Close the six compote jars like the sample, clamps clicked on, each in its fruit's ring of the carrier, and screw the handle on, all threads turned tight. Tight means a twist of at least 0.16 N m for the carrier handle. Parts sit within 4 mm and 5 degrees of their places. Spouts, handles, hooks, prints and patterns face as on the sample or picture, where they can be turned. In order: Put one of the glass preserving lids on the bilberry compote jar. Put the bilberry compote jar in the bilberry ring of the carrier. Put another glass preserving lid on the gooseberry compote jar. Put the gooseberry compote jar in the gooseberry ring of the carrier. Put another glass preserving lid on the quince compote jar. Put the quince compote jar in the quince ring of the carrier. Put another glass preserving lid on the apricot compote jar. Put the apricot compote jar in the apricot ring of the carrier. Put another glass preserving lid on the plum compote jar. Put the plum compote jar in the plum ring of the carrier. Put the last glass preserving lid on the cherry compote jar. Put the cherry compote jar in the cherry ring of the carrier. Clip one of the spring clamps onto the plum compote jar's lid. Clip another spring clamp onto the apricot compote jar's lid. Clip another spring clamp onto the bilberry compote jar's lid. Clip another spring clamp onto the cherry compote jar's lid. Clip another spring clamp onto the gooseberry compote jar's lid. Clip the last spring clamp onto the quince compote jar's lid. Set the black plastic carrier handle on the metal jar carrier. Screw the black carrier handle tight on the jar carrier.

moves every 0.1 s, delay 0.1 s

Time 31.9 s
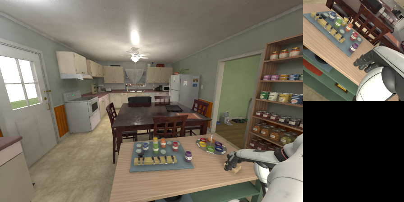C512 R605613342500600501477500597136t521485675i530648677m506649678r482650673l460647646e527549262

hold
R499497500
R499491500e500491500
R500484500e500483500
R500483500e500481500
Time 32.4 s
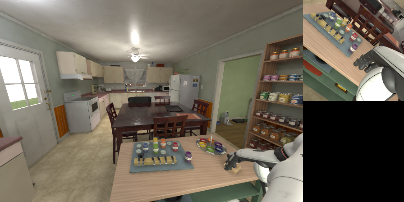C512 R605613342500600501477499597136t521485675i530648677m506649678r482650673l460647646e527549262

R500489500e500488500
hold
hold
hold
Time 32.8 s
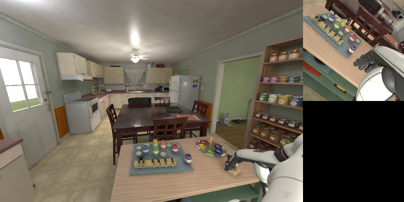C512 R605613342500600501477500597136t521485675i530648677m506649678r482650673l460647646e527549262

hold
hold
B503495500
B508485500
B514473500
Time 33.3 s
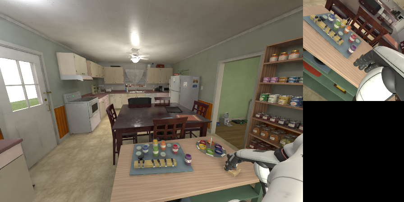C512 R605613342500600501477499597136t521484675i530648677m506649678r482650673l460647646e527549263

B520462500
B525454500
B529449500
R500500501 B530447500
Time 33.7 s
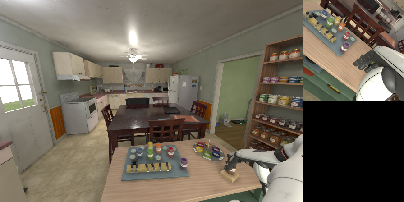C512 R605613342500600501477499597136t521484675i530648677m506649678r482650673l460647646e524549260

B529446500
B527450501
B523457501
B518467500
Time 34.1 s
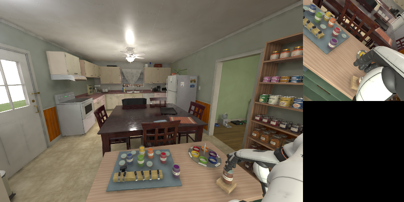C512 R605614342500600500477500597136t521484675i530648677m506649678r482650673l460647646e526549262

B513477500
B506489500
hold
hold
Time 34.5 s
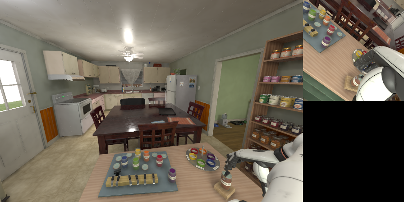C512 R605613342500600500477500597136t521484675i530648677m506649678r482650673l460647646e526549262

hold
hold
hold
hold
hold
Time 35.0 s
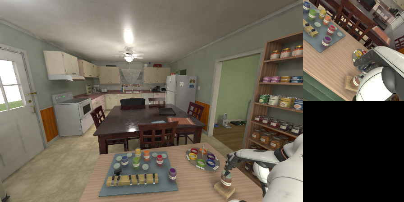C512 R605613342500600500477500597136t521484675i530648677m506649678r482650673l460647646e527549262

Ri501500500r500495501
Ri502500500m501500500r500467498l502482507
Ri503500500m502500500r502419471l506440504
Rm503500500r503417436l510413472
Rr503450428l508433436
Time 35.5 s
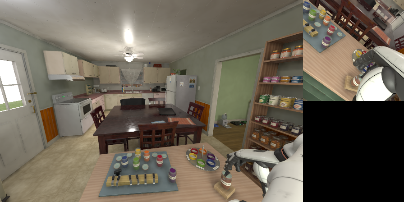C512 R605613342500600500477500597136t521485675i532648677m507649678r483607668l463621654e527549262

Rr501487453l503471440
Ri501500500r501500483l500498467
Rr500501495l501500494
R497500502t500504501i500493501m500496500r500501498l501501496
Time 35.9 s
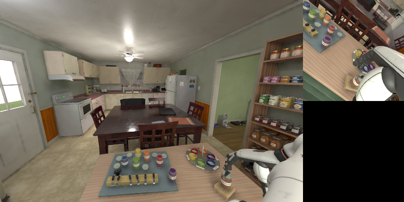C512 R605613342500600501477500597136t521484675i533648677m509649678r485557596l469554589e526549262

R491502507t500509501i500488501m500491500
R483504513t500511501i500486500m500488500
R473506521t500513500i500489500m500488500
R464508528t500512500i500489500m500488500
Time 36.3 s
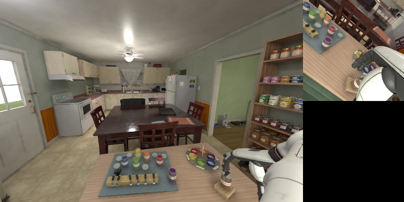C512 R601614345500600500477500597124t522493677i533636678m509640678r486558594l470555585e525549261

R460509531500499500500t500512500i500487500m500488500
R459509532t500513500i500488500m500488500
R459509532t500513500i500488500m500488500
R458509532t500511500i500495500m500488500
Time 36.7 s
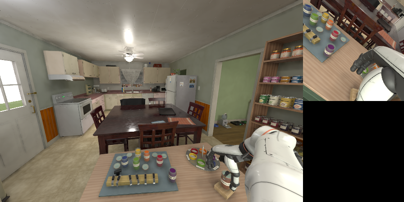C512 R583619359500600498476501597089t522511677i533619678m509623678r486558594l470555585e523549256

R459509532502499500500t500503500i500495500m500495500
R459509533t500503500m500495500
R459509532t499500500i500499500m500499500
R458509532t500512499i500495499m500493499r500500497l500500498
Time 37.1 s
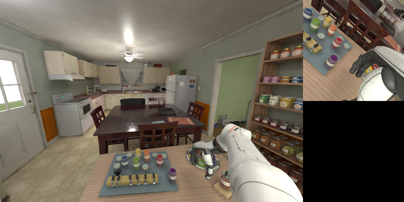C512 R568622372501600499475502597075t522517677i533613678m509615678r486558594l470555585e526549255

R459509532502499500500t500502500i500499500m500499500r500499500l501500500
R459509533i500501500
R459509533502499501500r500500501l500500501
R459510533t500499500i500501500
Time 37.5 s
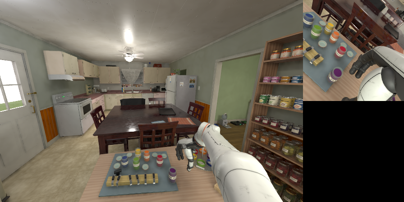C512 R547627387501600499474502597069t521521676i533612678m509612678r486557594l470555585e531549261

R460509532
R459509532
R459509532502499501500l501500500
R459509533
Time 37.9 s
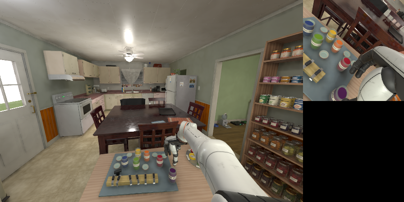C512 R532631399501600499474501596070t521521676i533612678m509612678r486557594l469555585e533549268

R459509533
R459510533
R460509532501499501500
R459509532
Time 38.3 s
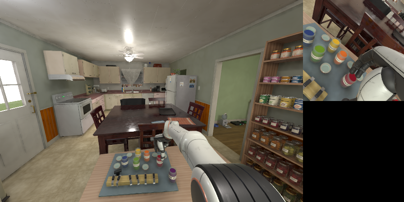C512 R512636415500600499473501596070t521521676i533612678m509612678r486557594l470556585e531551287

R460509532
R460509531502499500500
R461509532
R461509532
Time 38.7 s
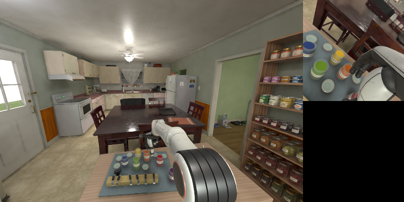C512 R496639427501600498471502596070t521521676i533612678m509612678r486557594l470556585e527555298

R460509532
R460508532
R460509533502499501500
R460510533
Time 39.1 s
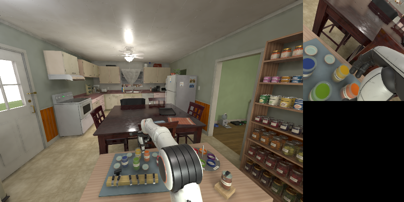C512 R479643441501600499471502596070t521521676i533612678m509612678r486557594l470556585e520564313

R461509532
R462508531
R467507528
R471507524
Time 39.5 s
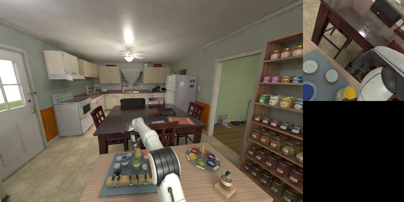C512 R461648455501600499470501595070t521521676i533612678m509612678r486557594l470556585e510579328

R476505520
R482504516501499501500
R490502510
hold
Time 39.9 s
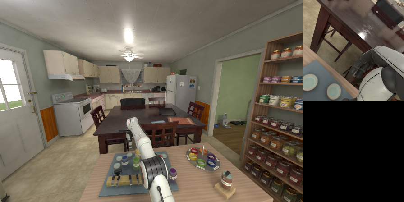C512 R449651464501600499469501595070t521521676i533612678m509612678r486557594l470556585e502601340

hold
hold
hold
hold
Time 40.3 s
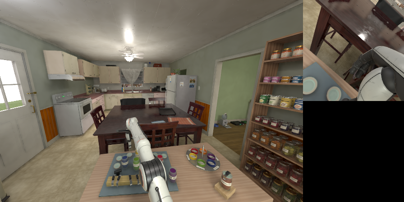C512 R449651465500600500469500595070t521521676i533612678m509612678r486557594l470556585e502601340

hold
R502497499
hold
hold
hold
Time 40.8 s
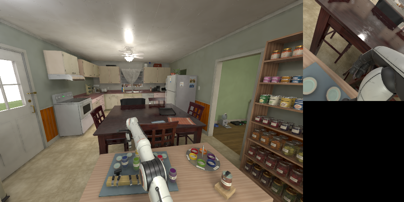C512 R449650465500600500469500595070t521521676i533612678m509612678r486557594l470556585e503601340

R500507496
R498516494
R497526494
R498531496
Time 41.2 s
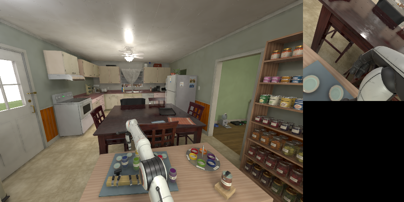C512 R448657464500600500469500595070t521521676i533612678m509612678r486557594l470556585e503597338

R499529497
R500520499
R501508499
hold
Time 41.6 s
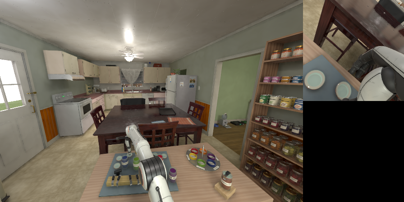C512 R448666463500600500469500595070t521521676i533612678m509612678r486557594l470556585e502597338

hold
hold
R501508500
R501518501501499500500
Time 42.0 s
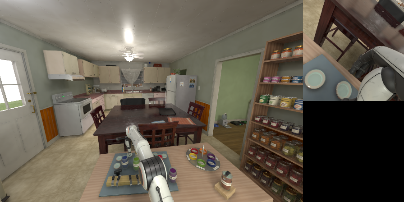C512 R448667463500600500469500595070t521521676i533612678m509612678r486557594l470556585e503596338

R501523501
R501518500
R501510499500500500500
R501502499
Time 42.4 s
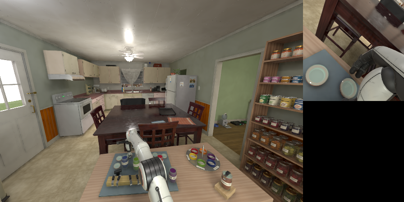C512 R448676464500600500468500595070t521521676i533612678m509612678r486557594l470556585e502598339

hold
R501499499
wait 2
R501500499
R501501499
R501503499
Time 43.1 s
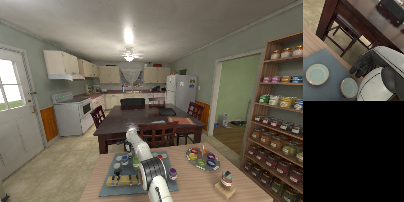C512 R448677464500600500468500595070t521521676i533612678m509612678r486557594l470556585e502598339

R501503499
R501504499
R501503500
R501499499
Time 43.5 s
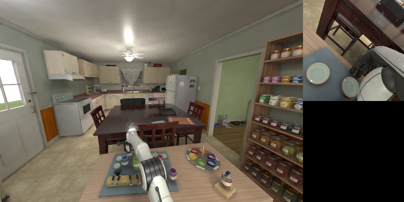C512 R448678464500600500468500595070t521521676i533612678m509612678r486557594l470556585e502599339

hold
hold
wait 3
Rt500502500i500498500m500498500
Rt500505500i500495500m500495500
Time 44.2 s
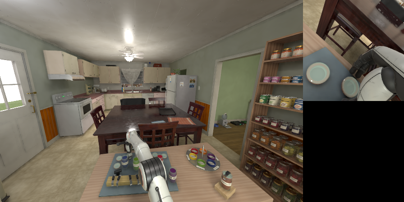C512 R448678464500600500468500595070t521521676i533612678m509612678r486557594l470556585e502599339

Ri501500500
Rm500495500
R500499499t500504500i500501500m501500500
Rt500504500
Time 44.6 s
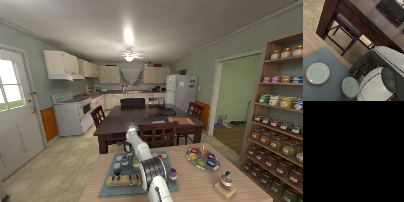C512 R448678464500600500468500595064t521525676i534612678m509609678r486557594l470556585e502599339

hold
Rt500504500
hold
Rt500504500
hold
Rt500504500
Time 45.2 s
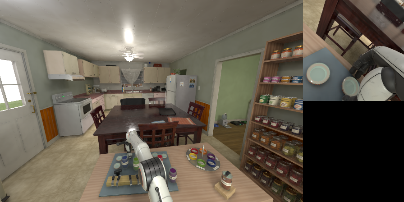C512 R448678464500600500468500595061t521529677i534613678m509610678r486557594l470556585e502599339

hold
Rt500504500
Rt500504500
Rt500504500
Rt500504500m499500500
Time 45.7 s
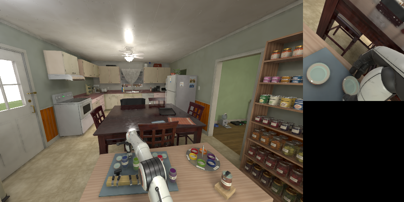C512 R448678464500600500468500595058t521532677i534613678m509610678r486557594l470556585e502599339

Rt500505500
hold
Rt500505500
Rt500506499
Rt500506499
Rt500506499
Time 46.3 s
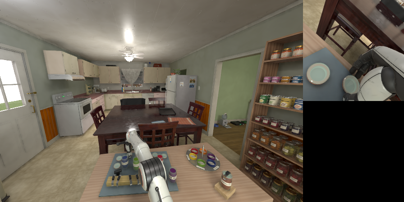C512 R448678464500600500468500595054t521535677i534613678m509610678r486557594l470556585e502599339

hold
hold
Rt500500499m500499500
Rt501505499i500497500m500496499r500500499l500500499
Rt501511497i500494499m500494498r500500496l501500496
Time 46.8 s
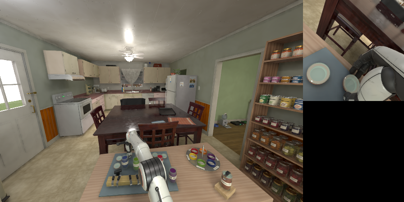C512 R448678464500600500468500595053t521537677i534613678m509610678r486557594l470556585e502599339

Rt501515497i499493499m500492498
Rt501513497i499493499r500500496l501501496
Rm500492498r500500496l501501496
Rr500501496
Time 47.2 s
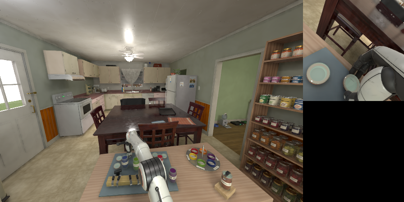C512 R448678464500600500468500595048t522540676i533608677m509609678r486557589l470556580e502599339

Rr500501496l500501497
R501498500t500512497r500501496l500501497
R501491499
R501481499r500501496l500501497
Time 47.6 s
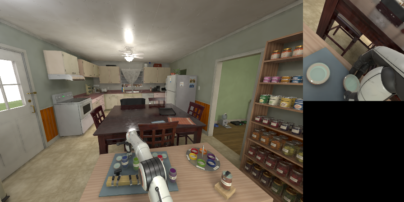C512 R448678464500600500468500595048t522540676i533608677m509609678r486558584l470558576e502599339

R501466497
R501456494500498500500
R500453485500497500500m500491498r499502498l500501498
R499457476500498500500
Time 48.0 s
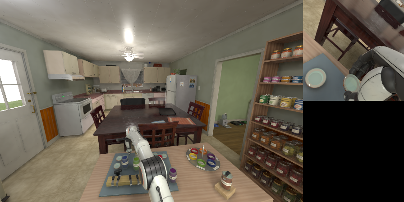C512 R448665463500600500467500595047t521540676i533608677m509609678r486558581l469558573e503595337

R498467465500498500500
R498479457499497500500
R498491454499497500500
R497497454499498500500
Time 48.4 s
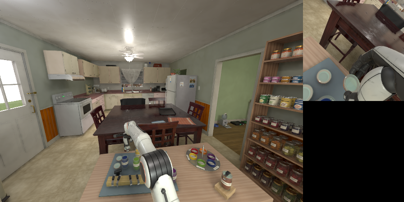C512 R447651449500600501464499593047t521540676i533608677m509609678r486560580l469559572e506578325

R498501463
R499502475499499500500
R500502487
hold
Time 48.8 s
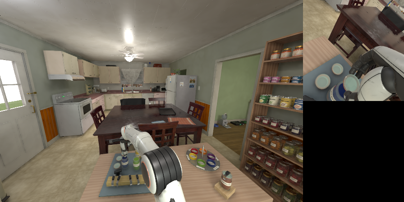C512 R445651434499600501462499592047t521540676i533608677m509609678r486560580l469559572e509567313

R501499499
hold
hold
R502502497
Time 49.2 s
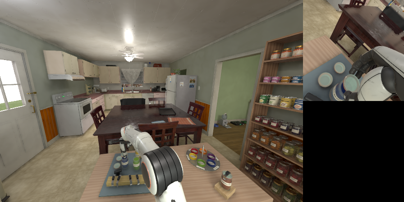C512 R445652432500600500462500592047t521540676i533608677m509609678r486560580l469559572e509566313

R504508494499500500500
R503510495
R502508498
R501504499
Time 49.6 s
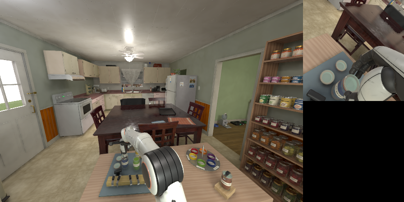C512 R446655431500600500462500592047t521540676i533608677m509609678r486560580l469559572e509566313

hold
hold
R501495500
R501491501
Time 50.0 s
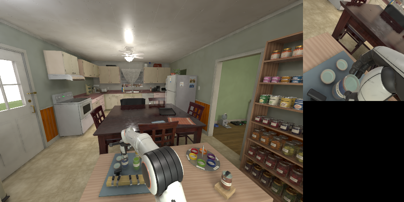C512 R446656431500600499462500592047t521540676i533608677m509609678r486560580l469559572e509566313

R501490502501500499500
R501491502
hold
hold
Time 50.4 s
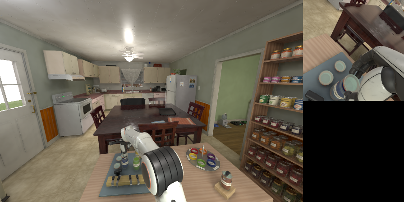C512 R446653432501600500462500592047t521540676i533608677m509609678r486560579l469559572e509566313

hold
hold
R501502499500500501500
R501505500
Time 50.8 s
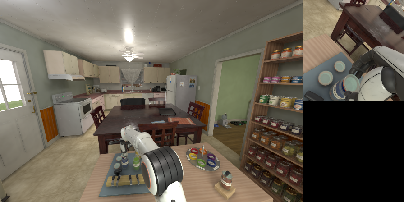C512 R446653432500600500462500592047t521540676i533608677m509609678r486560580l469559572e509566313

R501506500
R501504499
R501502499500500501500
hold
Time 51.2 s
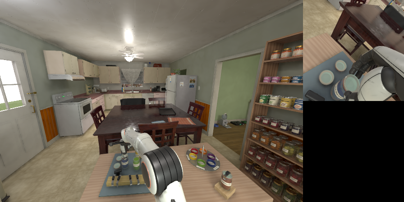C512 R446656432500600500462500592047t521540676i533608677m509609677r486560580l469559572e509567313

Rt499512497i500497500r500502500
hold
Rt499509498m500494499r500501500
Rt500503500i500499500m500498500r500499500
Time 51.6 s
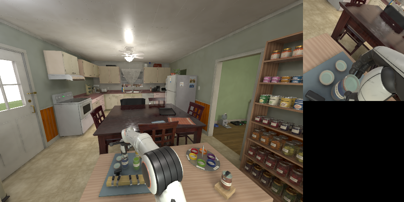C512 R446656432499600500462500592047t521540676i534608678m509609678r486561580l469559572e509567313

R501500499t501500500i500501500m500501500
Rt501499500i500502500m500501500
Rt501499500i500503500m500502500
R501499500500500499500t500498500i500503500m500502500
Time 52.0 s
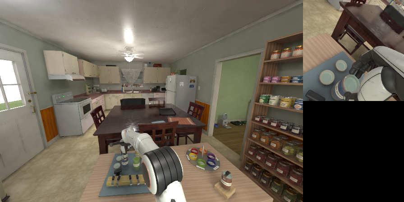C512 R446656432499600500462500592051t521537676i534610678m509610678r486560580l469559572e509567313

Rt500497500m500503500
Ri499500500m500501500
R501500499i500498500m500498500
R501505500t500494500i500497500m500496500r500499502l501497503
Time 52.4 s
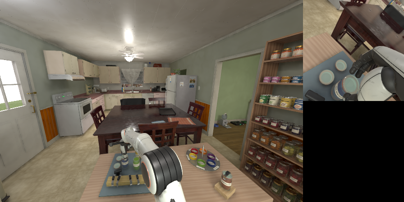C512 R446656432500600500462500592056t521534676i533612678m509612678r486560580l469559572e508567313

R500510501t500492500i500497500m500496500r500497509l501497507
R500515502t500492500i500498500l501498506
R499517502r500499504
R499515502r500500503l501499506
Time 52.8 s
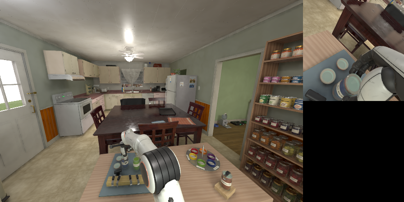C512 R445663433500600500462501592061t521526676i533608678m509608678r486557588l469556578e507569316

R500511501t500499500r500500503
R501505500l500499505
Rr500500503l500500502
Rr500500503
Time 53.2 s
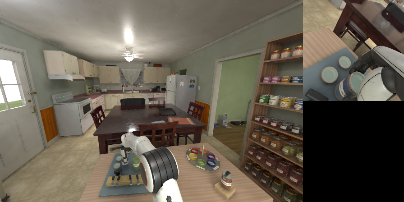C512 R445666433500600500462500592061t521525676i533608678m509608678r486557593l469555584e507570317

hold
Rt500503500i500498500m500497500
Rt500505500i500496500m500495500
Ri500496500
Rt500499500i500496500m500495500
Ri500496500m500495500
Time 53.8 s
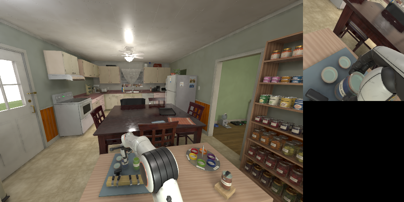C512 R445666433500600500462500592054t521528677i533604678m509603678r486557594l470555584e507570317

Ri500496500m500495500
Ri500496500m500501500
Ri500496500
Rt500501500i500501500m500499500
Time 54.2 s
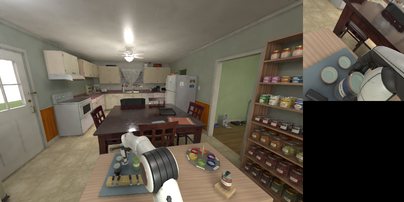C512 R445666434500600500462500592053t521526677i533600678m509601678r486557594l470555584e507570317

Rt501508499i500498500m500495499r500500499l501500499
Rt501515498i499495499m500492498r500500496l501501496
Rt502520496i499491498m500491497
Rt501518497i499492498r500500496l501501496
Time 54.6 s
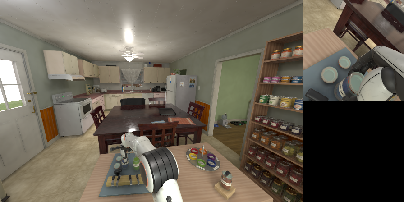C512 R445666433500600500462500592049t521529676i533599678m509599678r486557591l470556582e507570317

Rt501519496i499491498m500490497r500500496l501501496
Rt501518497r500500496
Rr500501496l500501497
Rr499501496l500501497
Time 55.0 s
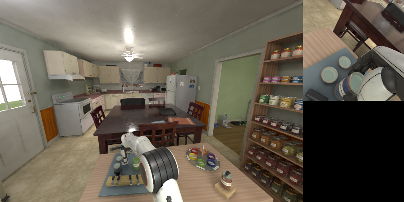C512 R445666433500600500462500592048t522529676i533599678m509599677r486557586l470557577e507570317

R501497499
R501489499r499501496l500501497
R501478499
R501462500501502500500
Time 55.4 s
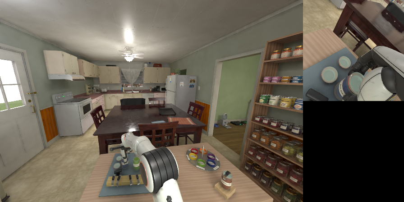C512 R445665433500600500462501592048t522529676i533599678m509599678r486558582l470558575e507570316

R504452500501504500500t500519496r500502498l500501499
R511448500500505500500
R521450500500506500500
R534461500500507500500
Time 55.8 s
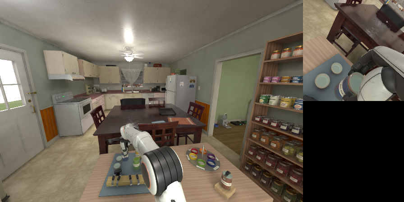C512 R447647433500600501466499594048t521529676i533599678m509599678r486560580l469560573e509566312

R544472500500507500500
R551486501499506500500
R553494501499506500500
R553500501500507500500
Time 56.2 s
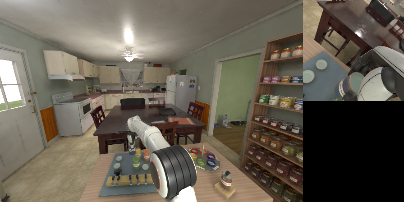C512 R464635434500600501476499597048t521529676i533599678m509599678r486560579l469560572e516561307

R554501500500508499500
R553502500500508499500
R554502501500507499500
R554501501500507499500
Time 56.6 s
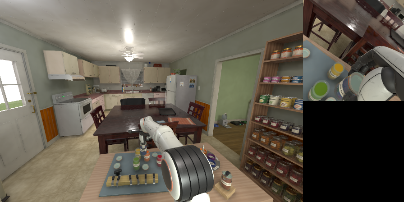C512 R487636435499600501487499599048t521529676i533599678m509599678r486560579l469560572e523557302

R553501501499508500500
R553501501499508500500
R552502501500508499500
R552501500500508499500
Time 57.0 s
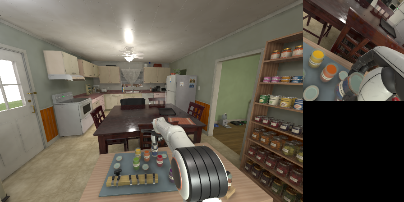C512 R511638435499600500499500600048t521529676i533599678m509599678r486560579l469560572e529556301

R552501500500508499500
R553502501500508499500
R552502501500508499500
R552501501500508499500
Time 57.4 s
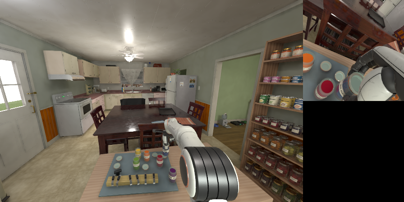C512 R536639436499600500512500599048t521529676i533599678m509599678r486560579l469560572e535556301

R553501500500508499500
R552501500500508499500
R552501501500508499500
R552501501500508499500
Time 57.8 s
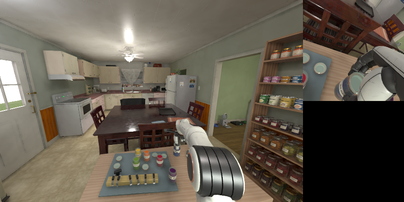C512 R560641437499600500524500597048t521529676i533599678m509599678r486560579l469560572e540558304

R552502501500508499500
R553501501501508499500
R552501501501507499500
R552501500500507499500
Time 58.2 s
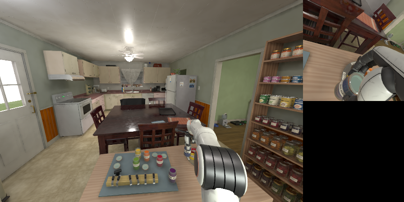C512 R580642438499600500534500594048t521529676i533599678m509599678r486560579l469560572e545560307

R551501500500507499500
R551501501501507499500
R552502501501507499500
R551505500500507499500
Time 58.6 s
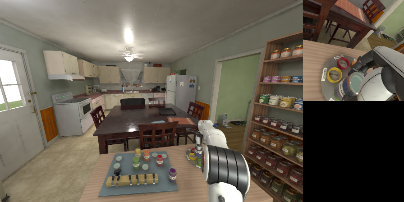C512 R606644439499600500545500589048t521529676i533599678m509599678r486560579l469560572e555566313

R549510500500506499500
R542519501501506499500
R534527501501506499500
R518525500501504499500
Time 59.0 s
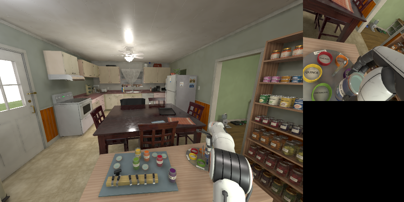C512 R624649439499600500552501585048t521529676i533599678m509599678r486560579l469560572e562573318

R507518499501502498500
R500508499
R498501499500501499500
hold
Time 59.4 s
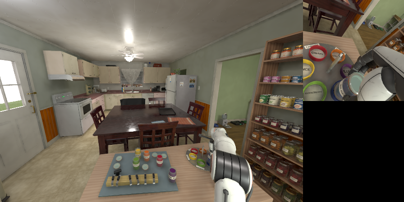C512 R630659439500600500556500583048t521529676i533599678m509599678r486560579l469560572e564576320

hold
hold
hold
R498497499
R497497499
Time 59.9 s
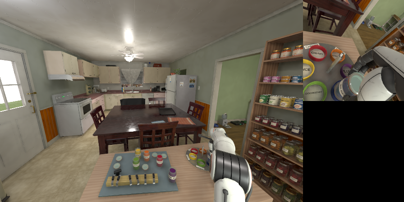C512 R629659439500600500556500583048t521529676i533599678m509599678r486560579l469560572e564576320

hold
hold
hold
R503503501
R507508504
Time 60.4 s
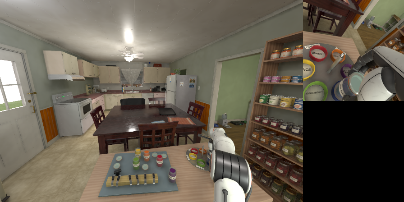C512 R629659439500600500556500583048t521529676i533599678m509599678r486560579l469560572e564576321

R506513503
R501514500
R499510498
R499506499
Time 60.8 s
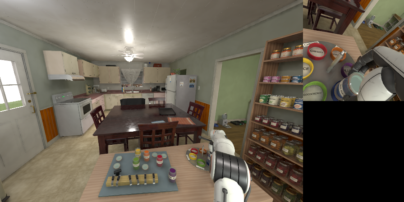C512 R631665441500600500556500583048t521529676i533599678m509599678r486560579l469560572e566579323

hold
hold
hold
hold
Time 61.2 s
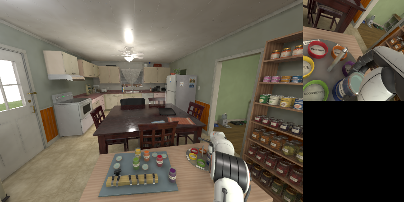C512 R631666441500600500556500583048t521529676i533599678m509599678r486560579l469560572e566579323

R499500499t500514498i500494499m500493498r500501500
Rt500505500i500498500m500498500
R499500499t500499500i500501500m500501500r500499500
Rt500499500m500501500r500499500
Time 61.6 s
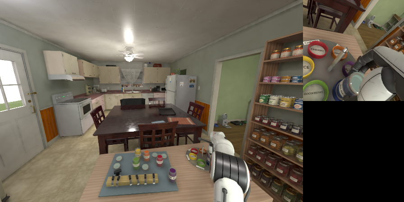C512 R631667441500600500556500583049t521529677i534600678m509599678r486561580l469560572e566579323

Rt500498500i500502500m500502500
Rt500498500i500503500m500502500
Rt501495500i500507500m500507500r500500502l500499502
Ri500507500m500508500r500497504l500500504
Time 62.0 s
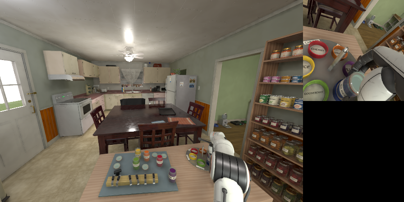C512 R631667441500600500556500583057t521525677i534604678m509603678r486560580l469559573e566579323

Rt500498500r500498508l500498505
Ri500503500r500499506l501497508
Rr500500504
Rr500500503l501498504
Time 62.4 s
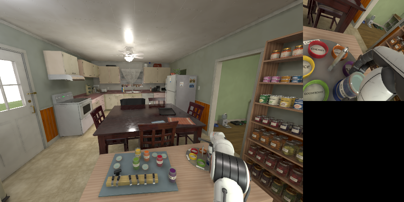C512 R631667441500600500556500583065t521523677i534609678m509609678r486558588l469556581e566579323

Rr500500503l501500502
Rr500500503l501500502
R500495498r500500503
R499485498r500500503
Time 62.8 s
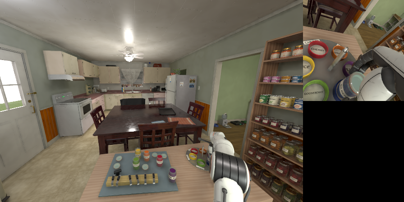C512 R631667441500600500556500583065t521523677i534610678m509609678r486557591l470556584e566579323

R498473499l500500501
R493461499
R486456498
R473457498
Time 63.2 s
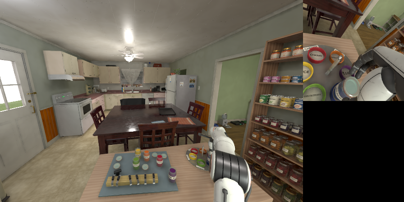C512 R628652441500600501556499583065t521523677i534610678m509609678r486557594l470556585e563575320

R462466497499501500500
R452478497
R447489496499501500500
R446497496
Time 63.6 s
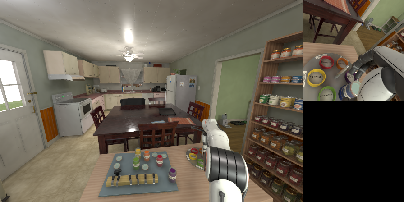C512 R609642440500600500558500582065t521523677i534610678m509609678r486557594l470556585e553567315

R446500496500501500500
R446502496
R446502496499501501500
R446501497499501501500
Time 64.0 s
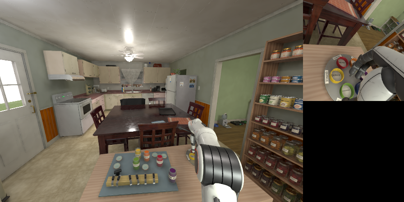C512 R589642439501600501559499581065t521523677i534610678m509609678r486557594l470556585e546562310

R446501497
R446501496
R447501496500501501500
R447501496
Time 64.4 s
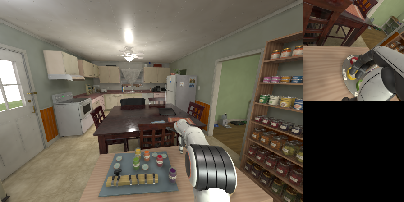C512 R566643438501600501560499580065t521523677i534610678m509609678r486557594l470556585e538559307

R446501496499501500500
R447501497499501500500
R447502497
R446502496500501501500
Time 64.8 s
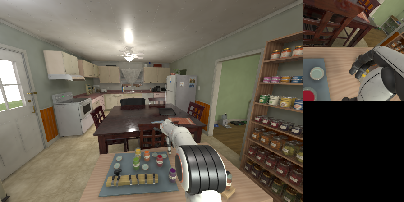C512 R542644436501600500562499579065t521523677i534610678m509609678r486557594l470556585e531558306

R447501496
R447501497
R447501497499501501500
R448501497
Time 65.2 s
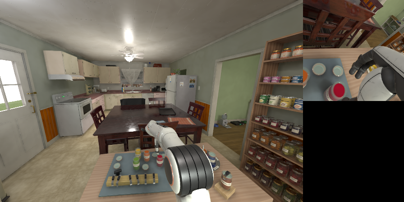C512 R516645435501600500563499578065t521523677i534610678m509609678r486557594l470556585e522560307

R446502497
R447501497500501500500
R448502497
R448501497
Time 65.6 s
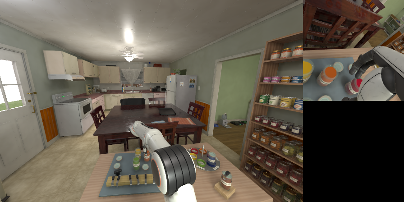C512 R492646434501600500564499576065t521523677i534610678m509610678r486557594l470556585e513564311

R448501497500501501500
R447501497
R447502497
R447501497500500501500
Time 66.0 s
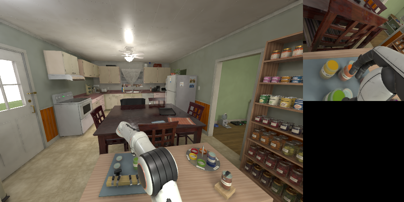C512 R468647433501600500565499576065t521523677i534610678m509609678r486557594l470556585e503571315

R449502497500501501500
R448503497
R448505497
R450511497500501500500
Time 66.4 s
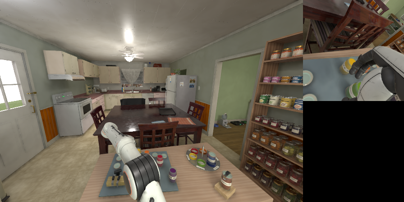C512 R448648432500600500566500575065t521523677i534610678m509609678r486557594l470556585e493579319

R456520498
R464532498
R478536499500500501500
R490530500
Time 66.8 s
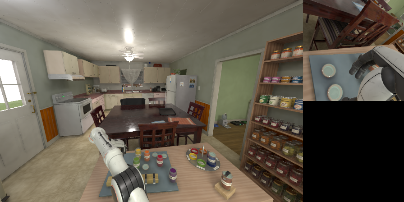C512 R429661430501600500567499574065t521523677i534610678m509609678r486557594l470556585e479600325

R497520500
R500508500
hold
hold
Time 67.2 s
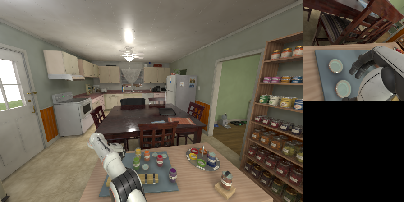C512 R428667431501600500567500574065t521523677i534610678m509609678r486557594l470556585e478602325

R502499499
hold
R502501500
R503508501
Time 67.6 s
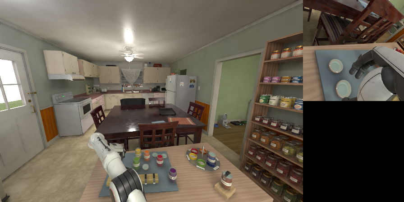C512 R428667431500600500567500574065t521523677i534610678m509609678r486557594l470556585e479602325

R503516501500501501500
R503522501
R503521501
R502516500
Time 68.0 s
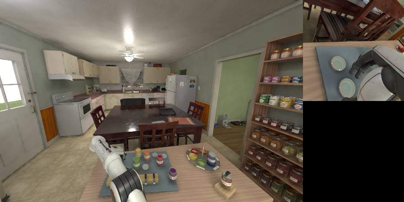C512 R429675431500600500568500573065t521523677i534610678m509609678r486557594l470556585e479603326

R501509500
hold
hold
Rt501504500i500496500m500496500
Rt501505500i500495500m500495500
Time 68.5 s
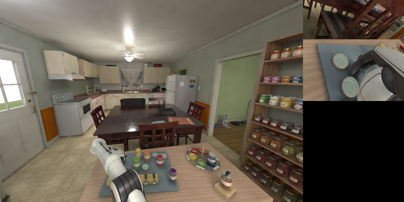C512 R429678432500600500568500573065t521523677i534610678m509609678r486557594l470556585e478603326

Ri500495500
Rt500505500i500495500m500495500
Ri500495500m500495500
Rt500505500i500495500m500495500
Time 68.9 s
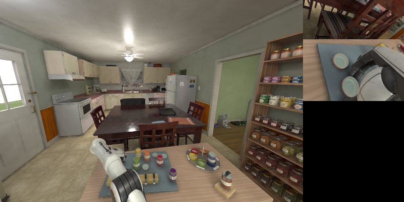C512 R429678432499600500568501573056t521526677i534603678m509603678r486557594l470556585e479603326

Rt500506500i500495500m500495500
Ri500495500m500495500
Rt500507500i500495500m500495500
Rt501506499i500499500m500499499l500500499
Rt501512498i499497499m500497498r500500497l501500497
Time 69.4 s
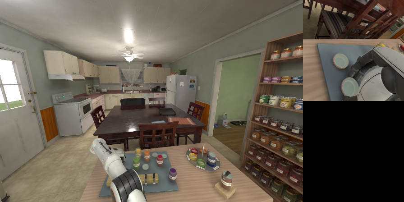C512 R429678432499600500568501573049t521527677i534597678m509598678r486557594l470556585e479603326

Rt502518496i499495498m500495497r500500496l501500496
Rm500493498r500500496l501501496
Rt501517497i499492498m500492498r500500496l501501496
Rr499500496l501501497
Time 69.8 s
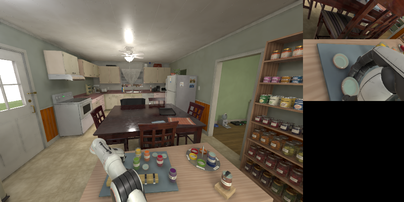C512 R429678432499600500568501573047t521529676i534598678m509598677r486557590l470556581e479603326

Rr499500496l500501497
Rr500501496l500501497
R502498499
R503490499r500501496l500501497
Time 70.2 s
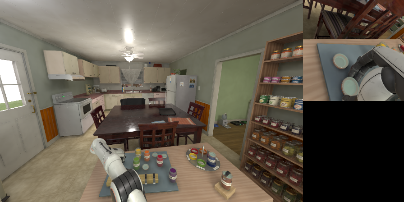C512 R429678432499600500568501573047t521529677i534597678m509597678r486558584l470558576e479603326

R505480499
R511468499501497500500r499501497l500501497
R520463498500494500500
R529463497500493500500r500502498
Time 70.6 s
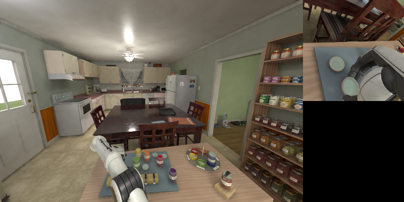C512 R431671431500600500567500575047t521529677i534597678m509597678r486558581l469559574e481598325

R535467496500492500500
R539471496500491499500
R543474496500490499500
R544479496500491500500
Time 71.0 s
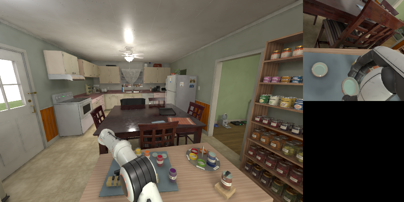C512 R445657431500600500557500582047t521529677i534597678m509597678r486560580l469559572e492579318

R544482496500492500500
R543488496500492500500
R538494496500493500500
R525503497500496500500
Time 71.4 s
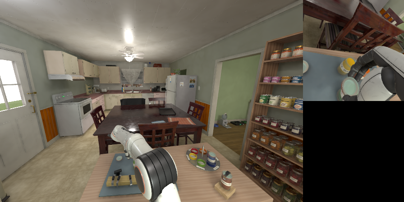C512 R464650429500600501545499589047t521529677i534597678m509597678r486560579l469559572e506565310

R513508498500498499500
hold
R501500499500500500500
hold
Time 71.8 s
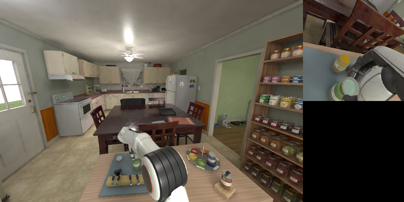C512 R470652429500600500541499591047t521529677i534597678m509597678r486560579l469559572e510563307

hold
R501499500
hold
R501503500
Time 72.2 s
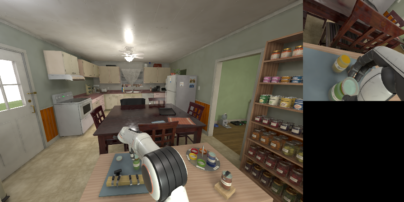C512 R470652429500600500541500591047t521529677i534597678m509597678r486560579l469559572e510563308

R501508502t499517497r499501500
R501511502
R501509501
R501504499
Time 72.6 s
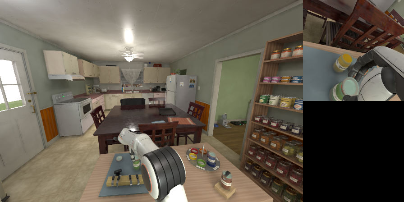C512 R470656430500600500541500591047t520529676i534597678m509598678r486560580l469559572e509564309

hold
R501499499
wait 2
Rt502516498
hold
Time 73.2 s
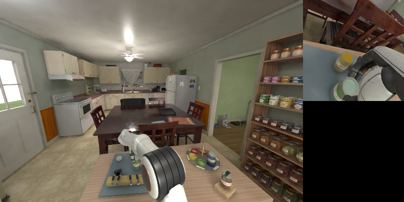C512 R470657430500600500541500591047t520529676i534597678m509598678r486561580l469559572e509564309

R503499499
hold
hold
hold
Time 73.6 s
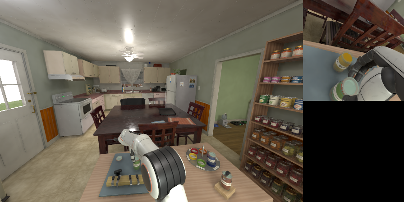C512 R471657429500600500541500591047t521529677i534597678m509598678r486561580l469559572e509564309

R501500500t500511498i499495499m500495498
R501501500t500503500i500499500m500499500
Rt500499500i500501500m500501500
Rt500499500i500502500m500502500
Rt500498500i500502500m500502500
Rt500498500i500503500m500503500
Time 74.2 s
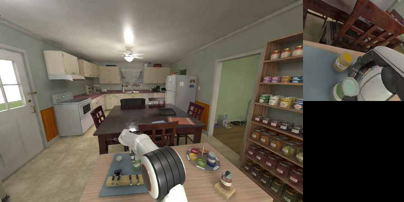C512 R471657430500600500541500591050t521527677i534599678m509599678r486561580l469559572e509564309

Rt500494500i500507500m500508500r500499502l500499502
R501499499t500496500i500507500m500508500r501496505l501496504
R500504499t500499499i500506500r500498508l501497507
R500509499r500499505l501499504
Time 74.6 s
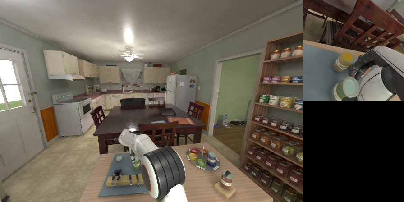C512 R471657430500600500541500591062t521523677i534605678m509606678r486559582l469557574e509564309

R500514499t501502500r500500503l501500503
R500515499500500501500r500500503l501500502
R500514498t500501500l500500502
R500511499500500500500r500500503l500500502
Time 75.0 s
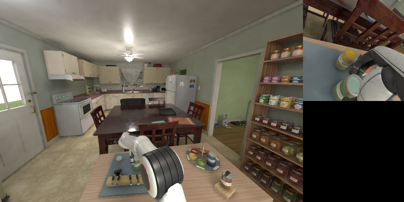C512 R470663429500600500541500591063t521524677i534608678m509608678r486558588l470556580e508565311

R500505499r500500503l500500502
Rr500500503l501500502
Rr500500503l501500503
hold
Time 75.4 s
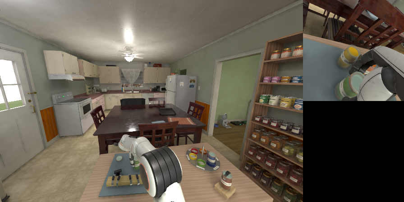C512 R470666429500600500541500591062t521525676i534608678m509608678r486558592l469556582e508566311

Rt500502500i500498500m500497500
Rt500505500i500496500m500495500
Ri500496500m500495500
Rt500504500i500496500m500495500
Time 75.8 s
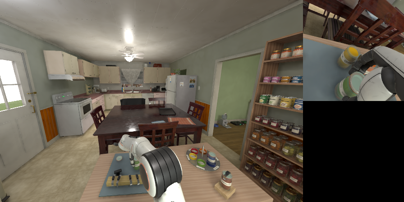C512 R470666429500600500541500591054t521528676i534605678m509604678r486558594l470556584e508566311

Rt500499500i500496500m500495500
Ri500496500m500495500
Ri500496500m501500500
Ri500496500m500501499
Ri499500500
Rt500507499i499498499m500495499r500500499l500500499
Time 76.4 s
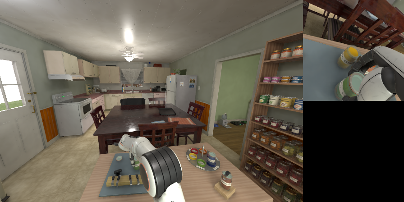C512 R470666429500600500541500591052t521528676i534600678m509602677r486558594l470556584e508566311

Rt501514498i499494499m500491499r500500496l500500496
Rt501519497i499491499m500489498l501500496
Ri499491498r500500496l501501496
Rt501519497i499491498m499489497r500500496l501501496
Rr500500496
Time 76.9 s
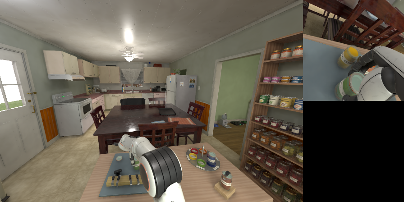C512 R470666429500600500541500591048t521530676i533599678m509600678r486557590l470556580e508566311

Rr499501496l500501497
Rr499501496l500501497
R501498499
R501490499r500501496l500501497
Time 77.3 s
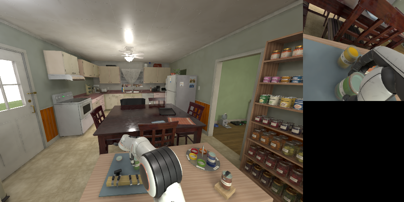C512 R470666429500600500541500591047t521530677i534599678m508600678r486558584l470558575e508566311

R501479500
R502462500500499500500
R505451500500497500500r500502498l500501499
R512448501500496500500
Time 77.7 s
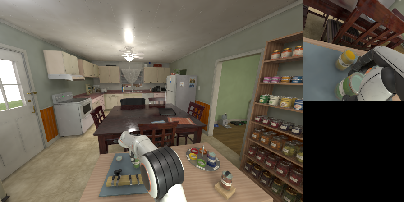C512 R470658429500600500540500591047t521530677i534598678m508599678r486559581l469559573e509564309

R521451502500496500500
R534462502500497501500
R545474503500497500500
R552487503500496500500
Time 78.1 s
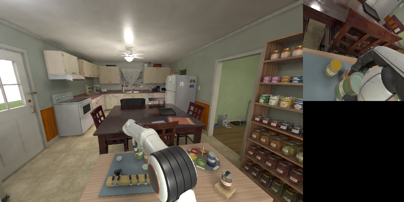C512 R479639430500600500535500594047t521530677i534598678m508599678r486560580l469559572e515559304

R553496503500496500500
R554502503500496500500
R553502504500496500500
R554502504500496500500
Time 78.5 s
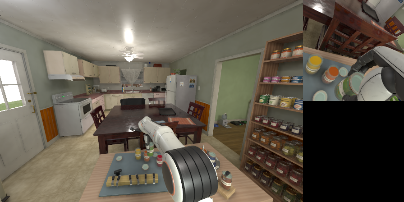C512 R504637432500600500528500596047t521530677i534598678m508599678r486560580l469559572e525556299

R553502503500496500500
R553503503500496500500
R553502503501496500500
R554502503501496499500
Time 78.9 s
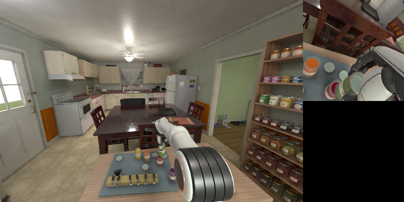C512 R524638434499600499523501597047t521530677i534598678m508599678r486560580l469559572e530555299

R553502503500496499500
R552503503500496500500
R554503504501496500500
R554503503501496500500
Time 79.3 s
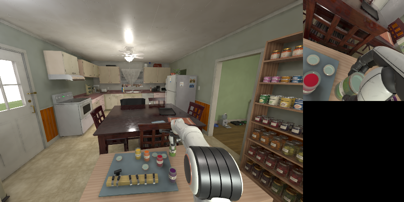C512 R548640436499600499516501599047t521530677i534598678m508599678r486560580l469559572e537556302

R552502503500496499500
R553503503500496499500
R553502504501496500500
R553503503501496500500
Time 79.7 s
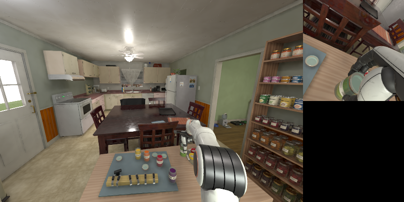C512 R571642438500600499509501600047t521530677i534598678m508599678r486560580l469559572e545560307

R554503503501496499500
R552507503500497499500
R549511503500497500500
R542520503501497500500
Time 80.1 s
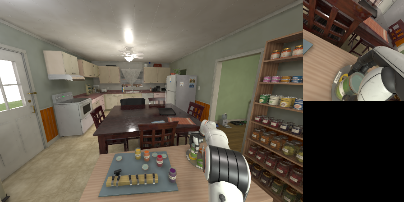C512 R594645440500600499503501600047t521530677i534598678m508599678r486560580l469559572e555567314

R534527502501497499500
R520526500
R507519499501499500500
R500508499
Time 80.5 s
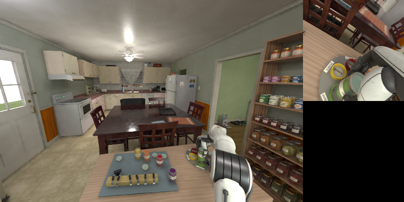C512 R609657441499600499499501600047t521530677i534598678m508599678r486560580l469559572e564575320

R499501499500500499500
hold
hold
hold
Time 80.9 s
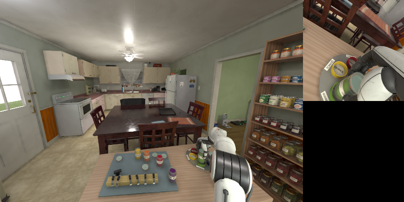C512 R610659441500600500498500600047t521530677i534598678m508599678r486560580l469559572e564575320

hold
hold
R498497499
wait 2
R499498498
hold
R499500499
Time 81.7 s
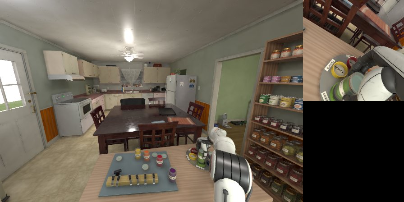C512 R609659441500600500498500600047t521530677i534598678m508599678r486560580l469559572e564575320

R500506499
R500512499t500519496m500489496r499501499
R500513499
R500510499501500500500
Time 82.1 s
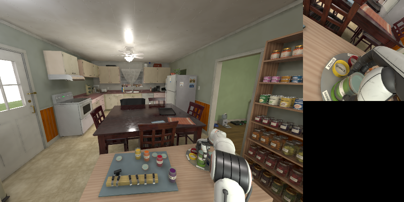C512 R609664441500600499498501600047t521530677i533598678m509599678r485561579l469560572e564576321

R499506498
R499503498
R499500499
hold
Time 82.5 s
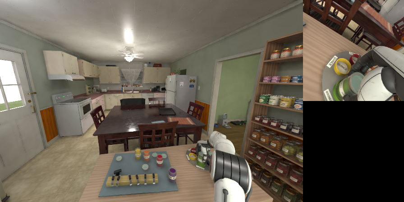C512 R609666441500600500498500600047t521530677i533598678m509599678r485561579l469560572e565576321

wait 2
R499500499t500511498i499496499m500494498
Rt500501500i500499500m500499500
R499500498t500499500i500501500m500501500
Rt500499500i500502500m500501500
Rt500498500i500502500m500502500
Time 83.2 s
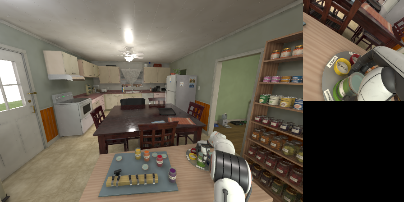C512 R609667441500600500498500600051t521528677i534600678m509601678r485561579l469560572e565576321

Rt500498500i500503500m500502500
Rt500493500i500508500m500509500r500499502l500499502
R500497499t500495500i500508500r500497509l501497507
R500488499t501497500r500499507l501498505
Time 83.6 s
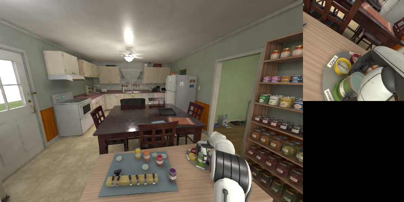C512 R609667441500600500498500600064t521523677i534607678m509609678r486559583l468558575e565577321

R499475499t501500500m500501500r500499504l501498507
R499460499500499499500r501497505l501499506
R496452499500498500500t500501500r500497505
R484453500500497500500r500499506
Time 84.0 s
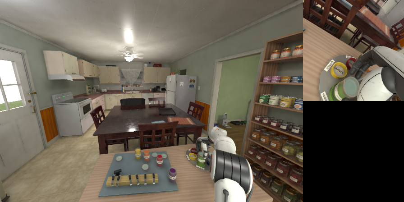C512 R609655441500600500497500600066t521523677i534609678m509610678r486557589l469556583e564575320

R470463501499497500500r500501502l501500501
R456478502499497500500r500501502
R449494502500497500500
R445503502500497500500
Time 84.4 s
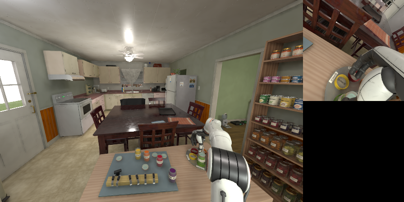C512 R595642442500600500493500600065t521523677i534609678m509610678r486557593l470556584e558570317

R445503501500497500500
R445502501500496500500
R444502502500496500500
R446503502500497501500
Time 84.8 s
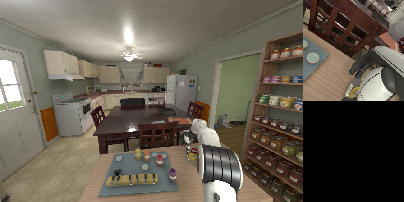C512 R570644443501600500488500599065t521523677i534609678m509610678r486557594l470556584e549565314

R446503502500497501500
R445503502500496500500
R444503502500496500500
R445503502501496501500
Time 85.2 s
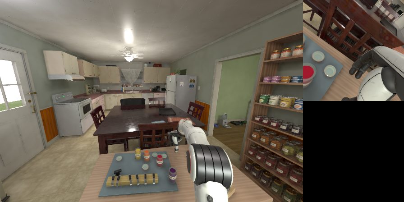C512 R544646445501600500482500598065t521523677i534609678m509610678r486557594l470556584e539562312

R445503502500496501500
R446503502500497501500
R446503502500497501500
R446503502501496501500
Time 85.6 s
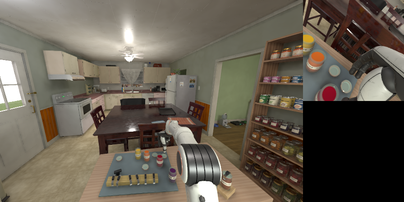C512 R523647446500600499478501598065t521523677i534609678m509610678r486557594l470556584e534563313

R446503503501496500500
R446503503500496500500
R445503502500496501500
R445503502501497501500
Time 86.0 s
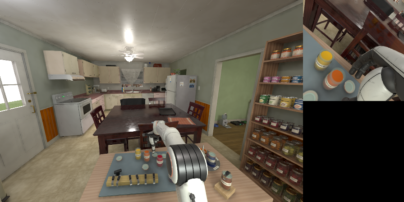C512 R496649447501600499472501596065t521523677i534609678m509610678r486557594l470556584e525565317

R445503502501497501500
R446503502500496501500
R446503503500496501500
R447503503501497500500
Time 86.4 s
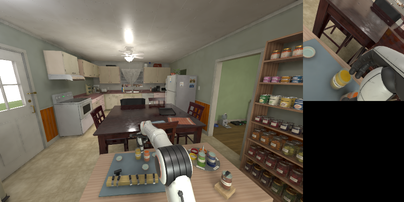C512 R474651448501600499467501594065t521523677i534609678m509610678r486557594l470556584e518569320

R446503502501497501500
R445503502501497501500
R448503503501497501500
R447503503501497501500
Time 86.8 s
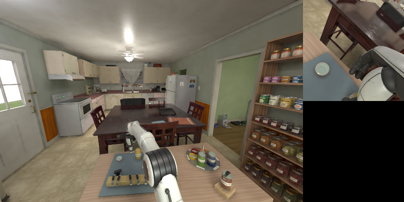C512 R448653450501600500462501593065t521523677i534609678m509610678r486557594l470556584e506579327

R448506503501497501500
R456517502501497501500
R465527501500498501500
R481528501500498501500
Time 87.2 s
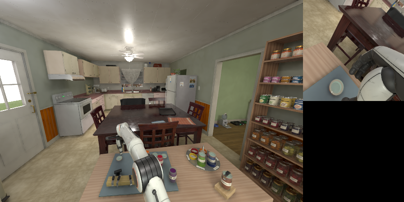C512 R428660451501600499459501591065t521523677i534609678m509610678r486557594l470556584e496593332

R494521501
R501510500
hold
hold
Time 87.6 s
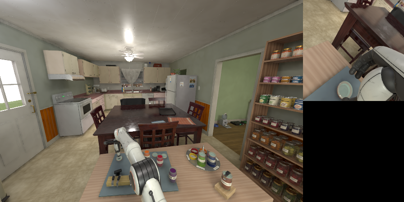C512 R426666451500600500458500591065t521523677i534609678m509610678r486557594l470556584e495595333

hold
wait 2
R502499500
R504499500
hold
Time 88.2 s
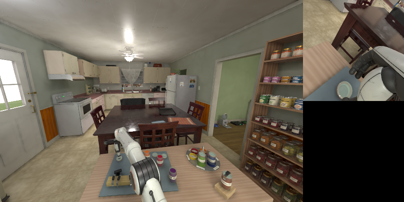C512 R426666451500600500458500591065t521523677i534609678m509610678r486557594l470556584e495595333

hold
hold
R501501499
R501507500
R501514501
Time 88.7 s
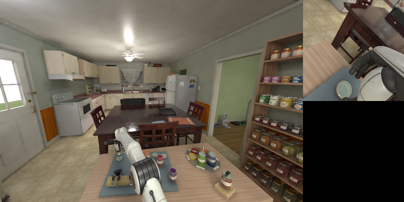C512 R427667451500600500458500591065t521523677i534609678m509610678r486557594l470556584e495594333

R501520501
R501521501
R502516500
R502510499
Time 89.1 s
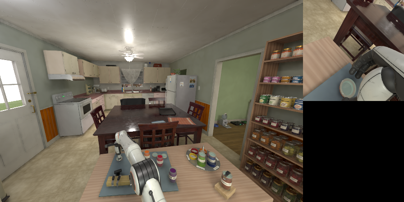C512 R427676452500600499458501591065t521523677i534609678m509610678r486557594l470556584e495597334

R501504499
hold
hold
hold
Rm501501500
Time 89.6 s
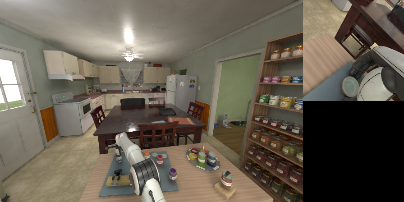C512 R427678452500600500458500591065t521523677i534609678m509609678r486557594l470556584e495597334

Rt500505500i500495500m500495500
hold
Rt500505500m500495500
Rt500505500i500495500m500495500
Ri500495500m500495500
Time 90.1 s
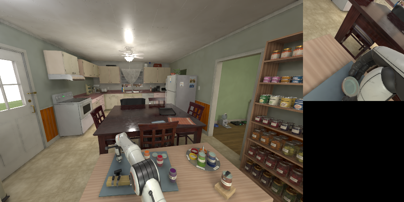C512 R426678452500600500458500591056t521527677i534605678m509604678r486557594l470556584e495598334

Rt500505500i500495500m500495500
Rt500505500i500495500m500499500
Rt500501500i500495500
Rt500502499i500499500m500499499
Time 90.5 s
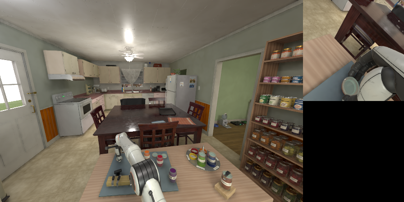C512 R426678452500600500458500591049t521530677i534600678m509601678r486557594l470556584e495598335

Rt500508498i500498499m500496498r500500499l500500499
Rt501514497i499495498m500493498r500500496l500500496
Rt501517497i499493498m500492498l501500496
Rr500500496l501501496
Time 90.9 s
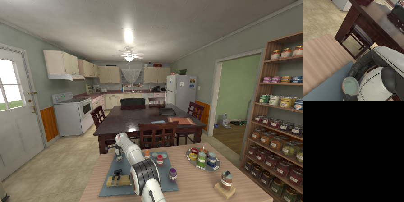C512 R427678452500600500458500591047t522531676i534599677m509600678r486557590l470556581e495598334

Ri499493499r500500496l501501496
Rr500500496
Rr500501496l500501497
Rr500501496l500501497
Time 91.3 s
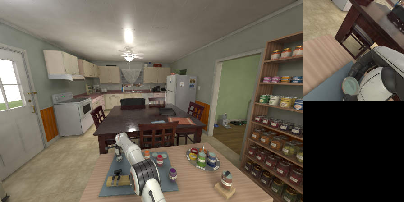C512 R427678452500600500458500591047t522531676i534599678m509600678r486557586l470557577e495598335

R502494500
R503487500r499501497l500501497
R507475500501501500500
R514465500501503500500r499502498l500501498
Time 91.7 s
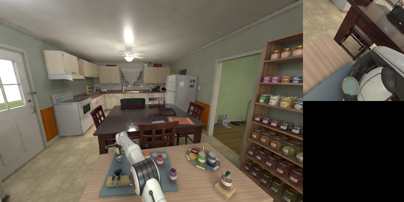C512 R428673452500600500458500591047t522531676i534599678m509600678r486558582l469559574e495595334

R524462500500504500500
R533463501500505500500
R538470501500506500500r500502498
R542473502500506500500
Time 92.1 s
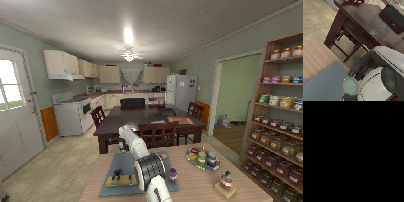C512 R440658453500600501465499594047t522531676i534599678m509600678r486560580l469559573e502585330

R545477502499505500500
R547479503499506500500
R545484502500506499500
R544489502500505499500
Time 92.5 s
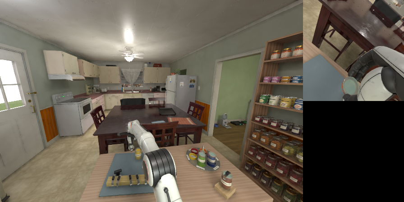C512 R460650455499600501474499597047t522531676i534599678m509600678r486561579l469559572e510577326

R536497502
R522506501499502500500
R509509500
R503505499500501499500
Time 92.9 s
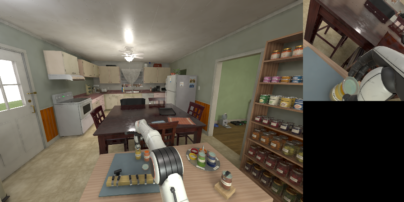C512 R470651455499600500477500597047t522531676i534599678m509600678r486561579l469559572e514575325

hold
hold
hold
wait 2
R500499499
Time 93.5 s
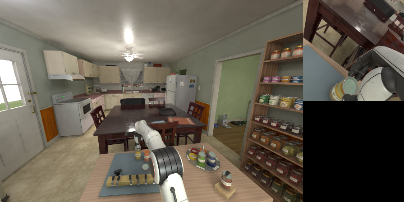C512 R470652455500600500478500597047t522531676i534599678m509600678r486561579l469559572e514575326

hold
hold
hold
R500504500
R500509501
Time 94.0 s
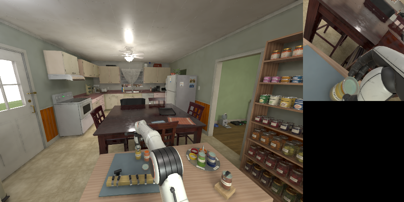C512 R470652456500600500478500597047t522531676i534599678m509600678r486561579l469559572e513576326

R500511501
R501507500
R501503499
hold
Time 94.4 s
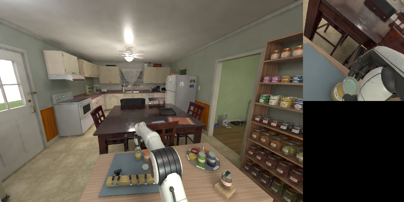C512 R470656456500600500478500597047t522531676i534599678m509600678r486561579l469559572e513576327

hold
R501500499t501512498i499495499m500494499
Rt500504500i500498500m500498500
Rt500499500i500501500m500501500
Rt500499500i500501500
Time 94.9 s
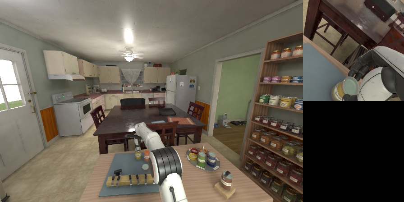C512 R470656456500600500478500597050t521530677i534600678m509601678r486561579l469559572e513576327

Rt500499500i500502500m500502500
Rt500498500i500503500m500502500
Rt500495500i500506500m500506500r500499502l500499502
R500500499499500500500t500495500i500506500r500496504
R501505500t500497500m500504500r500497508l501497507
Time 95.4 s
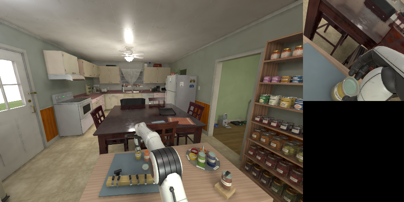C512 R470656456500600500478500597060t521525677i534606678m509607678r486559581l469558574e513577327

R501510500r500499506l501498505
R501515499r500500504l502497505
R501516499r500500503l501498504
R501514500r500500503
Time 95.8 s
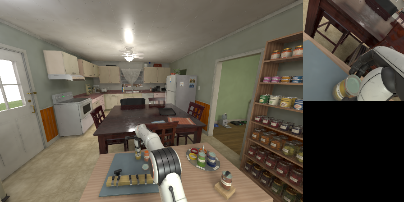C512 R470663456500600499478501597062t521524677i534608678m509608678r486557588l470555580e513578328

R501510500r500500503l500500503
R501506499r500500503
Rr500500503l500501502
hold
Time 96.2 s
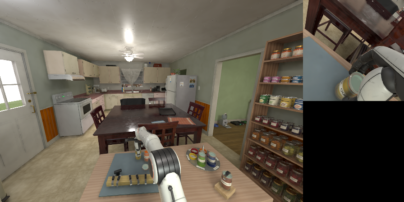C512 R470666456500600499478501597062t521524677i534608678m509608678r486557593l470555584e513579329

hold
Rt500503500i500497500m500497500
Rt500506500i500495500m500495500
Ri500495500m500495500
Rt500505500i500495500m500495500
Rt500499500i500495500m500495500
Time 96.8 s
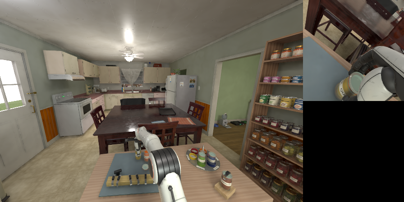C512 R470666456500600499478501597053t521528677i534603678m509603678r486557593l469555584e513579329

Ri500495500m500499500
Rt500505499i500499500m500498499
Rt501514498i499497499m500496498r500500497l501501497
Rt501521496i499494498m500492497r500500496l501501496
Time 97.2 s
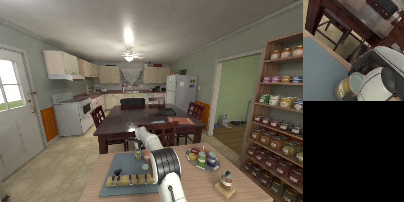C512 R470666456500600499478501597051t521528677i534600678m509601678r486557593l470555584e513579329

Rt501520496i499492498m500492497r500500496
Rt501520496i499491498m500490497r500500496l501501496
Rt501519496r500500496
Rr500501496l501501497
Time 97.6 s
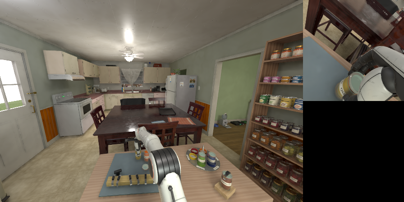C512 R470666456500600499478501597048t522531676i534600678m509601677r486557588l470557579e513579329

Rr500501496l500501497
hold
Rr499501496l500501497
hold
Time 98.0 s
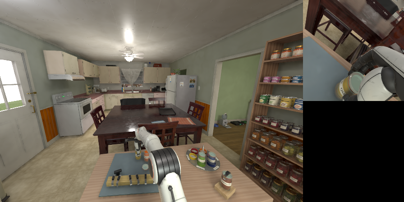C512 R470666456500600499478501597048t522531676i534600678m509601677r486558584l470558575e513579329

Rr499501497l500501497
hold
Rr500502498l500501499
hold
hold
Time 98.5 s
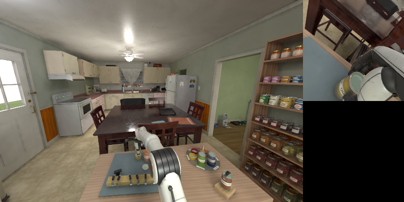C512 R470666456500600499478501597048t522531676i534600678m509601677r486560580l469559572e513579329

R500488499
R501477499
R501461500501501501500
R502451499500503501500
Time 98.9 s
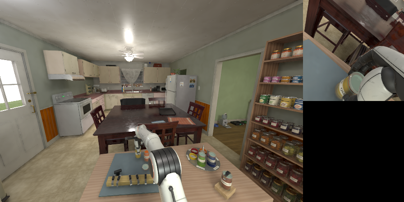C512 R470660456500600499478501597048t522531676i534600678m509601678r486560579l469560572e513578328

R503444499500503500500
R508448499500503500500
R524462500500503500500
R542478501500504500500
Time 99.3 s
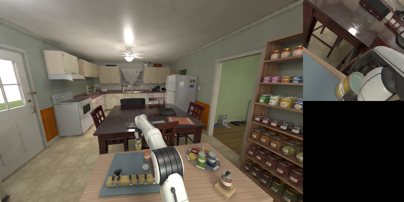C512 R473639456499600500482500598048t522531676i534600678m509601678r486560579l469560572e514575325

R551495501500504500500
R554503501500504500500
R552508500500504500500
R552509500500504500500
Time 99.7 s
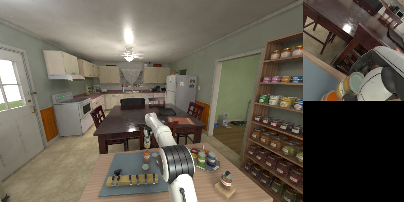C512 R494637457499600500488500599048t522531676i534600678m509601678r486560579l469560572e521571322

R554509500500504500500
R554508500500504499500
R553507500500505499500
R552507500500505499500
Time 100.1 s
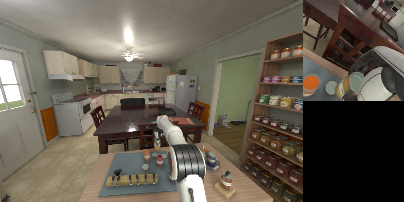C512 R520643457499600500496500600048t522531676i534600678m509601678r486560579l469560572e531568321

R552507501500504499500
R553509500500504500500
R552509500500504500500
R552508500500504499500
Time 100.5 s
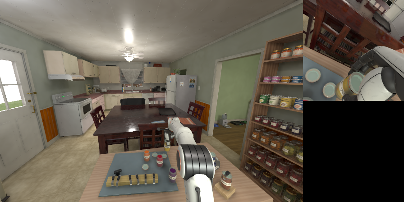C512 R543647458499600500502500600048t522531676i534600678m509601678r486560579l469560572e538570322

R552507501500504499500
R552507501500505500500
R551507500500504500500
R551507500500504499500
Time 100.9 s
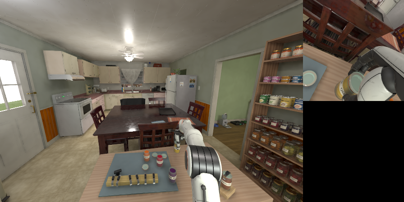C512 R563651459499600500507500600048t522531676i534600678m509601678r486560579l469560572e544572324

R553508500501504499500
R551508501501504499500
R551507501500503499500
R545507500500503500500
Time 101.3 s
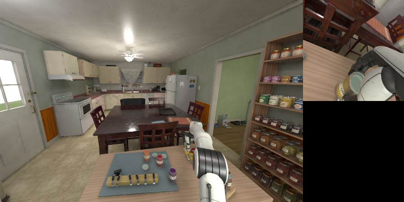C512 R586655459499600500513500599048t522531676i534600678m509601678r486560579l469560572e553578328

R534507499
R521505499501502499500
R510502500
hold
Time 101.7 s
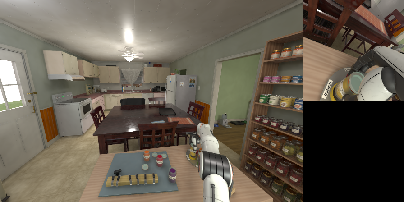C512 R600659460499600500516500599048t522531676i534600678m509601678r486560579l469560572e560585331

hold
hold
hold
hold
R497497498
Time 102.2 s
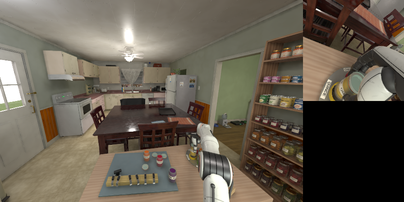C512 R600659460500600500516500599048t522531676i534600678m509601678r486560579l469560572e560585331

hold
hold
hold
R500504498t500519496m500491498r500501500
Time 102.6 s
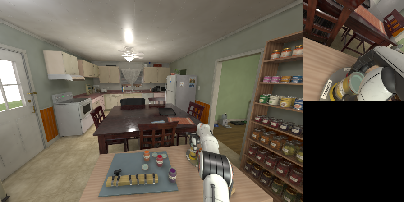C512 R599659460500600500516500599048t522531676i534600678m509601678r486560579l469560572e559584331

R500510498
R500514498
R500511499
R500508499
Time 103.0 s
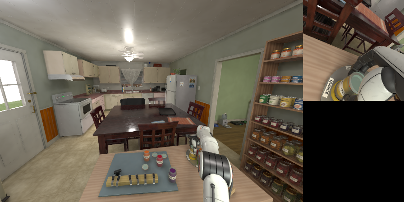C512 R599664459500600500516500599048t521531676i534600678m509601678r486561580l469560572e560585331

R499505499
hold
hold
hold
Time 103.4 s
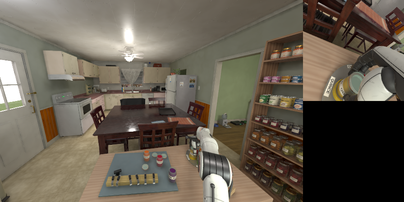C512 R599666459500600500516500599048t521531676i534600678m509601678r486561580l469560572e560585331

hold
R499500499t500509498i499495499m500495498
R499501499t501500500i500499500m500499500
Rt500499500i500501500m500501500
Rt500499500i500502500m500502500
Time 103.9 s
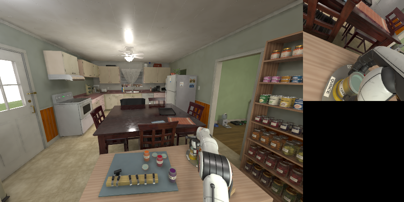C512 R599667460500600500516500599050t521529676i534600678m509601678r486561580l469560572e560585331

Rt500499500i500503500m500503500
Rt500498500i500503500m500503500
Rt500493500i500507500m500507500r500497504l501497503
R500497499t500495500r500496505l500498504
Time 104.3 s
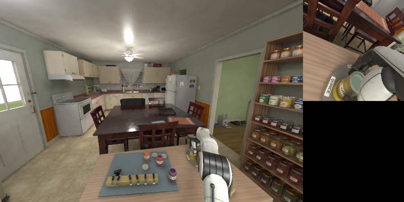C512 R599667460500600500516500599058t521526677i534605678m509606678r486560581l469559573e560585331

R500489499r500498509l501497508
R499478499r500499506l500499505
R496465499500499500500
R491459499500498500500r500500503l500500502
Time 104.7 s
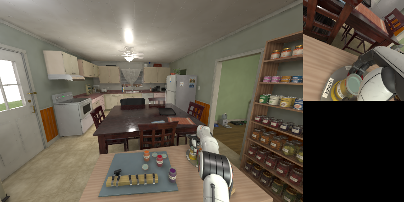C512 R599661460500600500516500599065t521523676i534609678m509610678r486557589l469556580e560585331

R476466500500497499500r500500503l501500502
R461482501r500500503l501500502
R452498501499497500500r500500503l501500502
R449506501500497500500l500500502
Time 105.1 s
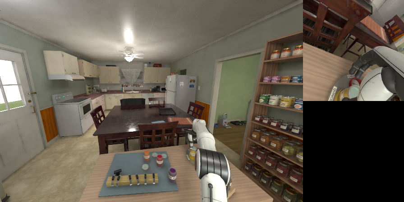C512 R585650460500600500512500599065t521523676i534609678m509610678r486557592l470556583e553579329

R449510501500497500500
R449510501500497500500l500499501
R451510501500497500500
R450509501500496501500
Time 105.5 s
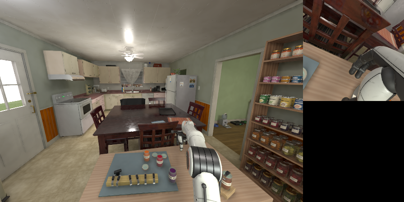C512 R563655461501600500508500600065t521523676i534609678m509610678r486557594l469555584e545575327

R450509501500496501500
R450510501500497500500
R450510501500497500500
R450509501500497501500
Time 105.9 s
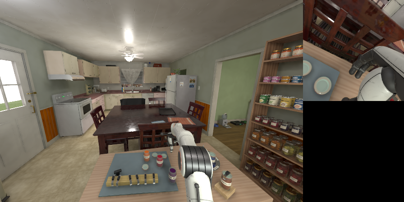C512 R544659462501600500503500600065t521523676i534609678m509610678r486557594l469555584e539574327

R450510502500497501500
R452510501500497500500
R453510501500497500500
R456508501
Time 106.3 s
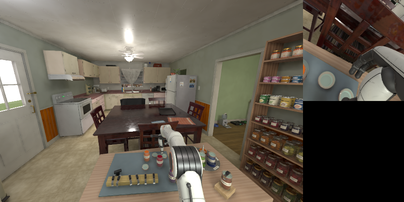C512 R522664463501600499499501600065t521523676i534609678m509610678r486557594l469555584e531576329

R467506501501499501500
R478503500501499501500
R491501500
hold
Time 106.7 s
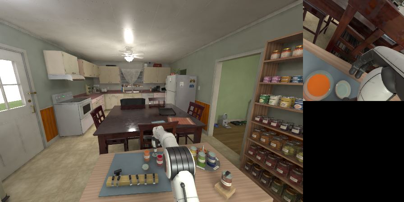C512 R509667463500600500497500600065t521523676i534609678m509610678r486557594l469555584e526578330

hold
R501498499
hold
hold
R501499499
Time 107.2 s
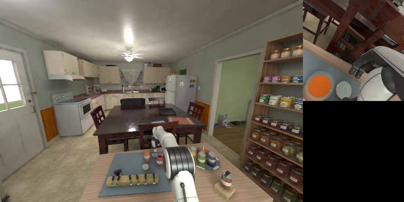C512 R509667464500600500497500600065t521523676i534609678m509610678r486557594l469555584e526578330

R502499499
hold
hold
hold
R500507499
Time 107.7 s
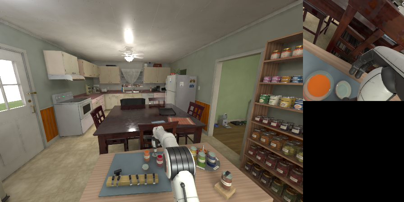C512 R509667464500600500497500600065t521523676i534609678m509610678r486557594l469555584e526578330

R500515499
R499521500
R499521500
R500517499
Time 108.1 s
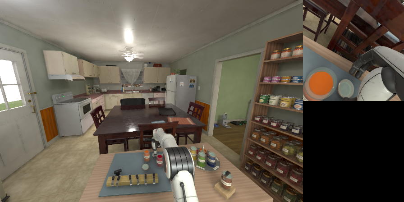C512 R509674464500600500497500600065t521523676i534609678m509610678r486557594l469555584e526580332

R501510499
hold
R500501499
hold
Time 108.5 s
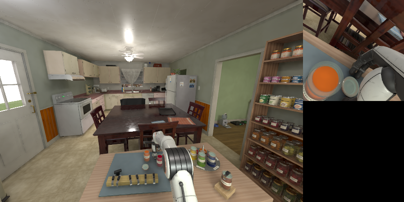C512 R509678464500600500497500600065t521523676i534609678m509610678r486557594l469555584e525581333

hold
Rt500503500i500497500m500497500
Rt500505500i500495500m500495500
Rt500505500m500495500
Rt500504500i500495500m500495500
Rt500504500i500495500m500495500
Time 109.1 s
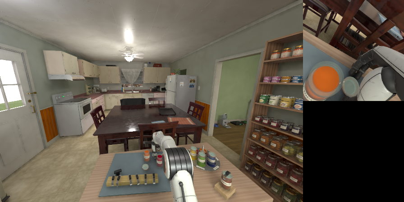C512 R509678464500600500497500600057t521527677i534605678m509606678r486557594l469555584e525581333

Ri500495500m500495500
Rt500504500i500495500m500495500
Rt500499500i500495500m499500500
Rt500501500i499500500m500499500
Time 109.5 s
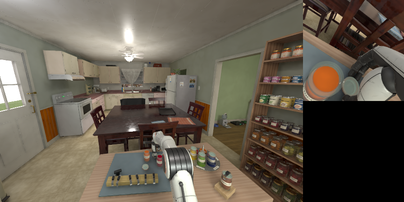C512 R509678464500600500497500600050t521529677i534600678m509601678r486557594l469555584e525581333

Rt500507499i499498500m500497499r500500499l501501499
Rt501514498i499496499m500494498r500500496l501501496
Rt501517497i499493499m500492498
Rt501515497i499493498r500500496l501501496
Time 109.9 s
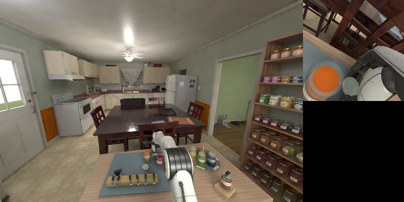C512 R509678464500600500497500600047t521531677i534599678m509600678r486557591l470556582e525581333

Rt501516497i499492498m500491497r500500496l501501497
Rt501515497r500500496l501501497
Rr499501496l500501497
Rm500491498r499501496l500501497
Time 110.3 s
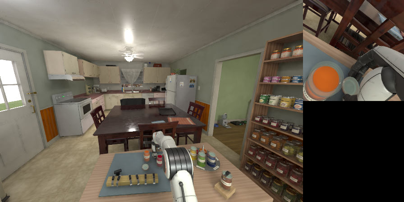C512 R509678464500600500497500600047t521531677i534599678m509600678r486557587l470557578e525581333

R501498499
R501491499r500501496l500501497
R500481499500499500500
R499467499
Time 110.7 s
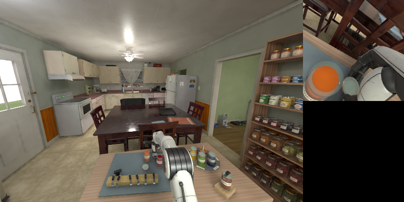C512 R509676464500600500497500600047t521531677i534598678m509600678r486558582l469559574e526580332

R497457497500498500500r500502498l500501499
R493452494500497500500
R488454491500496500500
R479460485500496500500
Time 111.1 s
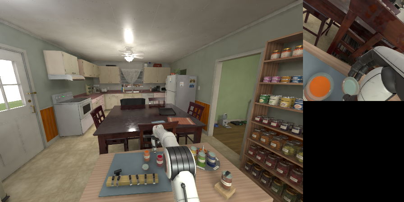C512 R507658462500600500493500600047t521531677i534598678m509600678r486560580l469560573e525574327

R472470479499496500500
R468484476499497500500
R469497477500497500500
R479508484
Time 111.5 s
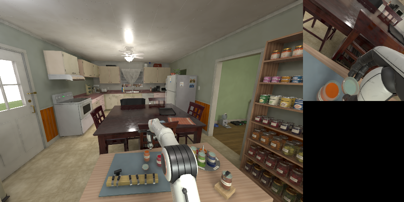C512 R495648454500600500488500599047t521531677i534598678m509600678r486560580l469560573e522568319

R490512492499499500500
R498509497
hold
hold
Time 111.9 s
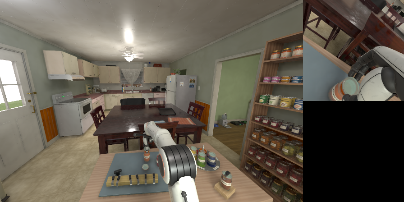C512 R490652450501600500486500599047t521531677i534598678m509600678r486560580l469560573e521568319

hold
R500504500
R500510501500500501500
R500511501
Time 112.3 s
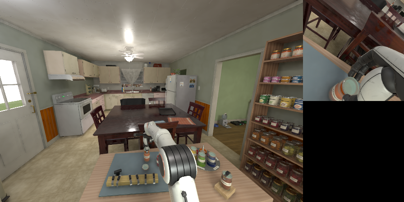C512 R490653451500600500486500599047t521531677i534598678m509600678r486560580l469560573e521568320

R501506500
R500502499
hold
hold
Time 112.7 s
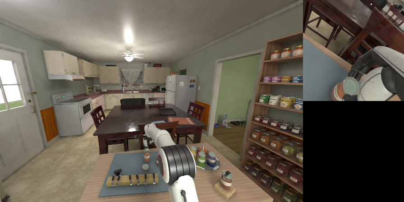C512 R490656451500600500486500599047t521531677i534598678m509600678r486560580l469560573e521569320

hold
R501500499t500508499i500496500m500496499
R501500499501500500500t500501500i500501500m500500501
Rt500499500m500501500
Rt500499500i500502500m500502500
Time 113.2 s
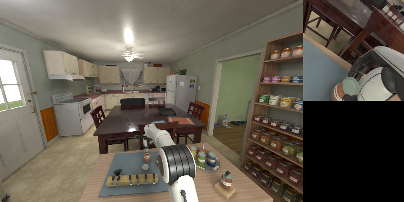C512 R490656451500600500486500599048t521530677i534599678m509600679r486560580l469560573e521568320

R500500499t500498500i500502500m500502499
Rt500498500i500503500m500503500
Rt500494500i500507500m500507500r500500504l501497503
R501500499t500495500m500506500r500498505l500498504
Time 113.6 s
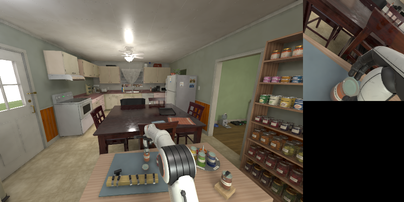C512 R490657451500600500486500599056t521526677i534603678m509605678r486560581l469559573e521568320

R501504499t500498500i500505500r500496506l501497508
R501510499t500501500r500498508l500499505
R500515499
R500517499r500501505l500500502
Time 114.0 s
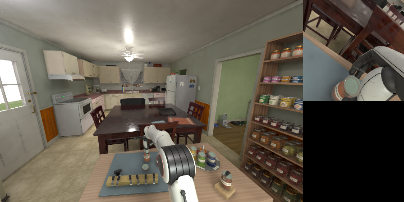C512 R490660451500600500486500599063t521524677i534608678m509609678r486557589l469556580e521569320

R500514499r500500503l501500502
R501510499r500500503l501500502
R501505499l501500502
hold
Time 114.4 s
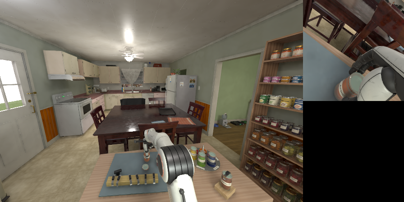C512 R490666451500600500486500599063t521525677i534608678m509609678r486557594l470556583e521570322

Rl500499502
hold
Rt500503500i500497500m500496500
Rt500506500i500495500m500494500
Ri500495500
Rt500500499i500495500m500494500
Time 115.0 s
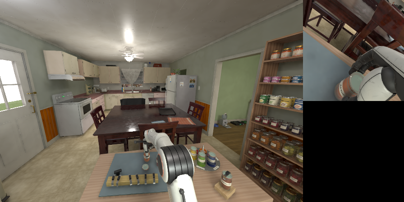C512 R490666451500600500486500599055t521528677i534605678m509604678r486557594l470555585e521570322

Rt500499500i500495500m500494500
Ri500495500m500494500
Ri500495500m500500499
Ri500494500
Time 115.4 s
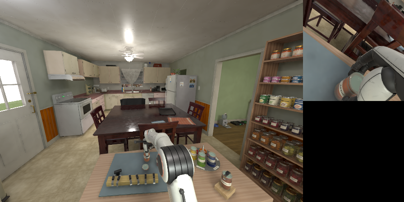C512 R490666451500600500486499599052t521526677i534599678m509599679r486557594l470555585e521570322

Rt500506500i500498500m500496499
Rt501513498i499496499m499492499r500500497l501501497
Rt502520497i499493498m499490498r500500496l501501496
Rt502521496i499491498m499490497r500500496
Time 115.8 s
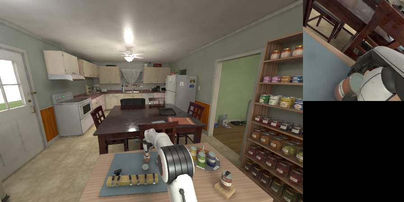C512 R490666451500600500486500599049t521527677i534597678m509598678r486557592l470556583e521570322

Rt501522496i499490498m500489497r500500496l501501496
Rr499500496
Rr499500496l500501497
Rr500501496l500501497
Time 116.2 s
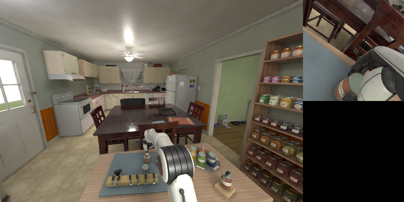C512 R490666451500600500486499599048t521528677i534596678m509597678r486557587l470557578e521570322

hold
Rr500501496l500501497
hold
R500495500r499501497l500501497
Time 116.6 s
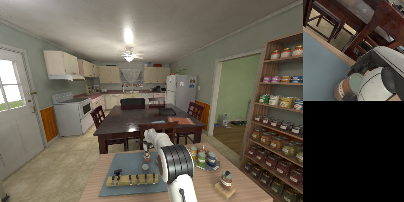C512 R490666451500600500486499599048t521528677i534596678m509597678r486558583l469559575e521570322

R500488500
R500476500r500502498
R501463499
R501456499
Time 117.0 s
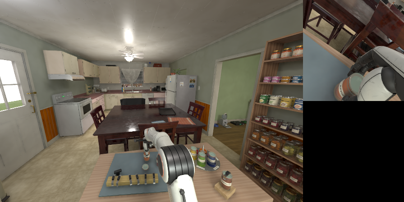C512 R490662451500600500486500599048t521528677i534597678m509598678r486559581l469559573e521569321

R501456499r499502499
R500463499
R500474499499500499500
R500485500
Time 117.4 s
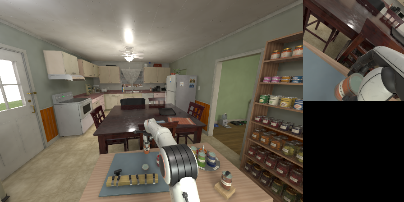C512 R490643451500600501486499599048t521528677i534597678m509598678r485561580l469559572e521567318

hold
R501497499
R501498499
hold
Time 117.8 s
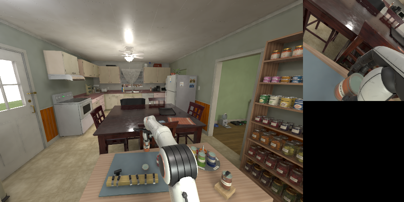C512 R490641451500600500486500599048t521528677i534597678m509598678r485561580l469559572e521567318

B500497500
B499488500
B499476500
B498463500
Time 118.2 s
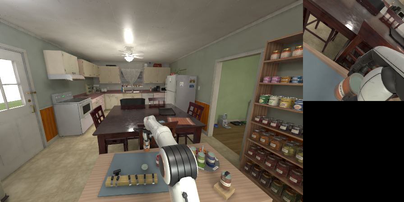C512 R490641451501600500486500599048t521528677i534596678m509598678r485561580l469559572e522567318

B497453500
B497446500
B497440501
B496437501
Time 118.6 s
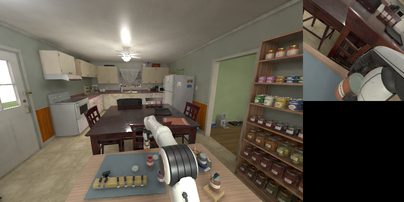C512 R490641451501600500486500599048t521528677i534597678m509598678r485561580l469559572e518567317

B496437500
B496441500
B497445500
B497453500
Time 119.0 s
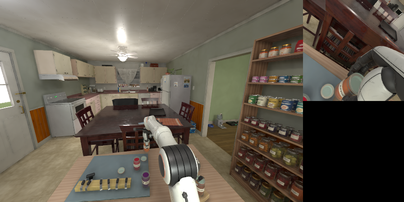C512 R490641451500600500486500599048t521528677i534597678m509598678r485561580l469559572e518567317

B498461500
B499474500
B499486500
hold
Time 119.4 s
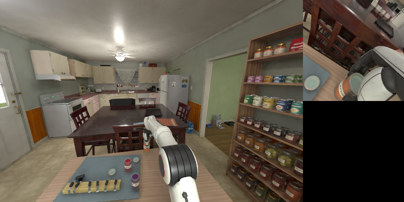C512 R490641451500600500486500599048t521528677i534596678m509598678r485561580l469559572e520567318

hold
hold
hold
hold
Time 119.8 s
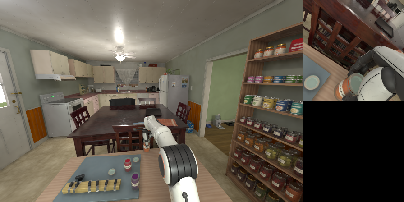C512 R490641451500600500486500599048t521528677i534596678m509598678r485561580l469559572e521567318

R503489499500501500500t503522496m500488496
R507480500500502500500
R521474503500503500500
R535478505500504500500
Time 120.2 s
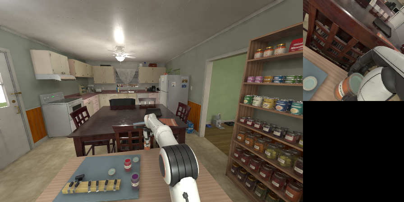C512 R492636451500600500488500599048t522528677i534597678m509597678r485561580l469559572e522567317

R546486508500506501500
R550495508500506501500
R552501509500506500500
R552504508500507499500
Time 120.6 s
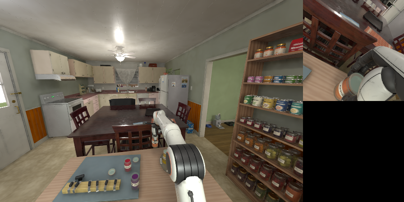C512 R515632456499600500498500600048t522528677i534597678m509597678r485561580l469559572e529567319

R551505508500507499500
R550505508500507500500t500522496
R551504508501507500500
R550505508501507499500
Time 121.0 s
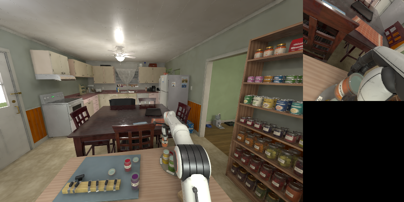C512 R534635459499600499507501600048t522528677i534596678m509597678r485561580l469559572e533569322

R551506509500507499500
R550509509500507499500
R547517508500506499500
R541524506501506499500
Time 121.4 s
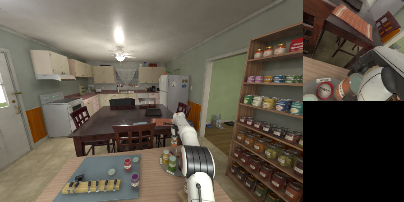C512 R556639463500600499517501598048t521528677i534596678m509597678r485561580l469559572e540574327

R530533504501506500500
R520536502501505500500
R510531501501503499500
R503520500501502499500
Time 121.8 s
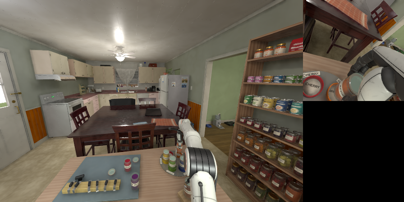C512 R569656465499600500525501597048t521528677i534596678m509597678r485561580l469559572e546580331

R499509499
hold
hold
hold
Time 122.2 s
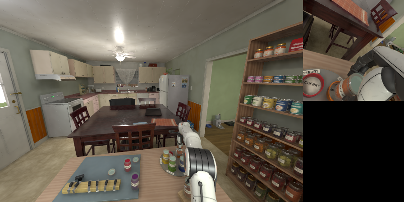C512 R569658466500600500526500597048t521528677i534596678m509597678r485561580l469559572e545580331

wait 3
R499497499
hold
Rt502522496
hold
hold
R496504500
R493510501
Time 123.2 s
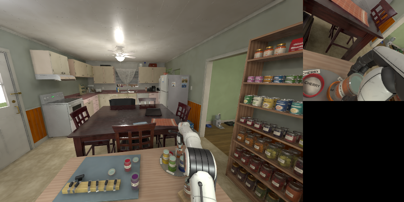C512 R569658466500600500526500597048t521528677i534596678m509597678r485561580l469559572e545580331

R494514501
R497513500500500499500
R499510499
R499506499
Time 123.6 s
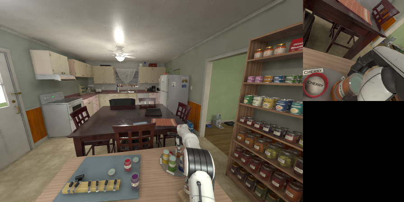C512 R567664466500600500526500597048t521528677i534596678m509597678r485561580l469559572e545581333

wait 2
R500498499
hold
R500499499t502516497i499493498m499491497
R500500499t501506499i499498499m500497499
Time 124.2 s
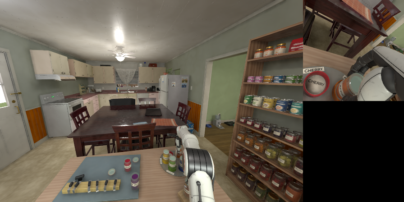C512 R567666466500600500526500597048t521528677i534596678m509597678r485561580l469559572e545582333

Rt500499500i500501500m500501500
R500501498i500502500m500502500
Rt499499500i500502500m500502500
R500500499t499498500i500502500m500502500
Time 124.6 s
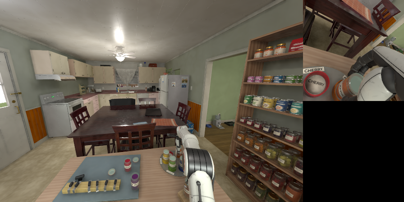C512 R567667466500600500526500597052t522525677i534598678m509599678r485561580l469559572e545582333

Rt500495500i500507500m500507500r500499502l500499502
Rt500493500i500511500m500510500r500500505
R499497499t500497500r500499506l501497507
R499488499t500501500r501495507l501499504
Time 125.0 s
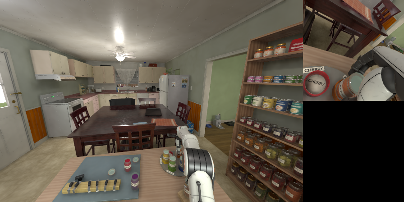C512 R567667466500600500526500597066t521520677i534607678m509608678r486561583l469558574e545582333

R500477499t500504500r500496506l501498507
R500463499500498501500r500498506l501499506
R498455498500496501500r500501505
R488453495500495500500r500500503
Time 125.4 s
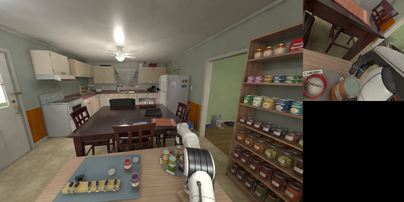C512 R567658466500600500525500597066t522523677i534610678m509610678r486556590l469556582e545580332

R476461491499494500500r500500502l500500501
R462477487499493500500
R454493484500493500500
R450503482500494500500
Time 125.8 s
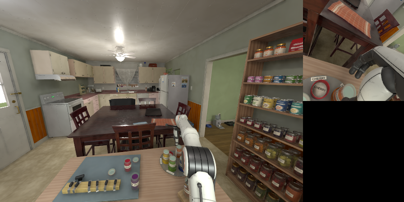C512 R557642463500600500516500599065t521523677i534610678m509610678r486557594l469556584e541575327

R449504482500493500500
R450504483499493500500
R450504483499493501500
R451504482500493501500
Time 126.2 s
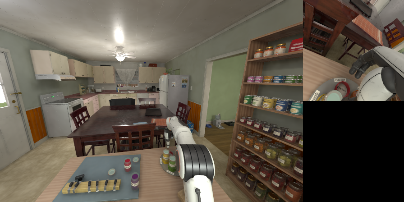C512 R532644455501600500505500600065t521523677i534610678m509610678r486557594l469556584e533566318

R449504481500492501500
R450503482499492501500
R451504483499492501500
R450505483500492501500
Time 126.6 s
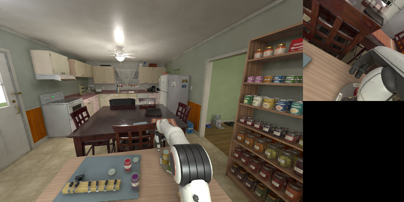C512 R510646448500600500493500600065t521523677i534610678m509610678r486557594l469556584e527563313

R449504483500492500500
R450503483500492500500
R450504482499492501500
R451503482499492501500
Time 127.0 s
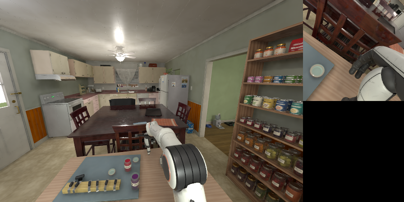C512 R488648441501600500481500598065t521523677i534610678m509610678r486557594l469556584e521562310

R451504483500493501500
R451504483500493501500
R450504483500492501500
R451503484500493501500
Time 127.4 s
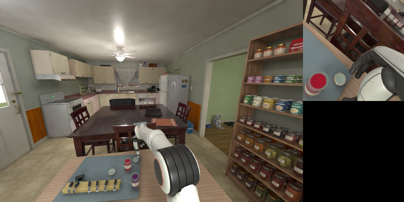C512 R469650434501600500472500596065t521523677i534610678m509610678r486557594l469556584e517562309

R451503483500493501500
R451504482500493501500
R452504483500493501500
R452505484500494501500
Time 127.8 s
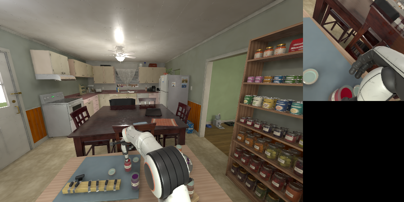C512 R447652427501600500461500592065t521523677i534610678m509610678r486557594l469556584e510563309

R453508484500494501500
R461518486500494501500
R471527489500495501500
R485527494500496501500
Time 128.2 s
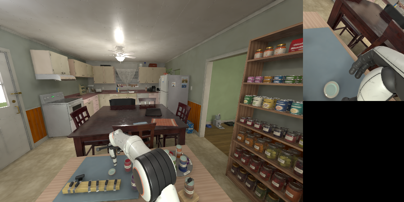C512 R427657420501600500453501588065t521523677i534610678m509610678r486557594l469556584e503567310

R496520498500497502500
R501511500
R502503500500500501500
hold
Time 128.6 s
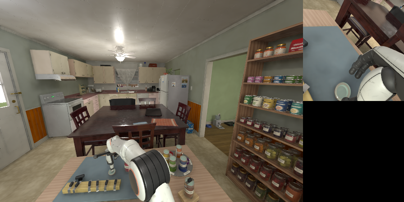C512 R422667419500600500449500586065t521523677i534610678m509610678r486557594l469556584e500570312

hold
hold
hold
R503499500
hold
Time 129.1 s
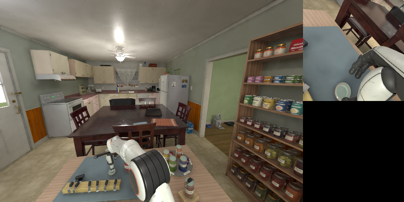C512 R422667419500600500449500586065t521523677i534610678m509610678r486557594l469556584e500570312

hold
hold
R502506498
R502514497
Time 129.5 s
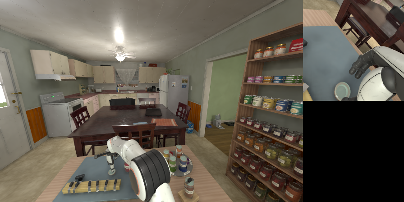C512 R423668419500600500449500586065t521523677i534610678m509610678r486557594l469556584e500570312

R502520496
R501520497
R501517498
R501511499
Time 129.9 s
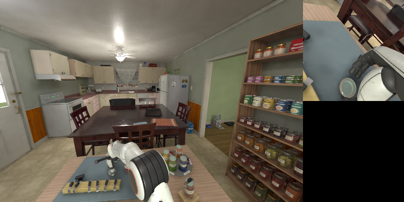C512 R423676418500600500449500586065t521523677i534610678m509610678r486557594l469556584e499571313

R501504499
hold
hold
Rt500506500i500495500m500494500
hold
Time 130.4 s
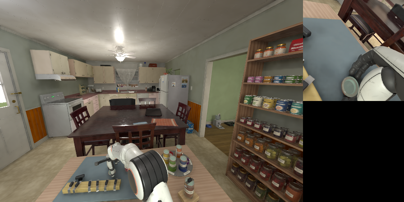C512 R423678418500600500449500586065t521523677i534610678m509610678r486557594l469556584e499572314

Ri500494500
Rt500505500i500494500m500494500
Rt500505500i500494500m500494500
Rt500505500i500494500m500494500
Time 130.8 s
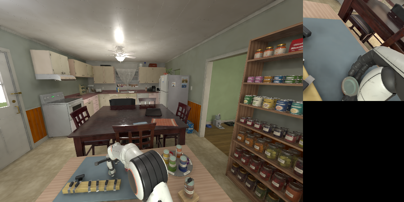C512 R423678418500600500449500586053t521529677i534603678m509603678r486557594l469556584e499572314

Rt500501500i500494500m500500499
Rt500506499i499498500m500498499r500500499
Rt500512497i499497498m500495498r500501496l501500497
Rt501518496i499494498m499492498r500500496l501501496
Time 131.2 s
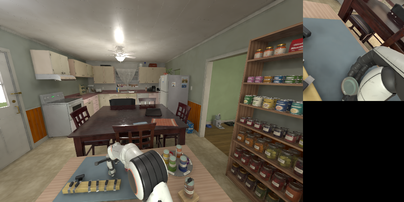C512 R423678418500600500449500586048t521530677i534599679m509600678r486557593l469556584e499572314

Ri499493498r500500496
Ri499492499r500500496l501501496
Rm500492498r500500496
Rr500501496l501501497
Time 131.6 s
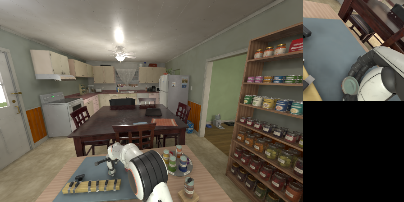C512 R423678418500600500449500586047t522532677i534600678m508600678r486557587l470557578e499572314

Rr500501496l500501497
R502494499
R503486498r499501496l500501497
R507476496
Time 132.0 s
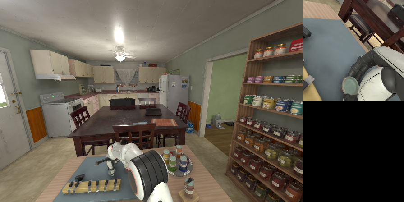C512 R423677418500600500449500586047t522532677i534600678m509600678r486558584l470558576e499571314

R515467492500502500500r499501497l500501497
R524463488500503500500
R532466483500504500500r500502498
R539473480500504500500
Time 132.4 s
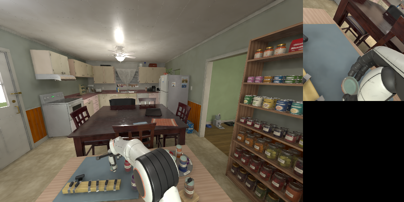C512 R433662413499600501453499588047t522532677i534600678m509600678r486559580l469559572e507562304

R542479479500504499500
R544482478499504499500
R544484477499505499500
R543485477499505499500
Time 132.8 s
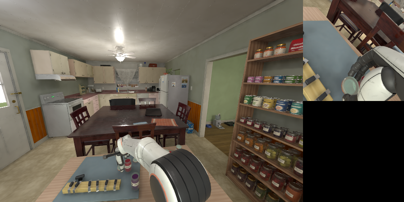C512 R450654404499600502458498591047t522532677i534600678m509600678r486560579l469559572e518553291

R545486477499504499500
R544489478498504499500
R543494478498504499500
R533502483499503499500
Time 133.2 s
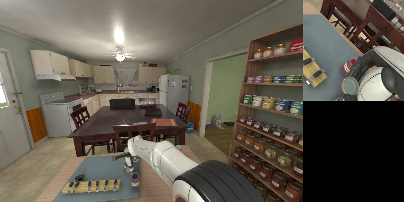C512 R469649394499600501464499593046t522532677i534599678m509600678r486560579l469559572e527549277

R520509490
R509510495499501499500
hold
hold
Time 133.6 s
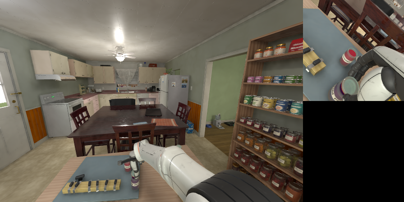C512 R474652392499600501466499594046t522532677i534599678m509600678r486560579l469559572e529549274

R501499500
R501500500
R500502499
R499507499
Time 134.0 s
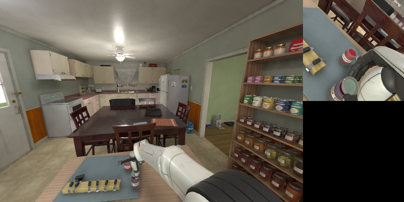C512 R474653392500600501466499594046t522532677i534599678m509600678r486560579l469559572e529549274

R499510499499500499500
R500509499
R500505499
hold
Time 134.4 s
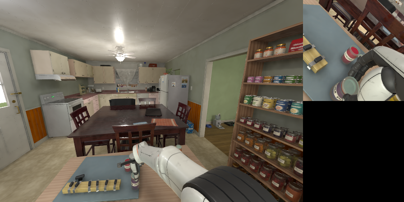C512 R474656392501600500466501594046t522532677i534599678m509600678r486560579l469559572e528549276

R501501499
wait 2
Rt500515497r499501500
Rt500512498i499493498m500494498r500501500
R501502499t500505499i500498499m500498499
Rt501500500i500501500m500501500r500499500
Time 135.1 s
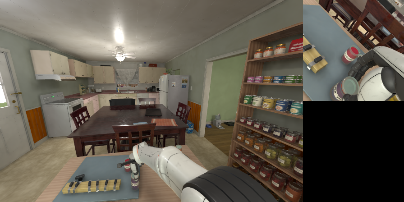C512 R474656392501600500466500594047t521531677i534599678m509600678r486561580l469559572e528549276

R501502499t500499500i500502500
Rt500499500i500502500m500502500
R501501499500500501500t500498500i500502500m500502500
Rt500495500i500506500m500506500r500500501l500499501
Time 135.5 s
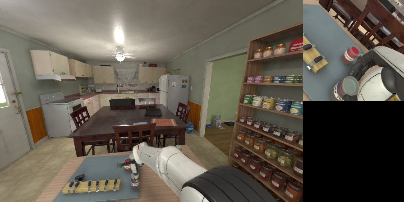C512 R474657392501600500466500594051t521530677i534602678m509602678r486560580l469559572e528549276

Rt500493500i500507500m500506500r500500505l501498505
R501500500t500496500r500499505l500498504
R500504500t500499500i499502500r500498510l501498508
R500510500r500498507l500499505
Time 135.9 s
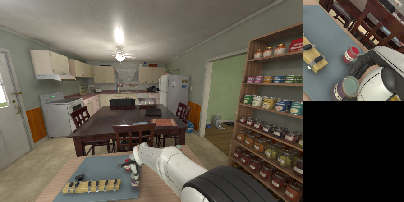C512 R474657392500600500466500594063t521524677i534609678m509608678r486559585l469557576e528549277

R500515499r500499506l501500504
R500516499r500500503l501500502
R500515500r500500503l501500502
R500512500l500500502
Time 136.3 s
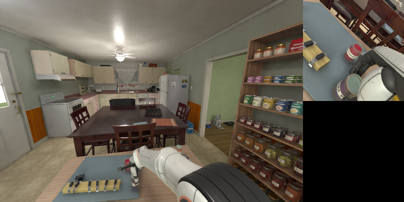C512 R473664392500600500466500594063t521524677i533609678m509608678r486557592l470556582e526550280

R501507499l500500502
R501502499
Rl501499501
hold
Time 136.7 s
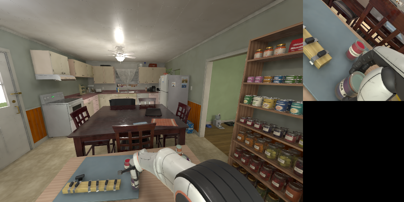C512 R473667392500600500466500594063t521524677i533609678m509608678r486557594l470555585e526550281

Rt500503500i500498500m500498500
Rt500505500i500496500m500495500
Rt500505500i500496500
Rt500505500i500496500m500495500
Rt500499500i500496500m500495500
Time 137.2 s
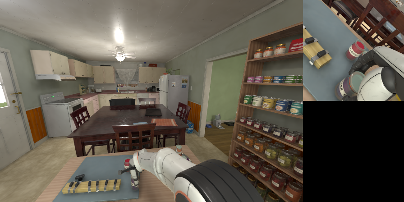C512 R473667392500600500466500594054t521528677i533605678m509603678r486557594l470555585e526550281

Ri500496500m500495500
Ri500496500m501500500
Ri500496500
Ri500496500m500502500
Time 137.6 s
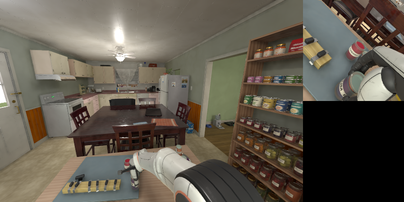C512 R473667392500600500466500594052t521527677i533600678m509601678r486557594l470555585e526550281

Rt500505500i500499500m500498500
Rt501512498i500497499m499494498r500501497l500501497
Rt501519496i499494498m500491497r500500496l501500496
Rt501519496i499492498m500491497r500500496l501501496
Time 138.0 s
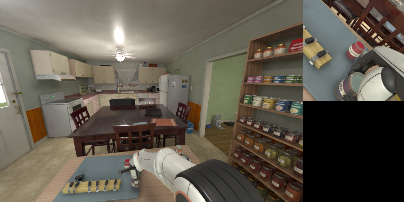C512 R473667392500600500466500594048t522530676i534599678m509600677r486557591l470556582e526550281

Rt501519496i499490498r500500496l501501496
Rt501518497m500491498r500500496l501501496
Rr500500496
Rr500501496l500501497
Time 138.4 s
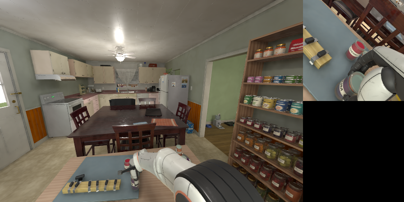C512 R473667392500600500466500594048t521530676i534598678m509599677r486557587l471557578e526550281

R501498500r499501496l500501497
R503491501
R507482503t502519496r499501496l500501497
R517474509500504500500
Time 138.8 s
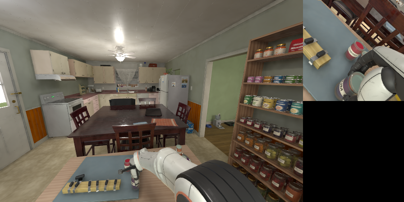C512 R474665392500600500466500594048t521530677i534598678m509599678r486558583l470558575e526550280

R529470514500509500500
R536472519500512500500m499491497r500502499l500501499
R542476521500513500500
R543480522500514499500
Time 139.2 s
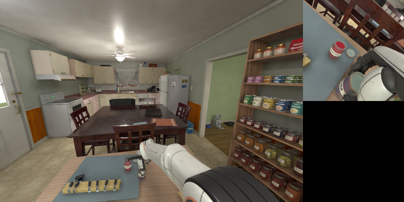C512 R487654399499600500479500598048t521530676i534598678m509599678r486559580l469559572e529549277

R545482523500515499500r500502499
R544483523501516499500
R546483524501516499500
R545482523500516498500
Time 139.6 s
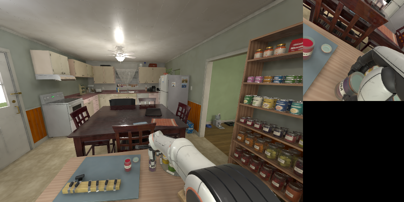C512 R508646410499600500505500600048t521530676i534598678m509599678r486561579l469560572e530550280

R545483523500517498500
R544482523501517499500
R545482523501518499500
R545482523501518498500
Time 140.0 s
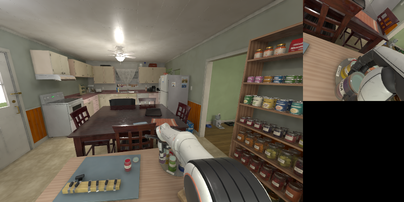C512 R527639420499600500530501595048t521530676i534598678m509599678r486561579l469560572e531551287

R544483523500517498500
R545483524500517499500
R544483523501517499500
R545482523501518498500
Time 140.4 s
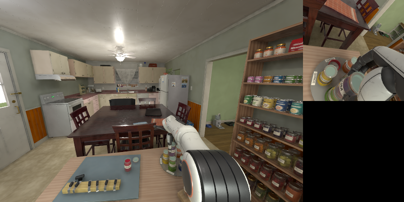C512 R544633429499600499551501586048t521530676i534598678m509599678r486561579l469560572e532553294

R544482523501518498500
R544486523500517499500
R544492523500516499500
R542506522501516499500
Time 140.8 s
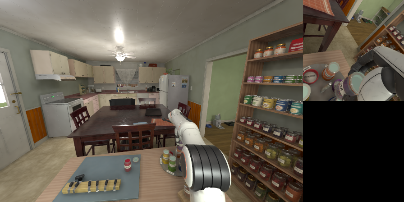C512 R563627439499600499571501570048t521530676i534598678m509599678r486561579l469560572e535559307

R537520519501515499500
R525536513500515499500
R513545506500514498500
R504549502501513498500
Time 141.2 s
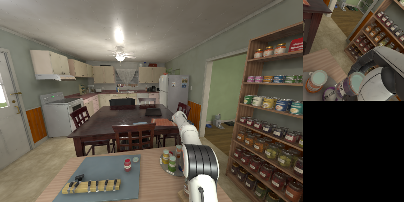C512 R577641447499600499587501549047t521530676i534598678m509599678r486561579l469560572e539571323

R500544500501512499500
R498533499500509499500
R499523498500505499500
R500510499500502500500
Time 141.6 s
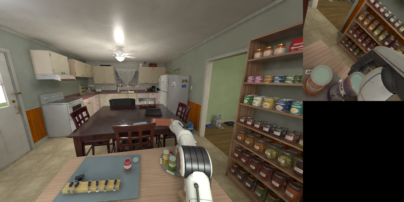C512 R578657447500600500593500537047t521530676i534598678m509599678r486561579l469560572e538575328

R500502499500501500500
hold
hold
hold
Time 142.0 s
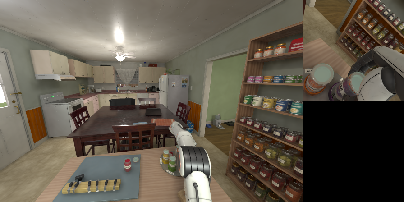C512 R578658447500600500593500536047t521530676i534598678m509599678r486561579l469560572e538576329

hold
R499497499
R498497498
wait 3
R500505500
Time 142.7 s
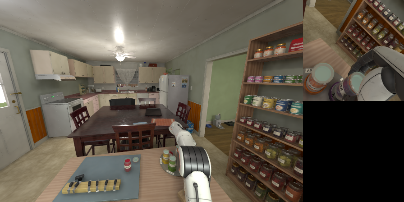C512 R577658447500600500593500536047t521530676i534598678m509599678r486561579l469560572e538575328

R499512500
R499516500
R500514499501500500500
R500511498
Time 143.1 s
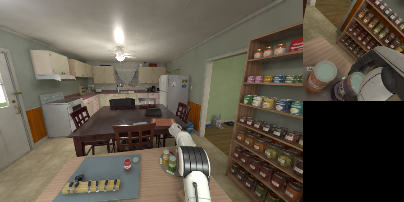C512 R577664447500600500593500536047t521530676i534598678m509599678r486561579l469560572e538577330

R500506499
hold
hold
hold
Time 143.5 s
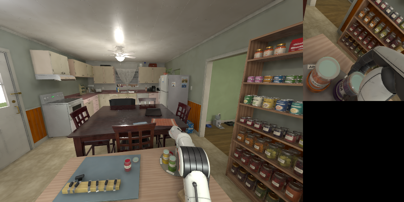C512 R577667447500600500593500536047t521530676i534598678m509599678r486561579l469560572e538577330

R499500499t501514498i499493499m500493498
R499501499t500505499i500498499m500498499
Rt500499500i500501500m500501500
Rm500501500
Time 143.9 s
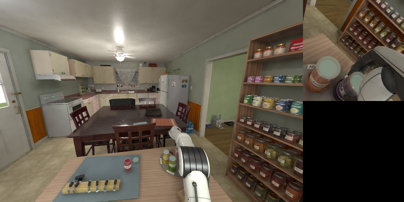C512 R577667447500600500593500536049t521529676i534599678m509600678r486561579l469560572e538577330

R500499499t501498500i500502500m500501500
Rt501498500i500502500m500502500
Rt500494500i500507500m500507500r500499502l500499502
R500497499i500508500m500509500
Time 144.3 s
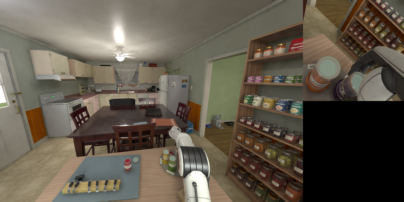C512 R577667447500600500593500536054t522527676i534602678m509602678r486561579l469560572e538577330

R500488498t500497500m500506500r500497508l501497507
R500477498r500498505l501498504
R499463499500496500500r500496506l501498508
R495454499500492501500r500497505
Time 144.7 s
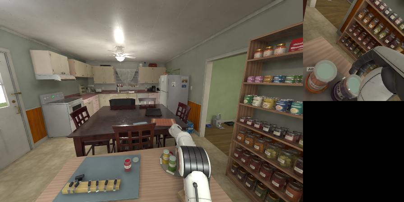C512 R577658447500600500592500538065t521523676i534609678m509610678r486558587l469556579e538575328

R486451499500490501500l501499506
R475456499500490500500r500500503
R461472500500489500500r500501502
R450486501500488500500r500501502
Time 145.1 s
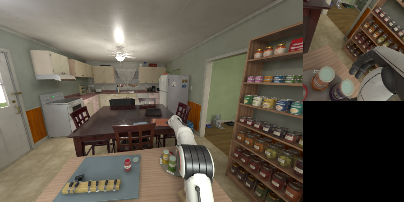C512 R566641447500600501585500552065t521523676i534609678m509610678r486556592l470555585e535569322

R446500500500487500500
R446508500500487500500r500501501
R448511500500487500500
R447512500500487501500
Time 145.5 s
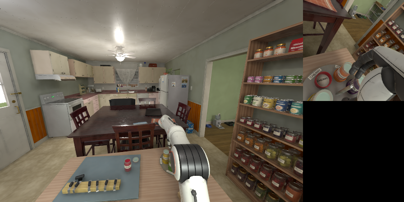C512 R543643448501600500573499568065t521523676i534609678m509610678r486557593l470555585e529567319

R447511500500487501500
R448510499500487501500
R447511500500486501500
R448511500500486501500
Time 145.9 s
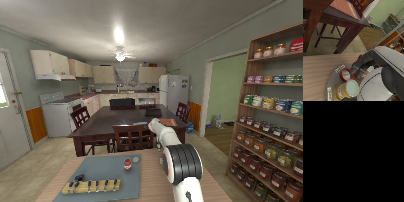C512 R523647448501600500560500580065t521523676i534609678m509610678r486557593l470555585e524566318

R448511500501487501500
R448511500501487501500
R448511500500488501500
R448511500500488501500
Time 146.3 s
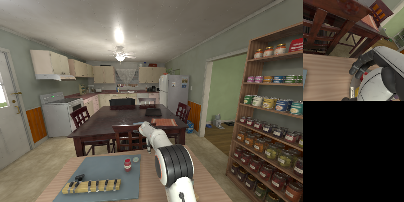C512 R497653448501600500541500591065t521523676i534609678m509610678r486557593l470555585e517568319

R448512501500488501500
R449514500500488501500
R451516501501489502500
R457518500501491502500
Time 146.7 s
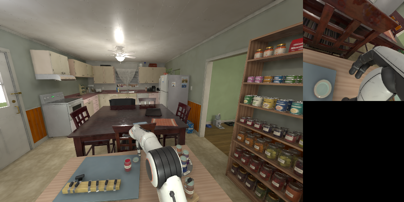C512 R477659449501600500526500597065t521523676i534609678m509610678r486557593l470555585e511572321

R472518500500494501500
R486515500500496501500
R495508500
hold
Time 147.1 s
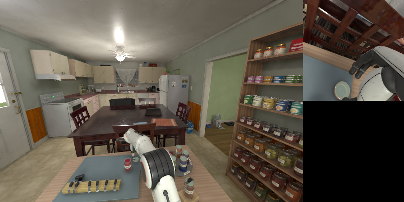C512 R465666449500600500517500598065t521523676i534609678m509610678r486557593l470555585e506576324

hold
R502499500
hold
hold
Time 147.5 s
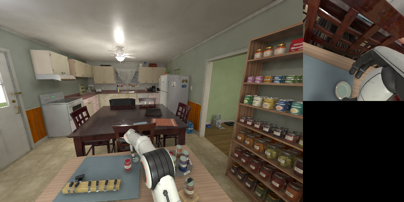C512 R466666449500600500518500598065t521523676i534609678m509610678r486557593l470555585e506576324

hold
R502500500
hold
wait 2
R501506499
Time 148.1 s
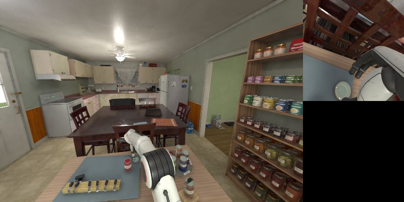C512 R466667449500600500518500598065t521523676i534609678m509610678r486557593l470555585e506576324

R500515498
R500522498500499500500
R500522498
R501517499
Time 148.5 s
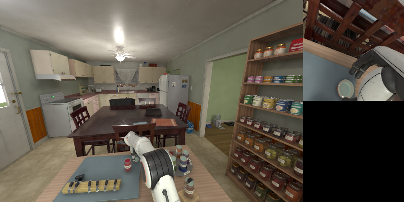C512 R466672449500600500517500599065t521523676i534609678m509610678r486557593l470555585e506578325

R501510500501500500500
R501504499
hold
hold
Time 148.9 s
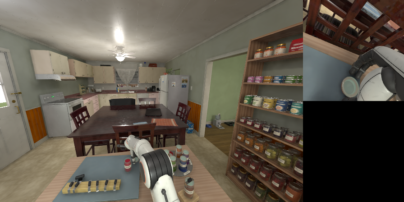C512 R466678449500600500517500599065t521523676i534609678m509610678r486557593l470555585e505579326

hold
Rt500505500i500495500m500495500
hold
Rt500505500i500495500m500495500
Rt500504500i500496500m500495500
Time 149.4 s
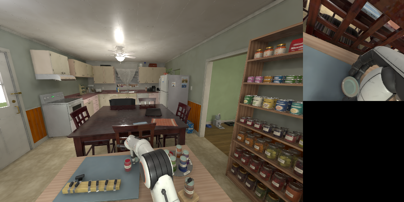C512 R466678449500600500517500599056t521527677i534604678m509605678r486557593l470555585e505579326

Rt500504500i500496500m500495500
Rt500504500i500496500m500495500
Rt500504500i500496500m500495500
Rt500499500i500496500m501500500
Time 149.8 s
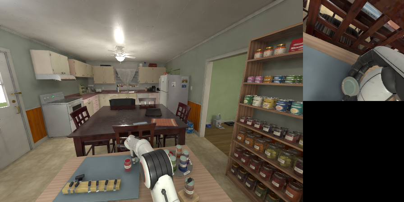C512 R466678449500600500517500599050t521529677i534600678m509600678r486557593l470555585e505579326

Rt500501500i499500500m500499500
Rt500508499i499499500m500497499r499500499l500500499
Rt501514498i499496499m500494498r499500496l501500496
Rt501517497i500493499m500492498r500500496
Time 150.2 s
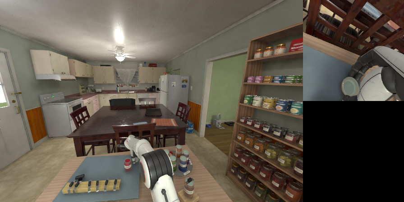C512 R466678449500600500517500599049t521529677i533599678m509600678r486557593l470555584e505579326

Rm500492497r500500496l501501496
Rt501516497i499492498m500491497r500500496l501501496
Rr500501496
Rr500501496l500501497
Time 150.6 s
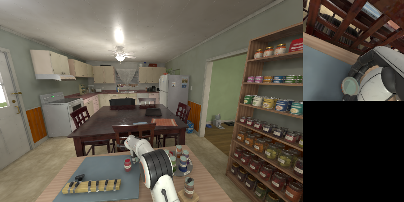C512 R466678449500600500517500599047t521530677i534598678m509599678r486557587l470556579e505579326

Ri499493499r500501496l500501497
R501495499
R501487499r500501497l500501497
R500475499500498500500
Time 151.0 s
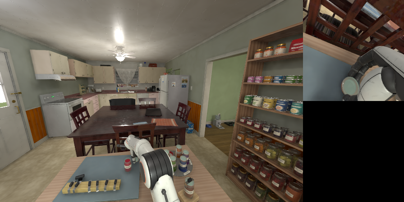C512 R466676449500600500517500599047t521530677i534598678m509599678r486558582l470558575e506578325

R500464498500495500500r499502498l500501498
R498456494500491500500
R495454487500489500500
R490461478499488500500m499492498r500502499l500501499
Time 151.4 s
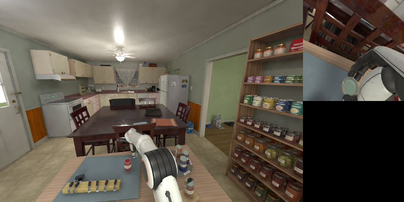C512 R464659446500600501505499600047t521531677i534598678m509599678r486559581l469559573e508572320

R485472469499487500500
R482485463499487500500
R481493461499488500500
R485499467499491501500
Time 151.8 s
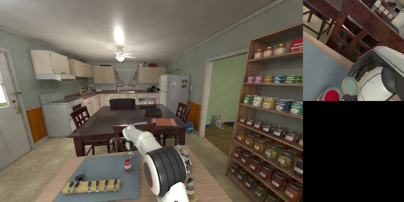C512 R457651432501600500486500599047t521531677i534598678m508599678r486561580l469560572e511563309

R489502476499494501500
R495503487
R498502495
hold
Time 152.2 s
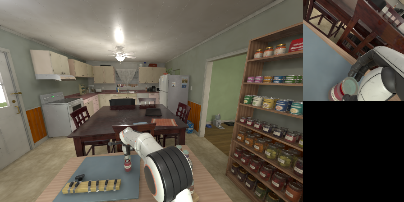C512 R453652425500600500481500598047t521531677i534598678m508599678r486561580l469560572e512561305

R501499499
hold
hold
R501504499
R501509499
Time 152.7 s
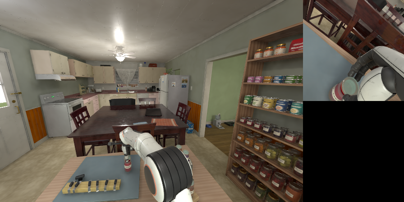C512 R453652425500600500481500598047t521531677i534598678m508599678r486561580l469560572e512561305

R501510499
R501506500501499500500
R501502499
hold
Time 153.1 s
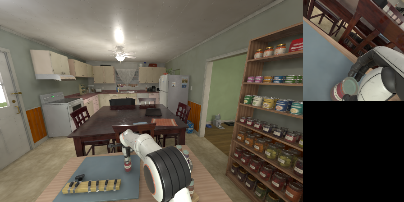C512 R453656425500600500480500598047t521531677i534598678m508599678r486561580l469560572e511561306

R501499499
hold
Rt501512498i499494499m500494499
Rt500504500i500498500m500498500
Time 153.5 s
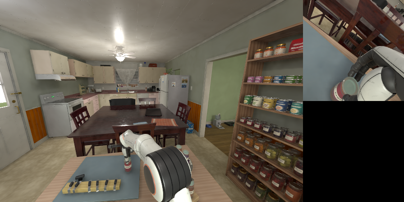C512 R453656425500600500480500598047t521531677i534598678m508599678r486561580l469560572e511561306

R501500500t500499500i500501500m500501500
Rt500499500i500502500
Rt500499500i500503500m500502500
R501500499t500499500i500503500m500503500
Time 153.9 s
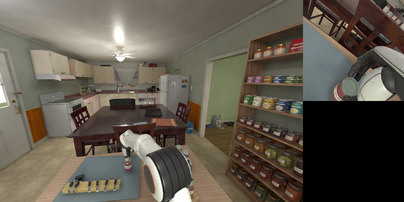C512 R453656425500600500480500598051t521528677i534600678m508600678r486561580l469560572e511561306

Rt500495500i500507500m500507500r500499502l500499502
R501499499500500501500t501494500i500507500m500507500r500498506l500500504
R501499499t500497500r500498505l501498505
R501504499t500501500r500498509l502497508
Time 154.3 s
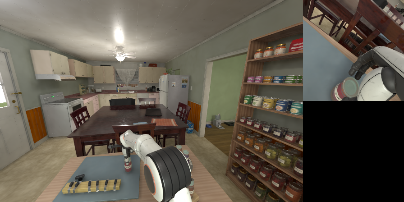C512 R453657425500600500480500598063t521523677i534607678m508607678r486559584l468559575e511561306

R501510499l501497506
R501515500r500499507l500500504
R501516500m501500500r500500503l500500503
R501515499r500500502
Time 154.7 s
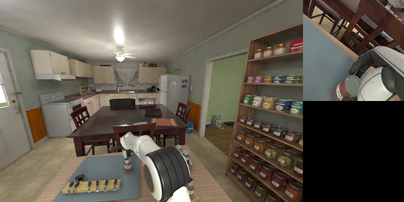C512 R453663425500600500480500598062t521525677i534608678m509608678r486557593l469557583e510563308

R501511499
R501505499l501499501
hold
hold
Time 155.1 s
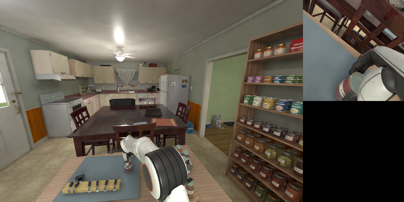C512 R453666425500600500480500598062t521525677i534608678m509608678r486557593l470555585e510563308

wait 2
Rt500506500i500494500m500494500
hold
Ri500494500m500494500
Rt500499500i500494500m500494500
Ri500494500m500499500
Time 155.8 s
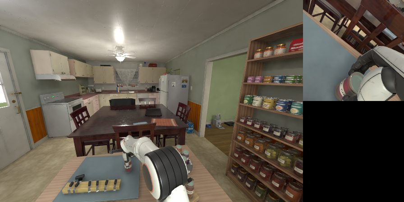C512 R453666425500600500480500598052t521529677i534602678m509602678r486557593l470555585e510563308

Ri500494499
Ri500497499
Rt501510498i499497499m499494498r500500499l500500499
Rt501517497i499494499m499491498r500500496l500500496
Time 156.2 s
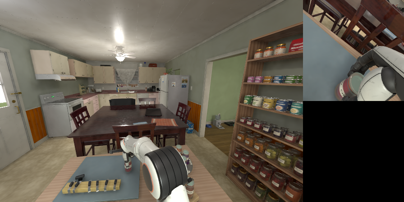C512 R453666425500600500480500598051t521527677i534597678m509601678r486557593l470555585e510563308

Rt501522496i498491498m499489497l501500496
Rt501520496i499490498r500500496l501501496
Rt501520496r500500496l501501496
Rr500500496
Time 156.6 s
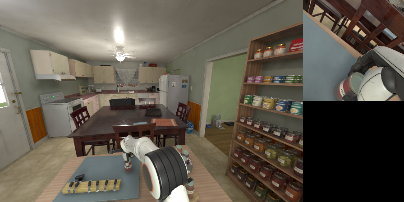C512 R453666425500600500480500598047t521529677i534597678m508599678r486557589l470556580e510563308

Rr499501496l500501497
Rr499501496l500501497
R504495502
R511490504r500501496l500501497
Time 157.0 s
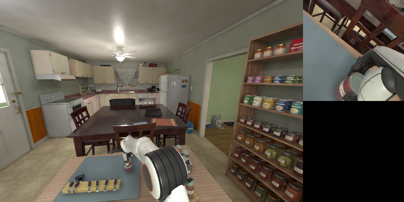C512 R453666425500600500480500598047t521529677i534597678m508599678r486558584l470557576e510563308

R522483509
R535477514500501500500
R544476519r500502498l500501499
R547478520500501500500
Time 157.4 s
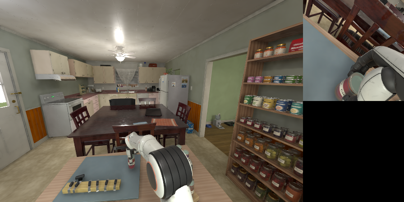C512 R462661429500600500481500598047t521529677i534597678m508599678r486558581l469558573e514562308

R547479520500501500500
R547479520
R547479520500502499500
R548480521
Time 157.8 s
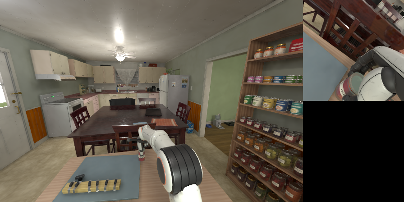C512 R485651439500600500482500598047t521529677i534597678m508599678r486560580l469559573e522562311

R547480520
R547480520500502500500
R548479520
R547479520501502499500
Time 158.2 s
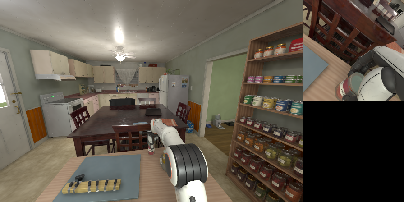C512 R503644447500600499484501599047t521529677i534597678m508599678r486560580l469559573e526564314

R547480520
R547480520501501500500
R548484520500501500500
R549489521500502500500
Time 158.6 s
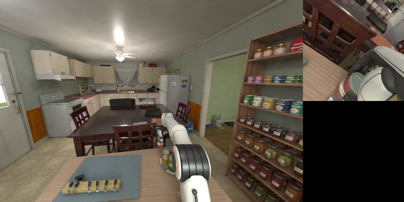C512 R523636456500600500486500599047t521529677i534597678m508599678r486560580l469559573e533568321

R543505519
R535525515501501499500
R524540510501501499500
R512546504501502500500
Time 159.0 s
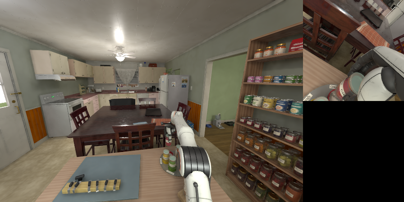C512 R542639465500600499487501599047t521529677i534597678m508599678r486560579l469559573e540578330

R503541500
R499530498
R498516498
hold
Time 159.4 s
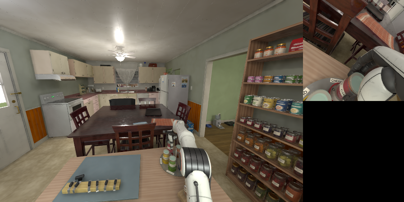C512 R545657466500600499489500599047t521529676i534597678m508599678r486560580l469559573e541580332

hold
hold
R500498499
Rt500519497i498490498m501490497r499501500
R499498499
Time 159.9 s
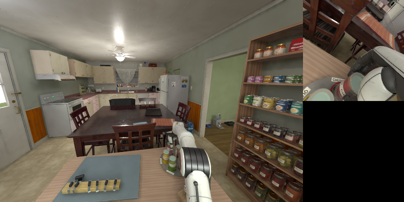C512 R545658466500600500489500599047t521529677i534597678m508599678r486560580l469559573e541580332

hold
hold
hold
R499504499
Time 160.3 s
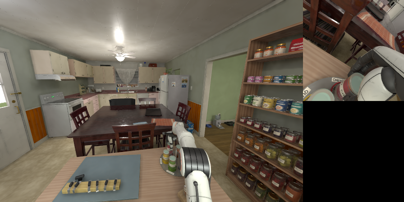C512 R545658466500600500489500599047t520529677i534596678m509599678r485561580l469559573e541580332

R498510499
R498514499
R499512499t502520496
R500510498
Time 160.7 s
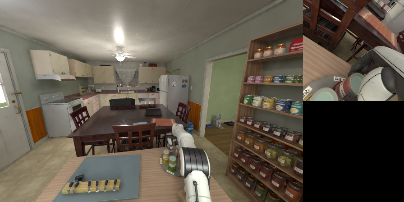C512 R544663466500600500489500599047t520529677i534596678m509599678r485561580l469559573e541580332

R500506498
R500501499
hold
hold
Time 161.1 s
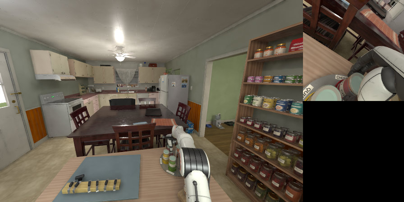C512 R544666466500600500489500599047t520529677i534596678m509599678r485561580l469559573e541581333

R499500499t502515497i499493498m500492497
Rt501505499i500498499m500497499
R500500499t500499500i500501500m500501500
Rt500499500m500502500
Rt500499500i500502500m500502500
Rt500498500i500503500m500502500
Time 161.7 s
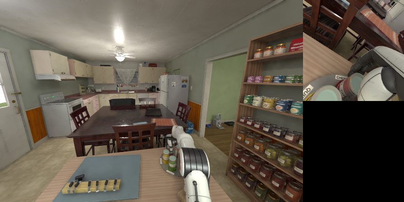C512 R544667466500600500489500599052t520527677i534598678m509601678r485561580l469559573e541581333

Rt500495500i500508500m500506500r500499502l500499502
R500498499t501493500i500511500m500509500r500498506l500500504
R500490499t501496500r500498505l501497507
R500480499t501500500r500498509l501499504
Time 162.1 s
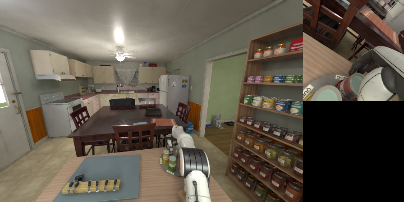C512 R544666466500600500489500599065t521521677i534608678m509609678r486559584l468559576e541581333

R500468499l502497505
R500461499r500499507l501498504
R499458499r500500503l501498504
R500460499r500500502
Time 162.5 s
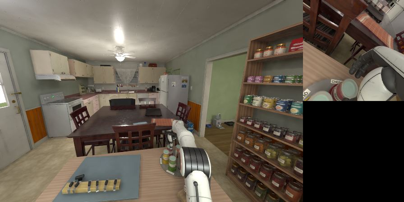C512 R544653466500600500489500599067t521522677i534610678m509611678r486557592l470555582e541579331

R500470499r500500501l500501502
R500480499
R500490499
Rl501500500
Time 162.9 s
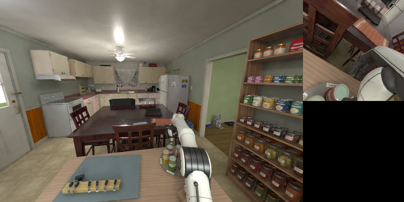C512 R544641466500600500489500599067t521522677i534610678m509611678r486557594l469556585e540578331

hold
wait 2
Rt500496501i499506502m499493497
Rt500485502i495518503m498471482
Rt500472500i491530500m498460460
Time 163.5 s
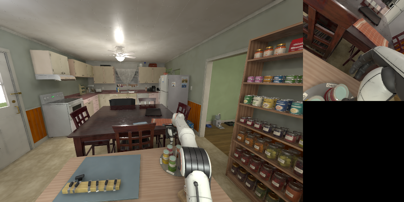C512 R544641466500600500489500599071t521517678i532618680m508599672r486557594l470556584e540579331

Rt501470498i492528497m500462441
Rt500477496i492519495m501481450
Ri496508497m501494471
Rt500496499m501499489
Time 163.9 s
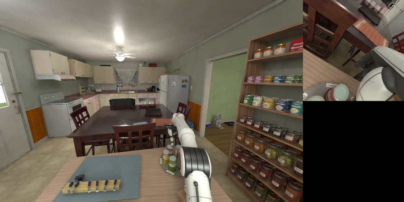C512 R544641466500600500489500599096t522487676i523647677m508562612r486557594l470556584e540579331

hold
Rt500505501i499495501
R494500495t500513502i500487502
R487502490t500516501i500482501
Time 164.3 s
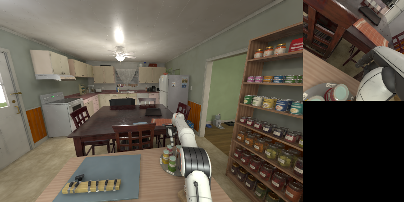C512 R543641466500600500489500599090t522490676i521642677m509562606r486557594l470556584e540578330

R477504483t500513500i500486500
R468506476t500511500i500488500
R462507471t500512500i500488500
R459508469t500514500i500487500
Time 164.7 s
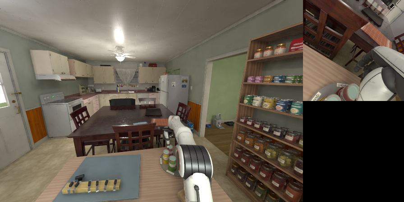C512 R531644457500600500489500599064t522507677i522623678m509562606r486557594l470556584e535569321

R458508469t500511500i500494500
R459508470499501500500t500498500
R459508471t500503500i500493500m500500499r500500499l500500499
R459509470t500502500i500497500r500501500l500500501
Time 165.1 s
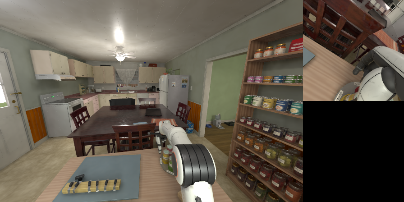C512 R515648445500600500490500600053t522514677i522616678m509562606r486557594l470556584e530562313

R460509470r500500501l500500501
R460508470500500500500t500502500i500502500r500500501
R459508470t500502500m500500501
R458508470499501500500
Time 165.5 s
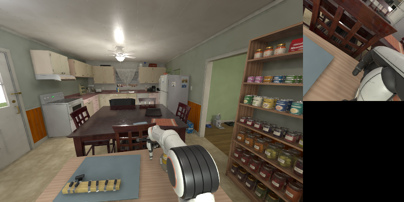C512 R497652433500600501491499600048t522518677i522613678m509562605r486557594l470555585e525558304

R459509470
R460509470
R460509470
R459509470
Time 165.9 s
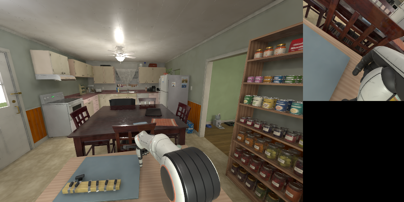C512 R479656420501600500492500600047t522519677i522613678m509562606r486557594l470555585e521555297

R459509470
R460508470500501501500
R460508470
R459508469
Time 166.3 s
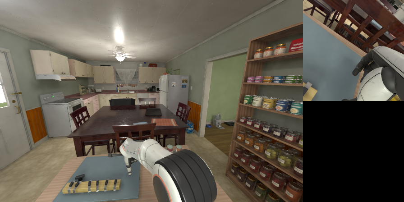C512 R458661405500600501493499600047t522519677i522613678m509562606r486557594l470555585e516554292

R462509471499500500500
R463508473
R470506478
R480504485
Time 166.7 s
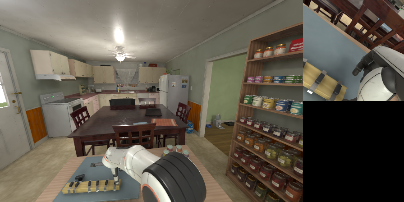C512 R444664395501600501493499600047t522519677i522613678m509562606r486557594l470555585e512555291

R490502492
hold
R501499499
hold
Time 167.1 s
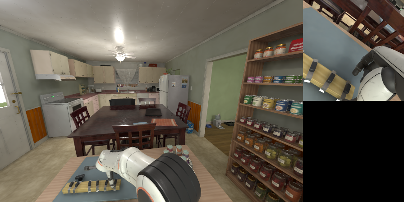C512 R439665392501600500493500600047t522519677i522613678m509562606r486557594l470555585e510555290

hold
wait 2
R503498500
hold
hold
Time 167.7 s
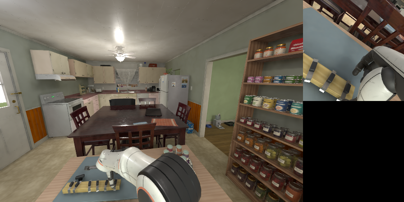C512 R440665392500600500493500600047t522519677i522613678m509562606r486557594l470555585e510555290

hold
R501506499500501500500
R501513499
R501518499
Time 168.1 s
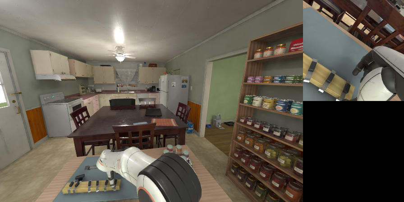C512 R440667392501600500494500600047t522519677i522613678m509562606r486557594l470555585e509556291

R501518499
R502515498
R502509499
hold
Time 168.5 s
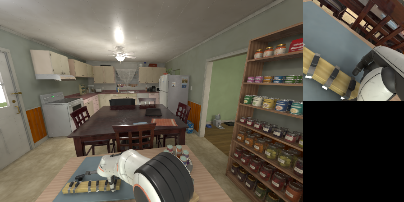C512 R440674392501600500494500600047t522519677i522613678m509562606r486557594l470555585e507557293

R501500499
hold
hold
R501498500500500501500t500503500i500497500
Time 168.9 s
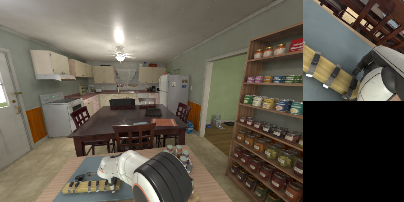C512 R440675392500600500494500600047t522519677i522613678m509562606r486557594l470555585e507557293

Rt500505500i500495500
hold
Rt500505500i500495500
Rt500504500i500496500
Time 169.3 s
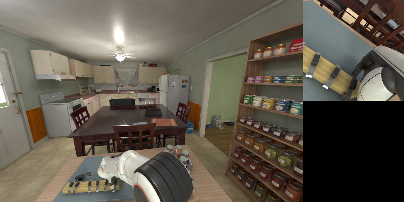C512 R440675392500600500494500600039t522524677i522608678m509562606r486557594l470555585e507557293

Rt500504500i500496500
Rt500505499i500495499m500500499r500500499l501500499
Rt500512498i501489498m500500495r500500496l501500496
Rt501517497i502483497
Rm500500495r500500496l501501496
Rt501518497i502482497m500500495r500500496l501501496
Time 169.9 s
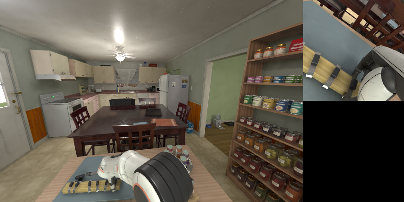C512 R440675392500600500494500600036t521526676i522606678m509562602r486557591l470556582e507557293

Rr500500496
Rm500500496r500501496l500501497
R501498499t502522496i502478496m500500496r500501496l500501497
R503489500t503535492i504466492m500500496r500501496l500501497
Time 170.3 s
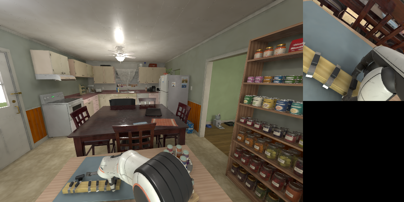C512 R440675392500600500494500600036t521527676i522606678m509562596r486557586l470557577e507557293

R507479502t503540489i504462489m500500496r500501496l500501497
R517470506501501500500t504541489i505461489m500501497l500501497
R529466510m500501497r499502498
R540470514500501500500t503541489m500502498r499502498l500501498
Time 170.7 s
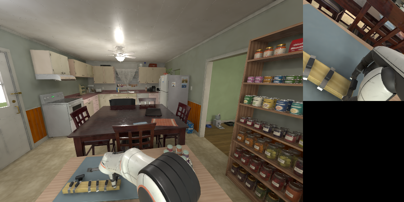C512 R443667393500600501495499600035t522527676i521605678m509562591r486558582l469558574e511555291

R546478517
R549486519499501500500r500502499
R551488519500502499500
R552489519500502499500
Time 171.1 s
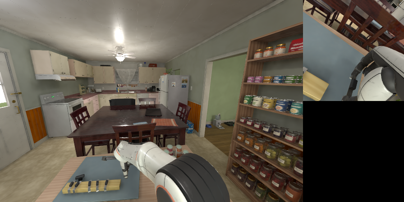C512 R462657401499600500496500600036t521527677i523605678m509564589r486560580l469559572e519552287

R550490519
R551489520500502500500
R551489519
R550489519501502499500
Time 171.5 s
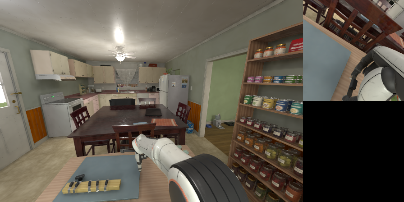C512 R487652410499600500498500600036t521527677i523605678m509564589r486561580l469559572e526551286

R551490519t505541489
R550490519
R551490519500502499500
R550489519
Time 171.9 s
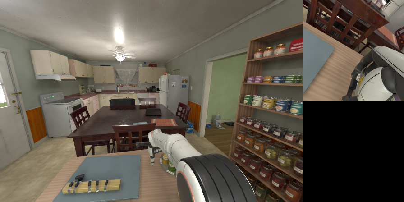C512 R506649418500600500499500600036t521527677i523605678m509564589r486561580l469559572e529552288

R550489519501502499500
R551490519
R551489519501502500500
R550490518500502500500
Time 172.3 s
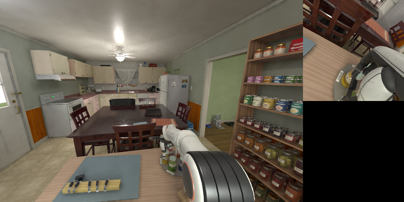C512 R531644428500600500502500600036t522527677i523605678m509564589r486561580l469559572e534554295

R550490519
R550490519501502499500
R550490519
R551491519
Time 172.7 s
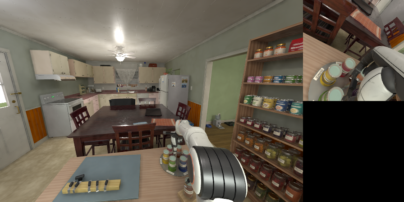C512 R552640436500600500505500600036t522527677i523605678m509564589r486561580l469559572e540558304

R550496519500501500500
R545508517500502500500
R538519514501502499500
R522522508
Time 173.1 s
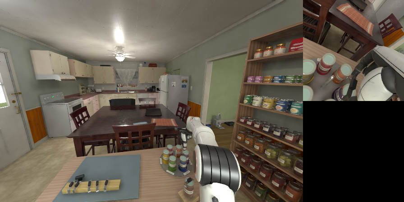C512 R571640444499600499506501600036t522527677i523605678m509564589r486561580l469559572e546563312

R510519502
R501511499
hold
R499499499
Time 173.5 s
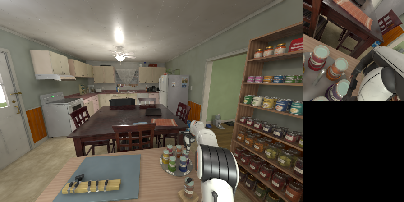C512 R578648446500600500507500600036t522527677i523605678m509564589r486561580l469559572e549566316

hold
hold
hold
R498498499t506541489
hold
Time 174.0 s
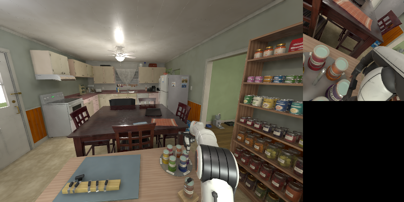C512 R577648446500600500507500600036t522527677i523605678m509564589r486561580l469559572e549566316

hold
R499499498
hold
hold
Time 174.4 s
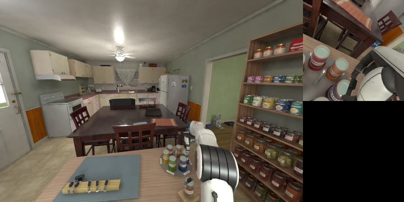C512 R577648446500600500507500600036t524527677i523605678m509564589r486561580l469559572e548566315

R500507500
R501514501t502541489
R500519500
R500517499
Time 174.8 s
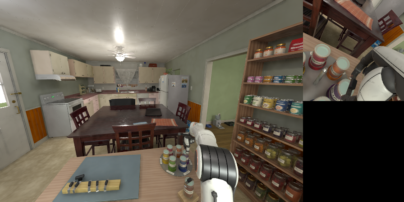C512 R577652447500600500507500600036t524527677i523605678m509564589r486561580l469559572e549567317

R500514498
R500509499
R499508499500500501500
R499511499
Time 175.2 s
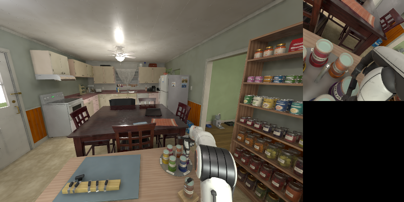C512 R577657447500600500507500600036t523527677i523605678m509564589r486561580l469559572e549568318

R499514499
R499516498t502541489
R499516498
hold
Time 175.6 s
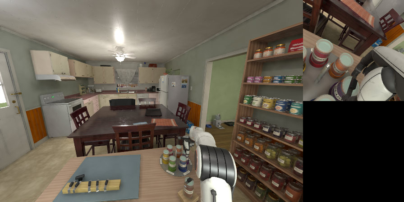C512 R577658448500600501507499600036t523527677i522605678m509564589r486561580l469559572e550568319

hold
R499511499t501535491i503466491r499500499
R500505499t501531493i502470493
R500499499t501528494i502473494
R500494499t501526495i503475495
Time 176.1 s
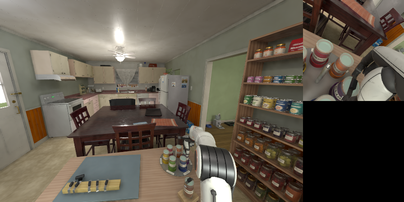C512 R577657447499600500507500600036t522527677i521606678m509564589r485561579l469559572e549568318

R500494498t501524495i503476495
Rt501523496i503478496
R500495499t501522496
Ri503479496
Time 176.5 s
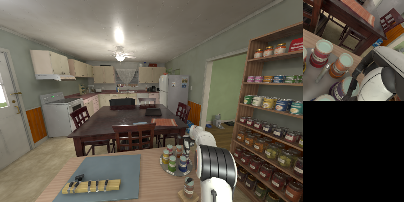C512 R577656447499600500507500600037t522527677i521606678m509564589r485561579l469559572e549568317

Rt501520496i503480496
R500499499t500510499i501491499
R500501499t500499500i499500500
R499501499i499501500
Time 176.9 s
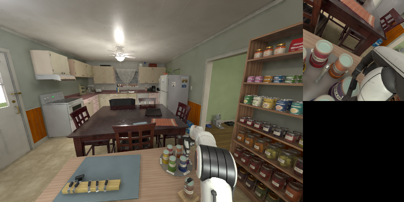C512 R577657447499600500507500600038t522526677i521606678m509564589r485561579l469559572e549568317

Rt500499500i500502500
Rt500499500i500502500
Rt500497500i500503500
R500500499500500499500t500493500i500506500m500498506r500499502l500499502
Rt500495500i501504500m500497510r500497509l501497507
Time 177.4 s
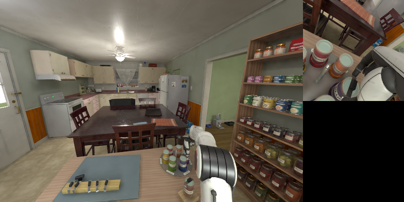C512 R577657447499600500507500600042t522523677i521609678m509564589r485561579l469559572e549568318

R499492498m500498511r501498507l500498505
R498480498m500500509l501498508
R491468496t500501500m500501506r500498505l501499506
R482462493l501499506
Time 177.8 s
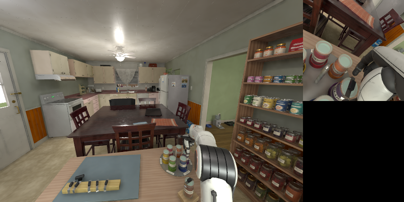C512 R576652446500600500507500600047t521518677i522613678m509561603r486558587l469556580e548566315

R469467488500499500500r500498504
R457479483m500500501r500500503
R450493481500499500500
R449502481500498500500r500501502
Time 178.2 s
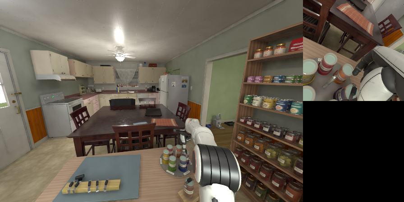C512 R561640441500600501506499600047t521519677i522613678m509562605r486556592l469556584e541559306

R451507481
R450508480
R449508480499499501500
R450508481499498500500
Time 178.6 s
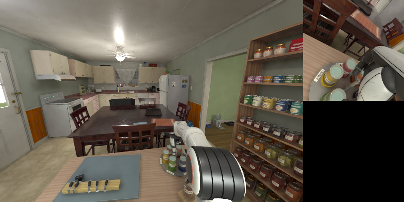C512 R539644433500600501505499600047t521519677i522613678m509562605r486557594l469556584e534555298

R451508481
R449509480500498501500
R450508481500498501500
R450508481
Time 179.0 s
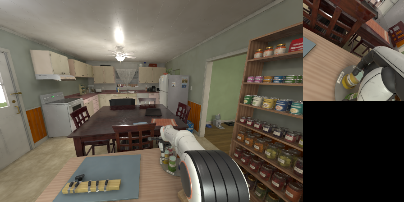C512 R520647426501600501502499600047t521519677i522613678m509562605r486557594l469556584e531553293

R449509481499498501500
R451509481
R450508481
R450508480500499500500
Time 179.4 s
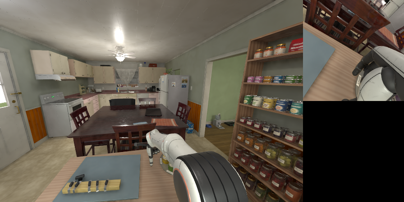C512 R498651418501600500500500600047t521519677i522613678m509562605r486557594l469556584e526552290

R451508481500498500500
R451509481500498501500
R451509481499498501500
R451509481
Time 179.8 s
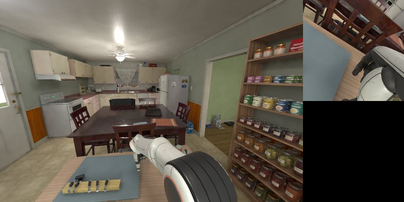C512 R476655410501600501499499600047t521519677i522613678m509562605r486557594l469556584e522552289

R450508481500498501500
R451508481
R450508481
R450509481499499501500
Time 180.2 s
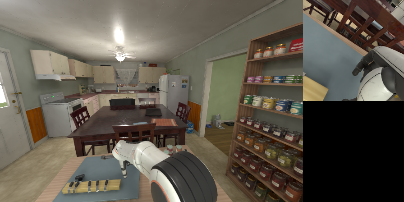C512 R454659402501600501496499600047t521519677i522613678m509562605r486557594l469556584e515554291

R452508482
R455507483500498501500
R462506485
R474504489
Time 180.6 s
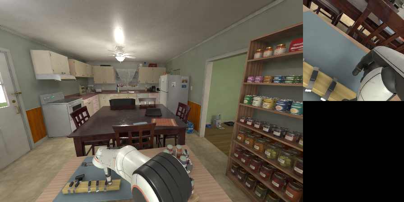C512 R432663394501600500495500600047t521519677i522613678m509562605r486557594l469556584e505558293

R486502494
R496500497
hold
hold
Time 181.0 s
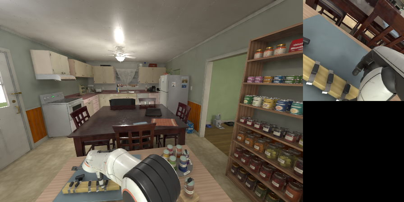C512 R425665391500600500494500600047t521519677i522613678m509562605r486557594l469556584e502559294

hold
hold
hold
R503499500
hold
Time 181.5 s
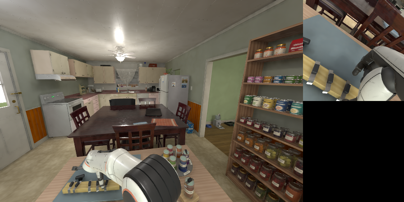C512 R425665391500600500494500600047t521519677i522613678m509562605r486557594l469556584e502559294

hold
hold
R501505499
R501513499
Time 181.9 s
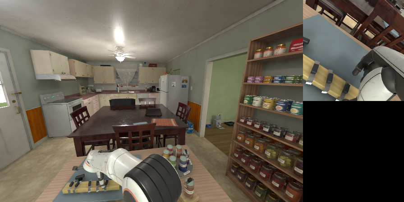C512 R425665391500600500494500600047t521519677i522613678m509562605r486557594l469556584e502559294

R501518498
R501518498500499500500
R501514499
R501509499
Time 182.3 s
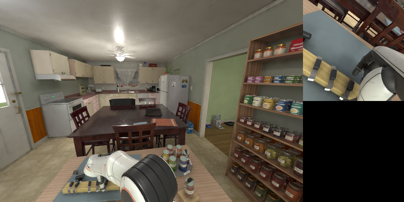C512 R425673391500600500493500600047t521519677i522613678m509562605r486557594l469556584e500561296

R501503499
R501500499
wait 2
Rt500505500i500495500
hold
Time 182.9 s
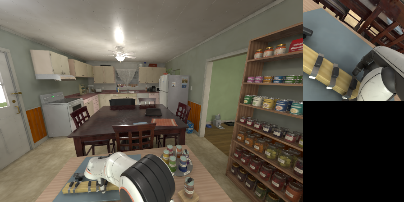C512 R425675391500600500493500600047t521519677i522613678m509562605r486557594l469556584e499561296

Rt500505500i500495500
Rt500505500i500495500
Ri500495500
Ri500497500
Rt501509499i501491499m500500497r500501497l501500498
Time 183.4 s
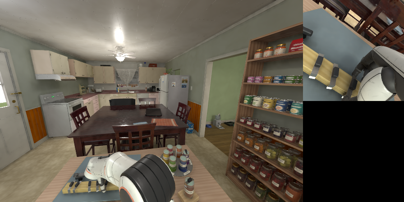C512 R425675391500600500493500600038t521525677i521607678m509562605r486557594l469556584e499561296

Rt501516497i502485497m500499495r500500496l501501496
Rt501518497i502483497r500500496
Rt501519497i502481497m500500495r500500496l501501496
Rm500500495r500500496l501501497
Rr500500496l501501497
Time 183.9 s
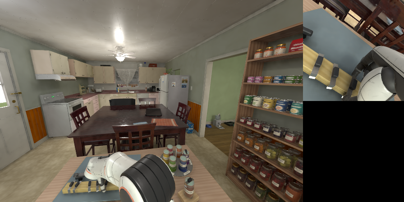C512 R425675391500600500493500600036t521526677i522606678m509561599r486557588l470557579e499561296

Rm500500496r500501496l500501497
R503494501t502530493i503472493m500500496r500501496l500500497
R507486503t503540489i504461489m500500496r499501496l500501497
R516479507t503541488i504460488m500501497r499501497l500501497
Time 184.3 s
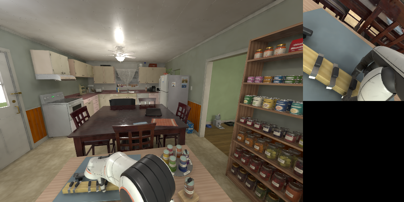C512 R425674391500600500493500600036t521527677i522606678m509561594r486558584l470558576e500561296

R530477514500502500500t504541489i505459488m500501497
R540479520m500502498r500502498l500501498
R546482524500503500500m500502498
R548485524500503500500
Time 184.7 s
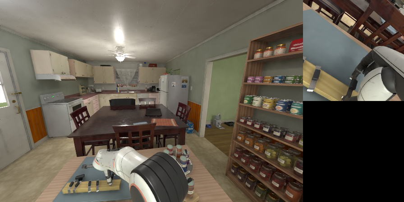C512 R439665398500600500495500600036t522527677i521605678m509563590r486559580l469559573e509557294

R548488524500503500500t503542488i505460488r499502499
R547488523500503500500
R548488524500503500500
R549488524501503500500
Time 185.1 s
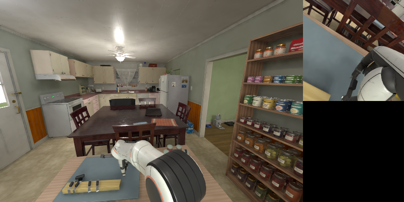C512 R456660407500600500499500600036t521527677i521605678m509564589r486561579l469560572e514555294

R547488524501504500500
R546488523500504499500
R548489524500504499500
R548489524501503499500
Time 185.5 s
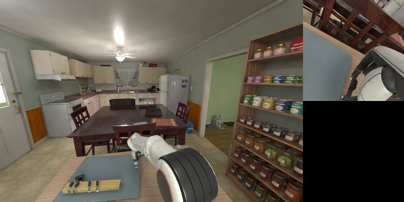C512 R480655419499600499505501600036t521527677i521605678m509564589r485561579l469560572e521555297

R548488524501503500500
R547488524501504500500
R547488523500504499500
R547489523500503499500
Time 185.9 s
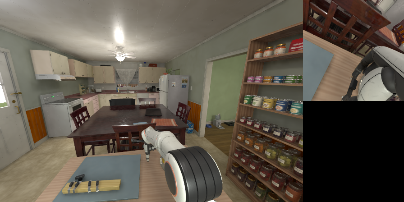C512 R500650431499600500510500599036t521527677i521605678m509564589r485561579l469560572e525556301

R546489523501503499500
R547489523501504500500
R547488524501504500500
R547488524501503499500
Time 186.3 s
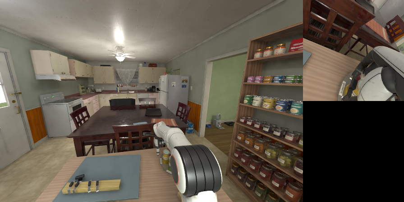C512 R518646440499600499514501599036t521527677i521605678m509564589r485561579l469560572e529559306

R546488523501503499500
R547488524501504499500
R548489524501504500500
R547490524501503500500
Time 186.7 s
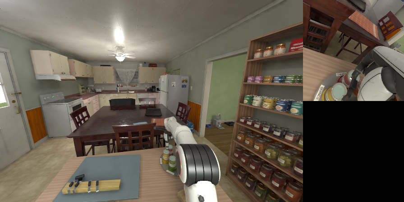C512 R541641452499600500520501598036t521527677i521605678m509564589r485561579l469560572e536565317

R546493524501503499500
R544501523501503499500
R541514520
R529521514501502499500t502541489
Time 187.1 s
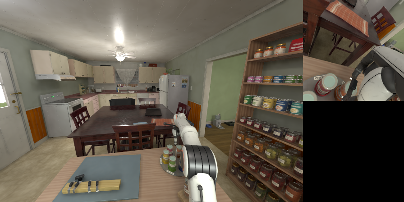C512 R561640462499600499524501597036t521527677i521605678m509564589r485561579l469560572e543576328

R514521507
R503514502
R500506499501501500500
hold
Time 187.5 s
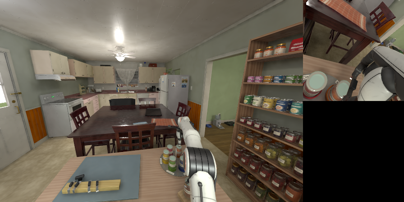C512 R567649465500600500525501597036t521527677i521605678m509564589r485561579l469560572e545579330

hold
hold
hold
R497499498
hold
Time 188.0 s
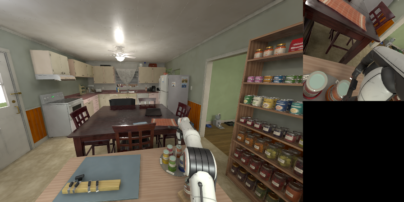C512 R567649465499600500526500597036t521527677i521605678m509564589r485561579l469560572e544578330

hold
hold
R499506500
R498513500
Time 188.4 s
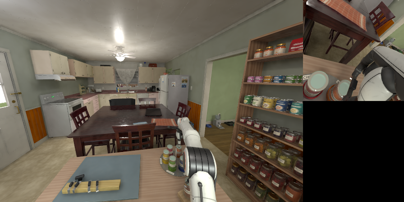C512 R566649465500600500526500597036t521527677i521605678m509564589r485561579l469560572e544578330

R498517499
R499516499
R500512499501500499500
R500510499
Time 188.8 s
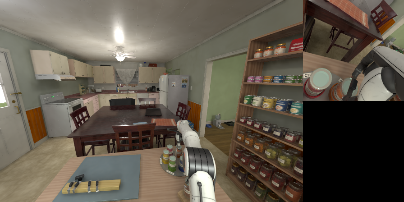C512 R566656466500600500526500597036t521527677i521605678m509564589r485561579l469560572e544579331

R500507499
R499510499
R499514499
R499516498
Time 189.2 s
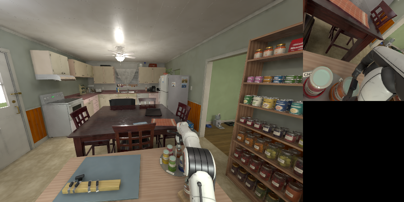C512 R566658466501600501526499597036t520527677i520605678m509564589r485561579l469560572e544579331

R499516498t505542488
R499516498
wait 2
R499510498t504536491i505465491
R499504498t504532493i504469493
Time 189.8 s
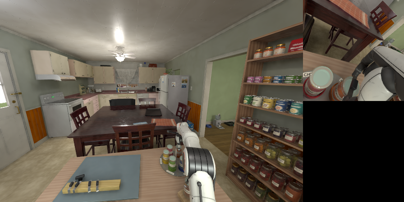C512 R566658467501600502526498597036t519527676i520605678m509564589r485561579l469560572e544579332

R499499498t504528494i504472494
R499494498t504526495i504474495
R499494499t503525495i504476495
Rt502524495i503477495
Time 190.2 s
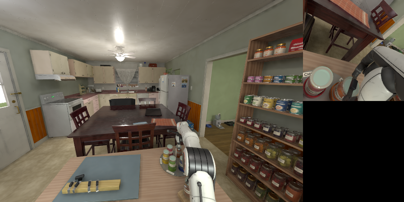C512 R566657466500600500526500597037t521527676i521605678m509564589r485561579l469560572e544579331

Rt502523496
Ri503478496
Rt501521496i502480496
R500498499t501510499i501490499
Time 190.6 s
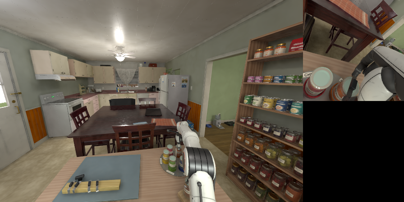C512 R566657466500600500526499597037t521526677i521605678m509564589r485561579l469560572e544579331

R500500499t500500499i499500500
R500501499t500499500i500501500
Rt500499500i500501500
Rt500499500i500502500
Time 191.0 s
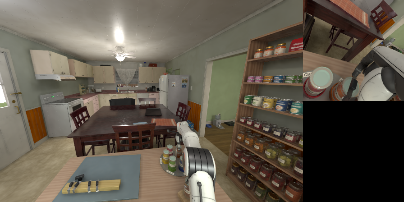C512 R566657466500600501526499597040t520524676i520607678m509564589r485561579l469560572e544579331

R499499498499500500500t500497500i500503500
Rt501494500i501507500m500498507r500500504l500499502
Rt501495500i501505500m500499508r500499506l501497507
R500493499m500500508r501495507l500498505
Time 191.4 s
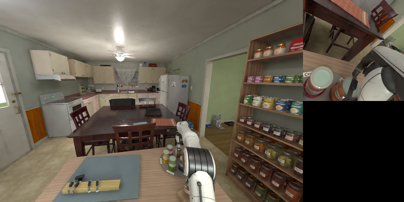C512 R566657466500600500526500597046t521520676i521613678m509563593r485561581l469559573e544579331

R500481499t500499500m500500508r501497508l501498507
R499467498500499500500t500501500m500499507r500500505l501499506
R495458497500497501500t500501500m500499506r499501505
R483463491500496501500i500499500
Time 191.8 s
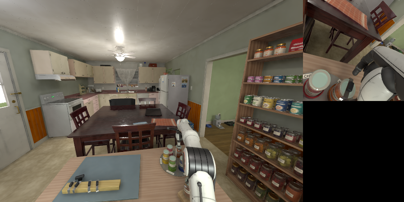C512 R566650465500600500525500597048t521519676i521614678m509562602r486558590l469556581e544578330

R468475484500495500500r500499502l501499502
R457491478500495499500r500499502
R454502476500495500500
R454506476499495500500
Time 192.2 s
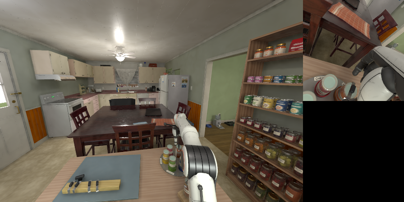C512 R554639460500600500518500598047t521519676i521613678m509562605r486557593l470555585e540571323

R454507476499494500500
R453508476500494501500
R454508476500494501500
R453507476499494501500
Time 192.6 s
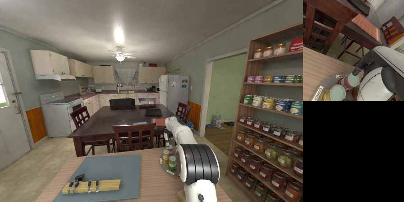C512 R531643448500600501509499600047t521519676i521613678m509562605r486557594l470555585e532561311

R453507477499494500500
R454507477499494500500
R454507476499494501500
R454507476499494501500
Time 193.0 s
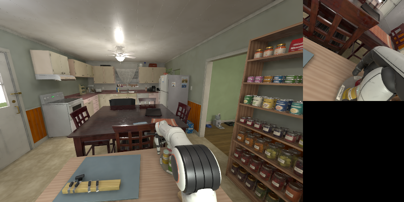C512 R513646440501600500501500600047t521519676i521613678m509562605r486557594l470555585e528559306

R455508477500493501500
R454508476500493501500
R454507476499494501500
R454506477499494501500
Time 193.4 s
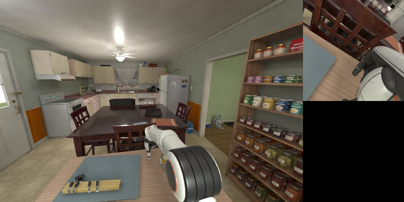C512 R490650428501600500490500600047t521519676i521613678m509562605r486557594l470555585e523556299

R455507477500494501500
R455508477500494501500
R454508476499493501500
R455507477499493501500
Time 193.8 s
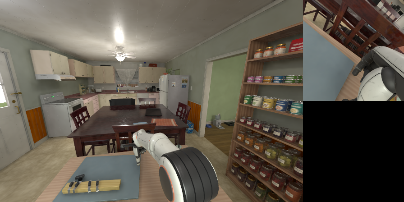C512 R472653420500600500483500598047t521519676i521613678m509562605r486557594l470555585e520555297

R455506477500494501500
R454507476500494501500
R455508476500494500500
R455508476499495501500
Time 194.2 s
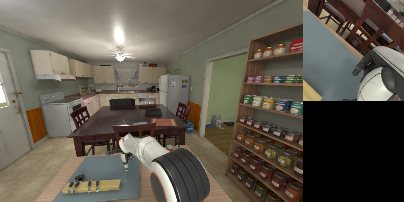C512 R452656410500600500473500596047t521519676i521613678m509562605r486557594l470555585e515556295

R455507477499495501500
R455506477500494501500
R454506477500495501500
R457506478500495501500
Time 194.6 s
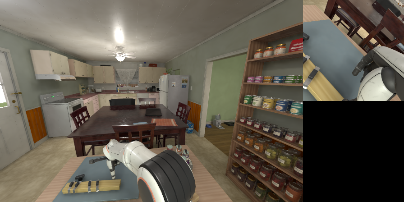C512 R429661398501600500464500593047t521519676i521613678m509562605r486557594l470555585e506558296

R458507478500495501500
R465505482500496501500
R475503487
R487501492
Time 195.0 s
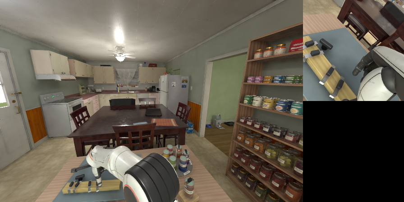C512 R414663391501600500459500591047t521519676i521613678m509562605r486557594l470555585e501560296

R497500497500499501500
hold
hold
hold
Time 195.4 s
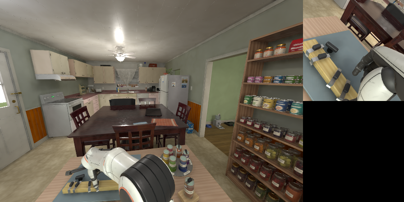C512 R410664389500600500458500591047t521519676i521613678m509562605r486557594l470555585e499561296

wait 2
R502498500
R503498500
hold
R501499499
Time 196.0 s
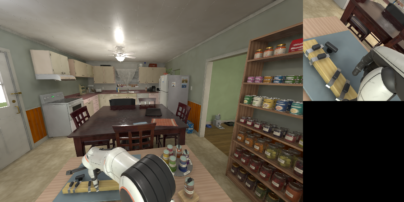C512 R410664389500600500458500591047t521519676i521613678m509562605r486557594l470555585e500561296

hold
R501501499
R501507499
R500514500500501500500
R500520500
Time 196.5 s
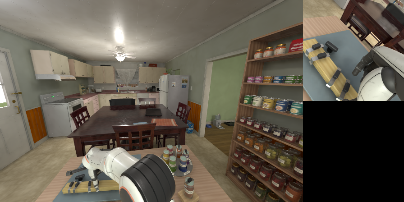C512 R410665389500600500458500591047t521519676i521613678m509562605r486557594l470555585e499561296

R500520499500501501500
R501515499
R501508500501501500500
R501503500
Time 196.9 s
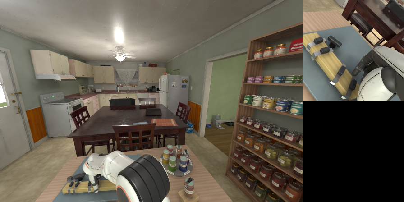C512 R410674389500600500460500591047t521519676i521613678m509562605r486557594l470555585e497563299

hold
hold
Rt500501500
Rt500505500i500495500
hold
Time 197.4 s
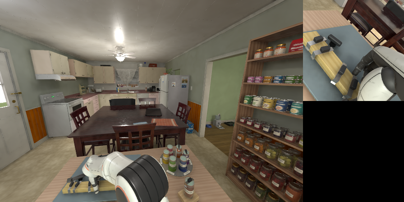C512 R410675389500600500460500592046t521520676i521613678m509562605r486557594l470555585e496564299

Rt500505500i500495500
Rt500504500i500494500
Rt500504500i500494500
Rt500501500i500498499
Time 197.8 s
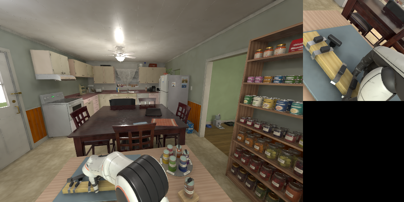C512 R410675389500600500460500592038t521525677i521607679m509562605r486557594l470555585e496564299

Rt501507499i501492498m500500498r500500498l500501498
Rt501514498i502485497m500500495r500500496l501500496
Rt501517497i502481497r500500496l501501496
Ri502482497m500500495r500500496l501501496
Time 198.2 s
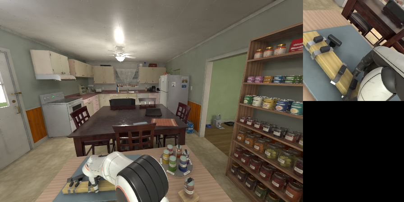C512 R410675389500600500460500592036t522526676i522606678m509562601r486557590l470555581e496564299

Rt501517497i502481497m500500496r500500496l501501496
Rm500500496r500501496
Rm500500496r500501496l500501497
Rm500500496r500501496l500501497
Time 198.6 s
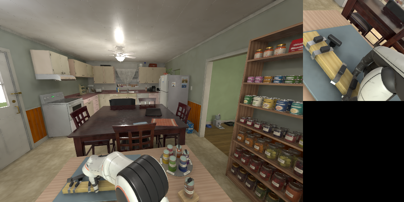C512 R410675389500600500460500592036t522527676i521606678m509562596r486558586l470556578e496564299

R501498499m500500496r500501496l500501497
R503493500t502528494i503470493m500501497l500501497
R507486501t503538490i505461489m500501497r499502498l500501498
R519480504t503539490i505460489m500501498r499502498l500501498
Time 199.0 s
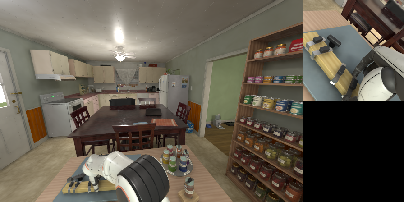C512 R411673390500600500460500592036t522527676i521606678m509563591r486558582l469558574e497563298

R533478507500501500500t503540489i505460488m500501498l500501499
R545480510499503500500r500502498
R550484511499503500500t503541489
R550488512500503500500
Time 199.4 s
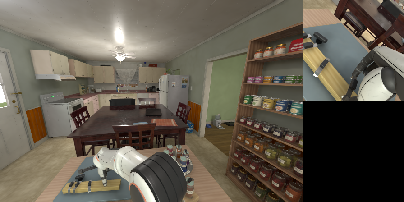C512 R428664394500600500463500593036t521527676i520605678m509564589r486561580l469559572e508557294

R550490512500503500500
R551491512499503499500
R552491512499503499500
R552491512500504499500
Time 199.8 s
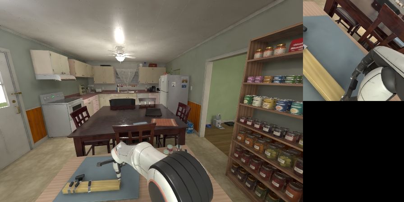C512 R450661399499600499467500594036t521527677i520605678m509564589r486561580l469559572e517554290

R551490512500504499500
R551490512500504499500
R552491512500504499500
R552491512500504500500
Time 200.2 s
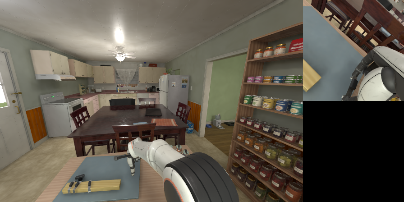C512 R472657405499600500473500596036t521527677i520605678m509564589r486561580l469559572e524552287

R552491512500503499500
R552490512500503499500
R551491512500504499500
R551491512500504499500
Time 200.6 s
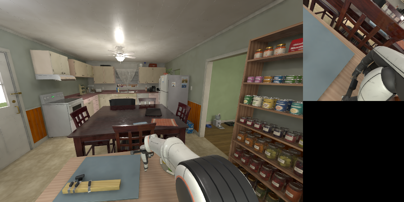C512 R494653411499600500477500597036t521527676i520605678m509564589r486561580l469559572e528551286

R551491512500504499500
R551490512500504499500
R551490512500504499500
R551491512500504499500t502541489
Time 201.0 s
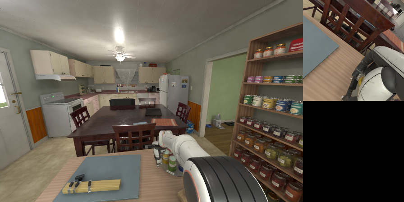C512 R513650415499600499482500598036t521527676i520605678m509564589r486561580l469559572e531551286

R551491512500504499500
R550491511500503499500
R551490512500503499500
R551491512500503499500
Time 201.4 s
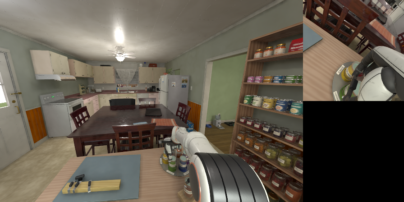C512 R539645422499600499488501599036t520527676i520605678m509564589r486561580l469559572e536552291

R550493512501503500500
R549496511501503499500
R546501510500503499500
R536507508500503499500
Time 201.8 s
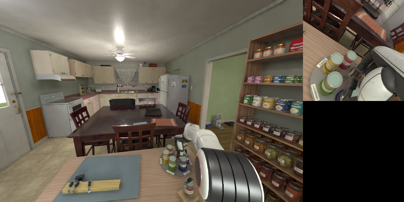C512 R560644427499600499492501600036t520527676i520605678m509564589r486561580l469559572e542555298

R521513504
R509511501
hold
hold
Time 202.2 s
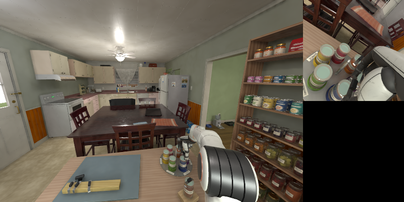C512 R566648428500600499493501600036t520527676i520605678m509564589r486561580l469559572e544557301

hold
hold
R499499499
R498499499
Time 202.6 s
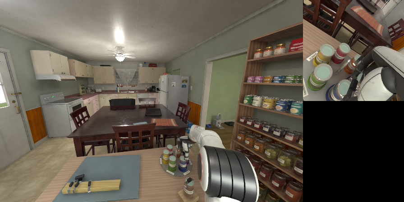C512 R566648428500600499494501600036t520527676i520605678m509564589r486561580l469559572e543557301

hold
hold
R500500499
R500506500
R500513501
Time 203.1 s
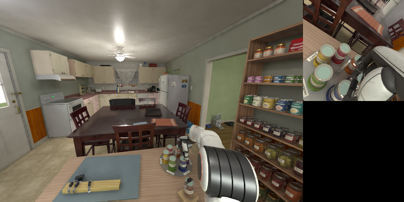C512 R565649428500600500494500600036t520527676i520605678m509564589r486561580l469559572e543557301

R500517500
R500517499
R500513499
R500509499501500500500
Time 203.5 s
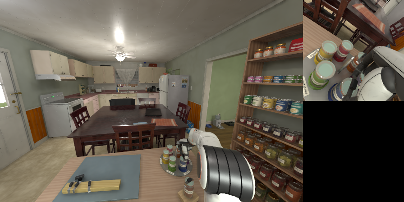C512 R565656429500600499494501600036t520527676i520605678m509564589r486561580l469559572e544558303

R500508499
R500510498
R500513499
R499516499
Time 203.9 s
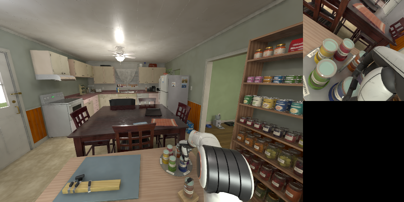C512 R566658429500600501494499600036t520527676i520605678m509564589r486561580l469559572e544558304

Rt504541489
hold
hold
R499510498t504535492i505466492
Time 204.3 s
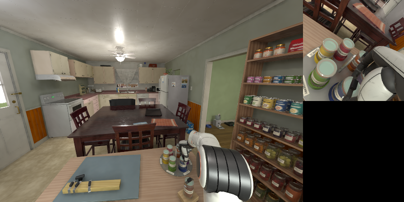C512 R566658430500600501494499600037t520526676i520604677m509564589r486561580l469559572e544558305

R499504498t504531493i505470493
R499499499t503528494i504473494
R499495499t503525495i504475495
R499494499t503524496i503476495
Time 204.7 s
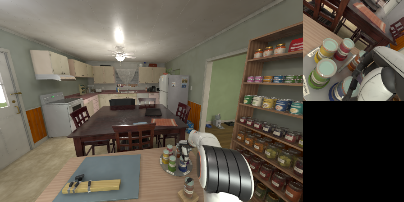C512 R566658429500600500494500600037t520526676i521605678m509564589r486561580l469559572e544558303

Rt502523496i502477496
Rt502522496i502478496
Ri502479496
Rt501516497i502484497
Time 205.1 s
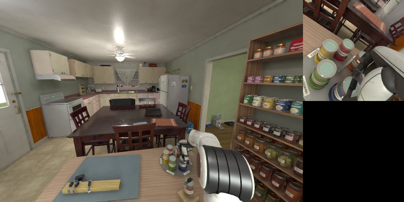C512 R565657429500600500493500600037t521526676i521605678m509564589r486561580l469559572e544558303

R500499499t500505499i500494499
R500501499t500499500i500501500
Rt500499500i500501500
Rt500499500i500502500
Rt500498500i500502500
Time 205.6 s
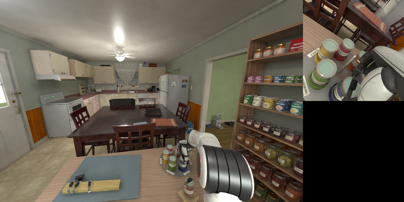C512 R566657429500600500494500600041t520524676i521607678m509564589r486561580l469559572e544558303

Rt500495500i500505500m500499502r500499502l500499502
Rt500494500i500506500m500499508r500500505l500500504
R500498498t501497500m500497511r500497508l501497507
R499488498m500498510r500499504l501499504
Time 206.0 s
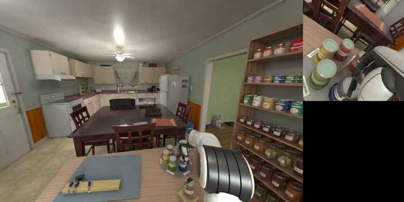C512 R565657429500600500494500600047t520519676i521612678m509563592r486561582l468559574e544558303

R496476498m500500508r500496506l501498506
R488465496t500501500r500497505l501499506
R477463494500499500500l501498504
R464471491500498499500m500500501r500500503l501500502
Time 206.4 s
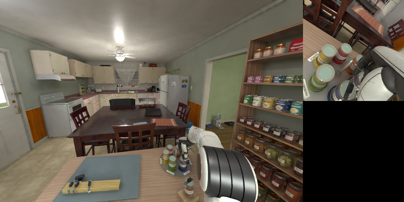C512 R562646428500600500493500600048t521519676i521614678m509562604r486556591l469556583e541555298

R454484488500497500500r500501502l500500501
R448496486500497500500r500501502
R448503487500497500500m500500501
R447508487499497500500l501500500
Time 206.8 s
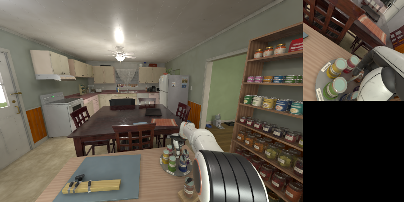C512 R545640424500600501490499600047t521519676i521614678m509562605r486557593l469556585e537553292

R449508487499497501500
R448508487500497501500
R449507488500497501500
R449508487500497501500
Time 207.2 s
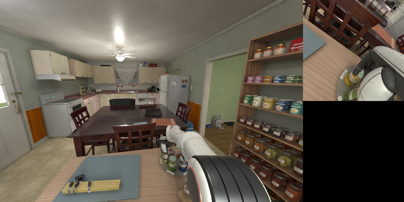C512 R522644419501600501486500599047t521519676i521614678m509562606r486557594l470556585e532551287

R448508487500497501500
R448507487500497501500
R449508487500497501500
R448508487500496501500
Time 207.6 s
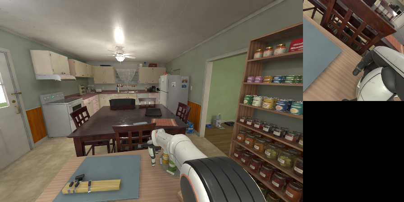C512 R499648414501600500482500598047t521519676i521614678m509562606r486557594l470556585e529551285

R449508487500496501500
R449507487500497501500
R449508487500497501500
R448508487500497501500
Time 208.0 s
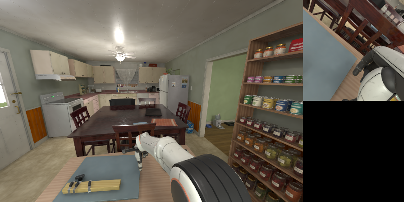C512 R476652408501600501477500597047t521519676i521614678m509562606r486557594l470556585e524551286

R449508488500497501500
R450508487500497501500
R450507487500497501500
R448507487500496501500
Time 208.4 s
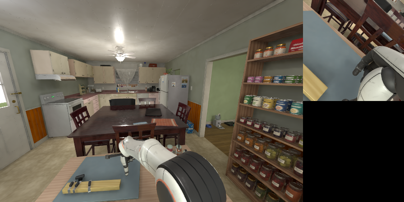C512 R454655403501600500473500596047t521519676i521614678m509562606r486557594l470556585e518553290

R448507488500497501500
R449508488500497501500
R449508487500497501500
R449507487500497501500
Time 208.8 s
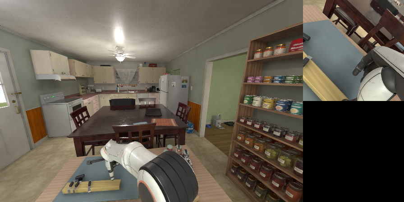C512 R428660397501600500468500595047t521519676i521614678m509562606r486557594l470556585e505558295

R451506488501497501500
R452507488
R454507488500498501500
R465505491500498501500
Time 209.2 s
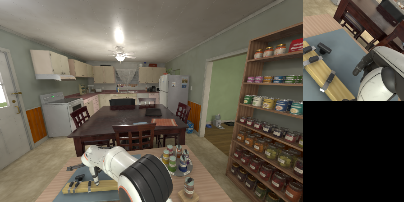C512 R406663391501600500465500594047t521519676i521614678m509562606r486557594l470556585e494565298

R479502494
R491500497
hold
hold
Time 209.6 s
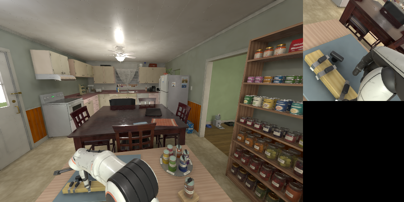C512 R397665389501600500463500593047t521519676i521614678m509562606r486557594l470556585e491567299

hold
hold
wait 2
R502498500
hold
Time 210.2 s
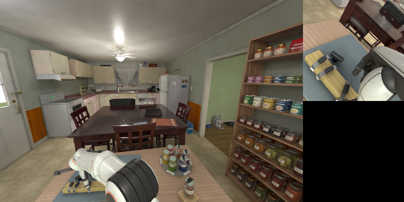C512 R397665389500600500463500593047t521519676i521614678m509562606r486557594l470556585e491567299

hold
R502499499
hold
R501503499
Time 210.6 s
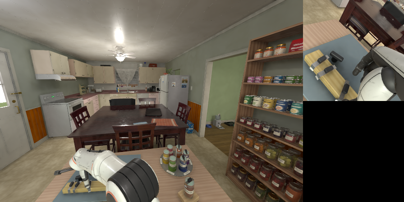C512 R398665390500600500463500593047t521519676i521614678m509562606r486557594l470556585e491567299

R500509498500499501500
R501515497500498500500
R502519497500498500500
R501518498
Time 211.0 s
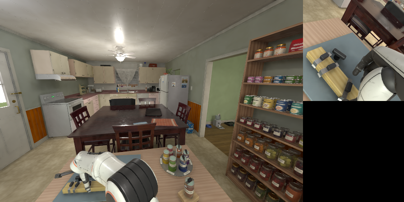C512 R398670389500600500462500592047t521519676i521614678m509562606r486557594l470556585e490567299

R501513499500499501500
R501505499
hold
hold
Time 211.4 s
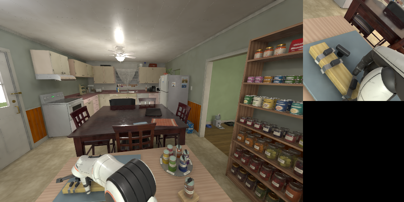C512 R398675389500600500461500592047t521519676i521614678m509562606r486557594l470556585e489568300

hold
Rt500505500i500495500
hold
Rt500505500i500495500
Rt500504500i500494500
Rt500504500i500494500
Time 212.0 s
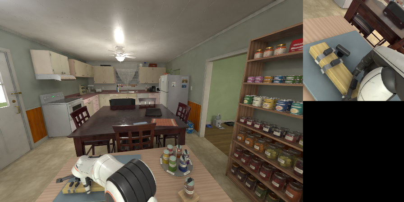C512 R398675389500600500461500592039t521524677i521608678m509562606r486557594l470556585e489568300

Rt500499500i500499500
Rt500506499i501494499m500500499r500500499l500500499
Rt501512498i502487498m500499495r500500496l500500496
Rt501518498i502482497l501500496
Rt501517498m500500495r500500496l501501496
Rt501518497i502481496m500500495r500500496l501501496
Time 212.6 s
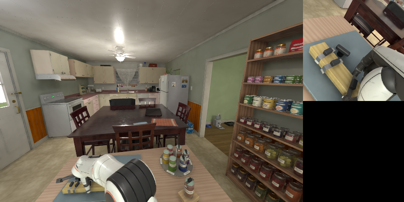C512 R398675389500600500461500592036t521526676i521606678m509561602r486557590l470556581e489568300

Ri502481497r500500496
Rm500500496r500501496l500501497
Rm500500496r500501496l500501497
hold
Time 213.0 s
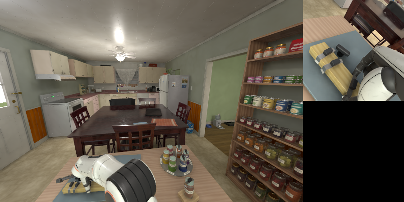C512 R398675389500600500461500592036t521527676i521606678m509561596r486557585l470557577e489568300

R503495501t502528494i504471493m500501496r499501497l500501497
R507486503t503539490i505460489r499502498
R517479508500501500500t503540489i505460488m500501497r499502498l500501498
R531476515500502500500t503541489i505460488m500502498r500502498
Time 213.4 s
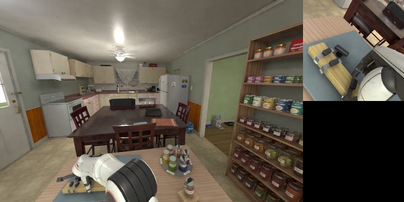C512 R399673389500600500461500592036t522527677i522605678m509562591r486558582l469559574e491568300

R542479522500502500500t500542488r500502498
R548482526500502500500t498543488m500501499
R548488525500503500500
R548489524500504499500
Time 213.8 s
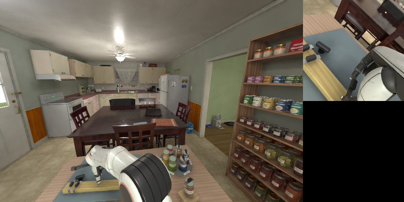C512 R417664399499600500464500593037t521526677i522604678m509564589r486561580l469559573e502562300

R548490524500504499500t504542488
R549490524500503499500
R549490524500503500500
R549490524501504500500
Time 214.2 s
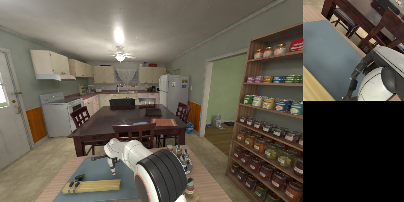C512 R435661408500600500468500595037t520526677i522604678m509564589r486561580l469559573e508560300

R549491524501504499500
R549490525500504499500
R548490524500504500500
R548490523500504500500
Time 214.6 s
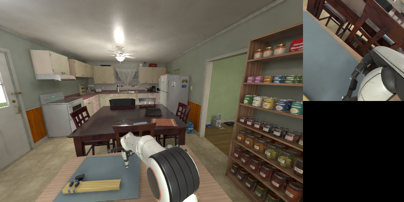C512 R456657419500600500474500596037t520526677i522604678m509564589r486561580l469559573e514558302

R548490524500504499500
R549490525501505499500
R548491524501505499500t506542489
R548490524501504500500
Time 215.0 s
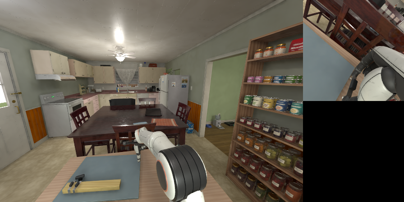C512 R480653431500600500481500598037t520526677i522604678m509564589r486561580l469559573e521559306

R548490524500504500500
R548491524500504499500
R549491524501504499500
R548491523501504499500
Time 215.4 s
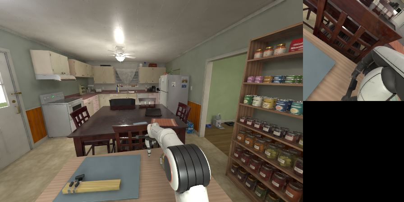C512 R500649442500600500486500599037t523526677i522604678m509564589r486561580l469559573e526562311

R548490524501504500500
R548490525500504500500
R548491525500503499500
R549491524501503499500
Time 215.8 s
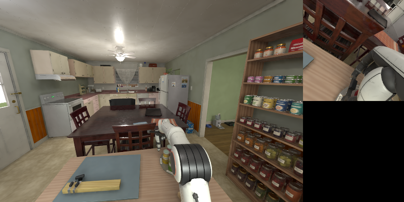C512 R521645453499600499492501600037t523526677i522604678m509564589r486561580l469559573e532567320

R548495523501504500500
R545499522501503500500t503542488
R536506519501502499500
R521512511501502499500
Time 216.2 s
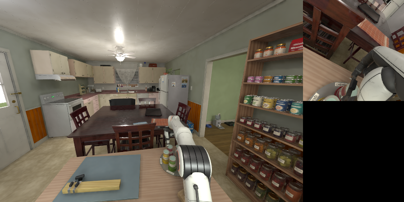C512 R539644463499600499496501600037t523526677i522604678m509564589r486561580l469559573e538574327

R509511504
hold
R500499499
hold
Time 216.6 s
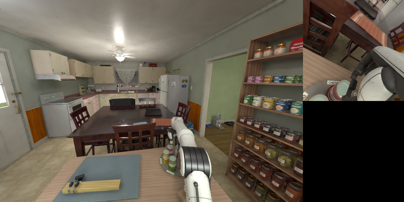C512 R545648466500600500497500600037t523526677i522604678m509564589r486561580l469559573e540577330

hold
hold
hold
R498499498
hold
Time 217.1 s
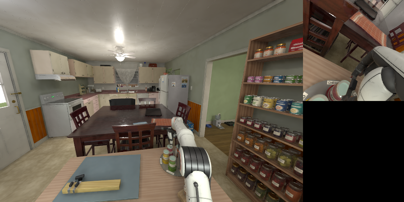C512 R545648466500600500497500600037t523526677i522604678m509564589r486561580l469559573e539577330

hold
hold
R500506500
R501514501
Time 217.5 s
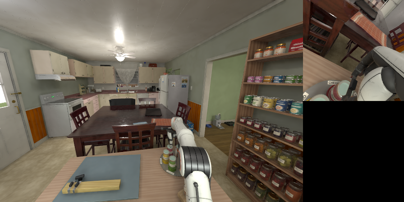C512 R545648466500600500497500600037t523526677i522604678m509564589r486561580l469559573e539577330

R501518500
R501517499
R500513499
R500510499
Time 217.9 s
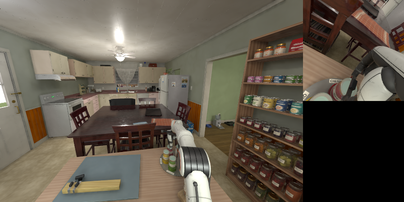C512 R545656466500600500497500600037t523526677i522604678m509564589r486561580l469559573e540578331

R500509499500500501500
R499510498
R499514498
R499516498
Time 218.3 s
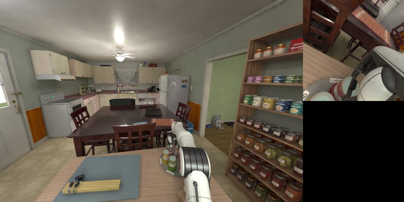C512 R545658467500600501497499600037t522526677i522604678m509564589r486561580l469559573e540579331

R499516498
hold
hold
R499510498t502536492i504466491l500500499
R499505498t502532493i504470492
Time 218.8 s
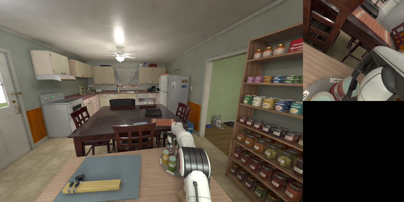C512 R545658467500600501498499600037t522526676i521604678m509564589r486561580l469559573e540579332

R500499499t502529494i504473494
R500495498t502527495i503475495
R499494498t502525495i503476495
Rt502524496i502477495
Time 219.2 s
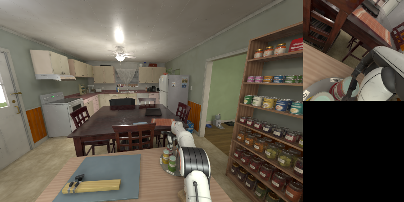C512 R545657466499600500497500600037t521526677i521605678m509564589r486561579l469559572e540578331

Rt501523496i502478495
Rt502522496
Rt501517497i502484497
R500499499t500506499i501495499
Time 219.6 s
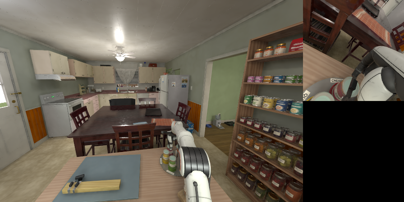C512 R545657466499600500497500600037t521525677i521605678m509564589r486561579l469559572e540578331

R500501499t500499500i501501500
R500501499i500501500
Rt500498500i500501500
Rt500498500i500502500
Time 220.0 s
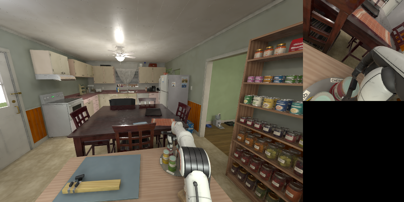C512 R545657466499600500497500600040t521524677i521607678m509564589r486561579l469559572e540578331

Rt500495500i500505500m500499502r500499502l500499502
R500500499500500499500t500495500i500506500m500499508r500496505
R500498499t500497500m500497511r500497509l500499506
R499488499m500498510r500499506l502496506
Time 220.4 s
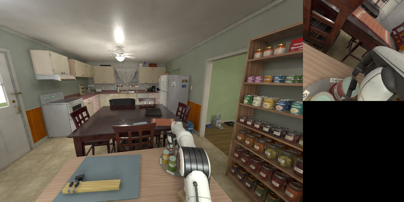C512 R545657466500600500497500600047t521519677i521613678m509562597r486557585l468558575e540578331

R497476498m500500508r500500504l502498508
R487468493r500500503
R475469487500501500500t500501500r500500503l500501504
R463482481m500500501r500500503l500500503
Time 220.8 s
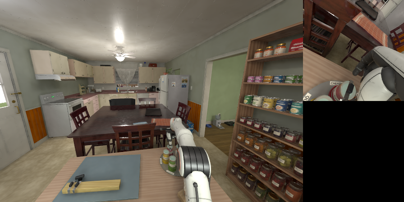C512 R541647464500600500498500600048t521519677i521614678m509562604r486557590l470556582e538576329

R455496478r500500503
R451505477499501500500r500500503
R451505476
R451505476500501500500
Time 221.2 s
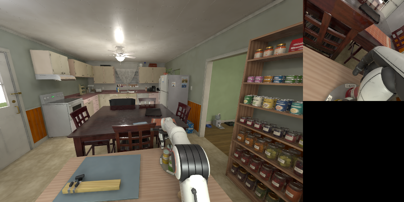C512 R522646455500600500500500600047t521519677i521614678m509562605r486557593l470555585e532568321

R453505477
R451506476
R452505476499501500500m500500501
R452505477
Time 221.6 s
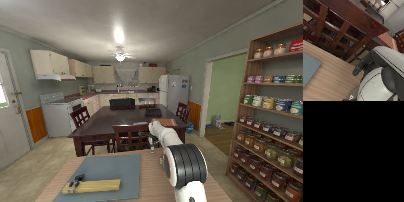C512 R501649445500600501501499600047t521519677i521614678m509562605r486558594l470555585e525563313

R453506477
R453506477500501500500
R452505476
R453505477
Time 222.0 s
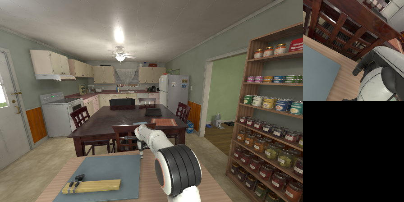C512 R477652434501600501503499600047t521519677i521614678m509562606r486558594l470555585e517561307

R453506477499501501500
R452506477
R452505477
R452505477500501500500
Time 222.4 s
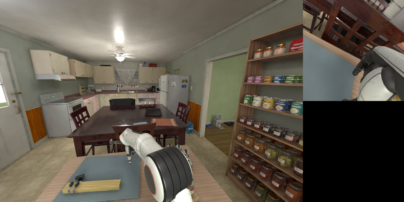C512 R456654425500600500504500600047t521519677i521614678m509562606r486558594l470555585e510561305

R452505476
R453505477
R453505477499501501500
R454505477
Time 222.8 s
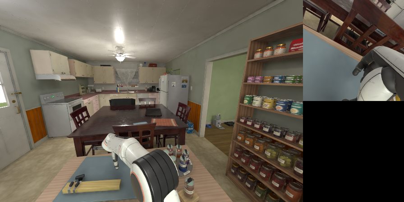C512 R435657415500600500506500600047t521519677i521614678m509562606r486558594l470555585e501564304

R453506477
R454505478500501500500
R453505477
R453505477
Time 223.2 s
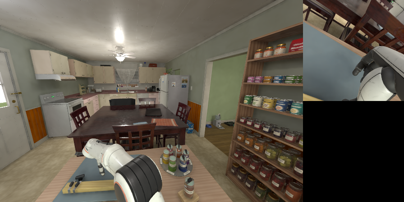C512 R416660406501600500508500600047t521519677i521614678m509562606r486558594l470555585e493568304

R454505477500500501500
R453505477500501501500
R452505477
R455506478
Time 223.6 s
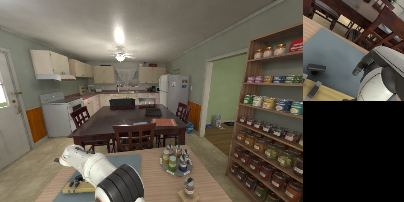C512 R393663395501600500509500600047t521519677i521614678m509562606r486558594l470555585e478579303

R458505479500500501500
R469503484
R480501490
R491499495500500501500
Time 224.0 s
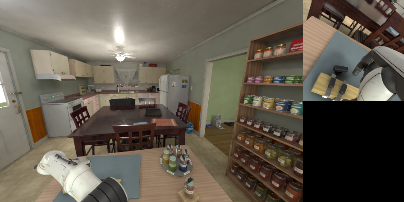C512 R379665388501600500509500600047t521519677i521614678m509562606r486558594l470555585e471587302

R498499498
hold
hold
hold
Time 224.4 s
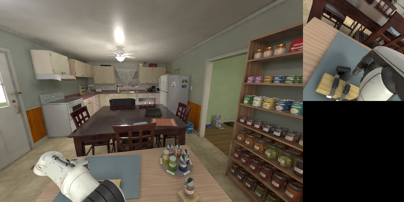C512 R377665388500600500509500600047t521519677i521614678m509562606r486558594l470555585e469589302

hold
hold
R503498500
hold
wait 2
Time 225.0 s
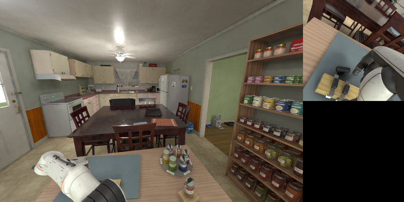C512 R378664388500600500509500600047t521519677i521614678m509562606r486558594l470555585e469588302

R501506498
R501513497
R501519497
R501519498
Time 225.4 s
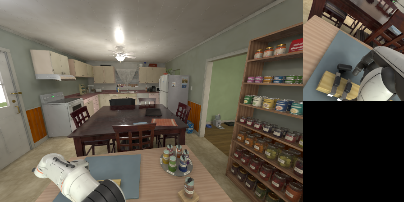C512 R378669387500600500509500600047t521519677i521614678m509562606r486558594l470555585e469588302

R501515498500501500500
R501509499
R501504499
hold
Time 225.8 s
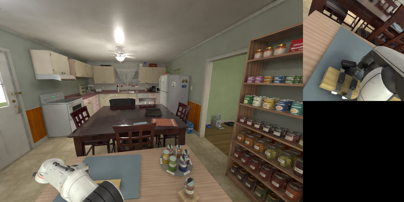C512 R378675387500600500510500599047t521519677i521614678m509562606r486558594l470555585e468590303

hold
hold
Rt500505500i500495500
hold
Rt500505500i500495500
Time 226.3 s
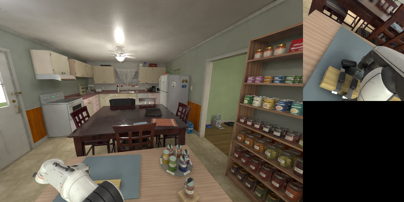C512 R378675387500600500510500599042t521523677i521610678m509562606r486558594l470555585e468590303

Rt500504500i500495500
Rt500504500i500495500
Rt500501500i500499500
Rt501507499i501493499m500500498r500500498l501500498
Rt501514498i502487498m500499495r500500496l501500496
Rt501518497i502483497r500500496
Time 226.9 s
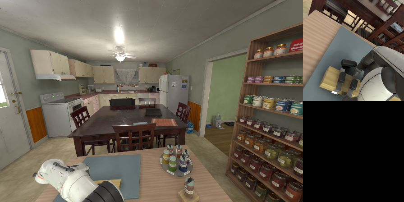C512 R378675387500600500510500599037t521525677i521607678m509562605r486557593l470556584e468590303

Rm500500495r500500496l501501496
Rt501518497i501481497m500500495r500500496l501501496
Rr500500496
Rm500500496r500501496l500501497
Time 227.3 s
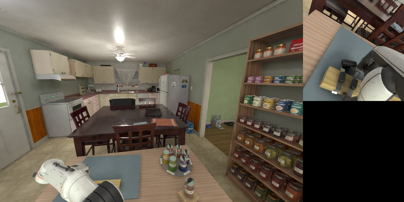C512 R378675387500600500510500599036t521526676i521606678m509561598r486557587l470557578e468590303

Rm500500496r499501496l500501497
hold
R504494500t502529494i504472494m500501497r499501497l500501497
R507486501t503539490i505461489m500501497
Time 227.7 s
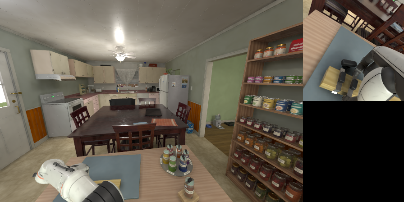C512 R378675387500600500510500599036t521526676i521606678m509561593r486558583l470558575e468590303

R517479503t503540489i505460488m500501497r500502498l500501498
R532478506t503542489i505460488m500502498r500502498
R544480510i507460488l500501499
R549484512m500501499r500502498
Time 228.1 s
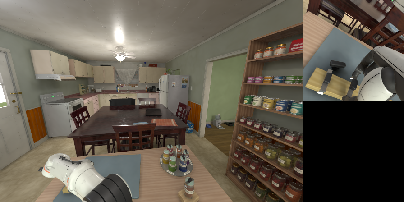C512 R390666390500600500510500600036t521527677i520605678m509564590r486560580l469559573e477579301

R551488512
R551490512500501499500
R551490512
R551490511
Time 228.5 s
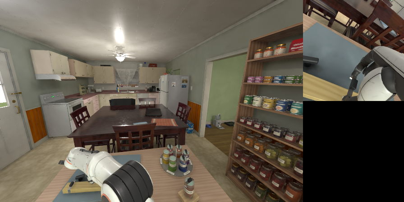C512 R412662396500600500511500599036t521527677i522605678m509564589r486561579l469560572e491567299

R551490511500501500500
R551491512
R552491513
R551491512500501499500
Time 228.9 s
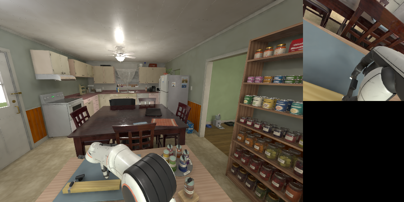C512 R434658401499600500511500599036t521527677i522605678m509564589r486561579l469560572e503560296

R551490511
R550490512
R551491512
R552491512500501499500
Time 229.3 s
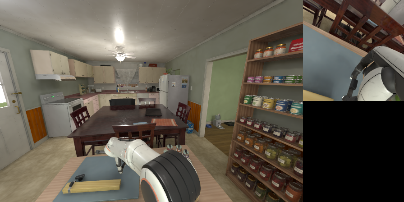C512 R456655407500600500512500599036t521527677i522605678m509564589r486561579l469560572e513555293

R552490512
R550490512500501500500t505541489
R550491511
R551491511500501499500
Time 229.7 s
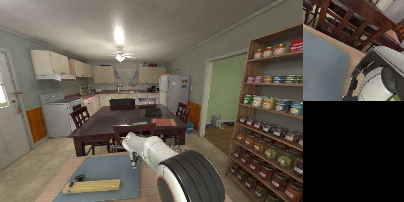C512 R475652412499600500513500599036t521527677i522605678m509564589r486561579l469560572e519553291

R551491512
R551491512
R551490512501501500500
R550490511
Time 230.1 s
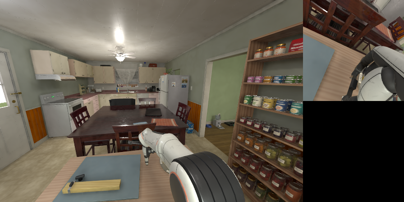C512 R500647418499600500514500599036t522527677i522605678m509564589r486561579l469560572e526552289

R551491512500501499500
R550491512500501499500
R551492512
R552492512
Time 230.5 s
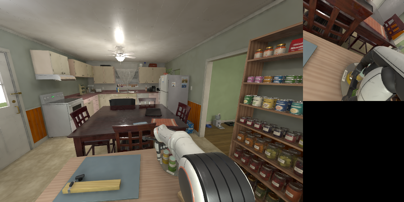C512 R519644423500600500514500599036t522527677i522605678m509564589r486561579l469560572e529552290

R551496511500501499500
R548500511
R537507508501501500500
R522512505
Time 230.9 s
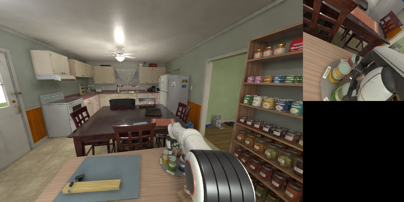C512 R542645428499600500515501599036t522527677i522605678m509564589r486561579l469560572e535554295

R509511501
R502505499
hold
R500498499
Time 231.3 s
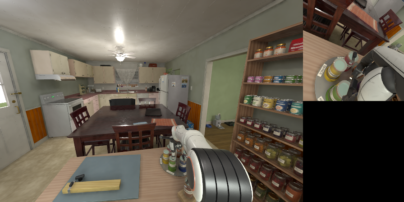C512 R544648429500600500515500599036t522527677i522605678m509564589r486561579l469560572e535554296

R500499499500500499500
hold
hold
R500507499
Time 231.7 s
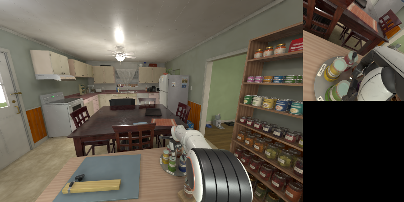C512 R544648429500600500515500599036t522527677i522605678m509564589r486561579l469560572e535554296

R501515500
R501519500
R501518499
R500515499
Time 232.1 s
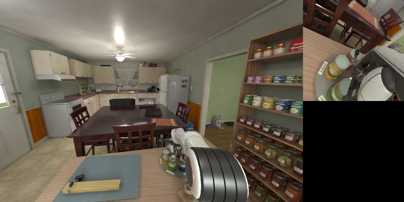C512 R544654429500600500515500599036t522527677i522605678m509564589r486561579l469560572e535555298

R500511499
R500508499
R500511498
R500514498
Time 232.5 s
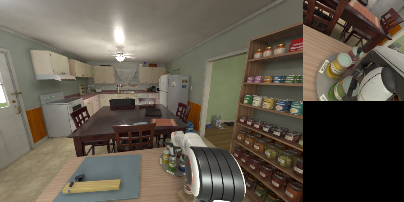C512 R544658430500600501516499599036t522527677i522605678m509564589r486561579l469560572e536556300

R500517498
hold
hold
R500511498t503539490i504463490
R500505498t502534492i503468492
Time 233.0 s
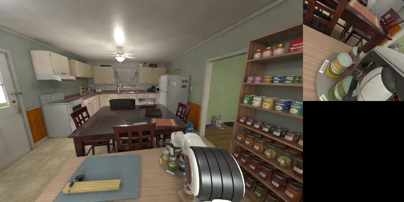C512 R545658430500600501516499599036t521527677i522605678m509564589r486561579l469560572e536556301

R500500498t502530493i503471493
R500495498t502527494i503473494
R500494499t502525495i503475495
Rt502524495i503476495
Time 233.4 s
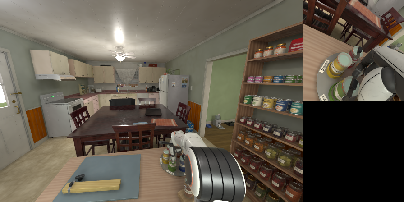C512 R544657429500600500516500599037t521527677i521605678m509564589r486561579l469560572e536556300

Rt502523496i503477496
Rt502522496i503478496
Rt501517497i502483497
R500500499500500501500t500506499i500494499
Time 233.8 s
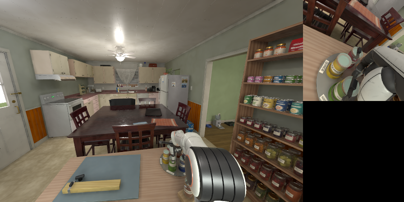C512 R544657429500600500516500599037t521526677i522606678m509564589r486561579l469560572e536555299

R500502499t500499500i499500500
R501501499t500499500i500501500
Rt500499500i500502500
Rt500499500i500502500
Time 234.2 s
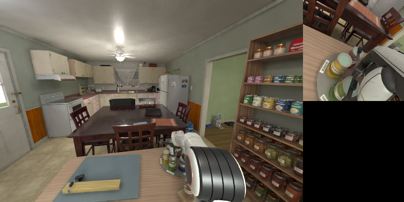C512 R544657430500600500515500599040t521524677i521608678m509564589r486561579l469560572e536556300

Rt500494500i500505500m500499502r500499502l500499502
Rm500499508l500500504
R500498499t500497500m500497510r500497508l500498505
R498488498m500498510r500498505l501497508
R494476497t500501500m499500508r500498509
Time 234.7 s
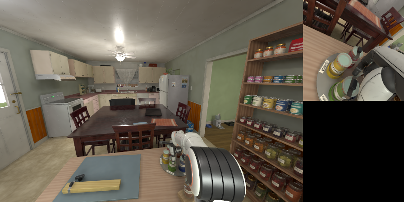C512 R544657430500600500516500599047t521519677i521612678m509562596r486560583l468559576e536556300

R480471494r500499507l501500504
R465474491500499500500m500501503r500499506l501500502
R453484488500498500500l501500502
R449494487500497500500m500500501
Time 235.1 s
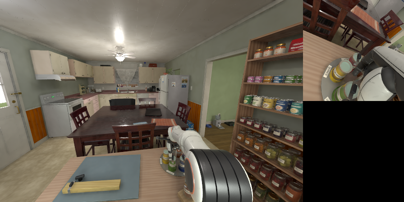C512 R533646427499600501515500599046t521520677i521613678m509562604r486557593l469556583e532553293

R447501487l500499502
R446504487499498500500
R446506486499497500500
R447506486500497501500
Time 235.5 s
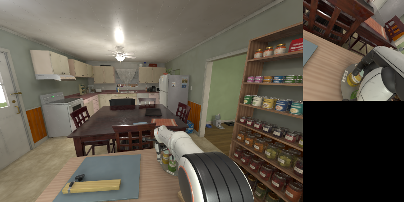C512 R510647422500600500512500599046t521520677i521613678m509562605r486557593l469555585e528552290

R447505487500497501500
R447505487500497501500
R447506487500497501500
R448506486499497501500
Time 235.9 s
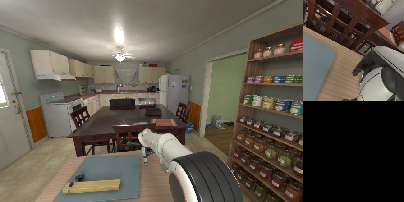C512 R487649416500600501507499600046t521520677i521613678m509562605r486557593l469555585e523553290

R448505487499497501500
R448505487500497501500
R448505487500497501500
R448506487500497501500
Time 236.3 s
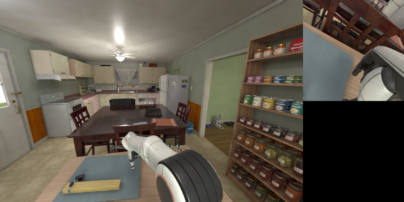C512 R463652410500600500503500600046t521520677i521613678m509562605r486557593l469555585e516555293

R449505488500497501500
R447505486500497501500
R449504487500497501500
R449505487500497501500
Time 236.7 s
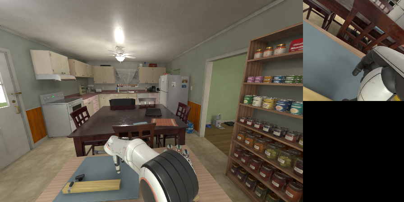C512 R443655405500600500500500600046t521520677i521613678m509562605r486557593l469555585e509557295

R449505487500497501500
R447505487500497501500
R447504487
R449505487500498501500
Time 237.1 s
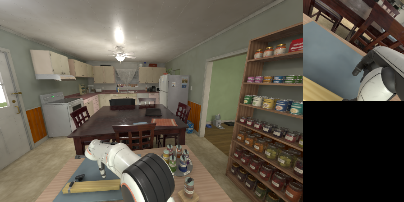C512 R420657400500600500496500600046t521520677i521613678m509562605r486557593l469555585e498563298

R448505487500497501500
R448505487500497501500
R447505487501497501500
R448505487501497501500
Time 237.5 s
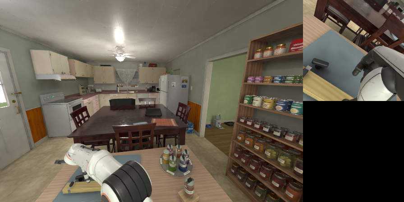C512 R394660394500600500492501600046t521520677i521613678m509562605r486557593l469555585e481575302

R450504488
R453504489500498501500
R464503491
R477501494
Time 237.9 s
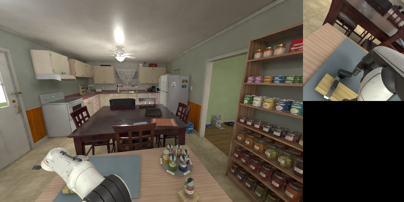C512 R372663389501600500489500599046t521520677i521613678m509562605r486557593l469555585e468590303

R490499497
hold
hold
R501498500
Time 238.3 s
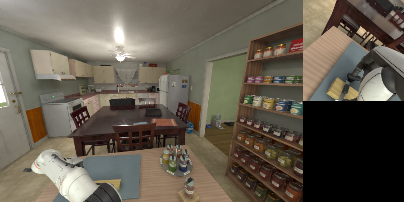C512 R368663388500600500489500599046t521520677i521613678m509562605r486557593l469555585e467593303

hold
Rt500503500i500497500
R502501499t500509500i500491500
R502503500t500512500i500488500
R501505500t500512500i500487500
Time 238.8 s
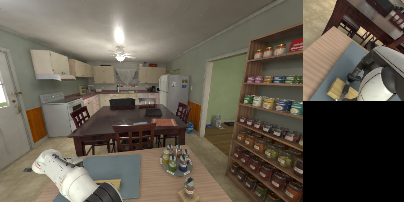C512 R368664388500600500488500599038t521525677i521607678m509562605r486557593l469555585e467593303

R501505499500499500500t500511500i500494500
R501504499t501503500i500493500
R502503499t501504500
R502505499t500502499i500495499l501500499
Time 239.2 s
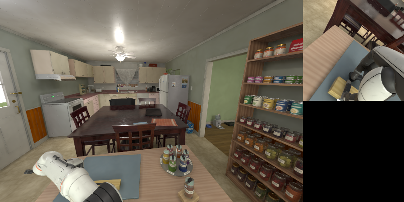C512 R368666388500600500488500599023t521536677i522599679m509562605r486557593l469555585e467593304

R501505499t500509498i501490498m500500497r500500497l501501497
R501504500t500501499i500498499m500500501r499500500l501500500
R501503500t500499501i499502501m500500501r500500501l500500501
R502502499i499505501r500500502
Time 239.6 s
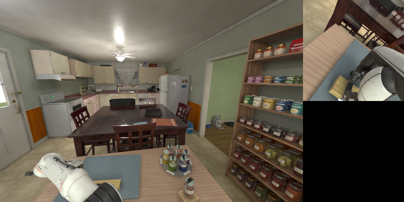C512 R368669388500600500488500599014t522541676i522591677m509561604r486557592l470555584e466593304

hold
hold
Rt500504500i500496500
Rt500507500i500495500
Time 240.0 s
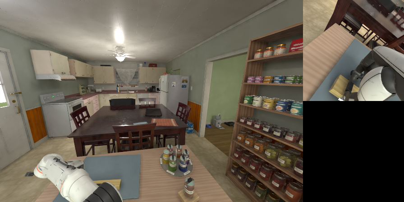C512 R368669388500600500488500599019t521538677i522595678m509562605r486557594l470555585e467593304

Ri500494500
Rt500506500i500494500
Rt500500499i500494500
Rt500502499i500498499
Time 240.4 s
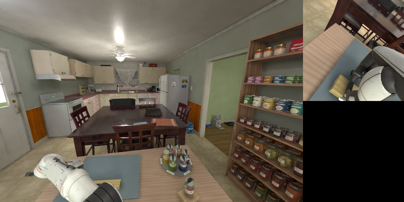C512 R368669388500600500488500599010t521544677i522588679m509562605r486557594l470555585e467593304

R501499500t501509498i501493498m500500499r500500499l501500499
Rt501517496i502488496m500500495r500500496l501500496
Rt502520494i503483494
Rm500500495r500500496l501501496
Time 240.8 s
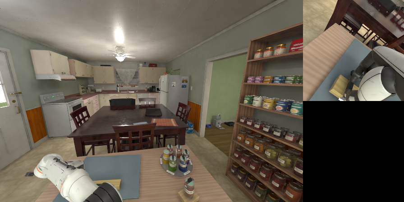C512 R368670388500600500488500599009t521544677i522587678m509562604r486557592l470555583e467593304

Rm500500496r500500496l501501496
Rm500500496r500500496
Rm500500496r500501496l500501497
R501496500m500500496r500501496l500501497
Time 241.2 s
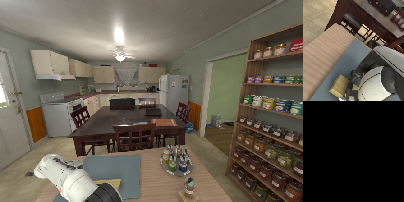C512 R368670388500600500488500599008t521545676i523586678m509562597r486557586l470557578e467593304

R501488500m500500496r499501496l500501497
R502478500t502519495i502484495m500500496r499501496l500501497
R505464501m500500496l500501497
R510457502500501500500
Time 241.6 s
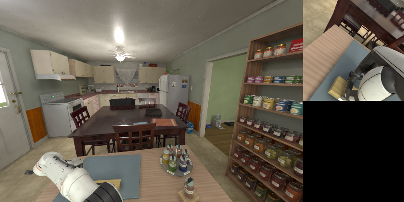C512 R368663388500600500488500599008t521545676i523586678m509562592r486558581l469558574e468591303

R524462507i502483495m500502498r500502499l500501499
R538473512500502500500
R548486516
R550493516500501500500i503482494r499502499
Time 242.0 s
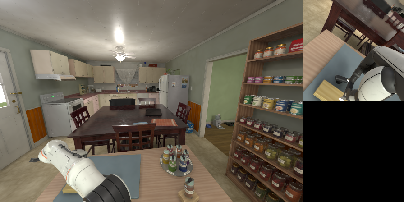C512 R378650391500600500489500599008t522546677i522587678m509564589r486559580l469559572e474583303

R551497517500502500500
R551496517500502500500
R551497517500502499500
R551496517500502499500
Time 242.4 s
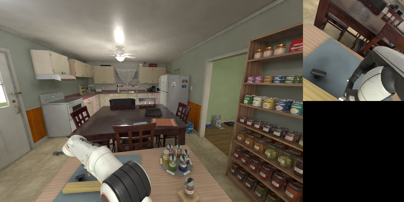C512 R402648400499600500492500600008t522546677i522587678m509564589r485561580l469559572e491568301

R550496517500502499500
R551496517500503499500
R551497517
R551497517500502500500
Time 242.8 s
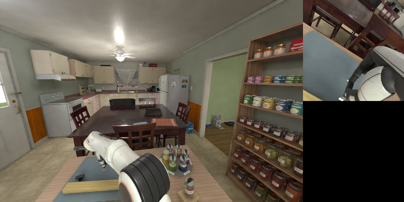C512 R423647408499600500495500600008t522546677i522587678m509564589r485561580l469559572e501562300

R550496517500502500500
R551496517500503500500
R550496517
R551496518500502499500
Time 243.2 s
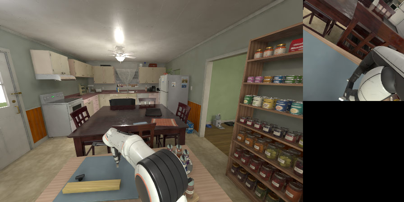C512 R442646415499600500498500600008t522546677i522587678m509564589r485561580l469559572e508559299

R551496517500502499500
R551497517500502499500
R551497517500503499500
R550496517
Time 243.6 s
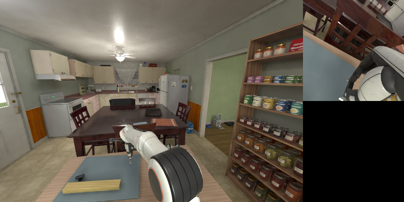C512 R467645424499600500501500600008t522546677i522587678m509564589r485561580l469559572e517557300

R551496517501502500500
R550497517501502500500
R550497517500502500500
R550497517500502499500
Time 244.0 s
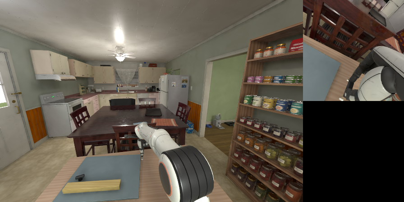C512 R488644431499600500504500600008t522546677i522587678m509564589r485561580l469559572e523557302

R550497517501502499500
R550497517501502500500
R550496517500502500500
R550496517500502499500
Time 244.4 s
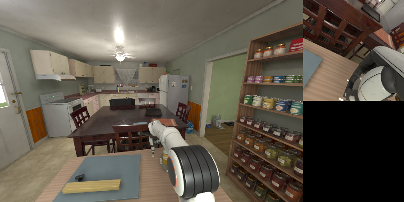C512 R507644438499600500506500600008t522546677i522587678m509564589r485561580l469559572e527558305

R548497516501502499500
R544498515501502500500
R534500511
R522502507
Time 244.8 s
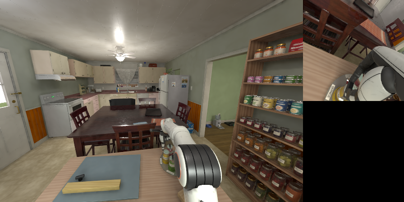C512 R528643446499600500509500600008t522546677i522587678m509564589r485561580l469559572e532561310

R510501503501501499500
hold
hold
R500499499
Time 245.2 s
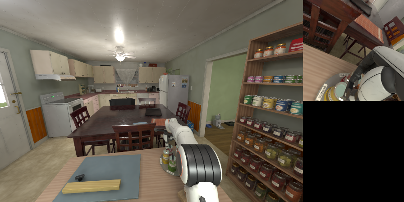C512 R534643448499600500510500600008t522546677i522587678m509564589r485561580l469559572e534562312

hold
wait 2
R499500498
hold
hold
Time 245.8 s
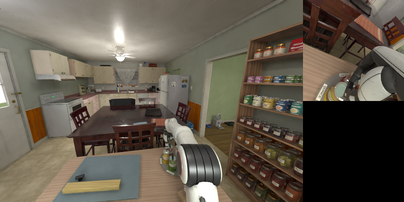C512 R534644448500600500510500600008t522546677i522587678m509564589r485561580l469559572e534562312

hold
R500506499
R499513499
R499517499
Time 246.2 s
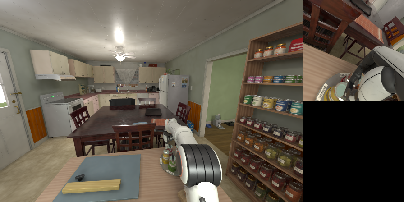C512 R534645448500600500510500600008t522546677i522587678m509564589r485561580l469559572e534562312

R500516499
R500513499
R500509499
R500507499500500500500
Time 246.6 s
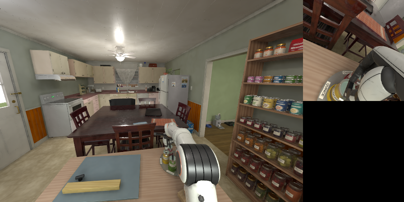C512 R534652448500600500510500600008t522546677i522587678m509564589r485561580l469559572e534563314

R500510499
R500514499
R499516498
hold
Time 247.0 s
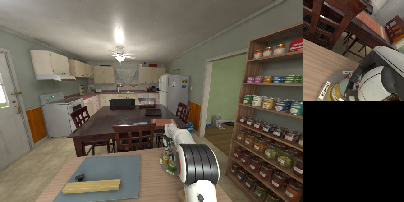C512 R534653449500600501510499600009t521545677i522586678m509564589r485561580l469559572e534563315

hold
R500511499
R500505499
R500499499t502520494i503482494
R499494499
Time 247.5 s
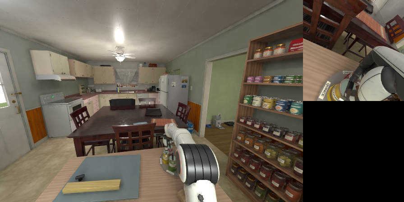C512 R534652448500600500510500600009t521545677i522587678m509564589r485561580l469559572e534563314

R499494499
R500494499
hold
hold
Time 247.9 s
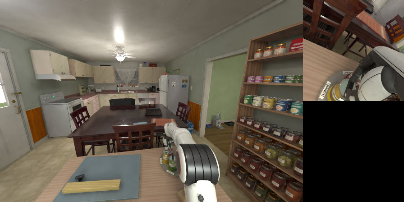C512 R534651448500600500510500600009t521545677i522587678m509564589r485561580l469559572e534563314

hold
R500500499t502518495i503483495
R500501499t501508498i501492498
R500501499t500499500i499500500
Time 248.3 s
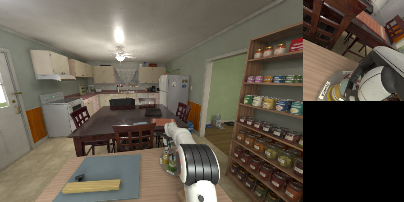C512 R534652448500600500510500600009t521545677i523587678m509564589r485561580l469559572e534563314

Ri500501500
Rt500499500i500502500
Rt500499500
Rt500497500i499503500
R499498499t500490500i499509500m500497505r500498506l501497504
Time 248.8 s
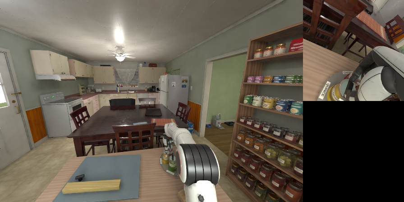C512 R534652448500600500510500600014t521542677i522590678m509564589r485561580l469559572e534563314

R495490497t500487500i499513500m500499505r500498505l500498504
R488482495t501490500m500499510r500497509l501497508
R473482492500498499500m500500506l501499505
R459490488500497499500m499500508r500500505l501500503
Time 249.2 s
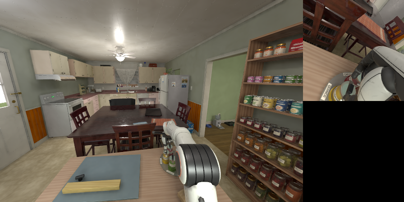C512 R528646446500600500509500600031t521530677i521603678m509562599r486557589l469556580e532561311

R450498486500496500500m500500503r500500503l501500502
R449502485500496500500m500500503r500500503l501500502
R449505485500496500500m500500503r500500503l501499503
R449505484499495501500r500500502
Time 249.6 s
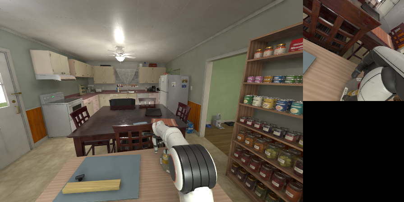C512 R509647441501600501504499600032t521529677i521603678m509562602r486558592l470556582e527560308

R448506484499495501500l500500502
R449506485500495501500m500500501
R450506486500495500500
R448505485500495500500
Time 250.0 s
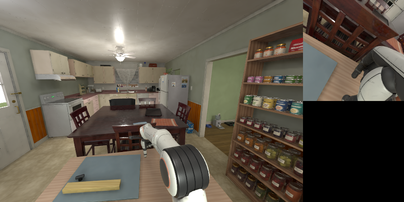C512 R483650434501600500496500600032t521529677i521603678m509562605r486558593l469556585e520559306

R449506485500495501500
R449506485500494501500
R450506485500494501500
R449505485500495501500
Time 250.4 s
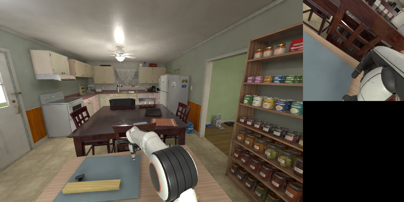C512 R460653428501600500487500599032t521529677i521603678m509562605r486558593l469556585e513561305

R449505485500495501500
R451505486500495501500
R449505485500494501500
R449506485500494501500
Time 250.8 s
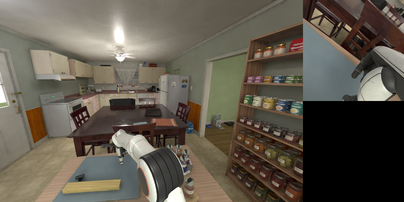C512 R438655422501600500480500598032t521529677i521603678m509562605r486558593l469556585e505564307

R450506485500495501500
R450505485500495501500
R449505485500495501500
R449505485500495501500
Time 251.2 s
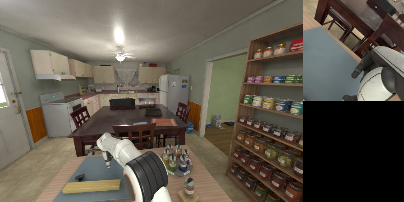C512 R415658415501600500472500596032t521529677i521603678m509562605r486558593l469556585e495570309

R450505486500495501500
R450505486500495501500
R450505486500495501500
R450505485500495501500
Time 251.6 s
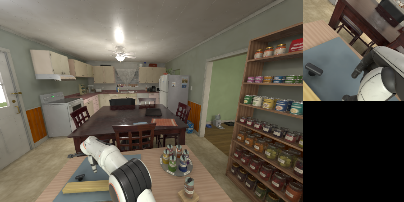C512 R395661410501600500466501594032t522529677i521603678m509562605r486558593l469556585e487576310

R451505486501496501500
R455505487501497501500
R466503490500497501500
R478501493
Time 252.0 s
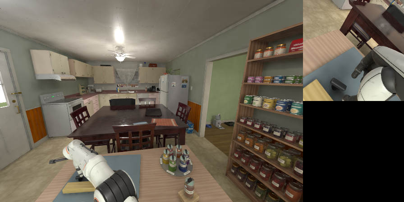C512 R375664404501600500461501592032t522529677i521603678m509562605r486558593l469556585e475589312

R490499497
hold
hold
hold
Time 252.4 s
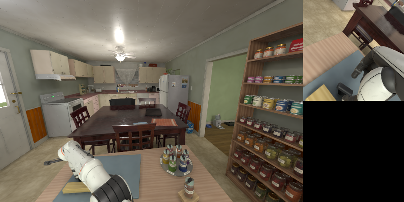C512 R371664403501600500460501592032t522529677i521603678m509562605r486558593l469556585e471595312

hold
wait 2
R502498500
hold
hold
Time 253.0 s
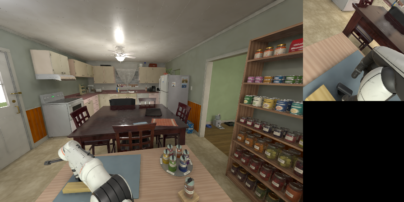C512 R371664403501600500460500592032t522529677i521603678m509562605r486558593l469556585e471595312

hold
R501504499t500506500i500494500
R501509499500500501500
R501513499t500506500i500494500
R501512500t500505500i500493500
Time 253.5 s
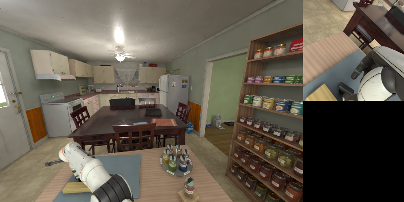C512 R371667403500600500460500592024t522535677i521599678m509562605r486558593l469556585e471595312

R501512500501501500500t500505500
R501511500t500502499i500496499
R501509499t500508498i501491498m500500498r500500498l501500498
R501506499500501501500t500501500i500499500m500500501r500499500l501500500
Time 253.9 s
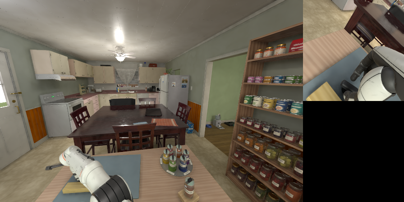C512 R371673403500600500461500592015t522540676i522591678m509562605r486558593l469556584e471596312

R501503499t499500501
Ri499504501
Rr500500501
hold
Rt500504500i500496500
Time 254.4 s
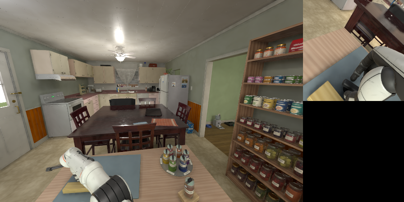C512 R371674403499600500461500592015t521540677i522592678m509562606r486557594l470556585e471596312

Rt500507500i500494500
Ri500494500
Rt500506500i501494500
Rt500506500i501494500
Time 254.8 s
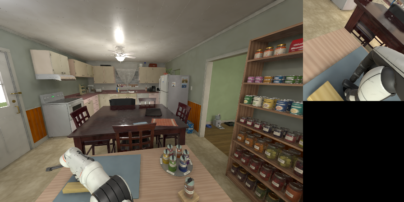C512 R371674403499600500461500592005t521547677i522586679m509562606r486557594l470556585e471596312

Rt500506500i501494500
Rt500504498i500495498m500500499r500500499
Rt501511496i501488496m500500496r500501497l500500497
Rt502518493i503482493m500499495r500500496l501500496
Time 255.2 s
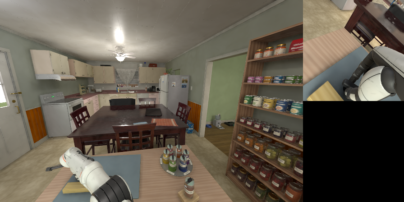C512 R371674403499600500461500592003t521548677i522583678m509562605r486557593l470556584e471596312

Rt502520493i503482493m500500495r500500496
Ri503481493m500500495r500500496l501501496
Rm500500495r500500496
Rt502519494m500500496r500501496l501501497
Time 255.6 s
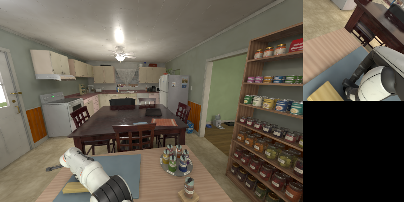C512 R371674403499600500461500592001t521550676i522583678m509562598r486557587l470557579e471596312

Rm500500496r500501496l500501497
Rm500500496r500501496l500501497
R502497500m500500496r500501496l500501497
R508492501m500500496r499501497l500501497
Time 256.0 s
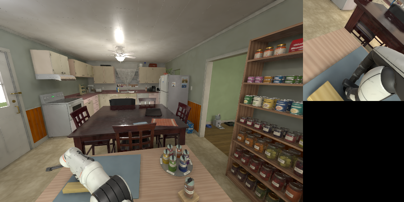C512 R371674403499600500461500592001t521550676i522583678m509562594r486558583l470558575e471596312

R516487503
R531485506m500501497r499502498l500501498
R543488509
R550489511
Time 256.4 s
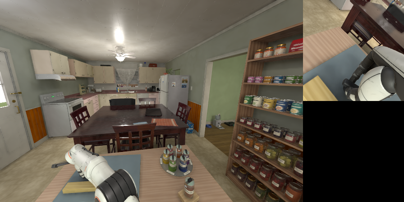C512 R380670406499600501461499592002t521550676i522583678m510563590r486559580l469559573e475589312

R551489511m500501499r500502499
R552488511499501499500
R552488511
R553488511
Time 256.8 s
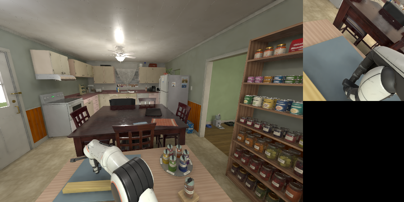C512 R405665412499600500462499592002t521550676i522583678m510564589r486561579l469559572e491573310

R553488512500501499500
R552488512
R552489512
R553489511499501500500
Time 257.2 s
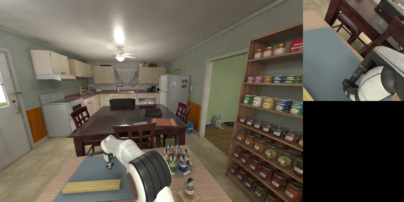C512 R424661416500600501463499593002t521550676i522583678m510564589r486561579l469559572e500567308

R552489511
R551488511500501499500
R551488511500501499500
R552488512
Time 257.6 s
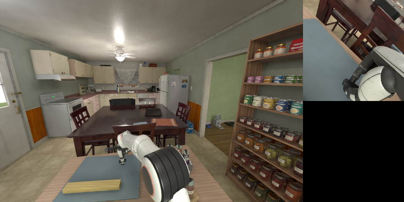C512 R447656422499600501464499593002t521550676i522583678m510564589r486561579l469559572e510562305

R552489512499501499500
R552489512
R551489511500501500500
R553488511
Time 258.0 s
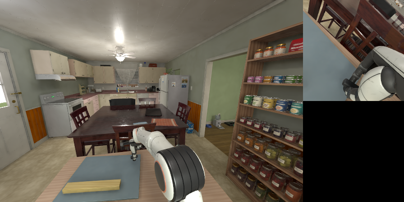C512 R472651428499600500465500594002t521550676i522583678m510564589r486561579l469559572e520558304

R552488511500501499500
R552489512500502499500
R552489512
R551489511
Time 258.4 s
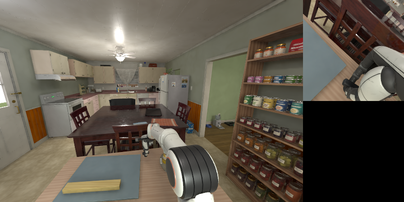C512 R492647433499600500467499594002t521550676i522583678m510564589r486561579l469559572e525558304

R551489511
R551489511500501500500
R552489511
R553489511500501499500
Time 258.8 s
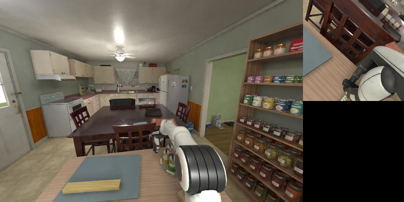C512 R517642438499600500467499595002t521550676i522583678m510564589r486561579l469559572e533559307

R552489512500501499500
R551489512
R551489511500501500500
R549489510
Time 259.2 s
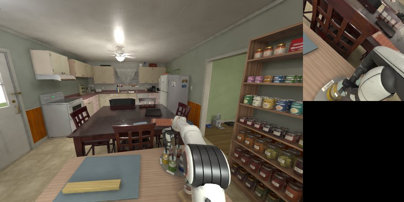C512 R539638444499600500468500595002t521550676i522583678m510564589r486561579l469559572e540562312

R546490510500501499500
R534495508
R522499504
R510500501
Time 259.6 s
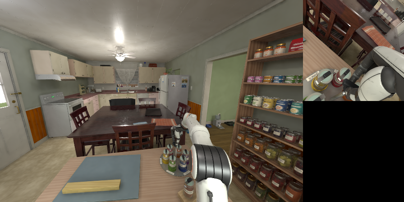C512 R555636447500600500469500595002t521550676i522583678m510564589r486561579l469559572e545567317

Rt503519494
R499499499
hold
R500499499
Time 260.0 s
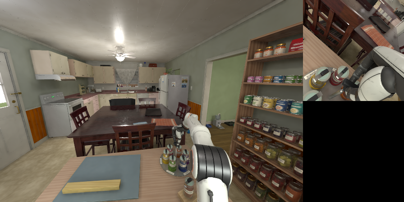C512 R556636448500600500469500595002t521550676i522583678m510564589r486561579l469559572e546567317

hold
R499499499
R499499498
R499499498
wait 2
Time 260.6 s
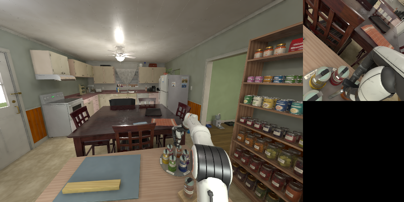C512 R555636447500600500469500595002t521550676i522583678m510564589r486561579l469559572e545566317

R499504498
R498510498
R499512498
R499509498
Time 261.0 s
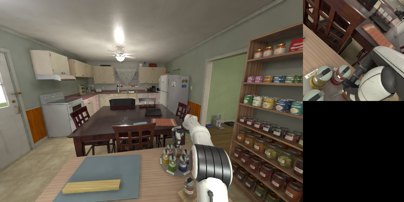C512 R555639447500600500469500595002t521550676i522583678m510564589r486561579l469559572e545566317

R500507499
R500505499
hold
hold
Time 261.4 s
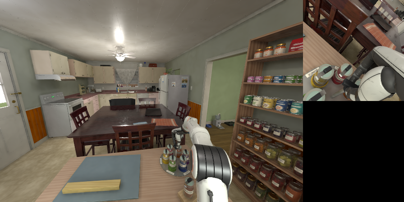C512 R555642447500600500469500595002t521550676i522583678m510564589r486561579l469559572e545567317

hold
R499500499500502500500
R499500499500505500500
R499500498500509500500
R500500498500515500500
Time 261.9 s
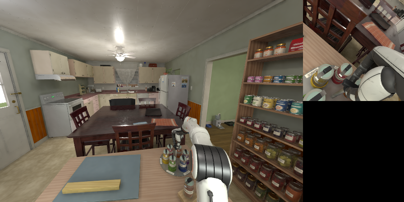C512 R555642447500600500473500596002t521550676i522583678m510564589r486561579l469559572e545566317

R500500498500521500500
R499500498500525500500
R499500499500525499500
R499500499500522499500
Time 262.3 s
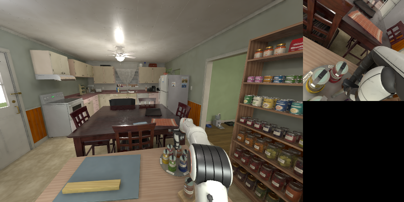C512 R555643447499600500501500600002t521550676i522583678m510564589r486561579l469559572e541563313

R499500498500515499500
R499500498500507499500
hold
hold
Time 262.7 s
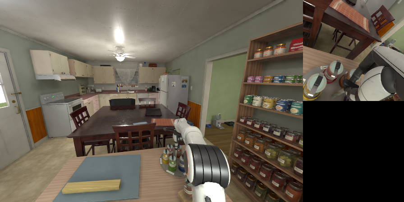C512 R555643447499600501524499597002t521550676i522583678m510564589r486561579l469559572e539562312

R500500498t503514496i502486495
R500501498499500500500t501505499i501495499
Rt500499500i500501500
Rt500499500i500501500
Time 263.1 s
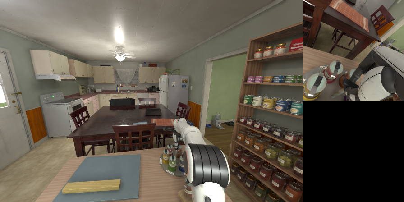C512 R555643447500600500525500597004t521549677i522584678m510564589r486561579l469559572e539562312

Rt500498500i500501500
Rt500497500
Rt500494500i499504499m500499502r500499502l500499502
R500498499499500499500t500492500i499509499m500500503r500500505
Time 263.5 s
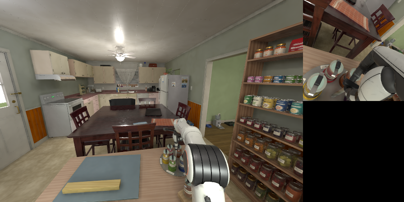C512 R555643447500600500525500597008t521547676i522587679m510564589r486561579l469559572e539562312

R500490499i499509499m499498510r500499506l501497507
R500481500i500505500m499499506r500495507l501498505
R500479499t501498500i500500501m499499510r500497508l502497505
R500482499i500498500m500500507l501499506
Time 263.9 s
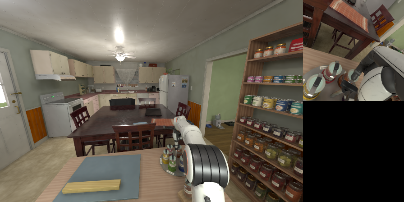C512 R555639447501600499525501597018t521540676i521596678m509562597r486557587l469556578e538562312

R500489499m500500507r500501504
R500495499r500500503
Rm500500502l500500502
hold
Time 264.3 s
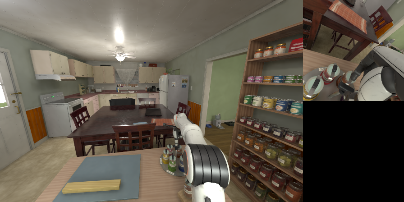C512 R555635447501600499525501597018t521539676i522595678m509561604r486557594l470555584e538562312

Ri499500500
Rt521508500i500512501m499500508r500500502
Rt554532489i501553496m497515545r499500524l501499505
Rt569559468i507586478m495575572r494538568l495511541
Rt550578446i514586463m494638541r487611565l481559562
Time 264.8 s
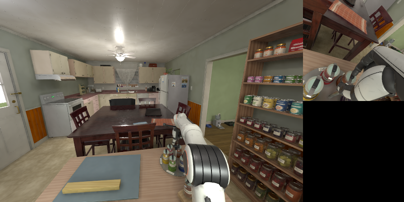C512 R555635447501600499525501597024t576568666i523648674m506580655r485559626l473555598e538562312

Rt503580438m500637491r491638520l467606535
Rt483553459i510522481r495606476l478600498
Rt487522482i504506494m503516488r502533483l491550484
Rt495500502i503496504m501486511r501503497l499514489
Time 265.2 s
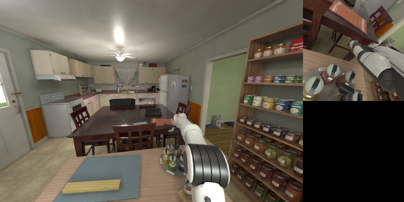C512 R555635447501600499524501597040t582646606i537700641m506714649r475698646l441664631e538562312

Rt496488515i503486513m501421531r502459523l500492506
Rt485479523i503468525m501362492r506390510l512440518
Rt473473522i502464524m501369434r509364453l525394487
Rt472479513m503430414r508406416l525405442
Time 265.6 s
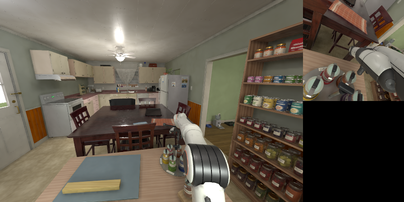C512 R555635447501600499525501597000t567625630i541670665m507571647r483582656l448597647e538562312

Rt479491504i500487506m501486446r504470432l522455435
Rt492497501i500495502r501499475l507495461
Rt498497499m500500495l499501488
R500500498r500502495l500501494
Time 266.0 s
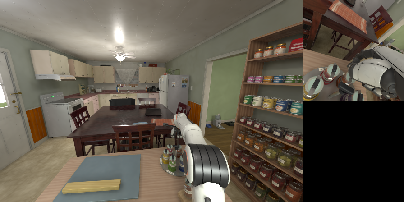C512 R555635447501600499525501597000t547615634i541657672m508557592r486552588l469553580e538562312

R500502494t500496500
R500504489501500501500
R500507481t499499501
R501511475t499499501
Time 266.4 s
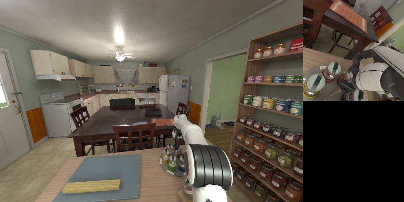C512 R555636444500600500524500597000t547611633i541656672m508557591r486554584l469553577e538561309

R503512473
R506513475
R508511481
R509509485
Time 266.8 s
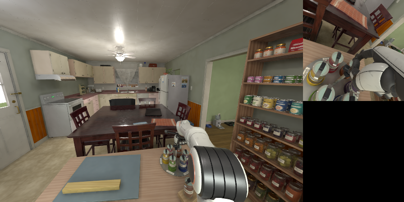C512 R557643433500600500525500597000t547611634i541656672m508557591r486554584l469553577e538556300

R511504488500500500500
R511501487
R508499480
R504499473
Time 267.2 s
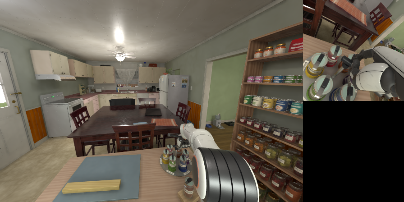C512 R561644427500600501524499597000t547611634i541658671m508557591r486554584l469553577e538554295

R494499472
R482499477i500497501
R473500487i500497502
R471499499i501496502
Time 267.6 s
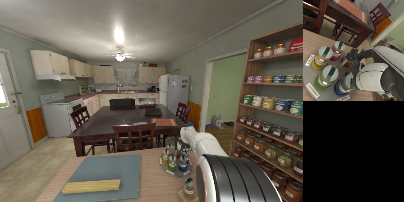C512 R555644418500600501525499597000t547611634i540656672m508557591r486554584l469553577e536551286

R475500512
R482499522
R495500528i501501499
R507499528i501503499
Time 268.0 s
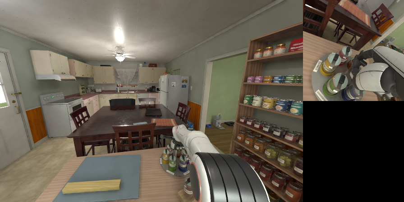C512 R548644424500600500525500597000t547611634i541652674m508557591r486554584l469553577e535552290

R519500521i501504498
R527499510i500504499
R529499497i499504499
R526499485
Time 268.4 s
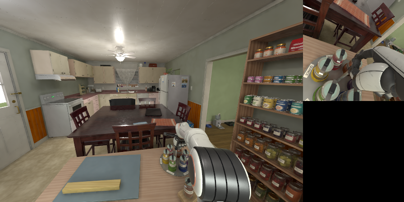C512 R556645432500600499524501597000t547611634i543656672m508557591r486554584l469553577e537555299

R516499476
R506499470i498500500
R492499471
R481500478
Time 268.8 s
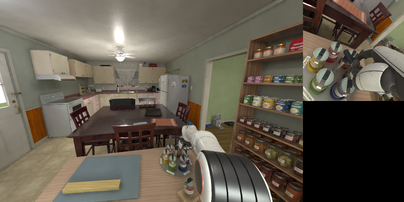C512 R561644422500600501525499597000t547611634i541660671m508557591r486554584l469553577e538553292

R473500490i500497501
R471500501
R475500514i502496501
R483499524
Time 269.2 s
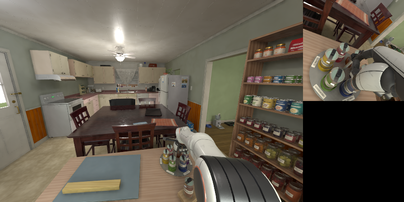C512 R550645419500600501525499597000t547611634i539656672m508557591r486554584l469553577e535551286

R496499528i502499500
R509499526
R521500518i501502499
R528500509i500503499
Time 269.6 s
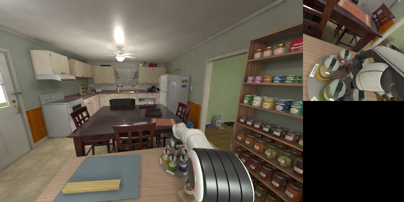C512 R552645431500600499524501597000t547611634i542653673m508557591r486554584l469553577e537555298

R529499496
R525499484i499503499
R515498474i498501500
R504499470
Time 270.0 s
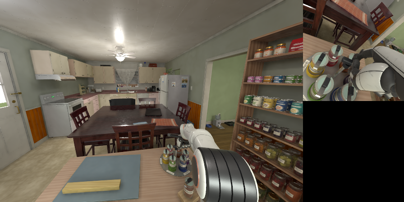C512 R561645427500600500524500597000t547611634i543658671m508557591r486554584l469553577e539555297

R490500473i498498501
R479500479i499496501
R472500490i499496502
R471499503i500496501
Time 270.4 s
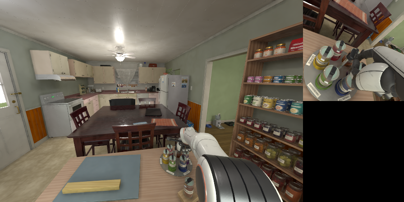C512 R555645418500600501525499597000t547611634i539656672m508557591r486554584l469553577e536551286

R476500516i501498501
R484499524i502500500
R495500522i502502500
R504499516i502503499
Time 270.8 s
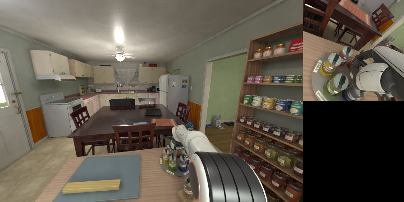C512 R548645426500600500525500597000t547611634i540653674m508557591r486554584l469553577e535553293

R505499507i502503499
hold
R501499499i500503498
hold
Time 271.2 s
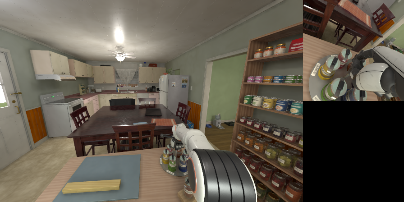C512 R549645428500600500524500597000t547611634i542655673m508557591r486554584l469553577e536554295

Ri499503499
hold
R501499499
hold
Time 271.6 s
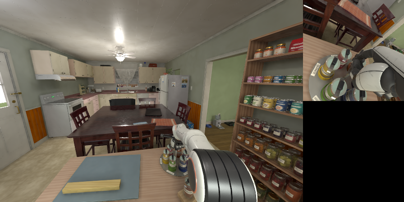C512 R549645428500600500524500597000t547611634i542656672m508557591r486554584l469553577e536554295

R501499499i499501499
hold
Ri498501499
Ri498501500
R502498502
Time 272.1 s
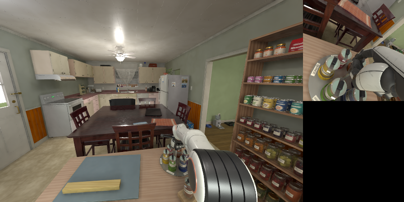C512 R549645428500600500524500597000t547611634i541657672m508557591r486554584l469553577e536554295

R505498507
R513498509
R523498508
R527499500
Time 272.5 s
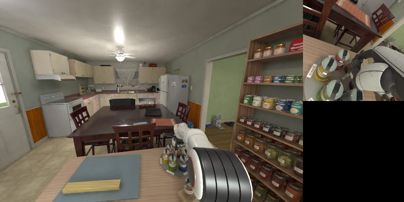C512 R554645431500600500524500597000t547611634i541656672m508557591r486554584l469553577e537555298

R527500488
R519499477
R508499471i499498501
R495499472
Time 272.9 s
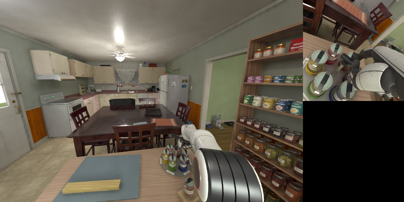C512 R562645425500600501524500597000t547611634i540659671m508557591r486554584l469553577e539554295

R483500476i500496502
R475500486
R471499498i501496501
R474499510
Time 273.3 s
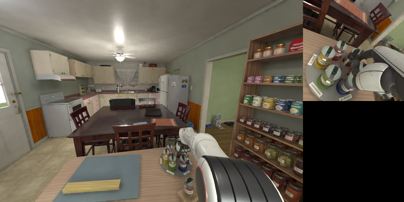C512 R555645417500600501525499597000t547611634i539656673m508557591r486554584l469553577e536551286

R481499521
R492500527
R505500528i502503499
R514500521
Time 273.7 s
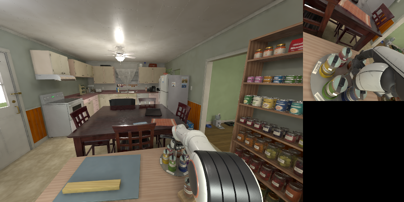C512 R549645428500600500525500597000t547611634i541652673m508557591r486554584l469553577e536554295

R516499510i501504499
R512498502i500504499
R506498499i499504499
hold
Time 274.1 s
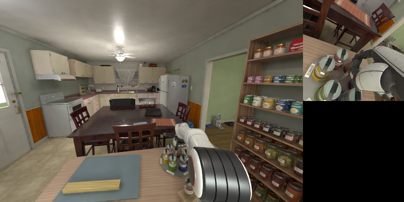C512 R554645431500600500524500597000t547611634i543656672m508557591r486554584l469553577e537555298

Ri498501499
R501499499i498501499
R502499499
R504499498i498501500
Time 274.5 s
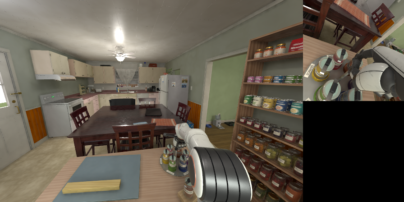C512 R554645431500600500524500597000t547611634i542657672m508557591r486554584l469553577e537555298

R506499498i498500500
R506499498
R505499498
R506499498i498499501
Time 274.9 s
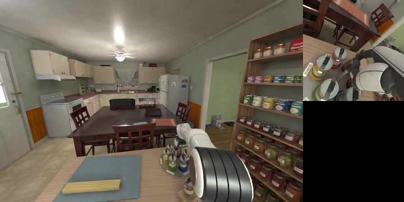C512 R556645431500600500524500597000t547611634i541657672m508557591r486554584l469553577e538555298

R506499498
R506499497
R505499496
R504499496i499498501
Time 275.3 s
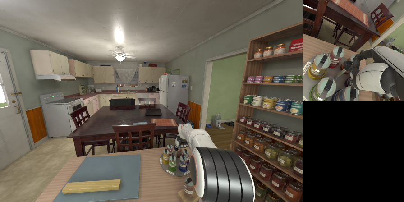C512 R558645430500600500524500597000t547611634i540657672m508557591r486554584l469553577e538555298

R504499496
R505499495
R505499494i498498501
R504500494
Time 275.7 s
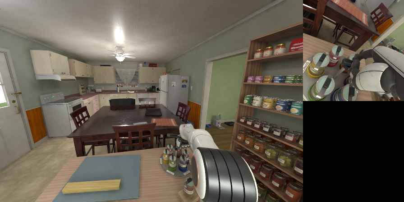C512 R560645429500600500524500597000t547611634i542659672m508557591r486554584l469553577e538555297

R504500493i496495501
R504499493i496493502
R504499492i495492503
R504499492i495491503
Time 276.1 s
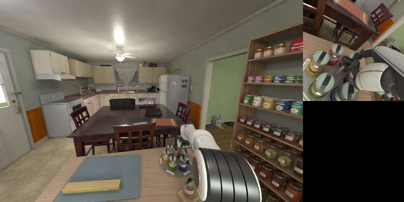C512 R561645427500600500523500597000t547611634i543662669m508557591r486554584l469553577e539554295

R504499491i494490504
R503499491i494488504
R503499491i493488505
R502499490i493487505
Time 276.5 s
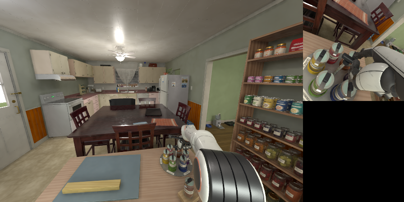C512 R561645425500600500523500597000t547611634i543665668m508557591r486554584l469553577e539553293

R501498490i493485506
R501499500500501500500i493482507
Ri492478508
R502499498501501500500i493479508
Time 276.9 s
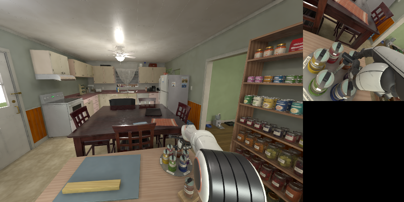C512 R561645425500600499523501597000t547611634i542663669m508557591r486554584l469553577e539554294

Ri494481507
Ri494480507
Ri494478508
R502498497i494477508
R500492503i494476508
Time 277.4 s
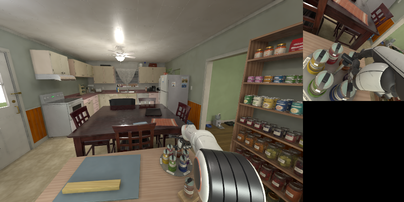C512 R562645426500600500522500597000t547611634i541662670m508557591r486554584l469553577e539554294

R499482505500503500500i493474508
R499464500501502500500i494476507
R498452490
R495455479i503505499
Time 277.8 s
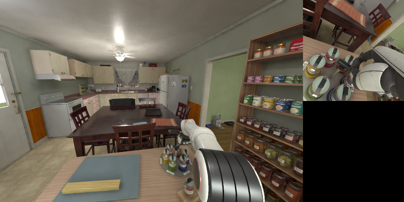C512 R561632426500600500524500597000t547611634i535635678m508557591r486554584l469553577e538553292

R494464473i505514497
R495476476i505514496
R497486483i503512496
R498495492i502508497
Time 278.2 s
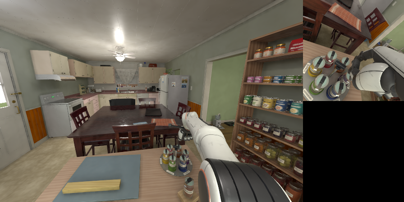C512 R559621417500600501524499597000t547611634i540650674m508557591r486554584l469553577e536550282

hold
hold
hold
hold
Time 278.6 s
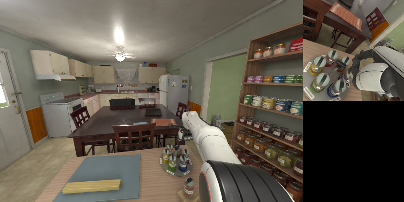C512 R559620417500600500524500597000t547611634i541655673m508557591r486554584l469553577e536550281

R500499499
Rt500495507i499500500m500500503
Rt497470528i495498502m500496523r500496512l501498504
Rt488424544i492495503m499527568r499502549l502495530
Rt482389533i491494504m498569580r495551584l498519566
Rt480409513m498585558r495597572l490573569
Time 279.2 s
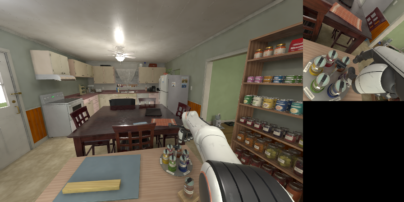C512 R559620417500600500524500597003t543579664i536654674m508554622r487548602l471549586e536550281

Rt485446496i497497501m499558519r497590535l491590539
Rt492480495m500531500r500549503l495567503
Rm500515498r501515497l498530490
hold
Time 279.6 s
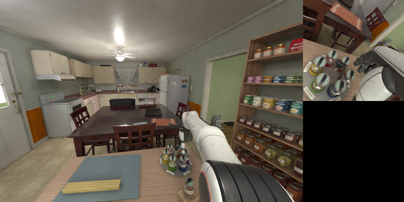C512 R559620417500600500524500597136t522486676i530648677m506643678r482647674l461636652e536550281

Rm500504500
Rl499508496
hold
Rl499506497
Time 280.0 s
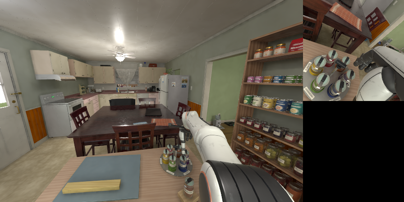C512 R559620417500600500524500597136t521484675i530648677m506649678r482650672l461641649e536550281

hold
hold
hold
hold
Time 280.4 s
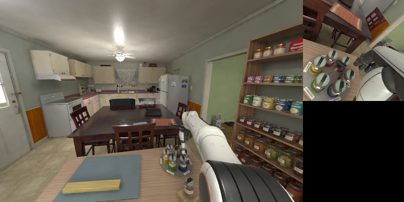C512 R559620417500600500524500597136t521484675i530648677m506649678r482650672l460647646e536550281

hold
hold
hold
hold
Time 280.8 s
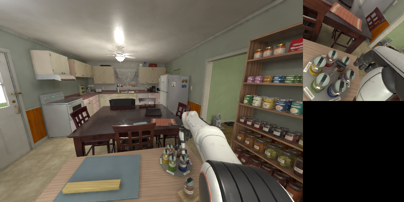C512 R559620417500600500524500597136t521484675i530648677m506649678r482650672l460647646e536550281

hold
hold
hold
hold
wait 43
done
